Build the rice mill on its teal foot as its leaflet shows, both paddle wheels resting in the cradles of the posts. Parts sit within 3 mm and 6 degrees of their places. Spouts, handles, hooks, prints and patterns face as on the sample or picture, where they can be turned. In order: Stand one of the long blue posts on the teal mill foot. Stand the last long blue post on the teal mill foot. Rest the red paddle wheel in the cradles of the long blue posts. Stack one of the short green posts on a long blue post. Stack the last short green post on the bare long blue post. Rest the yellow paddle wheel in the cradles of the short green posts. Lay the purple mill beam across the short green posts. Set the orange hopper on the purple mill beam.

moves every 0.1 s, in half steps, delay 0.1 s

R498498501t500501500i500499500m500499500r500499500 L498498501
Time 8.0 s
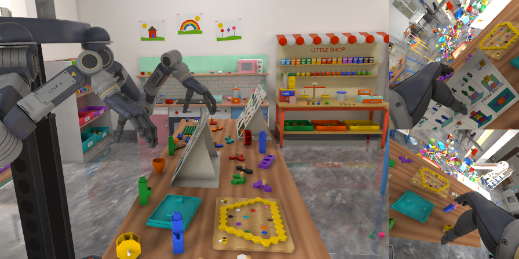C515 R462564469500600500595500469096t515488623i521606624m504606625r487607622l472604602e385552434 L507566573500600500405500531096t515512623i521394624m504394625r487393622l472396602e445568624

R503504496500498500500t500503501i500498501r500498500l500499501 L504494505
R510514489500494500500t500511503i500495502m500496501r500495500l500496502 L514486511
R519526480500490500500t500505501i500495501m500495500r500495500l500497502 L532472520
R526536472500488500500t500503500i500495500m500495499r500495500l500498501 L550460530
R533542467500486500500t500501499i500499499m500496499r500495500l500495502 L557454535
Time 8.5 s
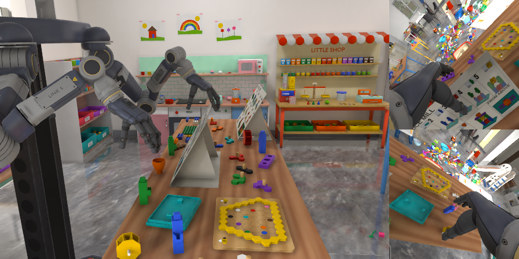C515 R466568466500600500597500474089t515496625i521598627m504602626r488601622l472601604e383554434 L513562576500600500405500531096t515512623i521394624m504394625r487393622l472396602e448565625

R535544466500484500500t500503500i500502499m500495500r500495500l500498501 L557452537
R536544465499482498500t500504500i500497498m500494500r500495500l500495502 L548458530
R536544463499484498500t500505500m500494500r500494500l501494503e494502501 L530472521
R534544464501484497500t500510500i500496498m500494500r500495500l501491504e499498498 L514484511
R534542464501484497500t500505500i500494499m500494500r500494500l500493502
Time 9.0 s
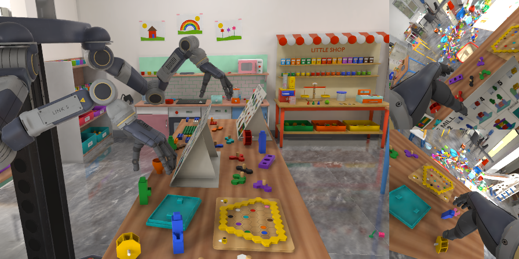C515 R476581456500600500599500489077t515501625i521591626m504594625r488593622l472594607e380556435 L525552584499600500405499531096t515512623i521394624m504394625r487393622l472396602e457554628

R534542464500484500500t500510500i500490500m500489501r500490500l500492501
R535544466500484500500t500505500i500497500m500498500r500494500l500497500
R535542466499484498500t501515499i500494500m500496500r500495500l500498500 L498500501
R534542468499484498500t500503500m500495500r500495500l500495500
R527534474499488498500t500503500m500489500
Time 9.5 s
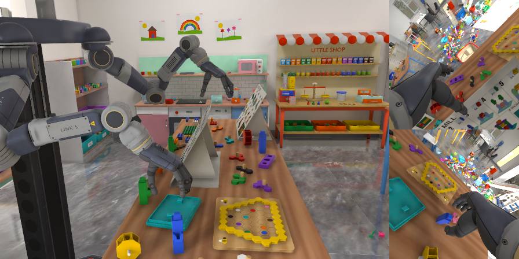C515 R486593446500600500600500505054t516515624i521583626m504585625r488584622l472585609e384556436 L526552584500600500405500531096t515512623i521394624m504394625r487393622l472396602e457554628

R517520481499492498500t499502500i500495500m500495500r500495500l500495500
R508510489i500495500m500495500r500495500l500497500
R503504496500498500500t500504500i500497500m500499500
R500502500t501514498i500493499m500494499r500498500
Rt501505499i500496499m500498499
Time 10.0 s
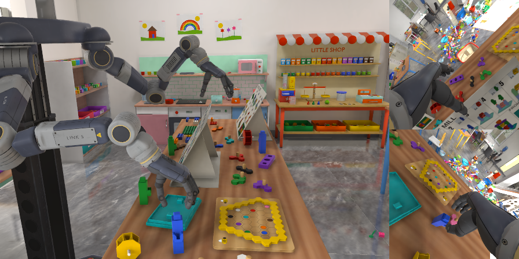C515 R491598442500600500599500511043t515519624i521576625m504576625r488576622l472579609e387555436 L526552584500600500405500531096t515512623i521394624m504394625r487393622l472396602e457554628

Rt500497500i501500500m500499500
Ri500503501m500502501
hold
Ri500501500
hold
hold
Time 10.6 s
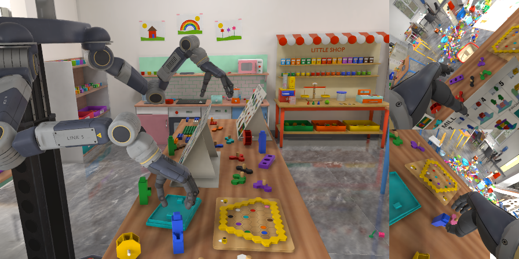C515 R491598442500600500599500511042t515518624i521575625m504575626r488576622l472578609e388555436 L526552584500600500405500531096t515512623i521394624m504394625r487393622l472396602e457554628

hold
R496498502 L496498502
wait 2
R497500499
R498514501
R498532501e500506504
R498544501
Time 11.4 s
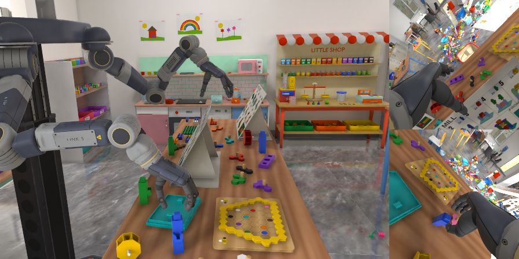C515 R490601443500600500599500511042t515518624i521575625m504575626r488576622l472578609e387556436 L526552584500600500405500531096t515512623i521394624m504394625r487393622l472396602e457554628

R498548501
R499544503
R498534501
R498518501
hold
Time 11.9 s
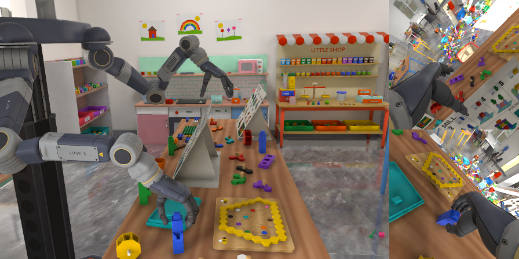C515 R490612443500600500599500511042t515518624i521575625m504575626r488576622l472578609e387559439 L526552584500600500405500531096t515512623i521394624m504394625r487393622l472396602e457554628

hold
Rt500504500i500496500m500495500r500496500l500496500
Rt500512500i500488500m500487500r500488500l500488500
Ri500488500m500487500r500488500l500488500
Rt500510500i500495500m500494499r500495500l500495500
Rt500500499i500499500r500495500l500494500
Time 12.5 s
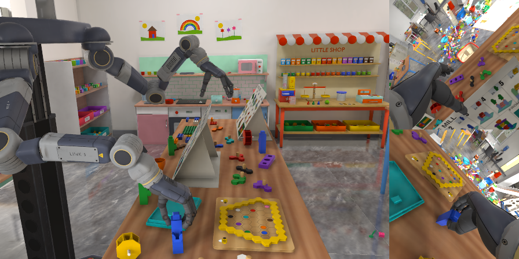C515 R490612443500600500599500511025t515526625i521566626m504565626r488565622l472567609e387560440 L526552584500600500405500531096t515512623i521394624m504394625r487393622l472396602e457554628

Rt500508498i500496499m500497499r500495500l500495500
Rt501514496i499491498m500494498
Rt502520494i499489497m500493498
hold
Rt501519494i500488496m500492497r500498500l500498500
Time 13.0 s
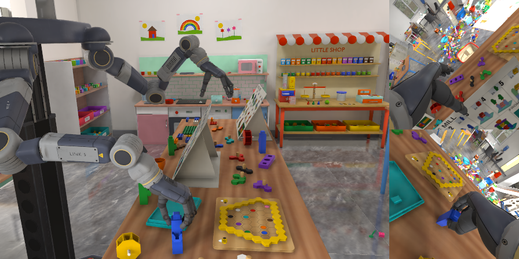C515 R490612443500600500599500511023t515528624i521566626m504565626r488560622l472562609e387560440 L526552584500600500405500531096t515512623i521394624m504394625r487393622l472396602e457554628

hold
Rr500499500
hold
R498496501
R498484501
R496466502
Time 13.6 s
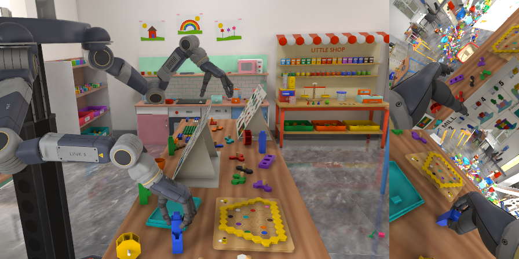C515 R490612443500600500599500511023t515528624i521565625m503565626r488558622l472560609e387560440 L526552584500600500405500531096t515512623i521394624m504394625r487393622l472396602e457554628

R496442502
R497424508e504472480
R499422529500504500500e507472481
R499432554500508500500e511482490
R499462576502512499500e515502504
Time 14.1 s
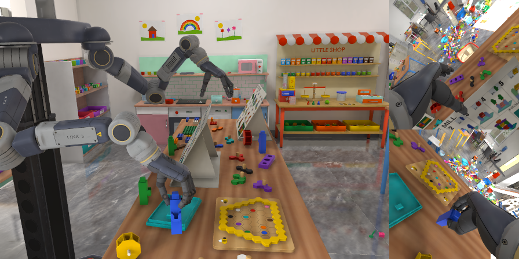C515 R490596445500600500600500510023t515528624i521565625m503565626r488558622l472560609e387555436 L526551584500600500405500531096t515512623i521394624m504394625r487393622l472396602e457553628

R497492592502516499500e518516516
R497514597500516500500
R499520596500516500500
R497524597502516499500
R497524597502516499500
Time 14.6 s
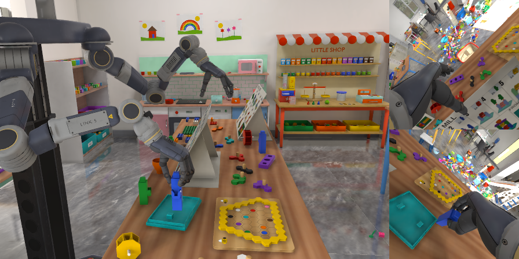C515 R490594472501600501600499494023t515528624i521565625m503565626r488558622l472560609e394561443 L526552584500600500405500531096t515512623i521394624m504394625r487393622l472396602e457554628

R499524596500516500500e537520540
R497524592500516500500e539516541
R497522586501514497500e538516542
R499518576501512497500e536514538
R499512554500510500500e527506529
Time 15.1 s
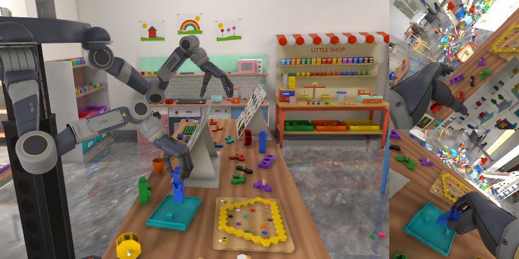C515 R490601496502600501598498481023t515528624i521565625m503565626r488558622l472560609e401565452 L526552584500600500405500531096t515512623i521394624m504394625r487393622l472396602e457554628

R497506530500506500500e518502518
R496502515
R496502506
R498500501
hold
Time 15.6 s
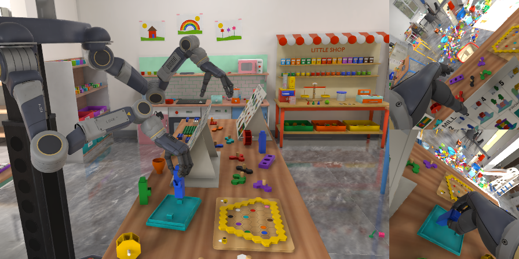C515 R490603504502600501597498476023t515528624i521565625m503565626r488558622l472560609e405567457 L526552584500600500405500531096t515512623i521394624m504394625r487393622l472396602e457554628

R498498501 L497498499
hold
R497498499500502500500
hold
hold
hold
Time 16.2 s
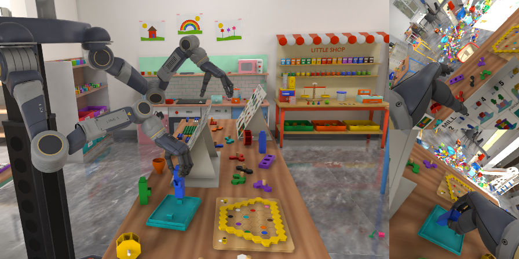C515 R490603504502600501597498476023t515528624i521565625m503565626r488558622l472560609e406567457 L526552584500600500405500531096t515512623i521394624m504394625r487393622l472396602e457554628

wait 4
R499504498
R499510498500502500500
R499514498
R497514499
R497514499
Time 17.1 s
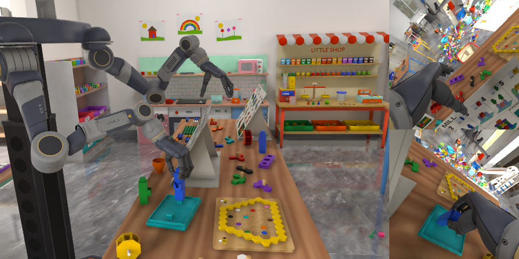C515 R490605504502600501597499475023t515528624i521565625m503565626r488558622l472560609e405567458 L526552584500600500405500531096t515512623i521394624m504394625r487393622l472396602e457554628

R497512499
R497508499t500518495m501491497
hold
hold
hold
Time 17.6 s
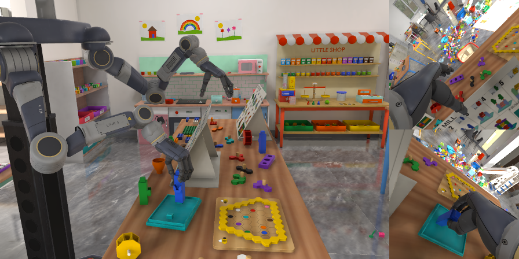C515 R490607504502600501597498475023t515527624i521565625m504565626r488558622l472560609e404568458 L526552584500600500405500531096t515512623i521394624m504394625r487393622l472396602e457554628

R496514502t502526491i499485495m501490496
R495524504497502499500t502528490i499484495m501489496
R495530503
R497532499m500489496
R496530500t504528490
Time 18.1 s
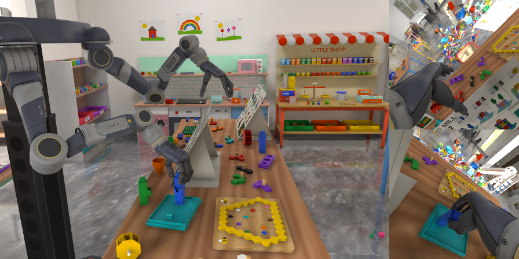C515 R490610505503600500597497474022t514528624i521565625m505565626r488558622l472560609e404569459 L525551584500600500405500531096t515512623i521394624m504394625r487393622l472396602e457553628

R496528500499500503500
hold
hold
R496520500
R496514500
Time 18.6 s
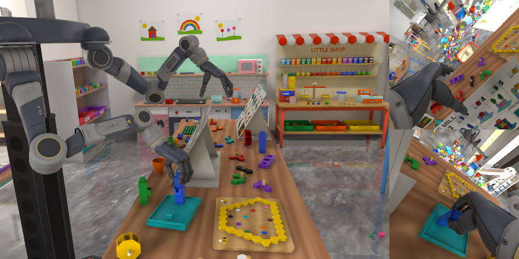C515 R490610505504600499597496474022t514528624i521565625m504565625r488558622l472560609e404569460 L525551584500600500405500531096t515512623i521394624m504394625r487393622l472396602e457554628

R497508499501500502500e500498496
R496502500t503522493i500488496m500492497
Rt501508498i500496499m500497499
Rt500499500i500501500m500501500r500501500l500501500
Rt500498500i500502500m500502500r500503500l500503500
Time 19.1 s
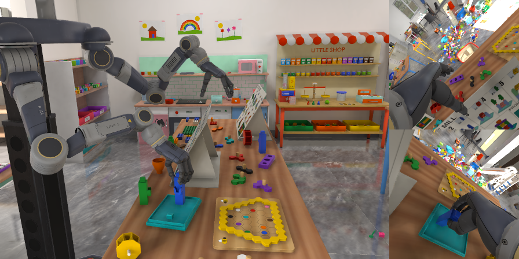C515 R490609505503600500597497474023t514527624i521566625m504566626r488558622l472560609e404569459 L526552584500600500405500531096t515512623i521394624m504394625r487393622l472396602e458554628

R497502499t500497500i500503500m500503500r500504500l500504500
R497502499t500496500i500504500m500504500r500505500l500505500
Rt500493500i500507500m500507499r500509500l500511500
Ri500505500r500509500l500511500
Rt501497501m500503500r500510500l500510500
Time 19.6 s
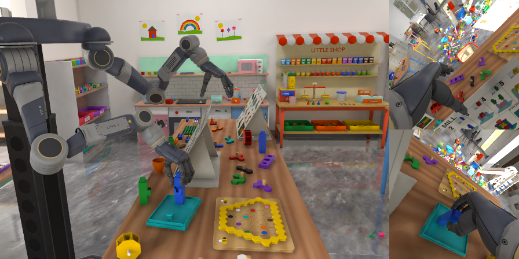C515 R490610505503600500597497474038t514520624i521573625m504574625r488568622l472572609e404569459 L526552584500600500405500531096t515512623i521394624m504394625r487393622l472396602e457554628

hold
hold
hold
hold
R497486499
R497468499
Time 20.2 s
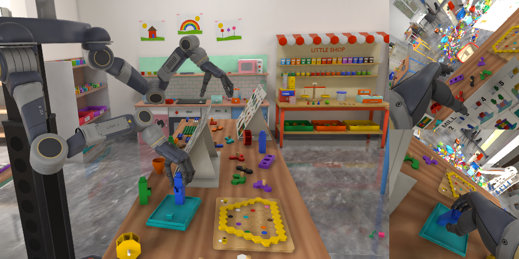C515 R490610505503600500597497474040t515520625i521574625m504574626r488575622l472577609e404569459 L526552584500600500405500531096t515512623i521394624m504394625r487393622l472396602e457554628

R497446499
R496428497e525476488
R494418487e524470480
R491414476501500502500e520470477
R485414463e512470474
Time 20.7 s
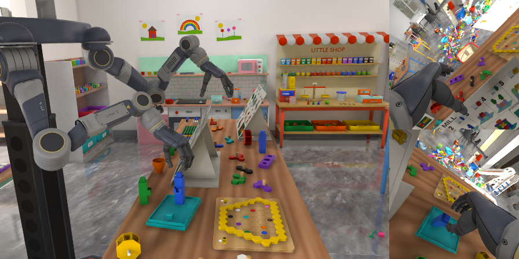C515 R489594503503600500597497474040t515520625i521574625m504574626r488575622l472577609e408564456 L526552584500600500405500531096t515512623i521394624m504394625r487393622l472396602e457553628

R481420456499500503500
R484428457
R486436462502500504500
R489452472
R491470482
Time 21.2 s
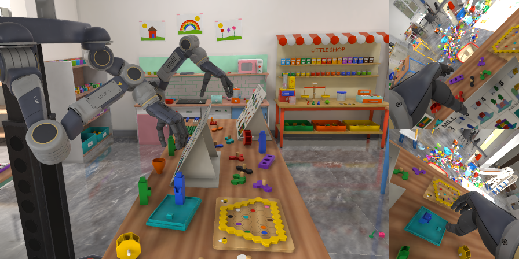C515 R485572492501600500597500474040t515520625i521574625m504574626r488575622l472577609e410556449 L526552584500600500405500531096t515512623i521394624m504394625r487393622l472396602e457554628

R494486492
R496496497
hold
hold
R498496501e502490495 L497494499
R498482501e502478495 L497482499e499480503
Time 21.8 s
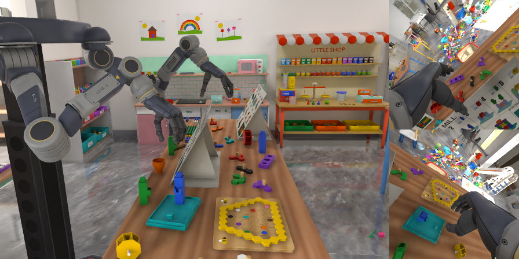C515 R485569490500600500597500474040t515520625i521574625m504574626r488575622l472577609e410555448 L526552584500600500405500531096t515512623i521394624m504394625r487393622l472396602e457554628

R497466499e500466500 L497466499e499464503
R497454499e503456501 L496452502e502456499
R496448500e506452499 L496446500e506452499
R497450499e506456499 L497450499e506454499
R498460501e503462501 L497460499e502460499
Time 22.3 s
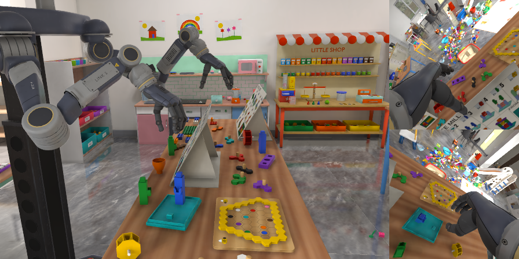C515 R485559490500600500596500474040t515520625i521574625m504574626r488575622l472577609e411545447 L526541584500600500405500531096t515512623i521394624m504394625r487393622l472396602e458544628

R498464501e498464501 L497464499e499464498
R497470499e494466501 L497472499e495468498
Re494478501 L497484499e495482498
Le497496499
hold
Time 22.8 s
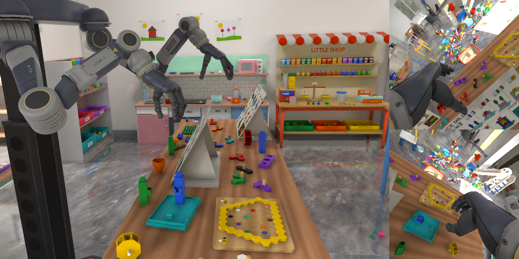C515 R485551490500600500597500474040t515520625i521574625m504574626r488575622l472577609e410536447 L526533584500600500405500531096t515512623i521394624m504394625r487393622l472396602e457535628

hold
hold
hold
B502504501
B506511504
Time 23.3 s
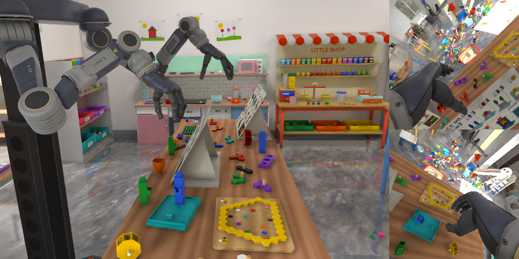C515 R485551490500600500597500474040t515520625i521574625m504574626r488575622l472577609e410536447 L526533584500600500405500531096t515512623i521394624m504394625r487393622l472396602e457535628

B511520508
B516528511
B520536513
B523543516
B525549518
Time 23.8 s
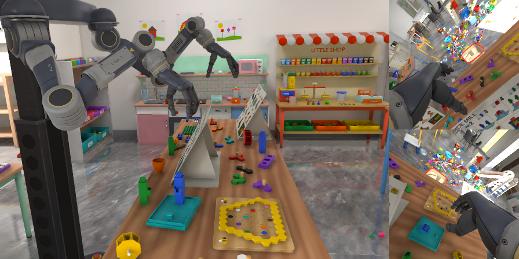C515 R497551503500600501597500477040t515520625i521574625m504574626r488575622l472577609e424536458 L535533598500600500404500528096t515512623i521394624m504394625r487393622l472396602e465535641

B527553519
B529556521
B531558522
B531559522
B531558522
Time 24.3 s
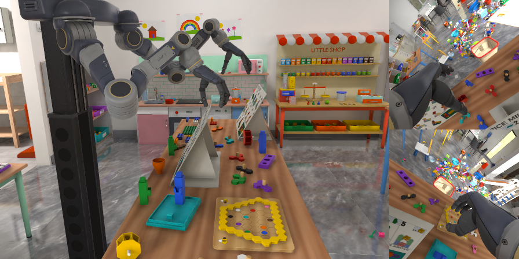C515 R524551537500600500599500485040t515520625i521574625m504574626r488575622l472577609e455536487 L554533635500600500402500521096t515512623i521394624m504394625r487393622l472396602e482535672

B530557521
B529554520
B526550519
B524545517
B521538514
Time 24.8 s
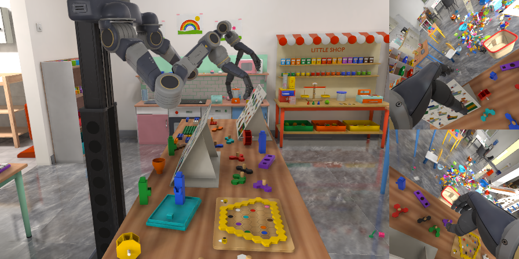C515 R550551575500600500600500493040t515520625i521574625m504574626r488575622l472577609e484536518 L572533675500600500401500513096t515512623i521394624m504394625r487393622l472396602e496535705

R496498495 B517531512
B512523509
B508515506
B504507502
hold
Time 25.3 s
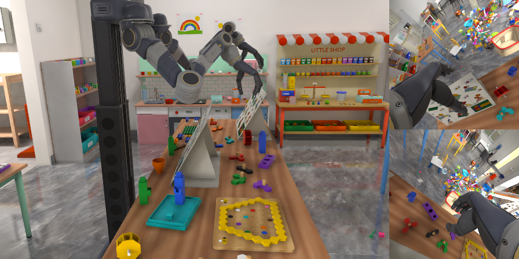C515 R561551595500600500600500497040t515520625i521574625m504574626r488575622l472577609e498536535 L580534696500600500400500509096t515512623i521394624m504394625r487393622l472396602e503535723

hold
hold
hold
hold
L498512496500492500500
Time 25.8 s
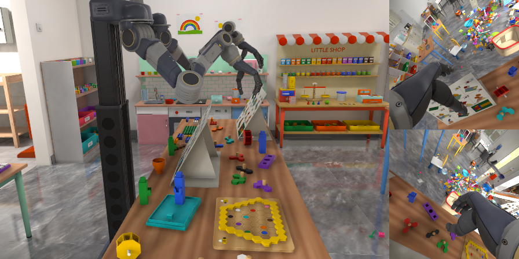C515 R561551595500600500600500497040t515520625i521574625m504574626r488575622l472577609e499536536 L579533695500600500400500509096t515512623i521394624m504394625r487393622l472396602e503535723

L495524489500482500500t500499500i500501500r500501500l500501500
L491542477500468500500m500501500
L491562471500456500500i500501501m500501500r500502500l500501500
L489578468500446500500m500502500l500502501
L491588467500438500500t500499501i500502501m500502500r500502500l500502502
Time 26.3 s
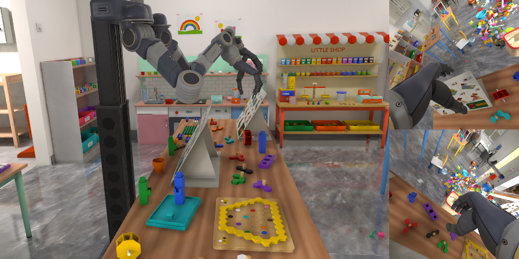C515 R561551595500600500600500497040t515520625i521574625m504574626r488575622l472577609e499536536 L579543692499600500401499485096t515511623i521395624m504394625r487394622l472397602e501541718

L490592465502434499500r500501500e493536452
L488592466502434499500t500498501i500501500m500502500r500502500l501502501
L490590465500434500500r500501500l501500500
L490590465500434500500t500498501i500501500m500502500r500502500
L491592467500434500500t500494501i500502500r500501500l499499500
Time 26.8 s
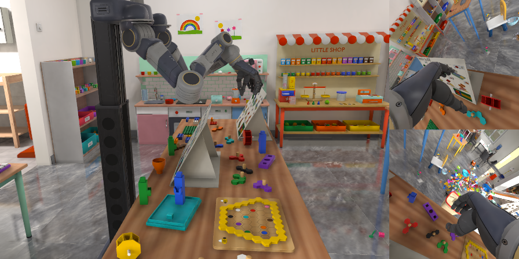C515 R561551595500600500600500497040t515520625i521574625m504574626r488575622l472577609e499536536 L577568682500600500428499431096t515509624i521398625m504397625r488397622l473400604e499552704

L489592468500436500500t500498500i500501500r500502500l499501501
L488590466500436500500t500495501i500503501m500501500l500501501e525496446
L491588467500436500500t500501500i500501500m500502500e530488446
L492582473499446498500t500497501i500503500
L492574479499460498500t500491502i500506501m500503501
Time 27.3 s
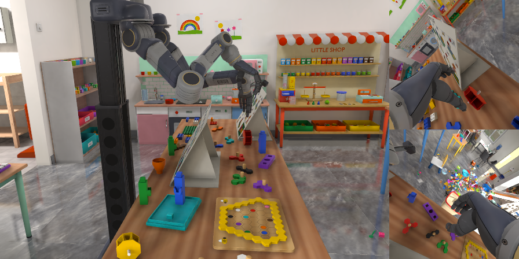C515 R561551595500600500600500497040t515520625i521574625m504574626r488575622l472577609e499536536 L574594673499600500482500402090t515504625i521401626m504399625r488399622l472400605e504552688

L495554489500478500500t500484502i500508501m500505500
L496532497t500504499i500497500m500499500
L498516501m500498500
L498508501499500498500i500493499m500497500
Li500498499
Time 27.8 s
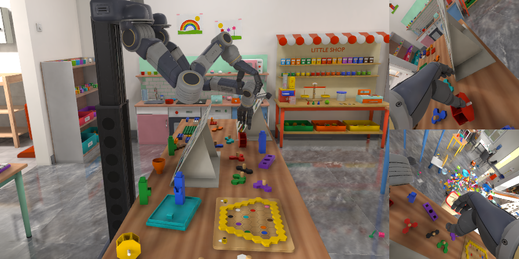C515 R561551595500600500600500497040t515520625i521574625m504574626r488575622l472577609e499536536 L574608670499600500501500400085t515501626i521402626m504401626r488399622l473401605e506552682

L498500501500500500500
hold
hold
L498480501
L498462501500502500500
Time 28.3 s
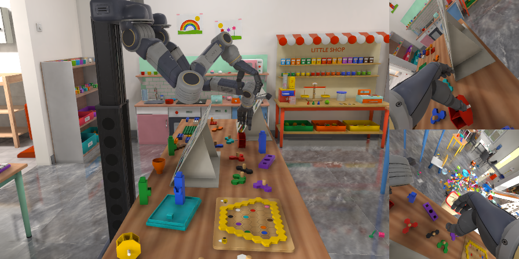C515 R561551595500600500600500497040t515520625i521574625m504574626r488575622l472577609e499536536 L574608670500600500501500400091t515506625i521400625m504400626r488399622l473401605e506552682

L496450500500516500500
L494444496500534500500
L491458495500550500500
L490476494500562500500e464518541
L489486492500568500500e459520544
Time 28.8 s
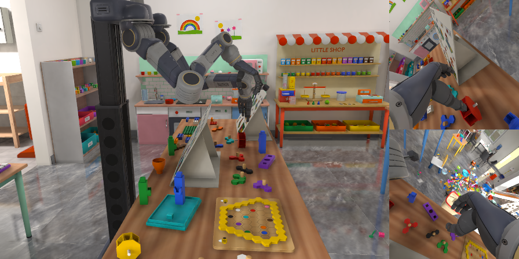C515 R561551595500600500600500497040t515520625i521574625m504574626r488575622l472577609e499536536 L573596669500600500477500403091t515506625i521400625m504400625r488399622l473401605e502554687

L489490492500568500500e454520538
L489494492500566500500e449520533
L489496492500566500500t500501500i500499500e448518529
L489496492500568500500e448516525
L491496491499568498500e449512522
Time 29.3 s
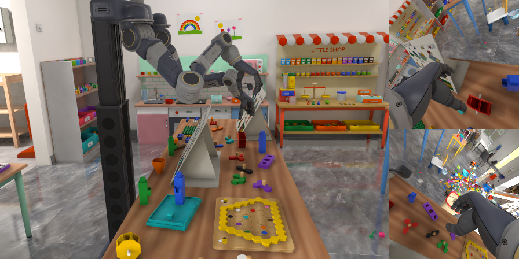C515 R561551595500600500600500497040t515520625i521574625m504574626r488575622l472577609e499536536 L571594667500600500423500436091t515506625i521400625m504400625r488399622l473401605e489560697

L492498493499566498500e454510520
L490498494500566500500e463506520
L489498492500568500500e471500523
L490500494500568500500e482494528
L490500494500568500500e495488536
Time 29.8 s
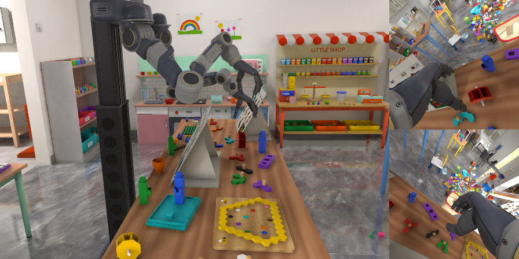C515 R561551595500600500600500497040t515520625i521574625m504574626r488575622l472577609e499536536 L569593664500600500400500496092t515507625i521399625m504400625r488399622l473401605e477562703

L490500494500568500500e506482541
L490502494500566500500e517474545
L489504492500566500500t500501500m500499500r500499500e526470545
L489504492500568500500e533466542
L489502492500568500500e540466534
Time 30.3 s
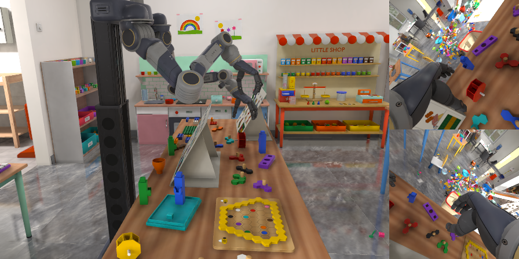C515 R561551595500600500600500497040t515520625i521574625m504574626r488575622l472577609e499536536 L566594662500600500418500557093t515507625i521399625m504400625r488399622l473401605e478556714

L490504489500568500500e545466525
L490508489497568499500
L489510492498568501500
L489516492500566500500i500499500l499498499
L491532491499556498500
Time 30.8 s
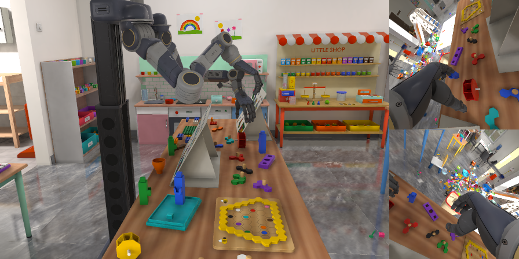C515 R561551595500600500600500497040t515520625i521574625m504574626r488575622l472577609e499536536 L564596660500600500469500595094t515508624i521399625m504399626r488398622l473401605e490548720

L492544493499544498500
L494540496500524500500
L497530499500508500500
L498520501
L498510501
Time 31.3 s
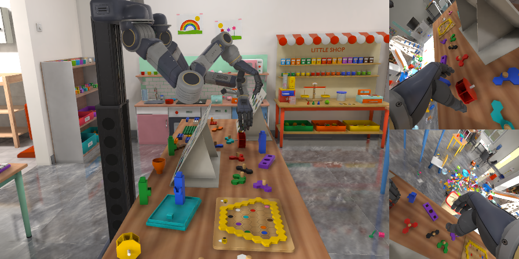C515 R561551595500600500600500497040t515520625i521574625m504574626r488575622l472577609e499536536 L563606658500600500502500600094t515508624i521398625m504399626r488398622l472400605e498546715

hold
hold
hold
hold
L496510495
L495524494e507500492
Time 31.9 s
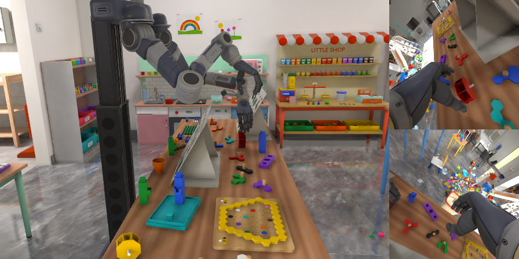C515 R561551595500600500600500497040t515520625i521574625m504574626r488575622l472577609e499536536 L563608658500600500502500600094t515508624i521398625m504399626r488398622l472400605e498546715

L497536495
L499542498502500499500
L497544499
L498542501
L497536499
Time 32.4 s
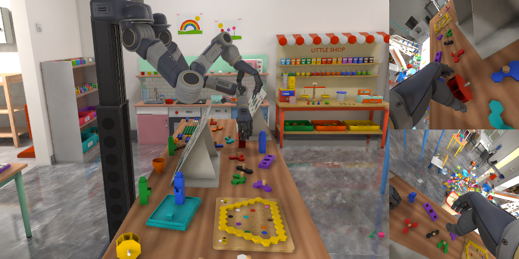C515 R561551595500600500600500497040t515520625i521574625m504574626r488575622l472577609e499536536 L563619658500600500502500600094t515508624i521398625m504399626r488398622l472400605e499548711

L496526500
L497512499
L498502501
hold
Lt500496500i500505500m500504500r500504500l500504502
Lt500489500i500513500m500511500r500512500l500511504
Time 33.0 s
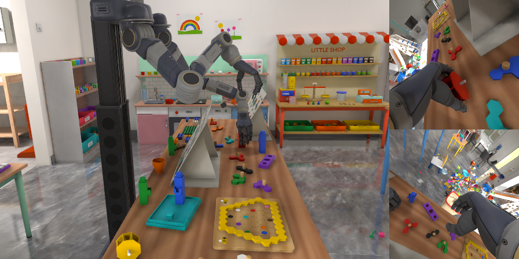C515 R561551595500600500600500497040t515520625i521574625m504574626r488575622l472577609e499536536 L563624658500600500502500600094t515508624i521398625m504399626r488398622l472400605e499549709

Lt500489500i500512500m500511500r500512500
Lt500490500i500511500m500512500r500512500l500509502
Lt500490500i500505500m500510500r500505500l500506501
Lt500501500i500505500m500505500r500505500
Lt500501500i500501500m500501500r500505500l500503500
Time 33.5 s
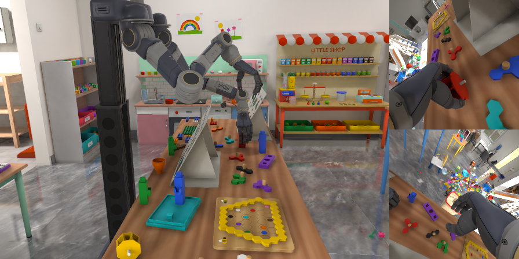C515 R561551595500600500600500497040t515520625i521574625m504574626r488575622l472577609e499536536 L563624658500600500502500600065t515494625i521413625m504415626r488414622l472415609e499549709

Lt500493500i500505500r500505500
Lt501481499i500507500m500502499
Lt501476498i500511500m500504499
Lm500505499
Lt502480498i500517499m500508499r500504500l500504500
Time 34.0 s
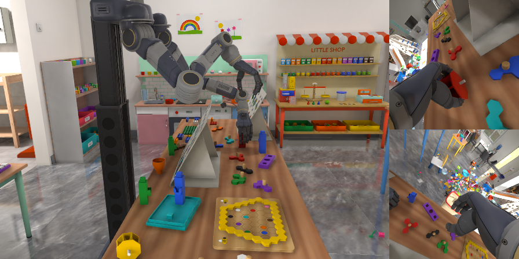C515 R561551595500600500600500497040t515520625i521574625m504574626r488575622l472577609e499536536 L563624658500600500502500600058t515488624i521413625m504417625r488419622l472417609e499549709

Lt502482498
Li499518499m500505500
Lt502483499i499513500m499502500
Lt502486499i499512500
Lt501488500i500511500m500501500
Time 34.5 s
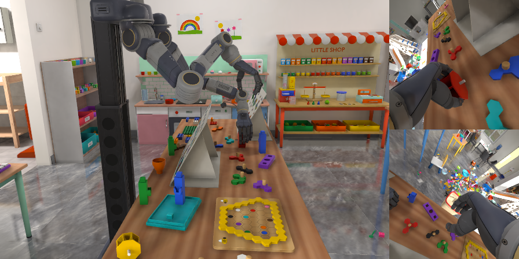C515 R561551595500600500600500497040t515520625i521574625m504574626r488575622l472577609e499536536 L563624658500600500502500600056t515488624i521414625m504420625r488423622l472421609e499549709

L499498498t501488500i500511500m500501500
L499496498t501488500
Lt501487499
L497498499t501485499i500514500
L497498499t501484499
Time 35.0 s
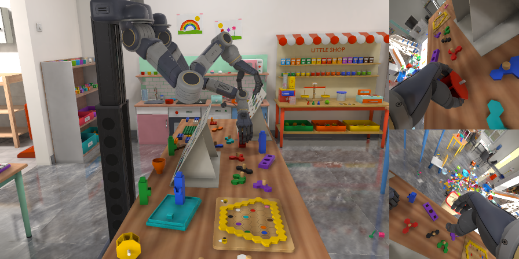C515 R561551595500600500600500497040t515520625i521574625m504574626r488575622l472577609e499536536 L563624657500600500502500600057t515489624i521414625m504420625r488423622l472421609e499549709

Lt501485499i500512500
R500504504 L497488499t501486499
R506514513500498500500 L497474499
R514528524500496500500 L498452501e501488520
R523544538500496500500 L499426503500498500500e500482529
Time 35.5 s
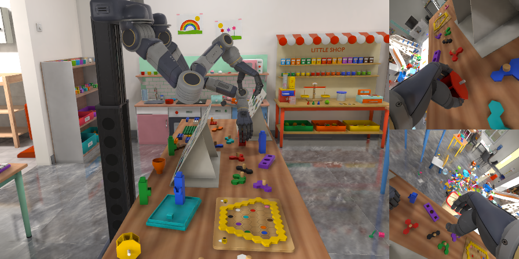C515 R563554598500600500600500498040t515520625i521574625m504574626r488575622l472577609e499537538 L563618657500600500502500600057t515489624i521414625m504420625r488423622l472421609e498548711

R529556551500494500500t500499500i500501500 L503410507500492500500e498482532
R533562555499494498500 L509402514500484500500e498482532
R535566559499494498500 L513400518498478501500e497480530
R535566559502492499500 L517402523498472501500e499478529
R536564558502492499500m500501500r500501500 L521404525501468502500t502487500i499511500e500476529
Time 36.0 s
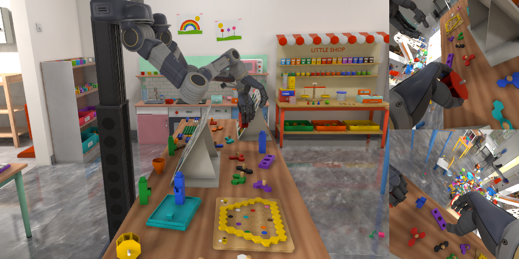C515 R572570612499600500600501504041t515519625i521575625m504574626r488575622l472577609e503539546 L566595661500600500488500599057t515489624i521414625m504420625r488423622l472421609e497544719

R536564556499494498500 L521404525501466502500e504474527
R536566556501494497500 L521402525500466500500e506470526
R535566559501492497500 L521402525500466500500t501485499i500514499e509466524
R533562555501494497500l501501500 L521402525500466500500t501483498i500515499m500502500e515464522
R530554550502494499500 L521404525500468500500t501482498e518460518
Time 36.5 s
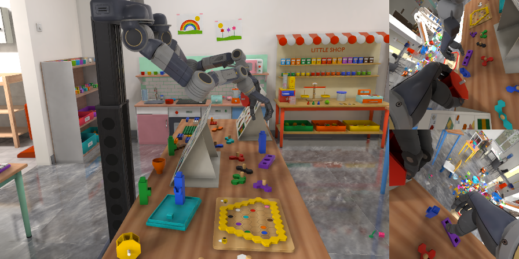C515 R582589628500600499599501511041t515519625i521575625m504575626r488576622l472577609e508539560 L572568668500600500457500590057t516490624i521415625m504420625r488423622l472421609e497536727

R525542539 L520408524500468500500t501483499i500512500e519458517
R516526524501498497500 L517414521500470500500t501486499i500511500e518458516
R508514512501498497500 L512432516500478500500t501488500i500510500m500501500
R503504505 L509452509500484500500t501489500i500510500
R500500500 L504474503t501490500i500509500m499500500
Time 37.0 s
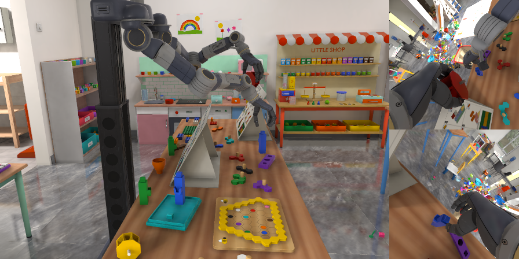C515 R587598636500600500599500514041t515519625i521575625m504575626r488576622l473578609e511537571 L578546675500600500435500576057t515489624i521414625m505420625r488423622l472421609e501526732

L500488500500498500500
R497500499 Lt501488499i499510500
Lt501487499i499511500m500501500
R497498499
Lt501489500i500510500
hold
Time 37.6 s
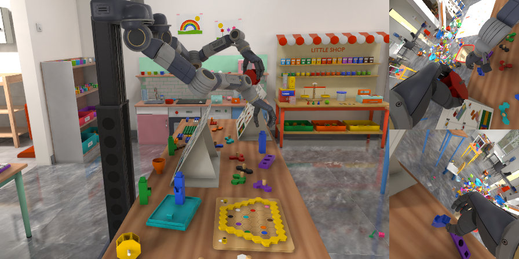C515 R587598637500600500599500514041t515519625i521575625m504575626r488576622l473578609e511537572 L578544675500600500433500574057t515489624i520414625m504420625r488423622l472421609e502524732

Lt501490500
hold
R496498497 L496498497t501488499
hold
L496498497
R496498497 L496498497
Lt500490500
R496500497
R496514495500498500500
R492530493
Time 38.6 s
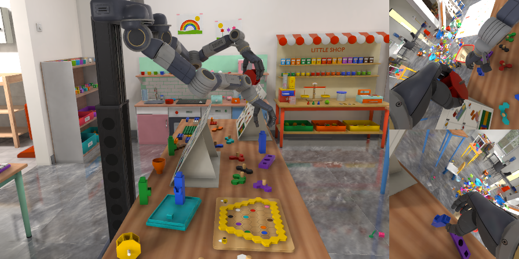C515 R587599636500600500599500514041t515519625i521575625m504575626r488576622l473578609e511537571 L578544675500600500433500575058t515490624i521414625m504420625r488423622l472421609e502524732

R492542493
R496548495
R497542499
R497532499 Lt501490500i500509500m499500500
R496518497
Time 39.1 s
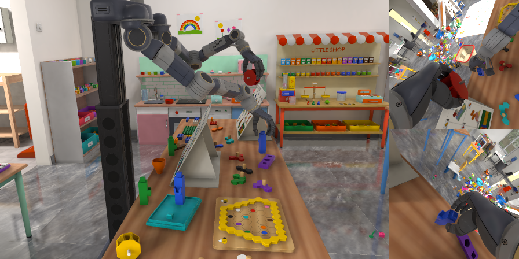C515 R586610636500600500599500515041t515519625i521575625m504575626r488576622l473578609e509540574 L578544675500600500433500575058t515490624i521414625m504420625r488423622l472421609e502524732

hold
Lt502489500i500510500
Rt500505500i500496500m500495500r500495500l500497500 Lt502488500
Rt500513500i500488500m500487500r500488500l500489500 Lm500501500
Ri500488500r500488500l500489500 Lt501488499
Rt500504499i500498499m500498499r500494500 Lt501487499i500511500
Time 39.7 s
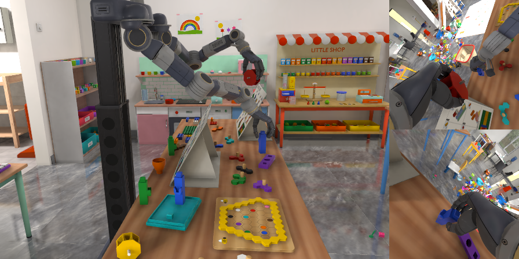C515 R586612635500600500599500515032t515523625i521571626m504570626r488571622l473574609e508541574 L578544675500600500433500575058t515490624i521414625m504420625r488423622l472421609e502524732

Rt501510497i500497498m500499498r500497500l500495500 Li500512500
Rt502518494i499493498m500497498 Li500510500
Rt502520494i499490498m500494498 Lt500489500
Rt501517495i499489497 Lt500490500
Ri500487497m500492498r500499500
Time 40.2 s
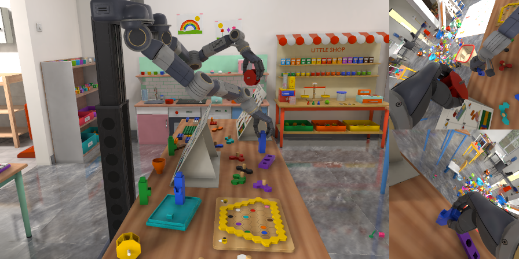C515 R586612635500600500599500515023t516530624i521568626m504568625r488563622l473564609e508541574 L578544675500600500433500575057t515489624i521414625m504420625r488423622l472421609e502524732

hold
Rt501517495i500488497 Lt501488500i500511500
R499494498
R499480498
R496460497 Lt501486499i500513500
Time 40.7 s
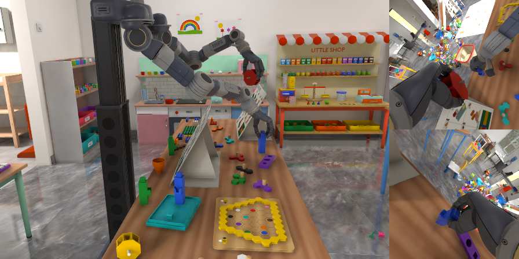C515 R586612635500600500599500515023t515529624i521567626m504567626r488562622l473564609e508541574 L578544675500600500433500575058t515490624i521414625m504420625r488423622l472421609e502524732

R496434491500504500500e511484477 Lt502485499
R498414481500508500500e515478471
R500412458500520500500e510484466 Li500511500m500502500
R500418436500534500500e505490464 Lt501486499
R502428420500542500500e502490468
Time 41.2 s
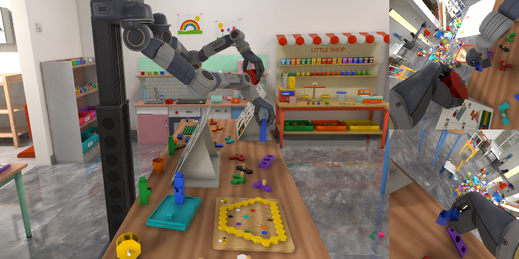C515 R587592629500600500600500503023t515529624i521567626m504567626r488562622l473564609e510537565 L578544675500600500433500575057t515489624i521414625m504420625r488423622l472421609e502525732

R504434410501546502500e501488471
R503438408501548502500e503486474 Lt501488500m500501500
R501440409498548501500e507484477 Li499510500
R502444415498546501500 Lt501489500
R502450426500540500500 Lt501487499i500512500
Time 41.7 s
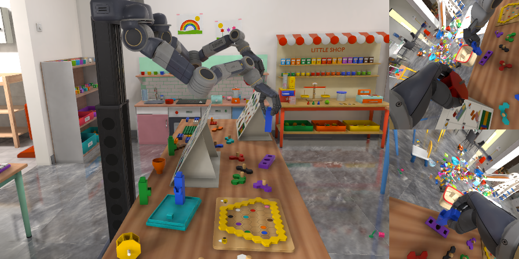C515 R588575607500600500593500464023t515529624i521567626m504567626r488562622l473564609e511535558 L578544675500600500433500575058t515490624i521414625m505420625r488423622l472421609e502525732

R501464446500528500500 Lt502485499i500513500
R499478465498518501500 Lt502484499i500514500
R498488481 Lt501485499i499512500
Lt501486499i499511500
R497498499500500500500
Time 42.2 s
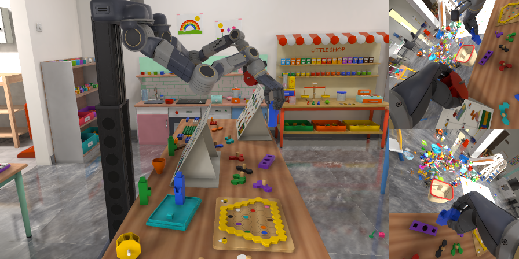C515 R589567594500600500582500443023t515529624i521567626m504567626r488562622l473564609e512532555 L578544675500600500433500575057t515489624i521414625m505420625r488423622l472421609e502525732

hold
hold
Lt501488500i500511500
B499498500
B496494500
Lt501486499i500514500 B491488500
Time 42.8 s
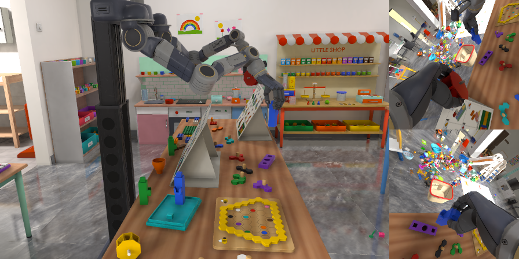C515 R589567594500600500582500443023t515529624i521567626m504567626r488562622l473564609e511532555 L578544675500600500433500575058t515490624i521414625m505420625r488423622l472421609e502525732

Lt501484498i500514499m499502499 B487481500
Lt502483498i500515499 B483474500
Rt500517495m501493497 Li500512500 B479469499
Lt501486499i500510500m500501500 B475464499
Lt501489500 B472459500
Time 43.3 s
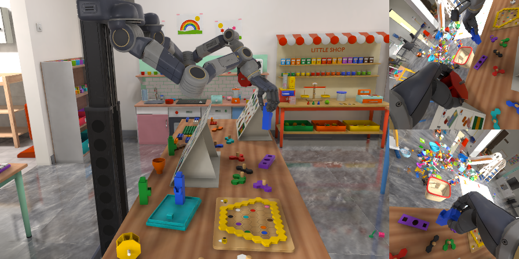C515 R576567579500600500582500443023t515529624i521567626m504567625r488562622l473564609e499532540 L566544660500600500434500575056t515488624i521414625m504420625r488423622l472421609e490524717

Lt501490500i500510500 B469454500
B467451500
Lm499500500 B465448499
B463445499
B461444500
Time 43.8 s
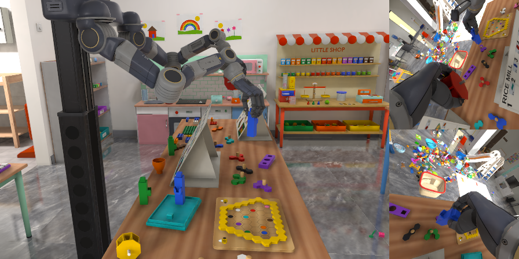C515 R555567553500600500582500443023t514529624i521567625m504567625r488562622l473564609e478532514 L545544634500600500434500575057t515489624i521414625m504420625r488423622l472421609e469524691

B461443500
B461443499
B462443499
R499500498 B462445500
B464447500
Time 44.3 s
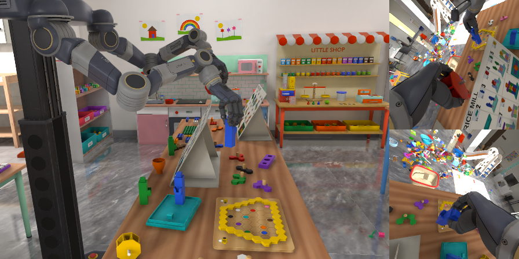C515 R533567526500600500582500443023t514529624i521567625m504567625r488562622l473564609e458532490 L523544607500600500434500575057t515489624i521414625m504420625r488423622l472421609e449525667

B466449499
B468452499
B470457500
B473462500
Rt502517495 B477466500
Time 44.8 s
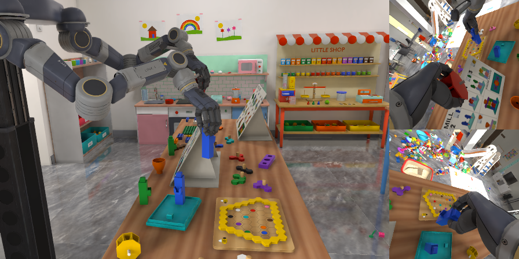C515 R512567500500600500582500442023t514529624i521567625m504567625r488562622l473564609e437532464 L502544581500600500434500575057t515489624i521414625m504420625r488423622l472421609e428525641

B481472500
B485478500
B489484500
B494490500
hold
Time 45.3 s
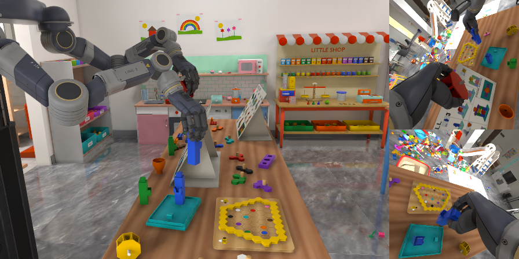C515 R502567488500600500582500442023t515529624i521567625m504567625r488562622l473564609e426532451 L492544569500600500434500575057t515489624i521414625m504420625r488423622l472421609e417524627

hold
hold
hold
hold
hold
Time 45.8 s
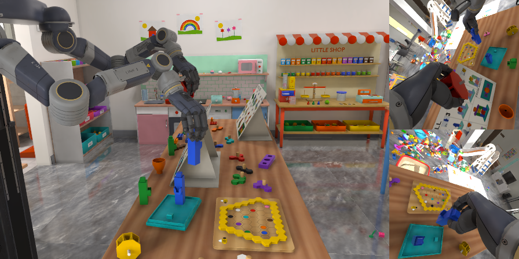C515 R503567489500600500582500442023t515529624i521567625m504567625r488562622l473564609e425532450 L492545570500600500434500575057t515489624i521414625m504420625r488423622l472421609e416524627

hold
hold
hold
hold
R488512494500496500500
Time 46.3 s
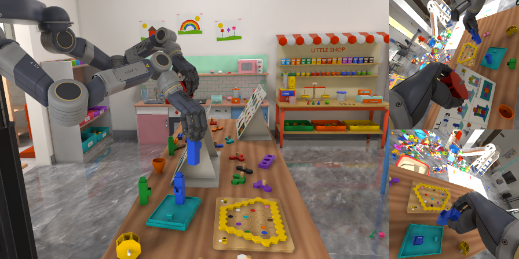C515 R503567489500600500582500442023t515529624i521567625m504567625r488562622l473564609e425532450 L492544569500600500434500575057t515489624i521414625m504420625r488423622l472421609e416525626

R478530491500492500500
R464556484501484497500
R455576479501478497500
R449588476502476499500e431552462
R447590477502476499500e426548465
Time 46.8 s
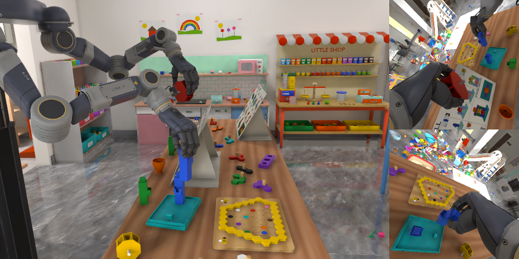C515 R494581485501600500589499454023t515529624i521567625m504567625r488562622l473564609e416541444 L492544569500600500434500575057t515489624i521414625m504420625r488423622l472421609e416525626

R448586478501476497500e423546473
R452578483501478497500t503517495i499488496e429540481
R465554488502484499500
R480530492500492500500
R488516494500496500500
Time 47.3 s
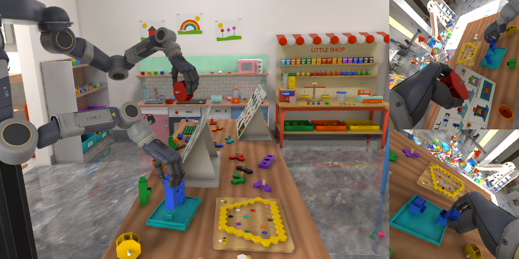C515 R483601481502600501596499472023t516529624i521567625m504567625r488562622l473564609e396553436 L492544569500600500434500575057t515489624i521414625m504420625r488423622l472421609e416525626

R494508496
R496500497
R496500497
Lt500489500i499510500m501500501
hold
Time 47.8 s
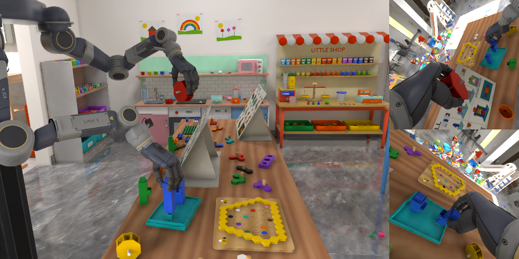C515 R482603480502600501596499473023t516529624i521567625m504567625r488562622l473564609e394554436 L492544569500600500434500575057t515489624i521414625m504420625r488423622l472421609e416525626

R497498499500498500500
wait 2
Rt501517495m500494498
Lt502488500
R498498501
hold
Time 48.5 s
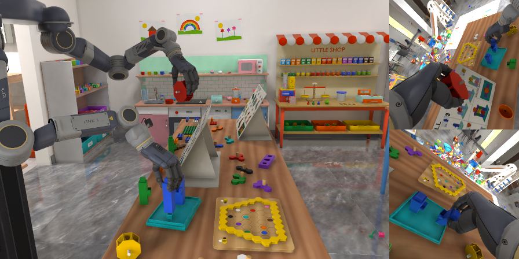C515 R482603480502600501596499474023t516529624i521567625m504567625r488562622l473564609e394554436 L492544569500600500434500575058t515490624i521414625m505419626r488423622l472421609e416525626

Lt502487499i499512500m499502499
Lt502486499i499513499
Lt502485499
Lt501486499i500511500m500501500
R500502500 Lt500487499i500510500
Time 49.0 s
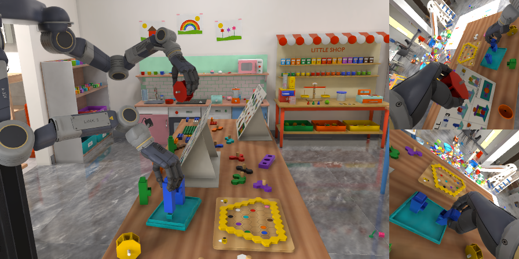C515 R482603480502600501596499474023t515529624i521567625m504567625r488562622l473564609e394554436 L492544569500600500434500575057t516489624i520415625m504420625r488423622l472421609e416525626

R500508500498496501500 Lt500488499i500509500
R499512498 Lt500490500
R497512499501498502500t500517495 Lm500501500
R497512499 Lt501491500i500509500m499500500
R497512499 Lm500499500
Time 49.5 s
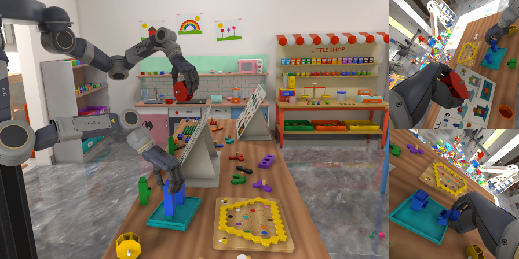C515 R483606480500600501597500476023t515529624i521567625m504567625r488562622l473564609e394554436 L492544569500600500434500575058t515490624i520415625m504420625r488423622l472421609e416525626

R497510499 Lt501489499i500509500m500501500
hold
Lt501488499i500510500m500501500
Lt500490500i500509500
hold
R497506499t502524491i500485495m500492497 Lt500492500
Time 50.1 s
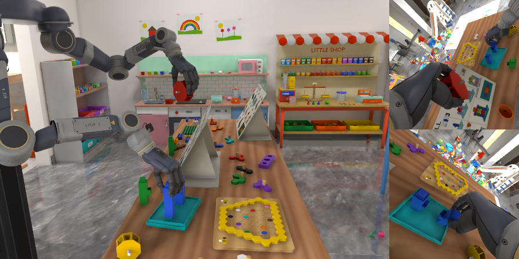C515 R483607480500600501597500476023t514529624i521566625m504567625r488562622l473564609e394554437 L492544569500600500434500575057t515490624i521415625m504420625r488423622l472421609e416525626

R497512499499504498500t503526491i500484495m500491497 Lt501491500i500508500
R496520500499506498500t503527491i499483495m500490497r500499500l500499500 Lm500499500
R496526500
R497528499 Lt501491500
R497530499
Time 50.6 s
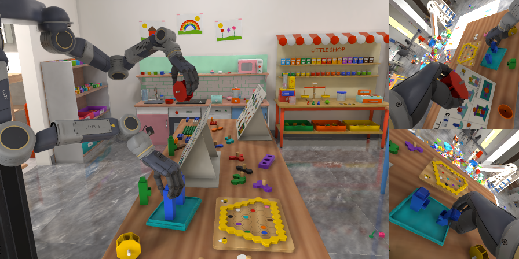C515 R483610480502600501596498474022t514529624i520566625m503566625r488561622l473563609e393555438 L492544569500600500434500575058t515490624i521414625m504419625r488423622l472421609e416525626

R496534497t504529489i500485495m501491497 Lt501490500i500509500m500501500
R496534497499500503500
hold
hold
hold
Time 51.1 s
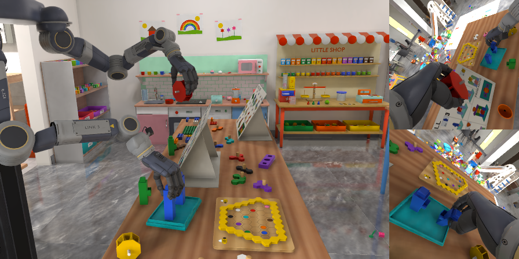C515 R483610481503600500596497474022t514529624i521566625m504566625r488561622l473563609e394555439 L491544569500600500434500575058t515490624i521415625m505420625r488423622l472421609e417525626

R496524497e502498499 Lt502489500
R496516497
R497508499
R497504499t503522493i500489497m500494498 Lm499501500
R496502497t501508498i500496499m500498499
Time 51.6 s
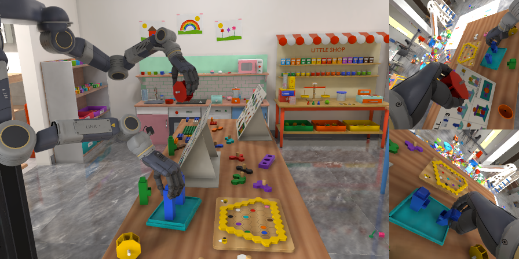C515 R483610481502600500596499473022t514529624i521566625m504566625r488561622l473563609e394554438 L492544569500600500434500575058t516490624i521414625m505420625r488423622l472421609e417525626

Rt500499500i500501500m500501500r500501500l500501500
Rt500498500i500502500m500502500r500503500l500503500
R497504499t500497500i500503500m500503500r500504500l500504500
Rt500496500i500504500m500504500r500505500l500505500
R497500499t501492500i500507500m500505500r500510500l500511500
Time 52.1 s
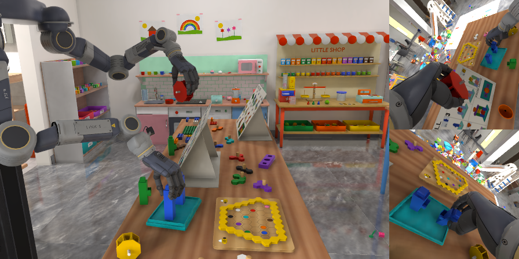C515 R483610480501600500596499474030t514525624i521570625m504570625r488565622l473567609e394555438 L492544569500600500434500575058t516490624i521414625m504420625r488423622l472421609e416524626

Rt501494500i500504500r500510500l500510500
hold
hold
hold
hold
R497482499 L497506484500496500500
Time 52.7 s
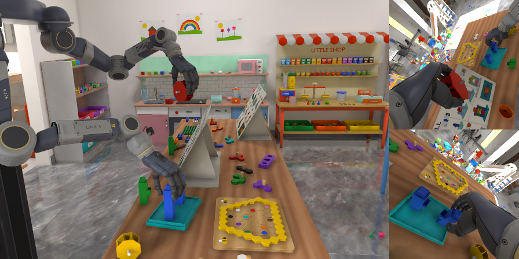C515 R482610480501600500596499474040t515519624i521574625m504574625r488575622l472577609e394555438 L492544569500600500434500575058t516490624i521414625m504420625r488423622l472421609e416524626

R496460497 L493516468500494500500
R496434491e507486483 L491530444500488500500t500489500
R490418478500498500500e505484473 L491540425499484498500
R475434448500494500500e473492462 L489548412499482498500
R461460419501492502500e441498455 L487550407497480499500t501487499i500512500
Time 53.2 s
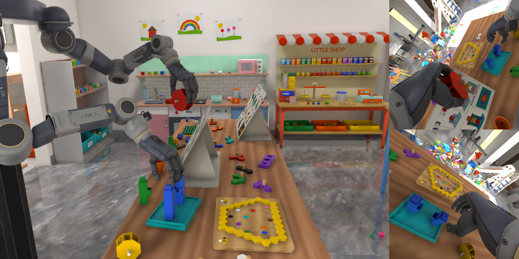C515 R481595477502600500597498475040t515519624i521574625m504574625r488575622l472577609e394552434 L491552556500600499426500568058t515490624i521414625m504420625r488423622l472421609e418529623

R454476404501490502500e426498456 L486550405497480499500t501486499
R453484401501488502500e423494459 L488552406499480498500
R453486401501490502500e424488461 L489552408499480498500i500511500
R455486402498490501500e429480463 L488552410498480501500t501488499i500510500
R457486405498490501500e436476464 L490550409497480499500t501489499
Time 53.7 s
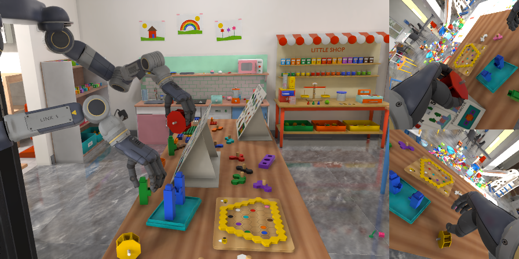C515 R469589450501600501599499484040t515519624i521574625m504574625r488575622l472577609e374551422 L489567529501600498415502552057t515489624i521414625m504420625r488423622l472421609e423536609

R461488414501492502500e445474469 L490552409499480498500t501490500
R470490437501494502500 L487552409499480498500i500509501
R480492458498496501500 L488550410499480498500t501491500i500509500
R489496481 L489552412497480499500
L489554417497482499500t501487500i500513500e511504420
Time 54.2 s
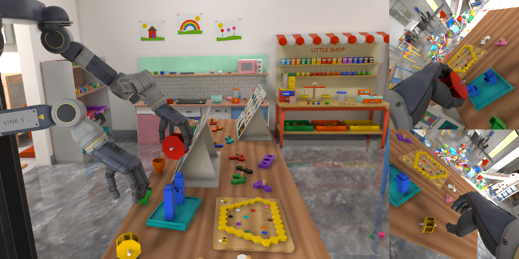C515 R462587432500600500600500490040t515519624i521574625m504574625r488575622l472577609e360546415 L487582503501600498406502535058t515490624i521414625m504420625r488423622l472421609e429541589

R499498503500500500500 L492564437499486498500t501487499i500511500e503506437
L496568464499490498500i500510500e495510456
L496556486
L497534499
L497516504t501489500
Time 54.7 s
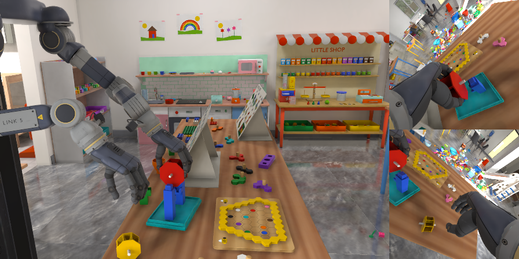C515 R462587432500600500600500490040t515519624i521574625m504574625r488575622l472577609e360545415 L485599491502600497404503526057t515489624i521414625m504420625r488423622l472421609e429544573

L500506504t501490500
L499502503i500509500
hold
hold
hold
hold
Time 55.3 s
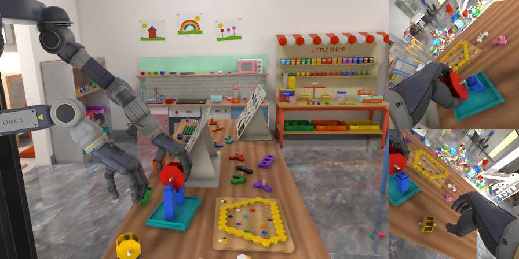C515 R462587432500600500600500490040t515519624i521574625m504574625r488575622l472577609e360546415 L486600491502600497404503526058t515490624i521414625m504420625r488423622l472421609e428544573

hold
R498498505 L498496505
L499496507
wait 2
L499500503
L499510503
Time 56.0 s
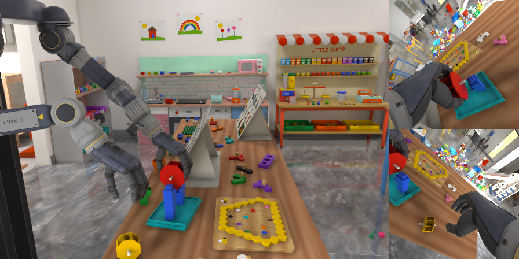C515 R462587432500600500600500490040t515519624i521574625m504574625r488575622l472577609e360546415 L486600492502600497404503526058t515490624i521414625m504420625r488423622l472421609e428545574

L499520503501498497500
L499522503
L499522503
L499526503
L497532504
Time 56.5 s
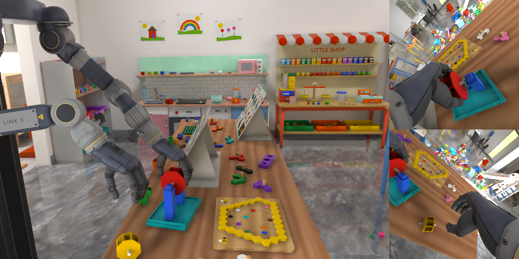C515 R462587432500600500600500490040t515519624i521574625m504574625r488575622l472577609e360546415 L486606492503600497403504526058t515490624i521414625m504420625r488423622l472421609e427546573

L497540504
L499540503e499502489
L499530503
L499520503
R497498504 L497512504
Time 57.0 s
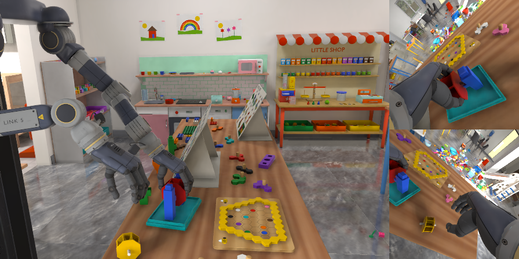C515 R462587432500600500600500490040t515519624i521574625m504574625r488575622l472577609e360546415 L486616492503600497403504525058t515490624i521414625m504420625r488423622l472421609e426547570

L497504504
L499500503
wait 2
Lt501492500i499507500
Lt500497500i500502500
Lt500501500i500499500m500499500r500499500l500499500
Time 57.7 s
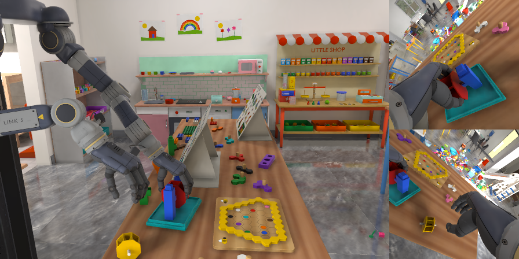C515 R462587432500600500600500490040t515519624i521574625m504574625r488575622l472577609e360546415 L486617492503600497403504525059t515491624i521413625m504420625r488423622l472421609e425547570

Lt500502500i500498500m500497500r500497500l500497500
Lt500503500i500497500m500496500r500496500l500496500
Lt500504500i500496500m500495500r500495500l500495500
Lt500512500i500491500m500484500r500484500l500485497
Lt500513500i500487500m500480500r500481500l500484496
L498500501t500509500i500493500m500479498r500486500
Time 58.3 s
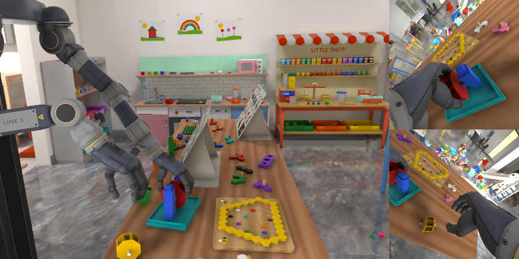C515 R462587432500600500600500490040t515519624i521574625m504574625r488575622l472577609e360546415 L486617492503600497403504525078t515500624i521405625m504409626r488410622l472408608e425547570

Lm500492499r500494500
Lm500501500
Lm500505501
hold
Lm500502500
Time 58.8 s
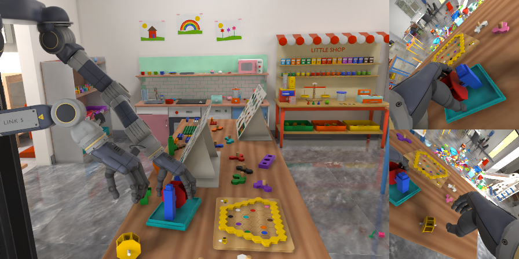C515 R462587432500600500600500490040t515519624i521574625m504574625r488575622l472577609e360546415 L486617492503600497403504525092t515506624i521400625m504398625r488400622l472401605e425547570

hold
L499496503
L499482503
L499462503
L497436504
L497416504e517482516
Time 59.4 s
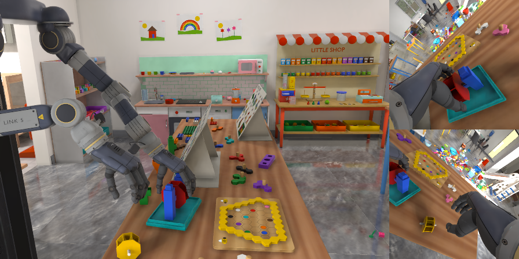C515 R462587432500600500600500490040t515519624i521574625m504574625r488575622l472577609e360546415 L486613492504600497403504525091t515506624i521400625m504400625r488400622l472401605e426547571

L498404505500498500500e523476516
L497400512500496500500t500498500i500502500m500501500r500501500l500501500e521478517
L496412537501486502500m500502500e509488524
L493432565501474502500t500497500i500503500m500503500r500503500l500502501e498498534
L491464588501464502500t500494501i500504501e484512541
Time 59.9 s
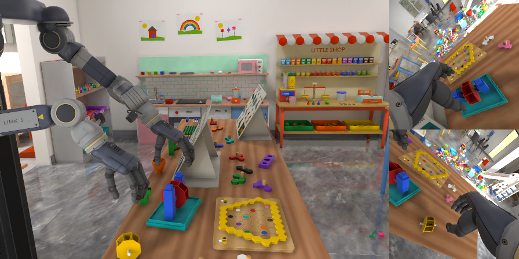C515 R462587432500600500600500490040t515519624i521574625m504574625r488575622l472577609e360546415 L486589496504600497402504520088t515504624i521402625m504401625r488401622l472402605e430543577

L491492602501460502500t500497500i500503500m500504500l500502501e472522544
L491506606501458502500t500495500i500503500m500502500r500503500e465526543
L489510607501456502500t500490501i500506501m500503501r500504500l501503501e462526540
L488512605501456502500t500498500i500502500m500502500e460526537
L490512604501456502500t500493500i500505500m500504500r500504500l500503501e458524533
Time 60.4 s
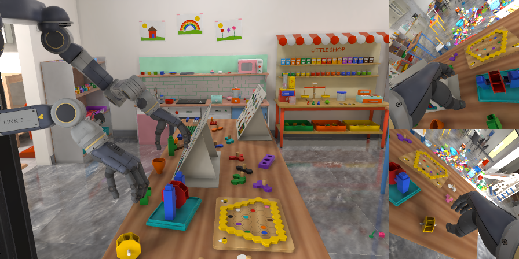C515 R462587432500600500600500490040t515519624i521574625m504574625r488575622l472577609e360546415 L483585525503600499402503479073t515495625i521409626m504406625r488406622l472405607e419550591

L491512606503456501500t500502500i500498500m499500500l500502501e458520529
L491512606503458501500t500494500i500503500m500502500r500504500l500503501e459518526
L490512604501458502500t500502500i500501500m500503500e459516526
L490510604500456500500t500498500i500501500m500501500r500504500l500503501e461514521
L490508604500458500500t500491499i500504500m500503500e464512517
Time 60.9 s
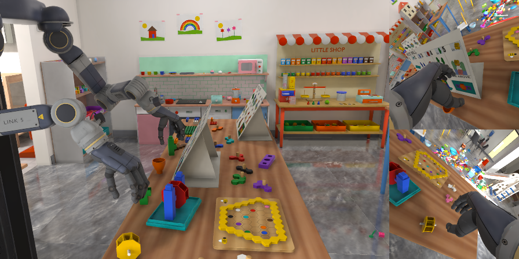C515 R462587432500600500600500490040t515519624i521574625m504574625r488575622l472577609e360546415 L481588551502600500417502445067t515492625i521411626m504409625r488411622l473409608e409554597

L490510604501458502500t500498500i500503500m500505500r500503500l500503501e467510515
L490510604501458502500e473508513
L492510604501458502500t500499500m500501500r500503500l500504500e476506514
L490510604500456500500t500490499i500503500m500501500e481504511
L490508604500458500500t500498500m500505500r500504500l500504500e485500511
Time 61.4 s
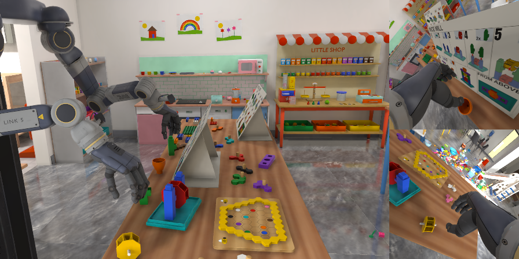C515 R462587432500600500600500490040t515519624i521574625m504574625r488575622l472577609e360546415 L478591580501600501446501416060t515489625i521414626m504414625r488415622l473413609e400557602

L490508604500458500500t500501500i500503500m500505500l500502500e491498513
L490508604500458500500t500502500i500504500m500505500r500504500l500503500e497494512
L492508604501458502500t500501500i500501500m500501500e502492514
L492508604500458500500t500494500i500502500m500501500r500504500l500503500e508490516
L490510604500458500500t500498500i500503500m500503500e510488517
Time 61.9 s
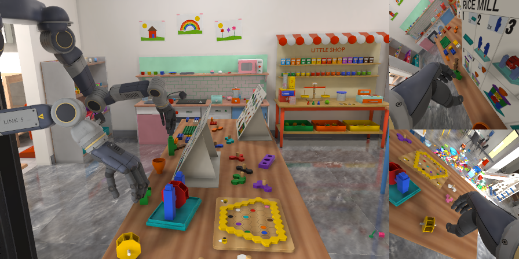C515 R462586432500600500600500490040t515519624i521574625m504574625r488575622l472577609e360546415 L475593609500600500484501401052t515486625i521419626m504419625r488420622l472418609e397557605

L491510602500458500500t500497500m500502500r500503500l500503500e515484517
L491518588500464500500t500491498i500507499m500505499e517484516
L492524572500470500500t500498500i500502500m500501500
L494526543500482500500t500491498i500505499m500503499
L498524514500494500500t500504500i501500500m500501500
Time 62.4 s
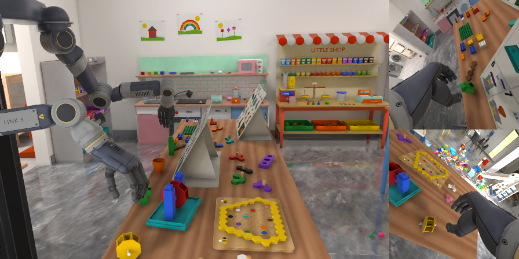C515 R462587433500600500600500490040t515519624i521574625m504574625r488575622l472577609e360546415 L473598635500600500521500402039t515478624i521425625m504423625r488424622l472422609e400553610

L498516501t500504500
L498508501
hold
Li499500500
hold
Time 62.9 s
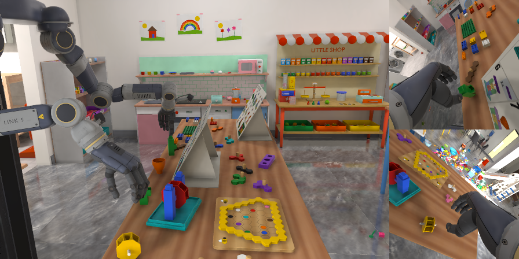C515 R462587432500600500600500490040t515519624i521574625m504574625r488575622l472577609e360546415 L473602637500600500523500403042t515482624i521425625m504424625r488424622l472422609e400553609

hold
hold
hold
L498500496
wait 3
L496512495
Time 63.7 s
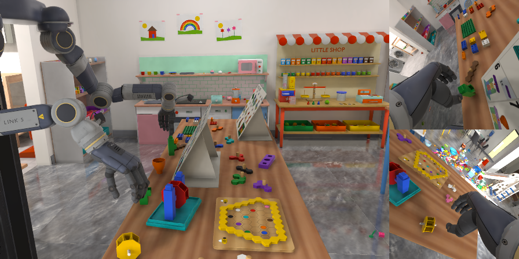C515 R462587432500600500600500490040t515519624i521574625m504574625r488575622l472577609e360546415 L473603636500600500523500403042t515482624i521425625m504424625r488424622l472422609e400553609

L497528493
L497542495
L499546498
L499540498
L498532501
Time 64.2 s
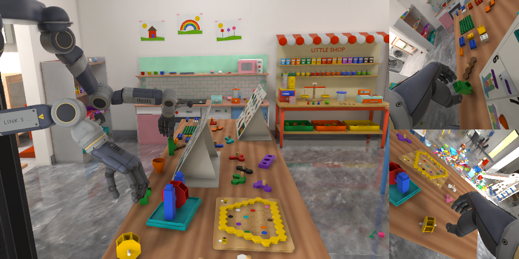C515 R462587432500600500600500490040t515519624i521574625m504574625r488575622l472577609e360546415 L473611635500600500523500403042t515482624i521425625m504424625r488424622l472422609e400555607

L498518501
hold
L497498499
Lt500497500i500504500m500503500r500505500l500504500
Lt500489500i500511500m500511500r500513500l500512500
Li500511500m500511500r500513500l500512500
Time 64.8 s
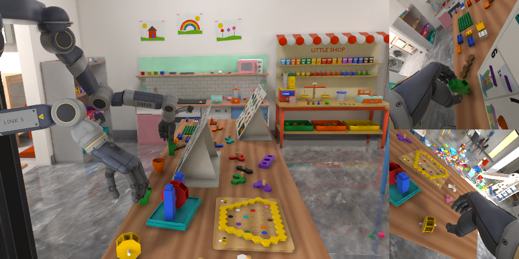C515 R462587432500600500600500490040t515519624i521574625m504574625r488575622l472577609e360546415 L473615635500600500523500403041t515481624i521426625m504425625r488425622l472423609e400555606

Lt500490500i500505500m500510500r500506499l500505500
Lt500503500i500499500m500501500r500503499l500504500
Lt500495498i500504499r500502500l500503500
Lt501487496i500509497m500502498
Lt501480494i500511497m500504498
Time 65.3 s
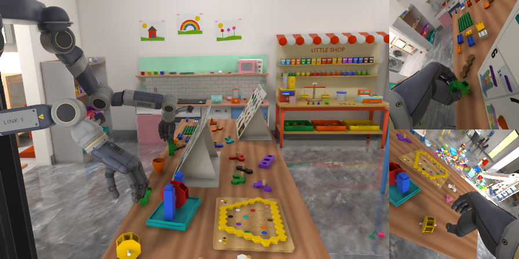C515 R462587432500600500600500490040t515519624i521574625m504574625r488575622l472577609e360546415 L473615635500600500523500403027t515475624i521433625m504433625r488437621l472435609e400555606

Lt502482495m500505498
Lm500506498r500501500l500501500
Li500511497
hold
hold
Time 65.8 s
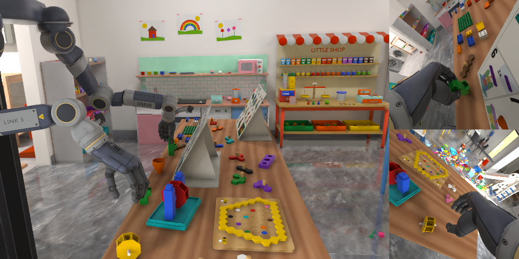C515 R462587432500600500600500490040t515519624i521574625m504574625r488575622l472577609e360546415 L473615635500600500523500403023t515472623i521434625m504433625r488439622l472437609e400555606

L498482501
L497462499500502500500
L499438494500504500500e496492515
L499424485500508500500
L504430456500520500500
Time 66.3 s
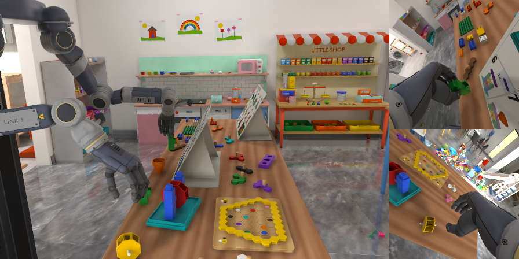C515 R462586433500600500600500490040t515519624i521574625m504574625r488575622l472577609e360546415 L473605634500600500521500402023t515472624i522434625m504433625r488439622l472437609e400554608

L507448426500532500500
L509464407500540500500
L510476400500544500500e492508488
L510482400500546500500e497506493
L510484400499546498500e500504491
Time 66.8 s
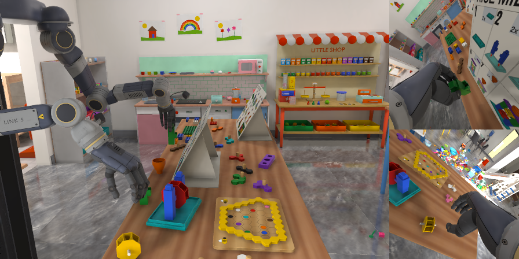C515 R462587432500600500600500490040t515519624i521574625m504574625r488575622l472577609e360546415 L476594612500600500486500401023t515472624i522434625m504433625r488439622l472437609e397556606

L510482400497546499500e506502490
L510482400498546501500e514500491
L510482400500546500500e518498491
L510482400499544498500e523494491
L511482402497544499500e527490492
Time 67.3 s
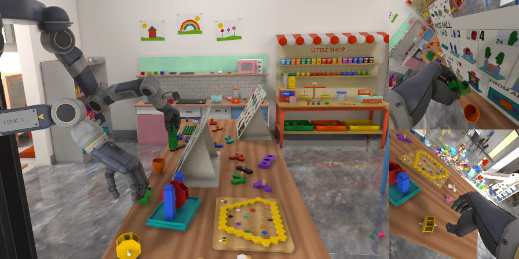C515 R462587432500600500600500490040t515519624i521574625m504574625r488575622l472577609e360546415 L479589584500600500445500416023t515472624i522434625m504433625r488439622l472437609e399557603

L511482402498546501500e533488491
L511480402500546500500e537486489
L508482401499544498500e541486487
L510482400497544499500e541482485
L511480402498546501500e544480481
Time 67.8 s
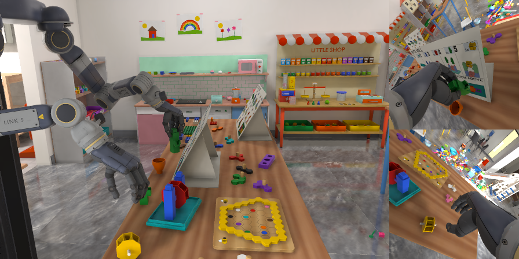C515 R462587432500600500600500490040t515519624i521574625m504574625r488575622l472577609e360546415 L483585556500600499415500447023t515472624i522434625m504433625r488439622l472437609e409553601

L511480402498546501500e545478479
L509482403497544499500e545476474
L509482403497544499500e546474471
L511480402500546500500e546472467
L511480402500546500500e544470461
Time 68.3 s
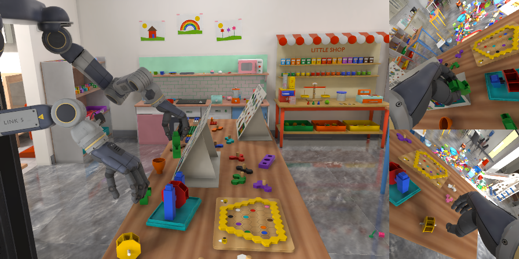C515 R462587432500600500600500490040t515519624i521574625m504574625r488575622l472577609e360546415 L487579525499600500400499493023t515472624i522434625m504433625r488439622l472437609e425545592

L510482404497544499500e539468461
L508494414497538499500e531474463
L507506430497532499500
L503514461497520499500
L501520488
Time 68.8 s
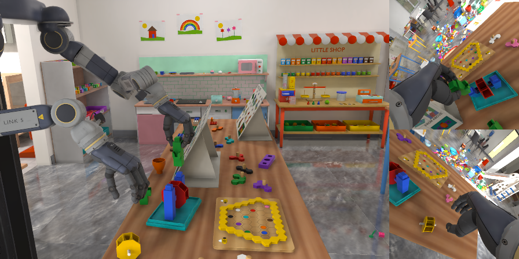C515 R462587432500600500600500490040t515519624i521574625m504574625r488575622l472577609e360546415 L490578504498600499403499525023t515472624i522434625m504433625r488439622l472437609e432539583

L498516501
L497508504500500500500
L497504504
hold
hold
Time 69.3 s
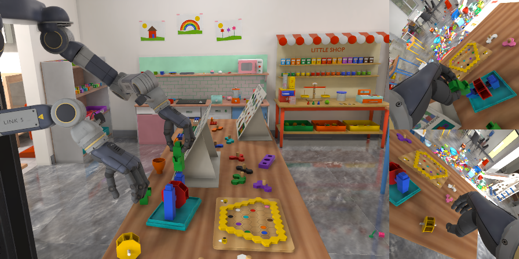C515 R462587432500600500600500490040t515519624i521574625m504574625r488575622l472577609e360546415 L490582503498600499404499526023t515472624i522434625m504433625r488439622l472437609e431540582

L499498503
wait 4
L497498504
Li498512497m501506498
hold
hold
L497504508
L496508511501498502500
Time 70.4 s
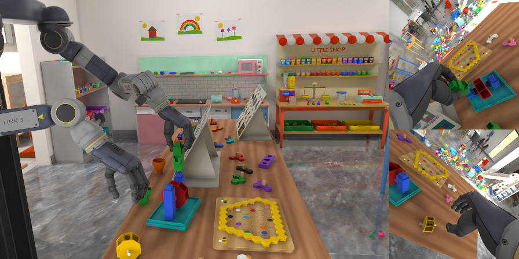C515 R462587432500600500600500490040t515519624i521574625m504574625r488575622l472577609e360546415 L490582504499600499404499526023t515472624i520434626m505434625r488439622l472437609e431541583

L497510508
L498514505
L499516503
L499512503
L496508502
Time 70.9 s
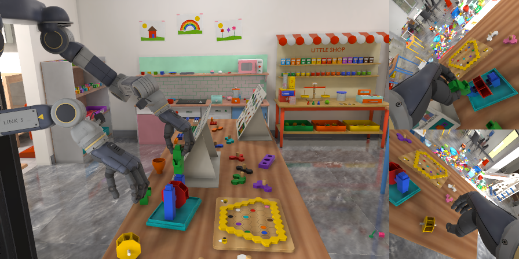C515 R462587432500600500600500490040t515519624i521574625m504574625r488575622l472577609e360546415 L490585505498600499403498525023t515472624i520434626m505434625r488439622l472437609e430542583

hold
hold
hold
L498510501502502499500t503476493i500515495m500508498
L498518501502504499500t503475491i500516494m500508497
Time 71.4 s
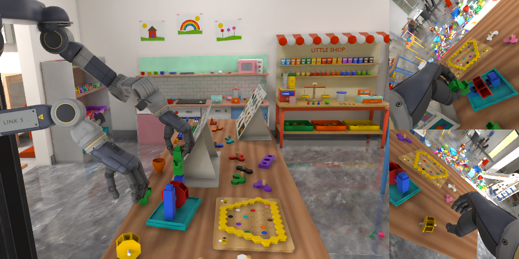C515 R462587432500600500600500490040t515519624i521574625m504574625r488575622l472577609e360546415 L490586505498600499403498526023t515472624i520434625m505434625r488439622l472437609e430542583

L496524502502504499500t503473491i500518494m500509497r500502500l500502500
L497528504m500510497
L497528504
L495534504t503473490i500517495m500508498
Le497502499
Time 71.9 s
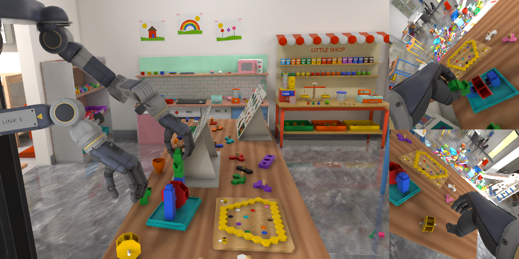C515 R461586432500600500600500490040t515519624i521574625m504574625r488575622l472577609e360546415 L490588504500600499404500528022t516472624i520435625m504434625r488441622l472439609e429543582

L498534505
L498534505
hold
L495532504
L495524504
L495516504
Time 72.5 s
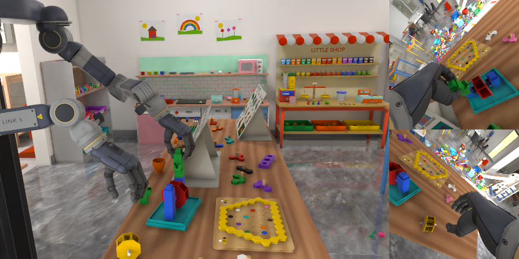C515 R461586432500600500600500490040t515519624i521574625m504574625r488575622l472577609e360546415 L490588504500600500404500528022t516471623i520434625m504434625r488441622l472439609e429542583

L495508504
L495502504t502479494i500513497m500507498
Lt500493498i500505499m500502499
Lt500501500i500499500m500499500r500499500l500499500
Lt500502500i500498500m500498500r500497500l500497500
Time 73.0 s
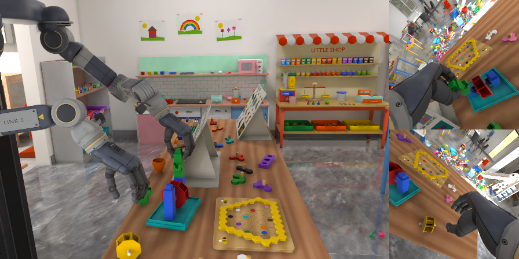C515 R462587432500600500600500490040t515519624i521574625m504574625r488575622l472577609e360546415 L490588504499600500404499528024t516472624i520434626m504433625r488441622l472439609e430542583

Lt500503500i500497500m500497500r500496500l500496500
Lt500504500i500496500m500496500r500495500l500495500
Lt500507500i500493499m500494499r500487500l499487500
Li500495500m500495500r500488500l500489500
Lt500503501l501491500
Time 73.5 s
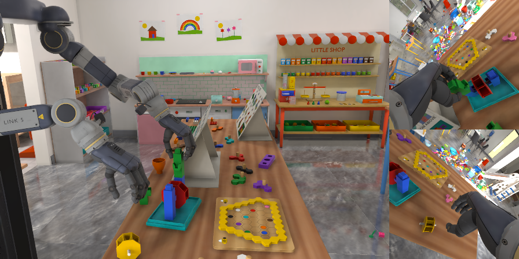C515 R462587432500600500600500490040t515519624i521574625m504574625r488575622l472577609e360546415 L490589505499600501404499528036t515479624i520427625m504427625r488430622l471428610e429542583

Ll501497500
L499498503
hold
Li501500500
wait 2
L498482501
L496462502
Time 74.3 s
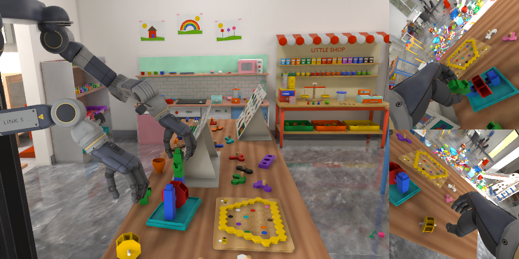C515 R462587432500600500600500490040t515519624i521574625m504574625r488575622l472577609e360546415 L490588505499600501404499528040t515480625i521426626m504426625r488425622l472423609e429542583

L495436503500504500500
L489420505500510500500e521472512
L471430509500530500500e512478530
L452452512500550500500t500501500e497492546
L442482514500560500500e483504552
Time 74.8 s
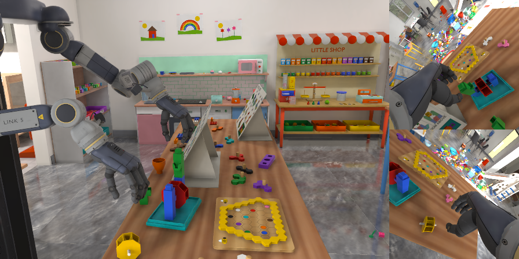C515 R462587432500600500600500490040t515519624i521574625m504574625r488575622l472577609e360546415 L487572505499600501408499538040t515480625i521426626m504426625r488425622l472423609e432538587

L439508516500564500500e474512552
L438524514498566501500e471514547
L438530514498566501500i500499500m500499500r500499500l500499500e473512542
L438538514498566501500e473510533
L440548513500564500500e474510525
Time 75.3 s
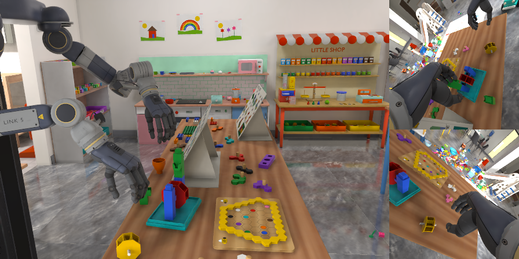C515 R462587432500600500600500490040t515519624i521574625m504574625r488575622l472577609e360546415 L470574508500600501446499584041t515481625i521425626m504425625r488425622l472423609e426540600

L446562512500558500500e476514516
L454576511500550500500e478520506
L469580508499536498500e479522499
L481576507500520500500e481520493
L491556504500508500500
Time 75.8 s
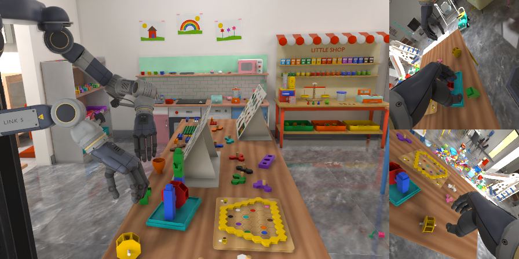C515 R462587432500600500600500490040t515519624i521574625m504574625r488575622l472577609e360546415 L457592511500600500493500600042t515481625i521425626m504425625r488424622l472422609e419545603

L496534502
L496518502
L498508501
L498502501500500500500
L498500501
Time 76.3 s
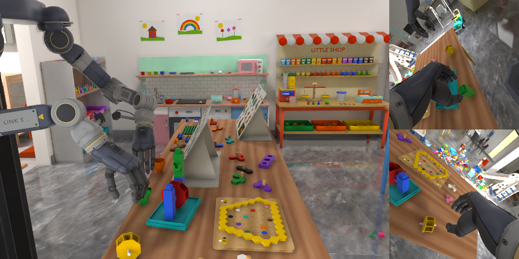C515 R462587432500600500600500490040t515519624i521574625m504574625r488575622l472577609e360546415 L456602511500600500497500600042t515481625i521425626m504425625r488424622l472422609e416548602

hold
hold
L499514503
L501530502500502500500
L501542502
L501546502
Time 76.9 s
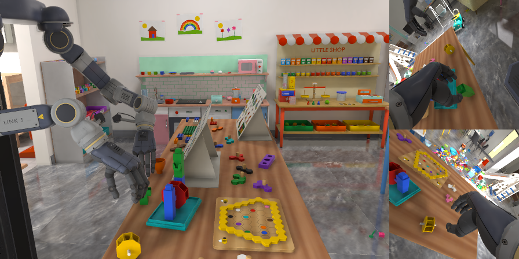C515 R462587432500600500600500490040t515519624i521574625m504574625r488575622l472577609e360546415 L456606511500600500498500600042t515481625i521425626m504425625r488424622l472422609e416549601

L498542501
L496532502
L498518501
hold
hold
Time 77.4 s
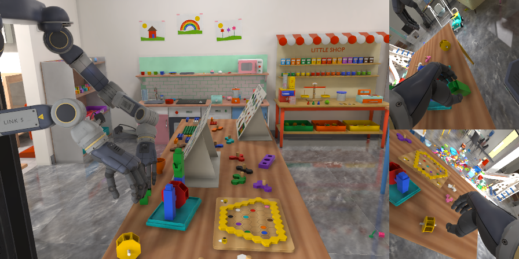C515 R462587432500600500600500490040t515519624i521574625m504574625r488575622l472577609e360546415 L457615511500600500498500600042t515481625i521425626m504425625r488424622l472422609e414551598

Lt500495500i500506500m500504500r500505500l500503500
Lt500487500i500514500m500512500r500512500l500511500
Lm500512500r500512500l500511500
Lt500495500m500506500r500506500l500507500
Lt500496498i499505498m500501499r500507500l500507500
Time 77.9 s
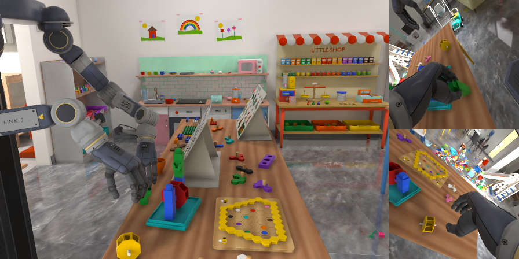C515 R462587432500600500600500490040t515519624i521574625m504574625r488575622l472577609e360546415 L457615511500600500498500600025t515474625i522435627m504434626r488435622l472432610e414551598

Lt501487496i499508497m500502498l500506500
Lt502479494i499510497m500504498
Lt502478493i499512496m500505498
hold
Lt502480494i500514496
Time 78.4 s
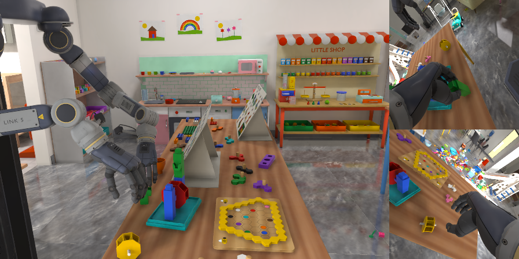C515 R462587432500600500600500490040t515519624i521574625m504574625r488575622l472577609e360546415 L457615511500600500498500600023t515472624i521434626m504433625r488441622l472439610e414551598

Lt502481494m501506498
hold
hold
R496498486 L497480504e508490507
R494498469 L498458501e510486513
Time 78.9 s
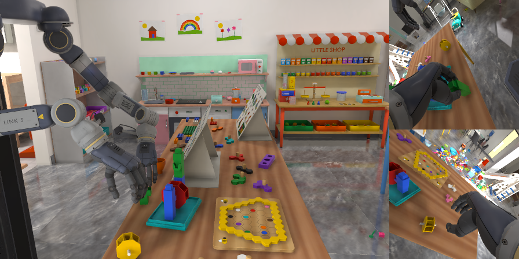C515 R462587432500600500600500491040t515519624i521574625m504574625r488575622l472577609e360546415 L457615511500600500498500600023t515472624i522435626m504433625r488441622l472439610e414551598

R494498450 L501432497500496500500e516482515
R491498440 L506410493500490500500e520478515
R491498449 L517404479498474501500e526478503
R494498465 L528412462498456501500
R498498486 L537430452498442501500
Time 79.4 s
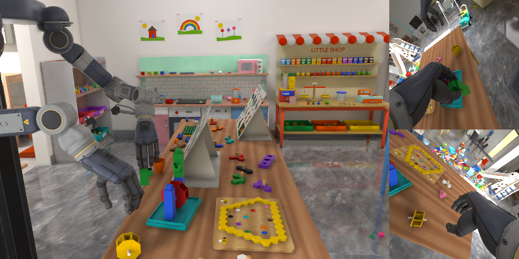C515 R460587419500600500600500490040t515519624i521574625m504574625r488575622l472577609e357542412 L460594508500600500483500599023t515472624i522435626m504433625r488441622l472439610e419546601

R498498496500500500500 L542446444498434501500
L545460441497432499500
L545468441499430498500
L545472441499430498500
L543474442497430499500e534474409
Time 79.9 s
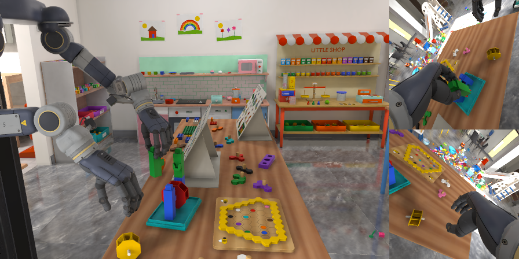C515 R460587417500600500600500490040t515519624i521574625m504574625r488575622l472577609e357542412 L474580490501600499424501565023t515472624i522435626m504433625r488441622l472439610e429543582

L541482447497434499500
L538492453499442498500
L520508473499464498500
L506518490499486498500
L500518500500496500500
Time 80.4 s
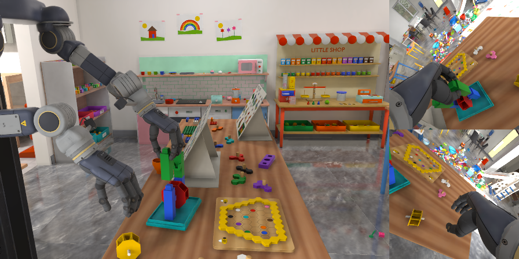C515 R460587417500600500600500490040t515519624i521574625m504574625r488575622l472577609e357542412 L482580479502600498404502528023t515472624i522435626m504433625r488441622l472439610e433539564

L499510503500498500500
hold
hold
hold
hold
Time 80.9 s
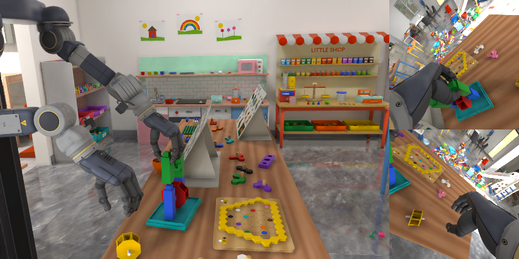C515 R460587417500600500600500490040t515519624i521574625m504574625r488575622l472577609e357542412 L482581479502600498404502527023t515472624i522435626m504433625r488441622l472439610e432539563

L500504504500498500500
L501510506500494500500
L500512504
L499514503t503481494
L499514503
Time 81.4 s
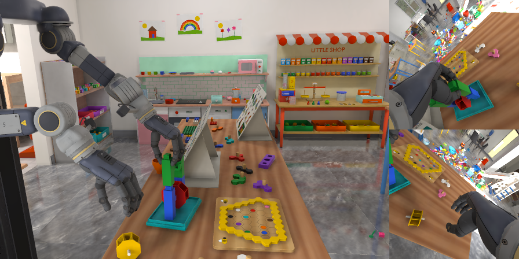C515 R460587417500600500600500490040t515519624i521574625m504574625r488575622l472577609e357542412 L483584480502600499403502525023t515472624i522435626m504433625r488441622l472439610e432540563

L497512504
hold
hold
L499504503
hold
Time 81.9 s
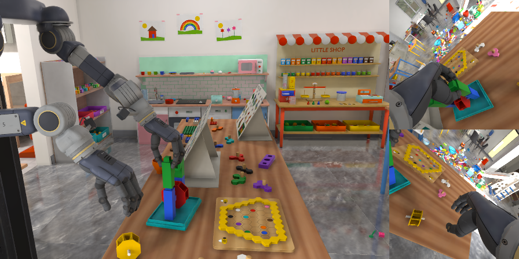C515 R460587417500600500600500490040t515519624i521574625m504574625r488575622l472577609e357542412 L483586480502600499403502525023t516472624i522435626m504433625r488441622l472439610e431540563

L497504504t503478493i498516495m500507498
L498510505498500501500t504473490i498519493m500508497
L496516506496500502500t504472489m500509497
L496524506
L497528504i500520493
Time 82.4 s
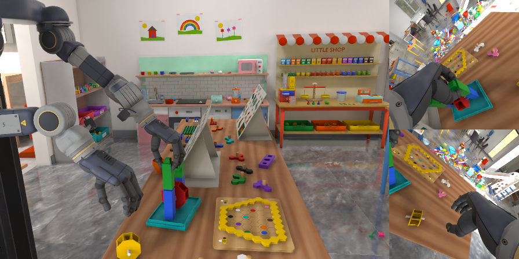C515 R460587417500600500600500490040t515519624i521574625m504574625r488575622l472577609e357542412 L483587480502600497403502525022t516471624i520434626m504434625r488441622l472439610e431541564

L497528504500502500500
L495534504t502472490i500519494
L495534504
hold
hold
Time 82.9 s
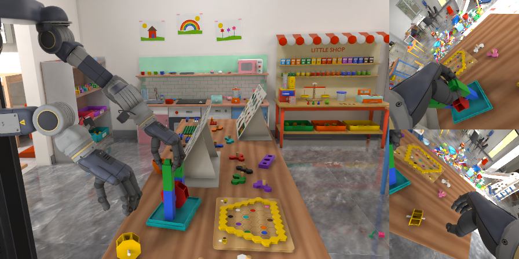C515 R460586418500600500600500490040t515519624i521574625m504574625r488575622l472577609e357541412 L483588480503600496403504526022t517471624i522434626m504434624r488441622l472439610e430542564

L496524506
L496516506e503498501
L497508504
L495502504t501478493i499514496m500506498
L495502504t500492498i499505499m500502499
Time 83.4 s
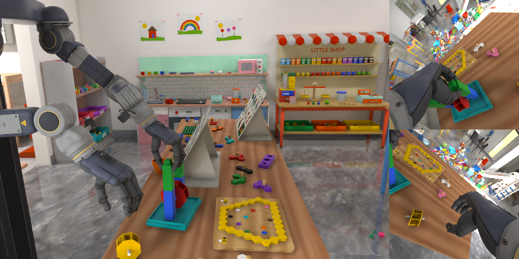C515 R460587417500600500600500490040t515519624i521574625m504574625r488575622l472577609e357542412 L483588480502600497403503526022t517471624i522434626m504434625r488441622l472439610e431541564

Lt500501500i500499500m500499500r500499500l500499500
Lt500502500i500498500m500498500r500497500l500497500
Lt500503500i500497500m500497500r500496500l500496500
Lt500504500i500496500m500496500r500495500l500495500
Lt499508500i500492499m500493500r500491500l500490500
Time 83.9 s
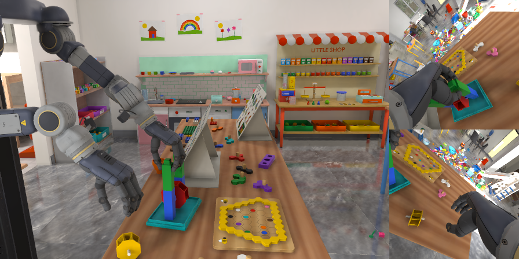C515 R460587417500600500600500490040t515519624i521574625m504574625r488575622l472577609e357542412 L482588480502600497403502526028t516474624i522431626m504431625r488438622l472436610e431541564

Lt499506500i500495499m500496500r500491500l501490500
Lr500490500l500491500
Li499500500r500494500
hold
hold
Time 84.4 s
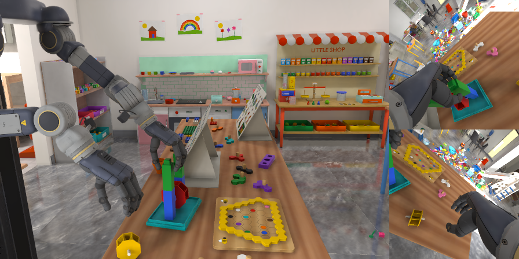C515 R460586417500600500600500490040t515519624i521574625m504574625r488575622l472577609e357542412 L482588480502600497403502526040t516481624i521425625m504426625r488425622l472424610e431541564

R498510510500496500500t500498500i500502500m500502500r500502500l500502500 L499482503
R497524521500490500500t500495500i500505500m500505500r500505500l500505500 L499460503
R494540534500484500500t500494500i500506500m500506500r500506500l500506500 L497434508
R492552544500480500500i500504500r500504500l500503500 L494420520
R490558549500476500500t500493500i500507500m500507500r500507500l500506500e500510509 L492428553e514490538
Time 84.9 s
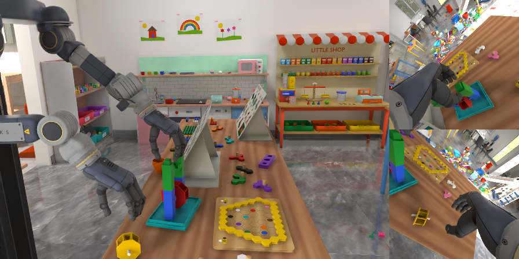C515 R460594423500600500600500500050t515515624i521579625m504579625r488580622l472582610e356543413 L482578481502600497403503526040t516481624i521426625m504426625r488425622l472423610e432539565

R492560553500476500500t500496500i500503500m500503500r500503500l500503500e503508507 L489446583e503502563
R493558550500476500500t500491500i500508500m500509500r500508500l500508499 L487462599501498502500e491514573
R494552547499478498500t501497500i500502500m500503500r500502500l500502500 L485470603e482516573
R494538534499484498500t501494500i500507500m500507500r500507500l501504499 L485472603503500501500
R496522520500490500500t500498500i500503500m500502500r500503500l500502499 L485470603
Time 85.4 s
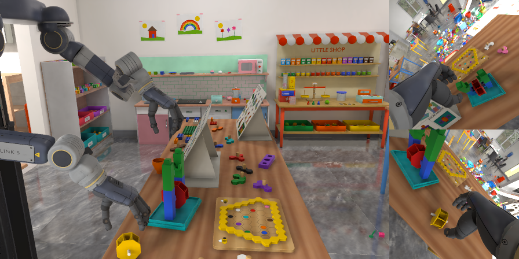C515 R458609435500600500598500521065t515507624i521587625m504587625r487587622l472590609e357546416 L479565505502600497403502525040t516481624i521426625m504426625r488425622l472423610e431541582

R496512511t500496500i500504500m500503500r500504500l500504499 L485470604503500501500
R496504506 L485472604504500503500e467508566
R497500504 L485472604e465504566
L485472603e460506561
R499500503500498500500 L486472597e461504552
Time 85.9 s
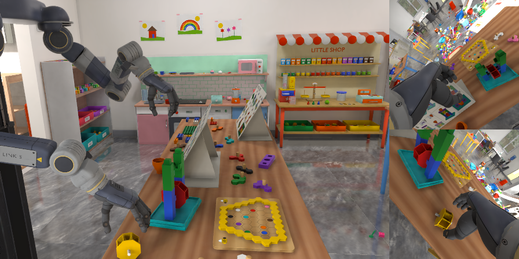C515 R458612437500600500597500524073t515503624i521591625m504591625r487592622l472592608e357547417 L475557533501600499403501525040t516481624i521426625m504426625r488425622l472423610e421544600

L487474588e463502544
L491480564503500501500
L493488541
L496494520
hold
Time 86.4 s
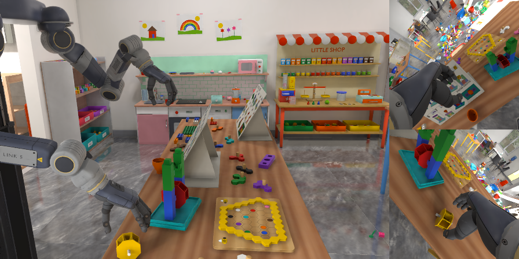C515 R458612438500600500597500525073t515503624i521591625m504591625r487592622l473592608e358547417 L473551551500600500403500525040t516481624i521426625m504426625r488425622l472423610e412545611

L498500501
hold
R498500501
R498510501
R498522501
R500532500
R500538500
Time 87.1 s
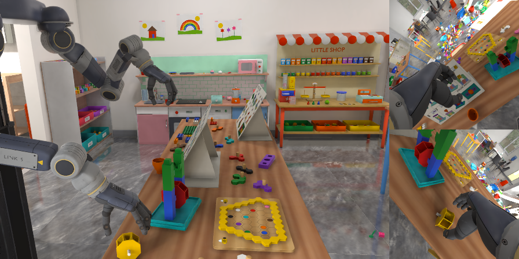C515 R458615437500600500597500525073t515503624i521591625m504591625r487592622l473592608e358548418 L473552551500600500403500525040t516481624i521426625m504426625r488425622l472423610e412545611

R498542501
R499542503
R498534501
R497524499
R498512501
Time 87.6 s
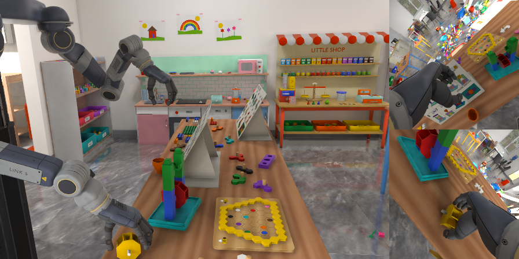C515 R458626437500600500597500525073t515503624i521591625m504591625r487592622l473592608e360550420 L473552551500600500403500525040t516481624i521426625m504426625r488425622l472423610e412545611

hold
hold
Rt500506500i500495500m500496500r500497500l500495501
Rt500514500i500487500m500488500r500489500l500487501
Rt500514500i500487500m500488500
Rt500505500i500494500m500493500l500497499
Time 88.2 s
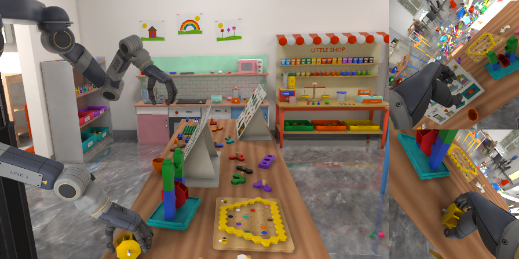C515 R458627437500600500597500525063t515508624i521586625m504586625r487588622l473585610e361550420 L473552551500600500403500525040t516481624i521426625m504426625r488425622l472423610e412545611

Rt500505500i500498500m500499500r500493499l500499499
Rt500508500i500496500m500499500
Rt500509500r500496500
Rm500498500r500496500l500497500
Rt501507499i500495500m500496500r500496500l500496500
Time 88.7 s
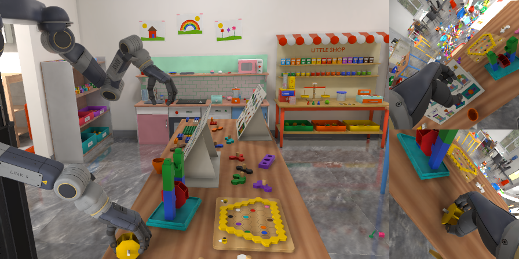C515 R458627437500600500597500525046t515518624i521578625m504580625r487576621l473578609e361550420 L473552551500600500403500525040t516481624i521426625m504426625r488425622l472423610e412545611

Rt501509498i500493499m500495499
Rt501510498i500493499r500498500l500497500
R498498501t501511498i500492499m500495499r500498500
R498484501t501511498
R498466501t501512498i500492499m500495499
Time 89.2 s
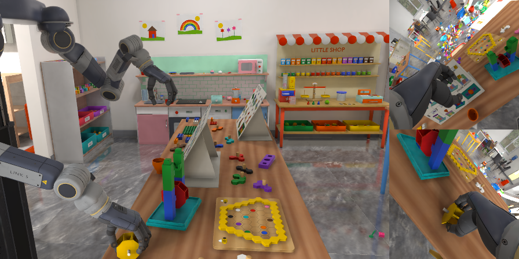C515 R458627437500600500597500525042t515520624i521576625m504578625r488572621l473574609e361550420 L473552551500600500403500525040t516481624i521426625m504426625r488425622l472423610e412545611

R499438503t500510498i500493499l500499500e490486485
R500416504500502500500t500508499i500494500m500497500e491480480
R503406512500504500500t500506500i500496500e496482482
R508402521500506500500t501505500
R515404531500508500500t501503500i500497500m500498500
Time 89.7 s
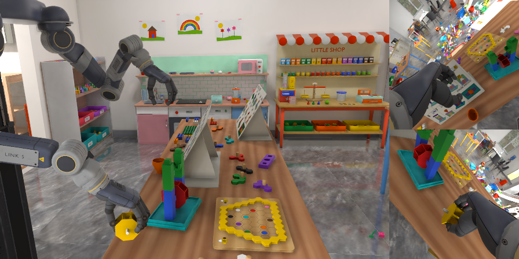C515 R459609439500600500597500524041t515520624i521576626m504577625r488571621l473573609e358547417 L473551551500600500403500525040t516481624i521426625m504426625r488425622l472423610e412545611

R519408540500510500500t501503500i500498500m500499500
R524416551500512500500t500502500
R528424560500514500500t500501500
R533430569500518500500i500498500e577498503
R536436571500518500500e589492506
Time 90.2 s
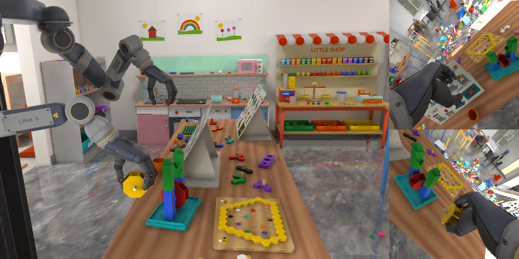C515 R465585450500600500599500513043t515519625i521576626m504577626r488571621l473573609e368546416 L473552551500600500403500525040t516481624i521426625m504426625r488425622l472423610e412545611

R537440573500518500500t500501500e597488514
R536442576500520500500i500499500e601482521
R536440576499520498500e604476528
R537442578500520500500e608468535
R538450579500520500500e604466546
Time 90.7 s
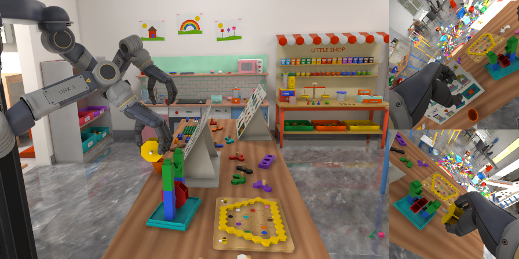C515 R475568471500600499600500495043t515518625i521576626m504577626r488571621l473573609e394542421 L473552551500600500403500525040t516481624i521426625m504426625r488425622l472423610e412545611

R539462577499520498500e593468555
R534498570500518500500e566482555
R528538558500514500500
R515564535
R504570514501502497500
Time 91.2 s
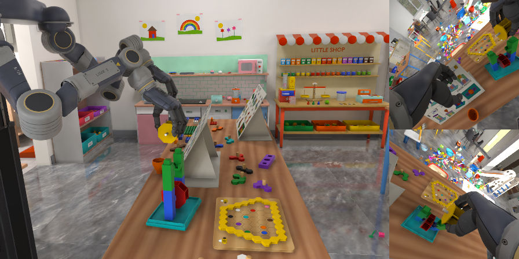C515 R485565490499600499597501477043t515518625i521576626m504577626r488571621l473573609e415536435 L473552552500600500403500525040t516481624i521426625m504426625r488425622l472423610e412545611

R498554501
R496534497
R496518497500500500500
R497508499
hold
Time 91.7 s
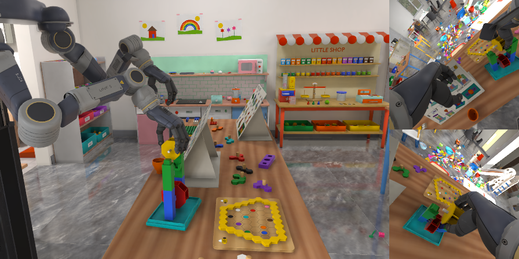C515 R486578492500600500597500476043t515518625i521576626m504577626r488571621l473573609e411542438 L473552551500600500403500525040t516481624i521426625m504426625r488425622l472423610e412546611

hold
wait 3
R496498497
Re503494496
hold
hold
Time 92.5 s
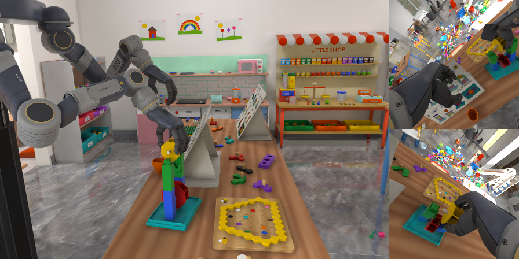C515 R486578492500600500597500476043t515518625i521576626m504577626r488571621l473573609e411542437 L473552551500600500403500525040t516481624i521426625m504426625r488425622l472423610e412545611

hold
R500510500501500497500
R501522502502500495500
R499526503
R496524502501500497500
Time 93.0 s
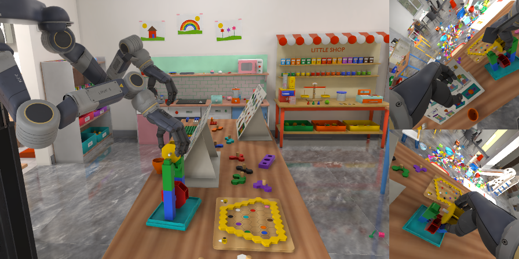C515 R486581492502600500597499476043t515518625i521576626m504577626r488571621l473573609e410543437 L473552551500600500403500525040t516481624i521426625m504426625r488425622l472423610e411545611

R497528499
R499532498
R497538499
R497540499e494508501
R497532499e496504502
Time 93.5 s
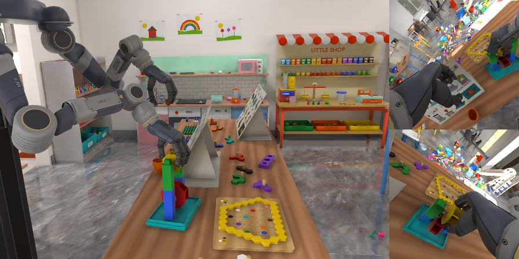C515 R486590492503600501597498476043t515518625i521576626m504577626r488571621l473573609e407546438 L473552551500600500403500525040t516481624i521426625m504426625r488425622l472423610e411545611

R499522498e497504504
R498514501e499502503
R497506499
hold
hold
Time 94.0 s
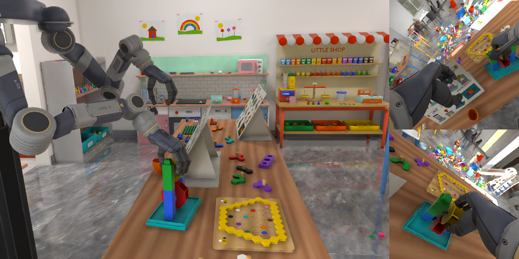C515 R486596492503600501597498476043t515518625i521576626m504577626r488571621l473573609e406547439 L473552551500600500403500525040t516481624i521426625m504426625r488425622l472423610e412546611

R498500501
hold
hold
Rt500501500
Rt500501500i500499500
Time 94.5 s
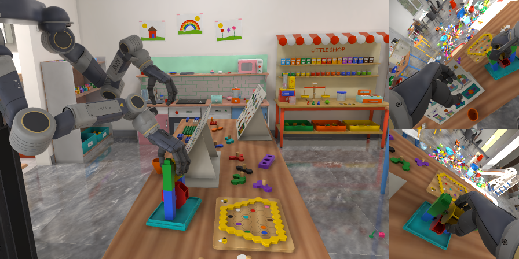C515 R486596492503600501597498476043t515518625i521576626m504577626r488571621l473573609e406547439 L473552551500600500403500525040t516481624i521426625m504426625r488425622l472423610e412546611

Rt500499500i500501500m500501500r500501500l500501500
Rt500498500i500503500m500503500r500503500l500503500
Rt500496500i500504500m500504500r500504500l500504500
Rt500495500i500505500m500505500r500505500l500505500
Rt500487500i500511500m500511500r500514500l500516499
Rt500488500i500512500m500510500r500515500l500516499
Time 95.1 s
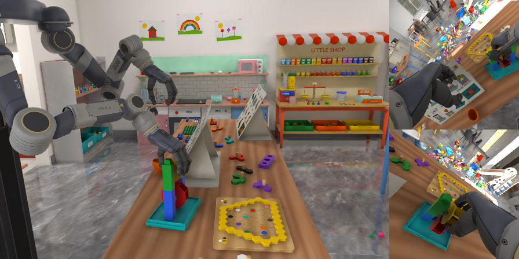C515 R486596492503600501597498476050t515515625i521579626m504580626r487575621l473577609e406547439 L473552551500600500403500525040t516481624i521426625m504426625r488425622l472423610e412546611

Rr500512500
Rt500497500i500503500r500506500
hold
hold
hold
R497482499
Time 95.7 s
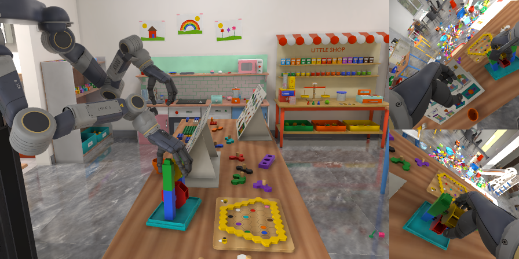C515 R486596492503600501597498476072t515503625i521591626m504590626r487591622l473593608e406547439 L473552551500600500403500525040t516481624i521426625m504426625r488425622l472423610e412546611

R497462499
R499436498
R497414499e523472489
R493402494e526466485
R489404485e520468482
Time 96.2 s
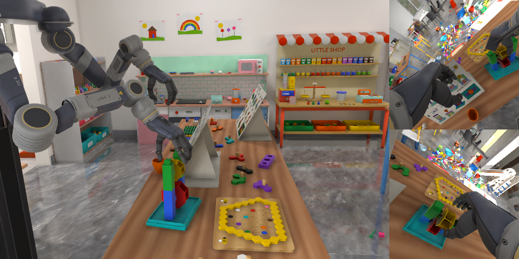C515 R486583492503600501597497476072t515503625i521591626m504590626r487591622l473592608e409544437 L473552551500600500403500525040t516481624i521426625m504426625r488425622l472423610e412545611

R474420459e498480468
R460440435e471492454
R452454419499498503500
R450460413
R448464414499500503500
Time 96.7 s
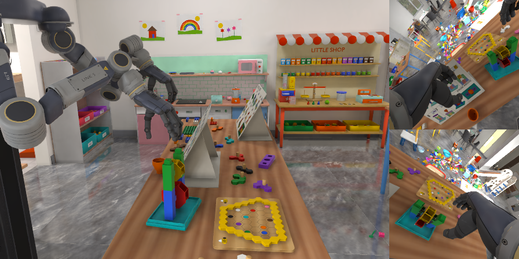C515 R479563479503600501597498477072t515503625i521591626m504590626r487591622l473592608e405540427 L473552551500600500403500525040t516481624i521426625m504426625r488425622l472423610e411546611

R450464418e444496456
R454466422499500503500e447492459
R458470429e450494469
R466476447499500503500e463494478
R477484466
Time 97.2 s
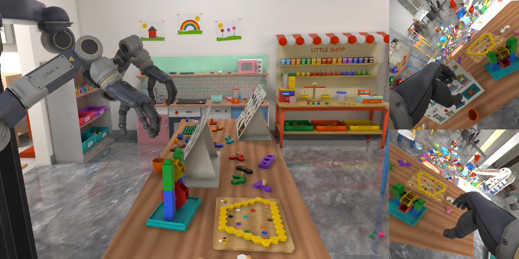C515 R466553457501600500597499477072t515503625i521591626m504590626r487591622l473592608e389540415 L473552551500600500403500525040t516481624i521426625m504426625r488425622l472423610e412546611

R490492485
hold
hold
R498500501
hold
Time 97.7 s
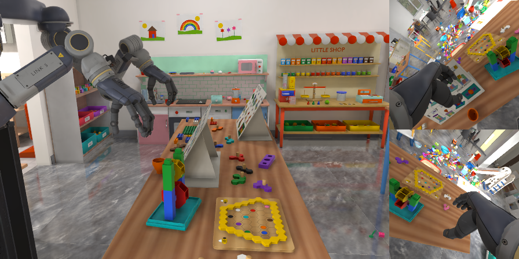C515 R464551452500600500597500477072t515503625i521591626m504590626r487591622l473592608e386539414 L473552551500600500403500525040t516481624i521426625m504426625r488425622l472423610e412546611

B501503498
B502509495
B504517492
B506524489
B508530486
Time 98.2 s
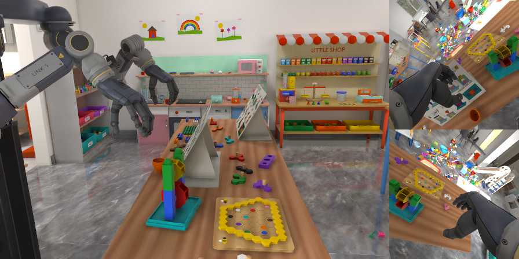C515 R464552454500600500597500475072t515503625i521591626m504590626r487591622l473592608e385539417 L475551553500600500404500527040t516481624i521426625m504426625r488425622l472423610e414546614

B509535483
B511541480
B512546478
B514551476
B515555473
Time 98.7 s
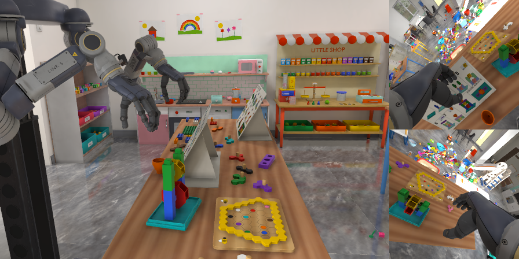C515 R467552467500600500595500468072t515503625i521591626m504590626r487591622l473592608e386539435 L485551566500600500406500534040t516481624i521426625m504426625r488425622l472423610e428545629

B516558471
B517561470
B518564469
B518566468
B519568467
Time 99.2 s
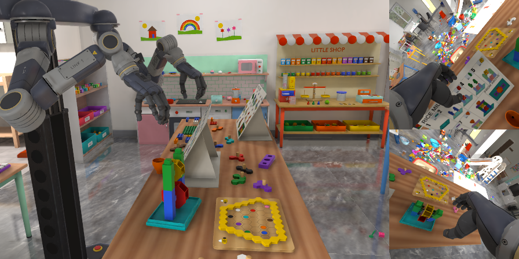C515 R473552487500600500590500457072t515503625i521591626m504590626r487591622l473592608e389539463 L503552582500600500410500544040t516481624i521426625m504426625r488425622l472423610e453545651

B519568467
B519568467
B518567467
B518566468
B518563469
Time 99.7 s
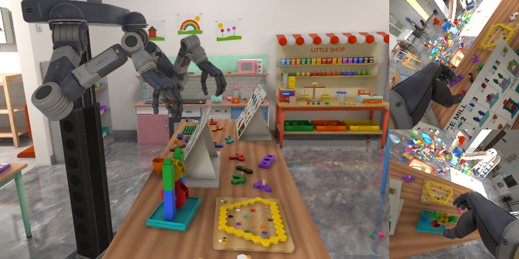C515 R483551508500600500584500446072t515503625i521591626m504590626r487591622l473592608e396539494 L525552599500600500417500555040t516481624i521426625m504426625r488425622l472423610e484545673

B517561470
B516558472
B515554474
B513549476
B511544478
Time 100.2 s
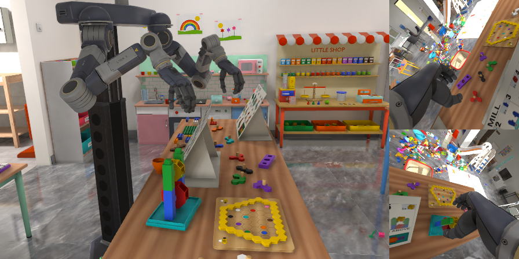C515 R495551526500600500577500436072t515503625i521591626m504590626r487591622l473592608e407539525 L547552611500600500424500565040t516481624i521426625m504426625r488425622l472423610e518545691

B510539481
B509533484
B507527486
B506521489
B504515493
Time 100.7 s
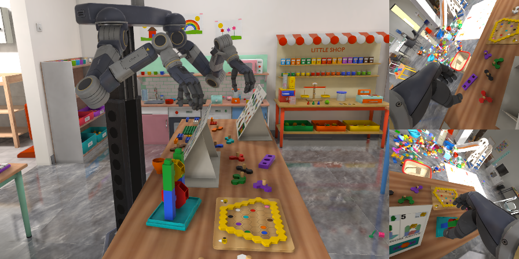C515 R500551533500600500573500432072t515503625i521591626m504590626r487591622l473592608e413539537 L557552615500600500428500569040t516481624i521426625m504426625r488425622l472423610e532546697

B502508497
hold
hold
hold
hold
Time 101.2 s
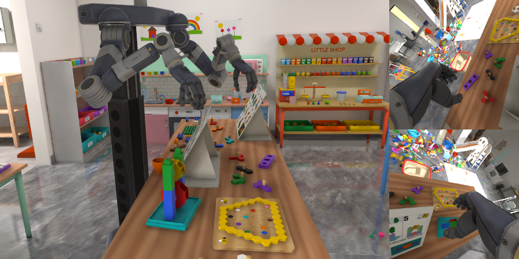C515 R501551534500600500573500431072t515503625i521591626m504590626r487591622l473592608e415539540 L559551616500600500428500570040t516481624i521426625m504426625r488425622l472423610e536546698

hold
hold
hold
hold
hold
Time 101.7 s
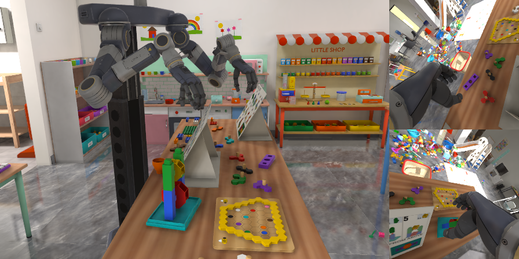C515 R501551534500600500573500431072t515503625i521591626m504590626r487591622l473592608e415539540 L559552616500600500428500570040t516481624i521426625m504426625r488425622l472423610e536546698

L504514498500498500500m500499500
L512532492500496500500t499501500i500499500m500498500r500499500l500498500
L521554488500492500500
L527572483500490500500t500502500i500498500m500498500r500498500l501497500
L533584480500488500500i500498500e474522497
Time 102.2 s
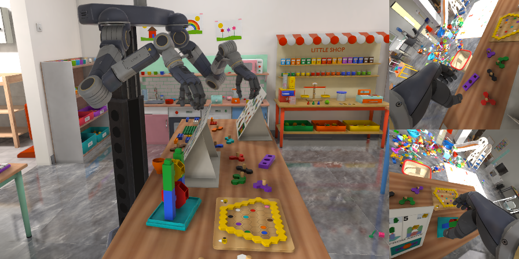C515 R501551534500600500573500431072t515503625i521591626m504590626r487591622l473592608e415539540 L562561613500600500425500566042t515482624i521425625m504424625r488424622l472422610e533548698

L534590477499488498500t500503500i500497500m500498500r500497500l500498500e478520495
L534592477499488498500e480518490
L534592477499488498500t500503500i500497500m500497500r500497500l500498500
L535592477499488498500
L535592477500488500500t500503500i500498500m500497500r500498500l500497500
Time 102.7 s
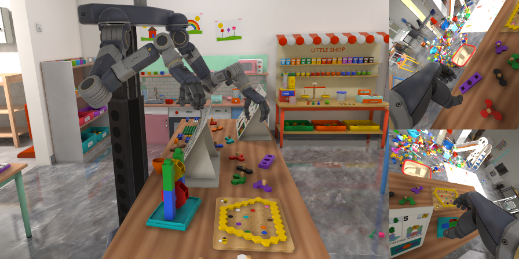C515 R501551534500600500573500431072t515503625i521591626m504590626r487591622l473592608e415539540 L572586607500600501418500558049t515485624i521421625m504421625r488420622l472419610e527554695

L535590477498486501500
L535590477497486499500i500498500m500498500r500498500l500498500e507498468
L534586479499488498500e512494465
L531574481499490498500t500501500r500498500e513492463
L521552488497492499500i500499500
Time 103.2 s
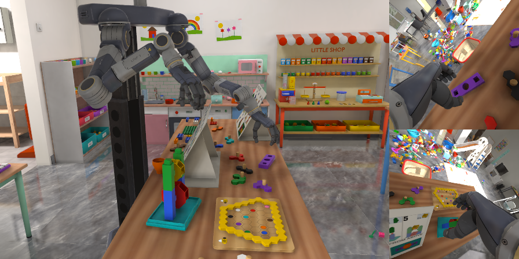C515 R501552534500600500573500431072t515503625i521591626m504590626r487591622l473592608e415539540 L583613600500600501412499547054t515488624i521418625m504418625r488418622l472416610e528554685

L512528492
L505512497499498498500
L502504499499498498500
L500502500
hold
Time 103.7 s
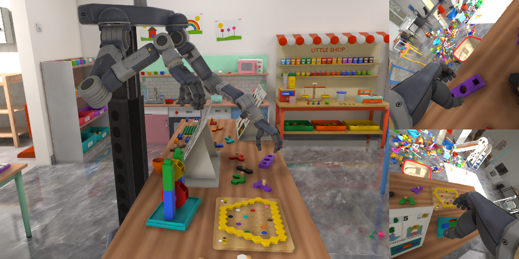C515 R501551534500600500573500431072t515503625i521591626m504590626r487591622l473592608e415539540 L585618599500600500411500545055t515488624i521418625m504418625r488417622l472416610e528553682

hold
L500514500
L500530500
L498542501
L498546501
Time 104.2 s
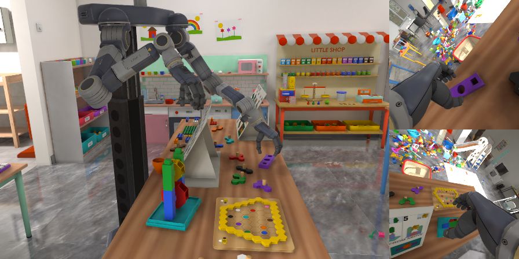C515 R501552534500600500573500431072t515503625i521591626m504590626r487591622l473592608e415539540 L585623598500600500411500545055t515488624i521418625m504418625r488417622l472416610e528554681

L498540501500498500500
L499530503
L499516503
hold
hold
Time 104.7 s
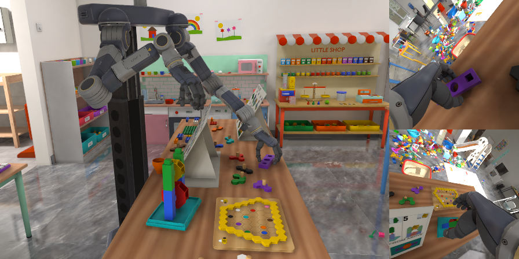C515 R501552534500600500573500431072t515503625i521591626m504590626r487591622l473592608e415539540 L585631598500600500410500544055t515488624i521418625m504418625r488417622l472416610e527554677

Lt500495500i500504500m500504500r500504500l500502500
Lt500488500i500512500m500512500r500512500l500510500
Lt500496500i500505500m500505500r500506500l500506499
Lt500495500i500502500m500501500r500505500l500506499
Lt501489498i500503499m500500499r500503500l500503500
Lt501482497i500508499m500504499l500503500
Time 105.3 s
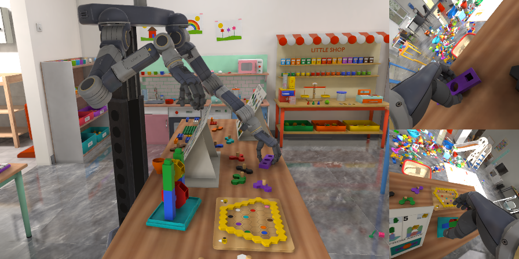C515 R501552534500600500573500431072t515503625i521591626m504590626r487591622l473592608e415539540 L585631598500600500410500544040t515479624i521425625m504424625r487426622l472425609e527554677

Lt501484497r500503499l500502500
Li500509498m500505499r500504499l500502500
Lt500485497i500510498l500502500
hold
hold
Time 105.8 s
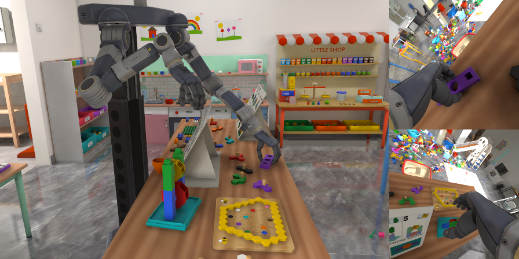C515 R501552534500600500573500431072t515503625i521591626m504590626r487591622l473592608e415539540 L585631598500600500410500544037t516478624i521426625m504426625r487427622l472428609e527554677

L498482501
L498462501
L497438499e510492517
L496416497e517488516
L493404486500498500500e519488507
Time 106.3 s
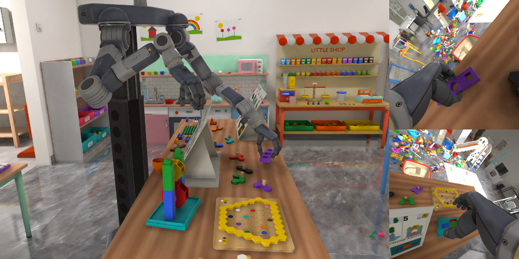C515 R501551534500600500573500431072t515503625i521591626m504590626r487591622l473592608e415539540 L585621598500600500410500544037t516478624i521426625m504426625r487427622l472428609e528554680

L486404476e520486491
L481404465500496500500e523478478
L478408459500494500500e526474466
L478408458500494500500e527470458
L478408458501494502500e527466454
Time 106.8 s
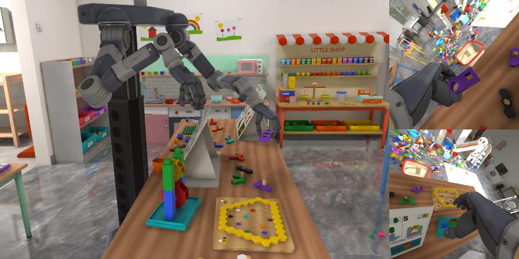C515 R501552534500600500573500431072t515503625i521591626m504590626r487591622l473592608e415539540 L581595589500600500409500541037t516478624i521426625m504426625r487427622l472428609e533549678

L478408458500494500500e527462450
L478410458500494500500
L478408458500494500500
L478408458500496500500
L479414461500496500500t499484497
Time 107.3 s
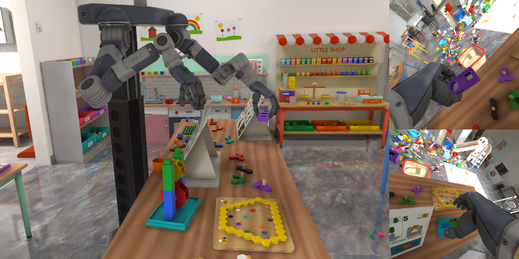C515 R501552534500600500573500431072t515503625i521591626m504590626r487591622l473592608e414539540 L575570577500600500406500535037t516478624i521426625m504426625r487427622l472428609e540539664

L481424465500494500500
L486442476e508460461
L491462486500498500500
L496482495
hold
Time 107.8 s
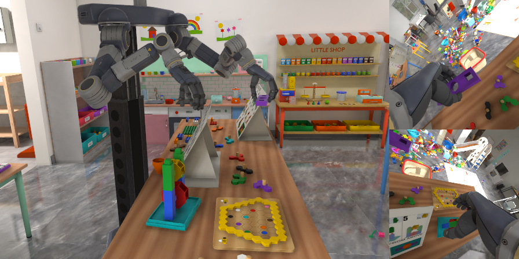C515 R501552534500600500573500431072t515503625i521591626m504590626r487591622l473592608e414539540 L571554569500600500405500532037t515478624i521426625m504426625r487427622l472428609e542528653

hold
hold
B499498500
B498492500
B496484500
B494476500
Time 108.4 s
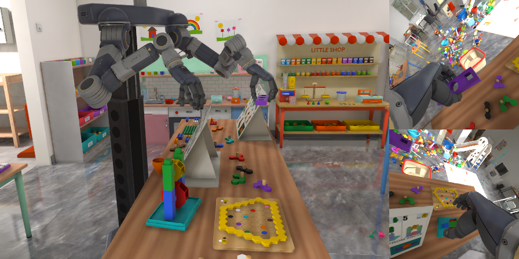C515 R500551534500600500573500431072t515503625i521591626m504590626r487591622l473592608e413539539 L571554568500600500405500532037t515478624i521426625m504426625r487427622l472428609e541528652

B491468500
B489460500
B488454500
B487449500
B486445500
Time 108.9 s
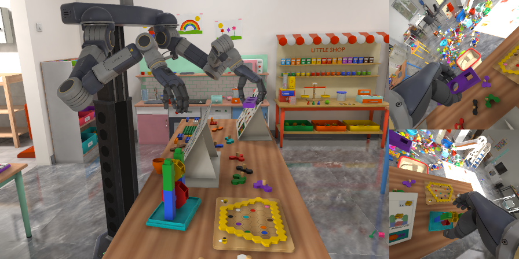C515 R483551519500600500573500431072t515503625i521591626m504590626r487591622l473592608e394539523 L553554554500600500405500532037t515478624i521426625m504426625r487427622l472428609e521528635

B485442500
B484440500
B484439500
B484438500
B484439500
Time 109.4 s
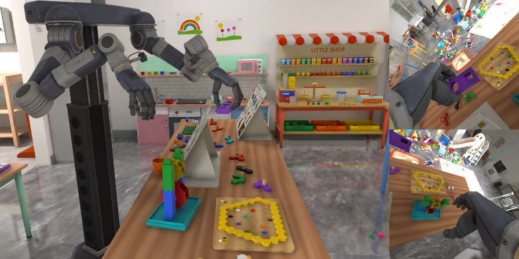C515 R459552499500600500573500431072t515503625i521591626m504590626r487591622l473592608e373539505 L529554534500600500405500532037t515478624i521426625m504426625r487427622l472428609e500528617

Lt499484496i499509499m501504500r501503499 B484442501
B486446500
B487450500
B488455500
B490462500
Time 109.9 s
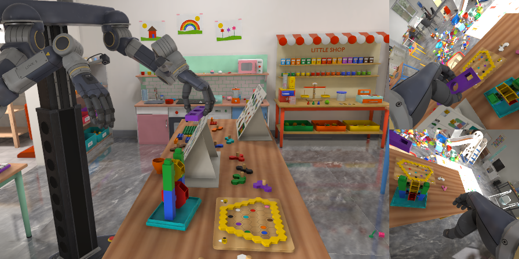C515 R434552478500600500573500431072t515503625i521591626m504590626r487591622l473592608e348539484 L504554512500600500405500532037t515478624i521426626m504426625r488426622l472428609e475528596

B492469500
B494476500
B496484500
B498493500
hold
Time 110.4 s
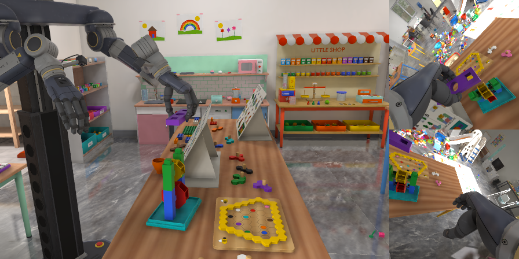C515 R421552467500600500573500431072t515503625i521591626m504590626r487591622l473592608e335539473 L491554502500600500405500532037t515478624i521426626m504426625r488426622l472428609e463528586

hold
hold
hold
hold
hold
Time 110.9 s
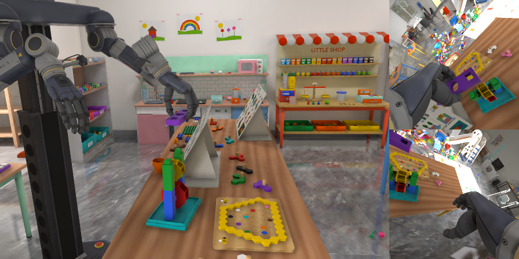C515 R422551468500600500573500431072t515503625i521591626m504590626r487591622l473592608e335539473 L492554502500600500405500532037t515478624i521426626m504426625r488426622l472428609e462528586

hold
hold
L497512499
L491528491
L485548478498498501500
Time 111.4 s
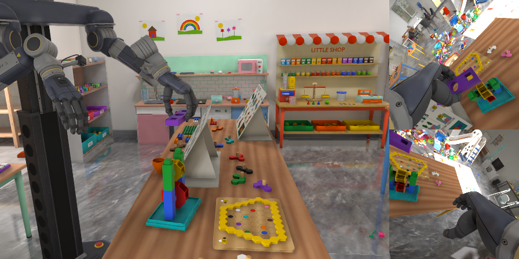C515 R421552467500600500573500431072t515503625i521591626m504590626r487591622l473592608e335539473 L491555502500600500405500532037t515478624i521426626m504426625r488426622l472428609e462528585

L482564471
L479570470498498501500
L481566474
L487546482497500499500
L491526491497500499500
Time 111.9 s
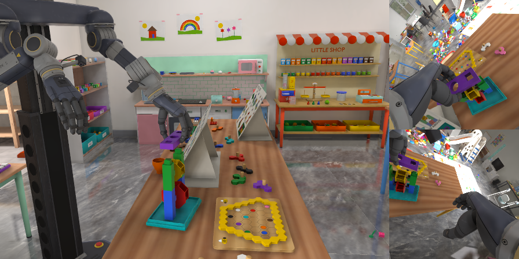C515 R421552467500600500573500431072t515503625i521591626m504590626r487591622l473592608e335539473 L487572494499600499405499531037t515478624i521426626m504426625r488426622l472428609e456533581

L495512498
L498504501
L498500501498500501500t500484496i500509498r500502500
hold
hold
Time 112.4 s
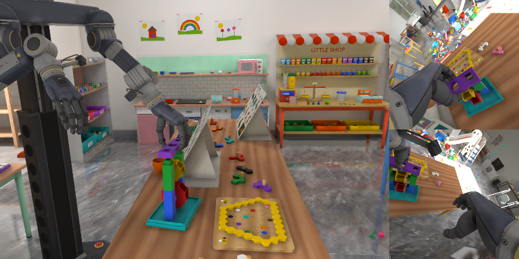C515 R421552467500600500573500431072t515503625i521591626m504590626r487591622l473592608e335539473 L486576492499600498405500531037t515478624i521426626m504426625r488426622l472428609e454534580

hold
L502504504502498499500
L502510504502496499500
L501512502
L499514503
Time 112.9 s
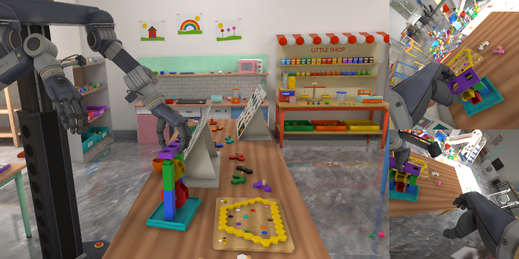C515 R421552467500600500573500431072t515503625i521591626m504590626r487591622l473592608e335539473 L486577492499600499404500529037t515478624i521426625m504426625r488426622l472428609e454534579

L499514503
L499514503e502498499
L500516504
L500514504
Lt501484496m500505498r500503499
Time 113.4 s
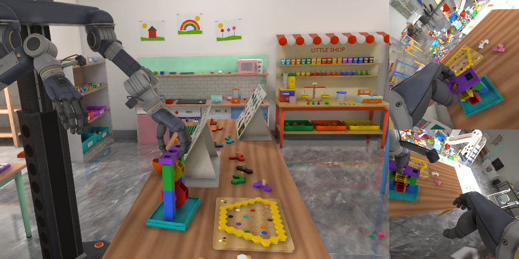C515 R421552467500600500573500431072t515503625i521591626m504590626r487591622l473592608e335539473 L486582491499600499404500529037t515478624i521426625m504426625r488426622l472428609e454535579

L499502503
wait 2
Lt501487497i500506499m500503499r500502500
Lt500496500i500502500m500501500r500501500
Lt500501500i500499500m500499500r500499500l500499500
Lt500502500i500498500m500498500r500498500l500497500
Lt500503500i500497500m500497500r500496500l500496500
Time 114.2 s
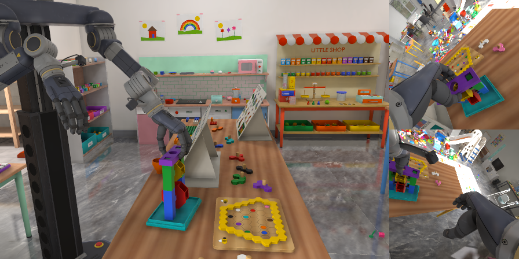C515 R421552467500600500573500431072t515503625i521591626m504590626r487591622l473592608e335539473 L486582492500600499404500529039t515480624i521425625m504425625r487426622l472428609e453535579

Lt500504500i500496500m500496500r500495500l500495500
Lt500507500i500495500m500495500r500494500l501493500
Ll501494500
Ll500495500
Ll500497500
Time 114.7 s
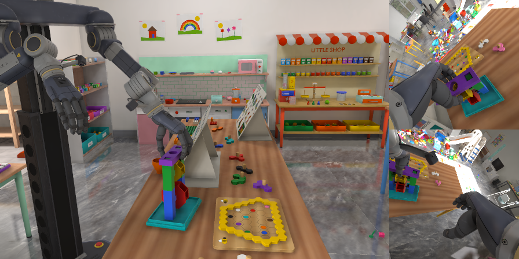C515 R421552467500600500573500431072t515503625i521591626m504590626r487591622l473592608e335539473 L486583492499600499404500529052t514486624i521420625m504419625r487419622l473420609e453535579

hold
Ll500499500
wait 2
L499482503
L499460503
L499434507500502500500
L496418515500506500500t501501500i500499500m500499500r500499500l500499500
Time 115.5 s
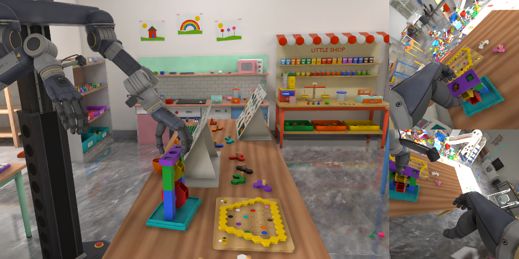C515 R421552467500600500573500431072t515503625i521591626m504590626r487591622l473592608e335539473 L486579491499600499404500529054t514488624i521419625m504419625r487418622l473416609e454534579

L490424540500520500500
L485444567500534500500t500502500i500498500m500498500r500498500l500498500e533514569
L481486586502542499500
L478526594503546501500t500502500i500498500m500498500r500498500l500498500
L476548593501548502500
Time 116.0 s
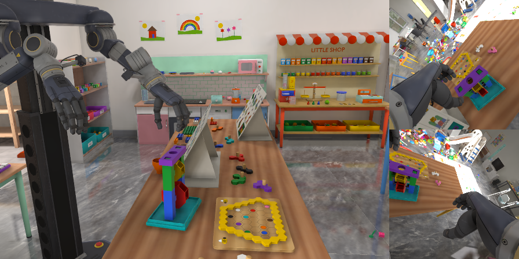C515 R421552467500600500573500431072t515503625i521591626m504590626r487591622l473592608e335539473 L483563504500600499413501550057t515489624i521417625m504417625r487417622l473414609e460537594

L476556589500546500500t500502500i500498500m500498500r500498500l500498500
L477558586500546500500e459548606
L477556586501546502500t500502500i500498500m500498500r500498500l500498500e452538600
L478554588501546502500l500499500e442534592
L478556588502546499500t500502500i500498500m500498500r500498500l500499500e436528584
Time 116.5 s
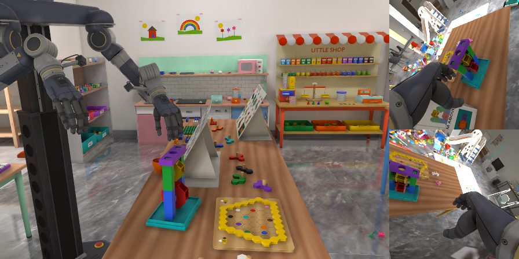C515 R421551467500600500573500431072t515503625i521591626m504590626r487591622l473592608e335539473 L476578529499600500444500583062t515491624i521415625m504415625r487414622l472411609e450552624

L478556588502544499500e437518577
L478554588500544500500t500502500i500498500m500498500r500498500l500499500e443508571
L480554587500546500500
L480556589502546499500t500502500i500498500m500498500r500498500l500498499
L479558592502546499500
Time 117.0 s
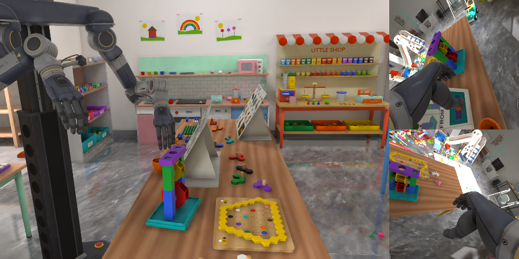C515 R421552467500600500573500431072t515503625i521591626m504590626r487591622l473592608e335539473 L470593552500600499484501599066t515494624i521413625m504412625r487412622l472410609e432557645

L481558591502546499500t500502500i500498500m500498500r500498500
L482552584503542501500
L483544572503536501500m500499501
L489532552502524499500
L492518530502514499500
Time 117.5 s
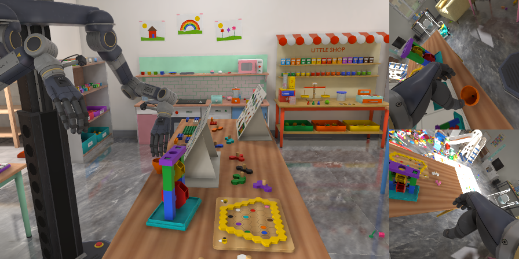C515 R421551467500600500573500431072t515503625i521591626m504590626r487591622l473592608e335539473 L464608574500600499524501597071t515496624i521410625m504410625r487410622l473412609e425552658

L496508515503508501500
L498504510501504502500
L498502505500502500500
hold
hold
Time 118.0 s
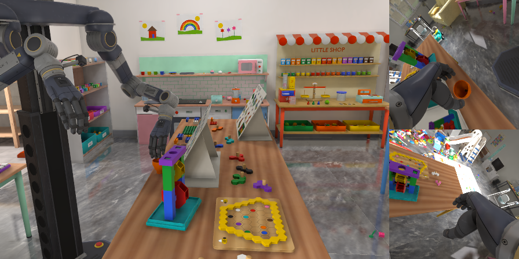C515 R422552467500600500573500431072t515503625i521591626m504590626r487591622l473592608e335539473 L463611578500600500531500595071t515496624i521410625m504410626r487410622l473412609e425551660

hold
hold
hold
L497500499
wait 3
L500510500
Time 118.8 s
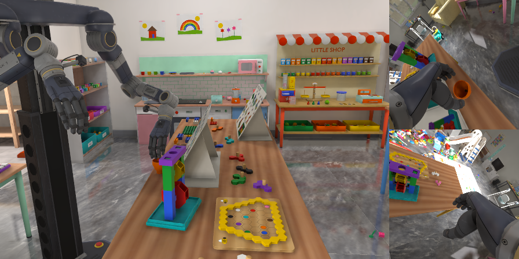C515 R421551467500600500573500431072t515503625i521591626m504590626r487591622l473592608e335539473 L463611578500600500531500595071t515496624i521410625m504410626r487410622l473412609e425551660

L499522498
L499530498
L500534500
L498532501
L496524502
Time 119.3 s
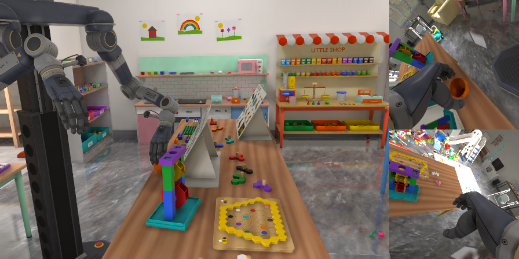C515 R422552467500600500573500431072t515503625i521591626m504590626r487591622l473592608e335539473 L463618578500600500531500595071t515496624i521410625m504410626r487409622l473412609e425553658

L498510501
hold
hold
Lt500495500i500504500m500504500r500504500l500502500
Lt500494500i500511500m500511500r500511500
Lt500494500
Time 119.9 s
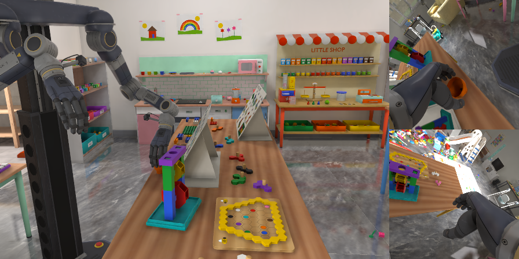C515 R421551467500600500573500431072t515503625i521591626m504590626r487591622l473592608e335539473 L463621578500600500531500595067t515494624i521412625m504412626r487412622l473414610e424554657

Lt500495500i500505500m500505500r500505500l499498499
Lt500495500i500502500m500502499r500502500l499497498
Ll499497498
Lt500494500i500505500m500503500r500506500l499505498
Lt501487499i500509499m500505499l499507498
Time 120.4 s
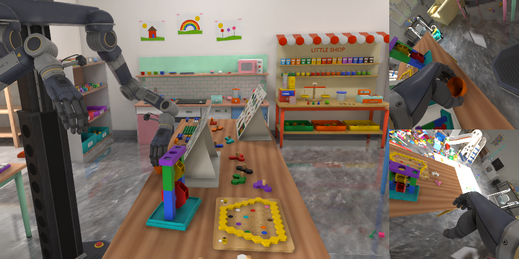C515 R421551467500600500573500431072t515503625i521591626m504590626r487591622l473592608e335539473 L463621578500600500531500595054t515488624i521420625m504420625r487420622l474417611e424554657

Lt501480497i499512498m500506499
Lt501482498i499510499
Lt501483498m500506499r500503500l500502500
Lt501487499i500509499
Lt501490499i500508499m501505499
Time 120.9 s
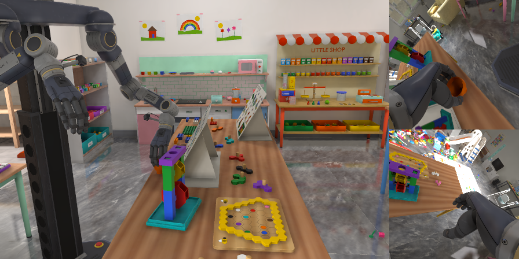C515 R421551467500600500573500431072t515503625i521591626m504590626r487591622l473592608e335539473 L463621578500600500531500595051t515487624i521421626m503421625r487427622l473425609e424554657

L498498501t500493500i500506500m501503500
L498484501t500495500i500504500
L498466501t500496500
L500442500i500503500m500502500
L500420496t500496500
L502410481500496500500t500497500m500501500
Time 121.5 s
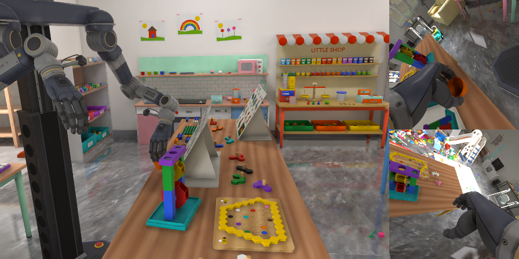C515 R422552467500600500573500431072t515503625i521591626m504590626r487591622l473592608e335539473 L463613577500600500531500595052t515489625i521421626m504422626r487428622l473426609e425552659

L508410465500494500500e542484495
L513420447500492500500t500496499e558486481
L515432433501488502500t501494499m500502499
L519442423501486502500
L520450415498486501500
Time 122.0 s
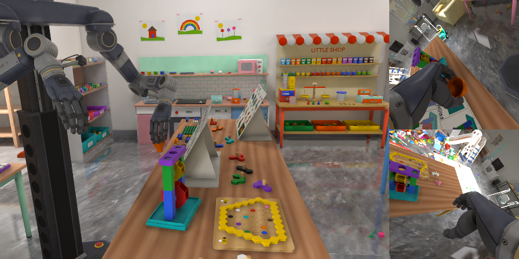C515 R421552467500600500573500431072t515503625i521591626m504590626r487591622l473592608e335539473 L466591566500600501525499597053t515489624i521421626m504421626r487428622l473426609e437548656

L520454415497484499500t500496500
L520454415499484498500
L520454415500484500500e565468436
L520454415498484501500m500501500e560464431
L519454414498484501500
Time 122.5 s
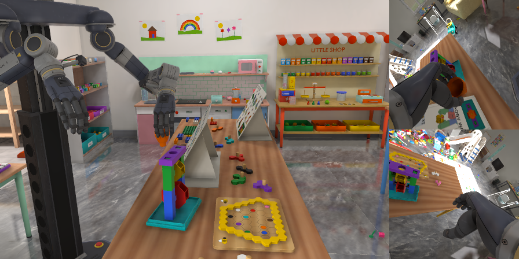C515 R421551467500600500573500431072t515503625i521591626m504590626r487591622l473592608e335539473 L473577542499600501510499599053t515489624i521421626m504422625r487428622l473426609e456543639

L519454414500484500500
L520454415499486498500
L520454415497486499500
L520454415498484501500
L520454417500484500500e521448419
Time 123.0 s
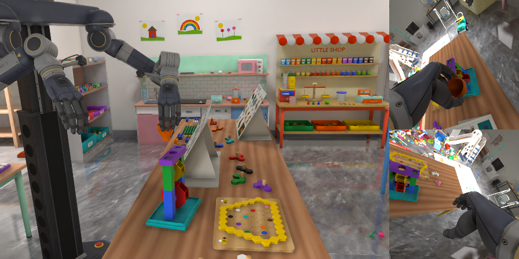C515 R421552467500600500573500431072t515503625i521591626m504590626r487591622l473592608e335539473 L479565518498600500496500600053t515489624i521421626m504421625r487428622l473426609e468533618

L521458415499484498500e514448418
L520468417497484499500e503456419
L516504435499488498500
L512536455499492498500
L506542480
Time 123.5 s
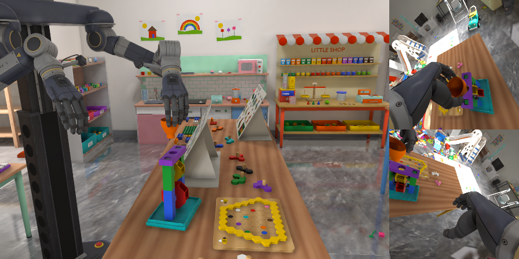C515 R421552467500600500573500431072t515503625i521591626m504590626r487591622l473592608e335539473 L485557495498600500482499598053t515489624i521421626m504421625r487428622l473426609e470521596

L501530497
L500518504
L500508504
L499502503
hold
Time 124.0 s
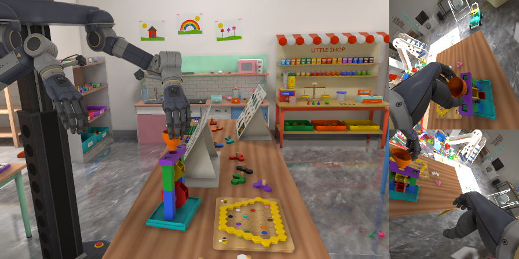C515 R421551467500600500573500431072t515503625i521591626m504590626r487591622l473592608e335539473 L486565492498600500480500598053t515489624i521421626m504421625r487428622l473426609e468523593

hold
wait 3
L500498504
L498498505
hold
hold
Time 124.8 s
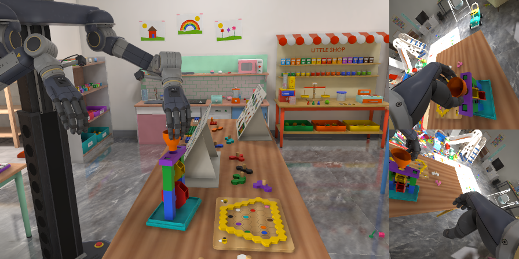C515 R421552467500600500573500431072t515503625i521591626m504590626r487591622l473592608e335539473 L486565492498600500480500598053t515489624i521421626m504421625r487428622l473426609e468524594

hold
L502504504499498503500
L503512505497498504500
L502516504
L500516504
L499514503
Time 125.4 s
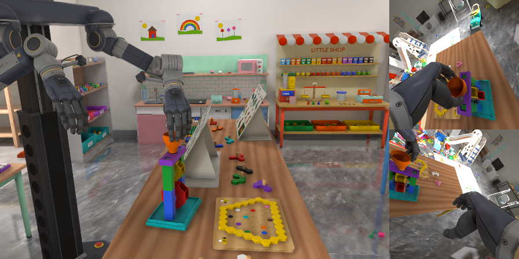C515 R421552467500600500573500431072t515503625i521591626m504590626r487591622l473592608e335539473 L486567492497600499479500598053t515489624i521421626m504421625r487428622l473426609e468525594

L499516503
L497516504
L497514504
hold
L499502503
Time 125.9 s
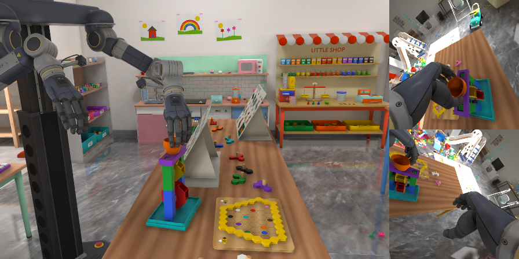C515 R421552467500600500573500431072t515503625i521591626m504590626r487591622l473592608e335539473 L486572492497600499479501598053t515489624i521421626m504421625r487428622l473426609e467527595

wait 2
Lt500497500i500502499
Lt500499500i500501500m500501500
Lt500501500i500499500m500499500r500499500l500499500
Lt500502500i500498500m500497500r500497500l500497500
Lt500503500i500496500m500496500r500496500l500496500
Lt500505500i500495500m500495500r500495500l500495500
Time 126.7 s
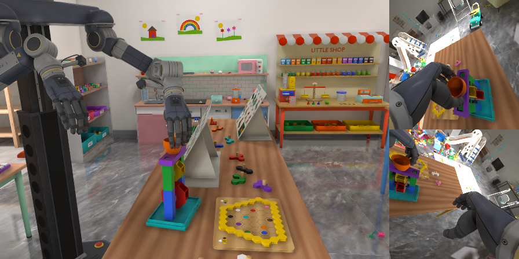C515 R421552467500600500573500431072t515503625i521591626m504590626r487591622l473592608e335539473 L486572492497600499479500598056t515490624i521420626m504420625r487426622l473424609e467527594

Lt500506500i500491500m500492500r500486500l500487500
Lt500504500m500493500r500486500
hold
Ll500497499
hold
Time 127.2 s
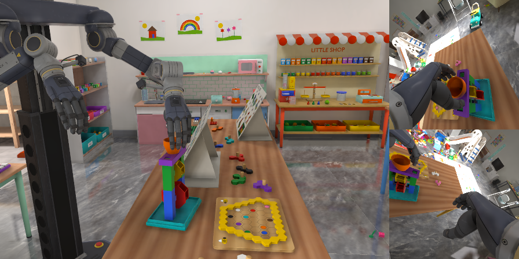C515 R421552467500600500573500431072t515503625i521591626m504590626r487591622l473592608e335539473 L486572492497600499479501598071t515496624i522410626m504411625r487410622l473410609e467527594

hold
L499486503t500499500
L499468503
L499446503e513474498
L497430504e516464497
L497416504501500497500e516458492
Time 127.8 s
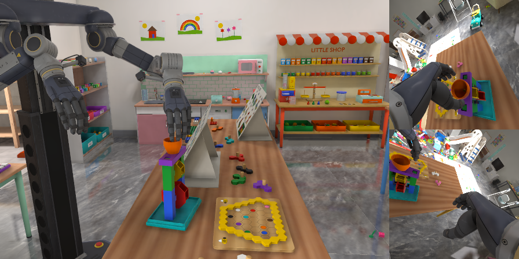C515 R421552467500600500573500431072t515503625i521591626m504590626r487591622l473592608e335539473 L486564492497600499479501598070t515496624i522410626m504411625r487410622l473410609e468525594

L499410503e515456489
L499416503501500497500e512456488
L496426502501502497500
L499446503
L499466503502500499500
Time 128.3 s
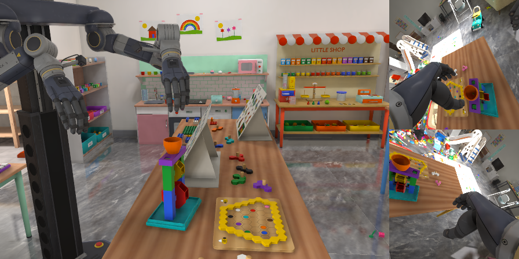C515 R421551467500600500573500431072t515503625i521591626m504590626r487591622l473592608e335539473 L486542492500600499480501598070t515496624i522410626m504411625r487410622l473410609e472513593

L499482503
hold
hold
hold
hold
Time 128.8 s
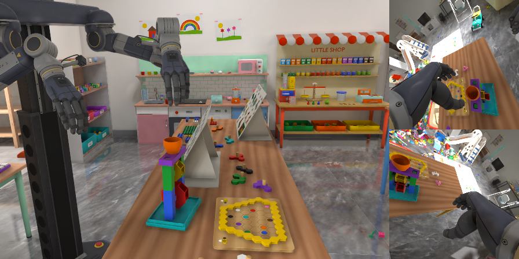C515 R421552467500600500573500431072t515503625i521591626m504590626r487591622l473592608e335539473 L486539492500600500480500598070t515496624i522410626m504411625r487410622l473410609e472511592

hold
hold
hold
hold
hold
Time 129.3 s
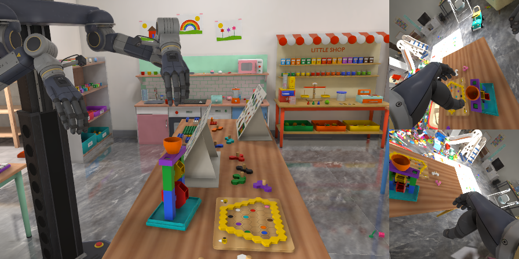C515 R421552467500600500573500431072t515503625i521591626m504590626r487591622l473592608e335539473 L486539492500600500480500598070t515496624i522410626m504411625r487410622l473410609e472511592

done
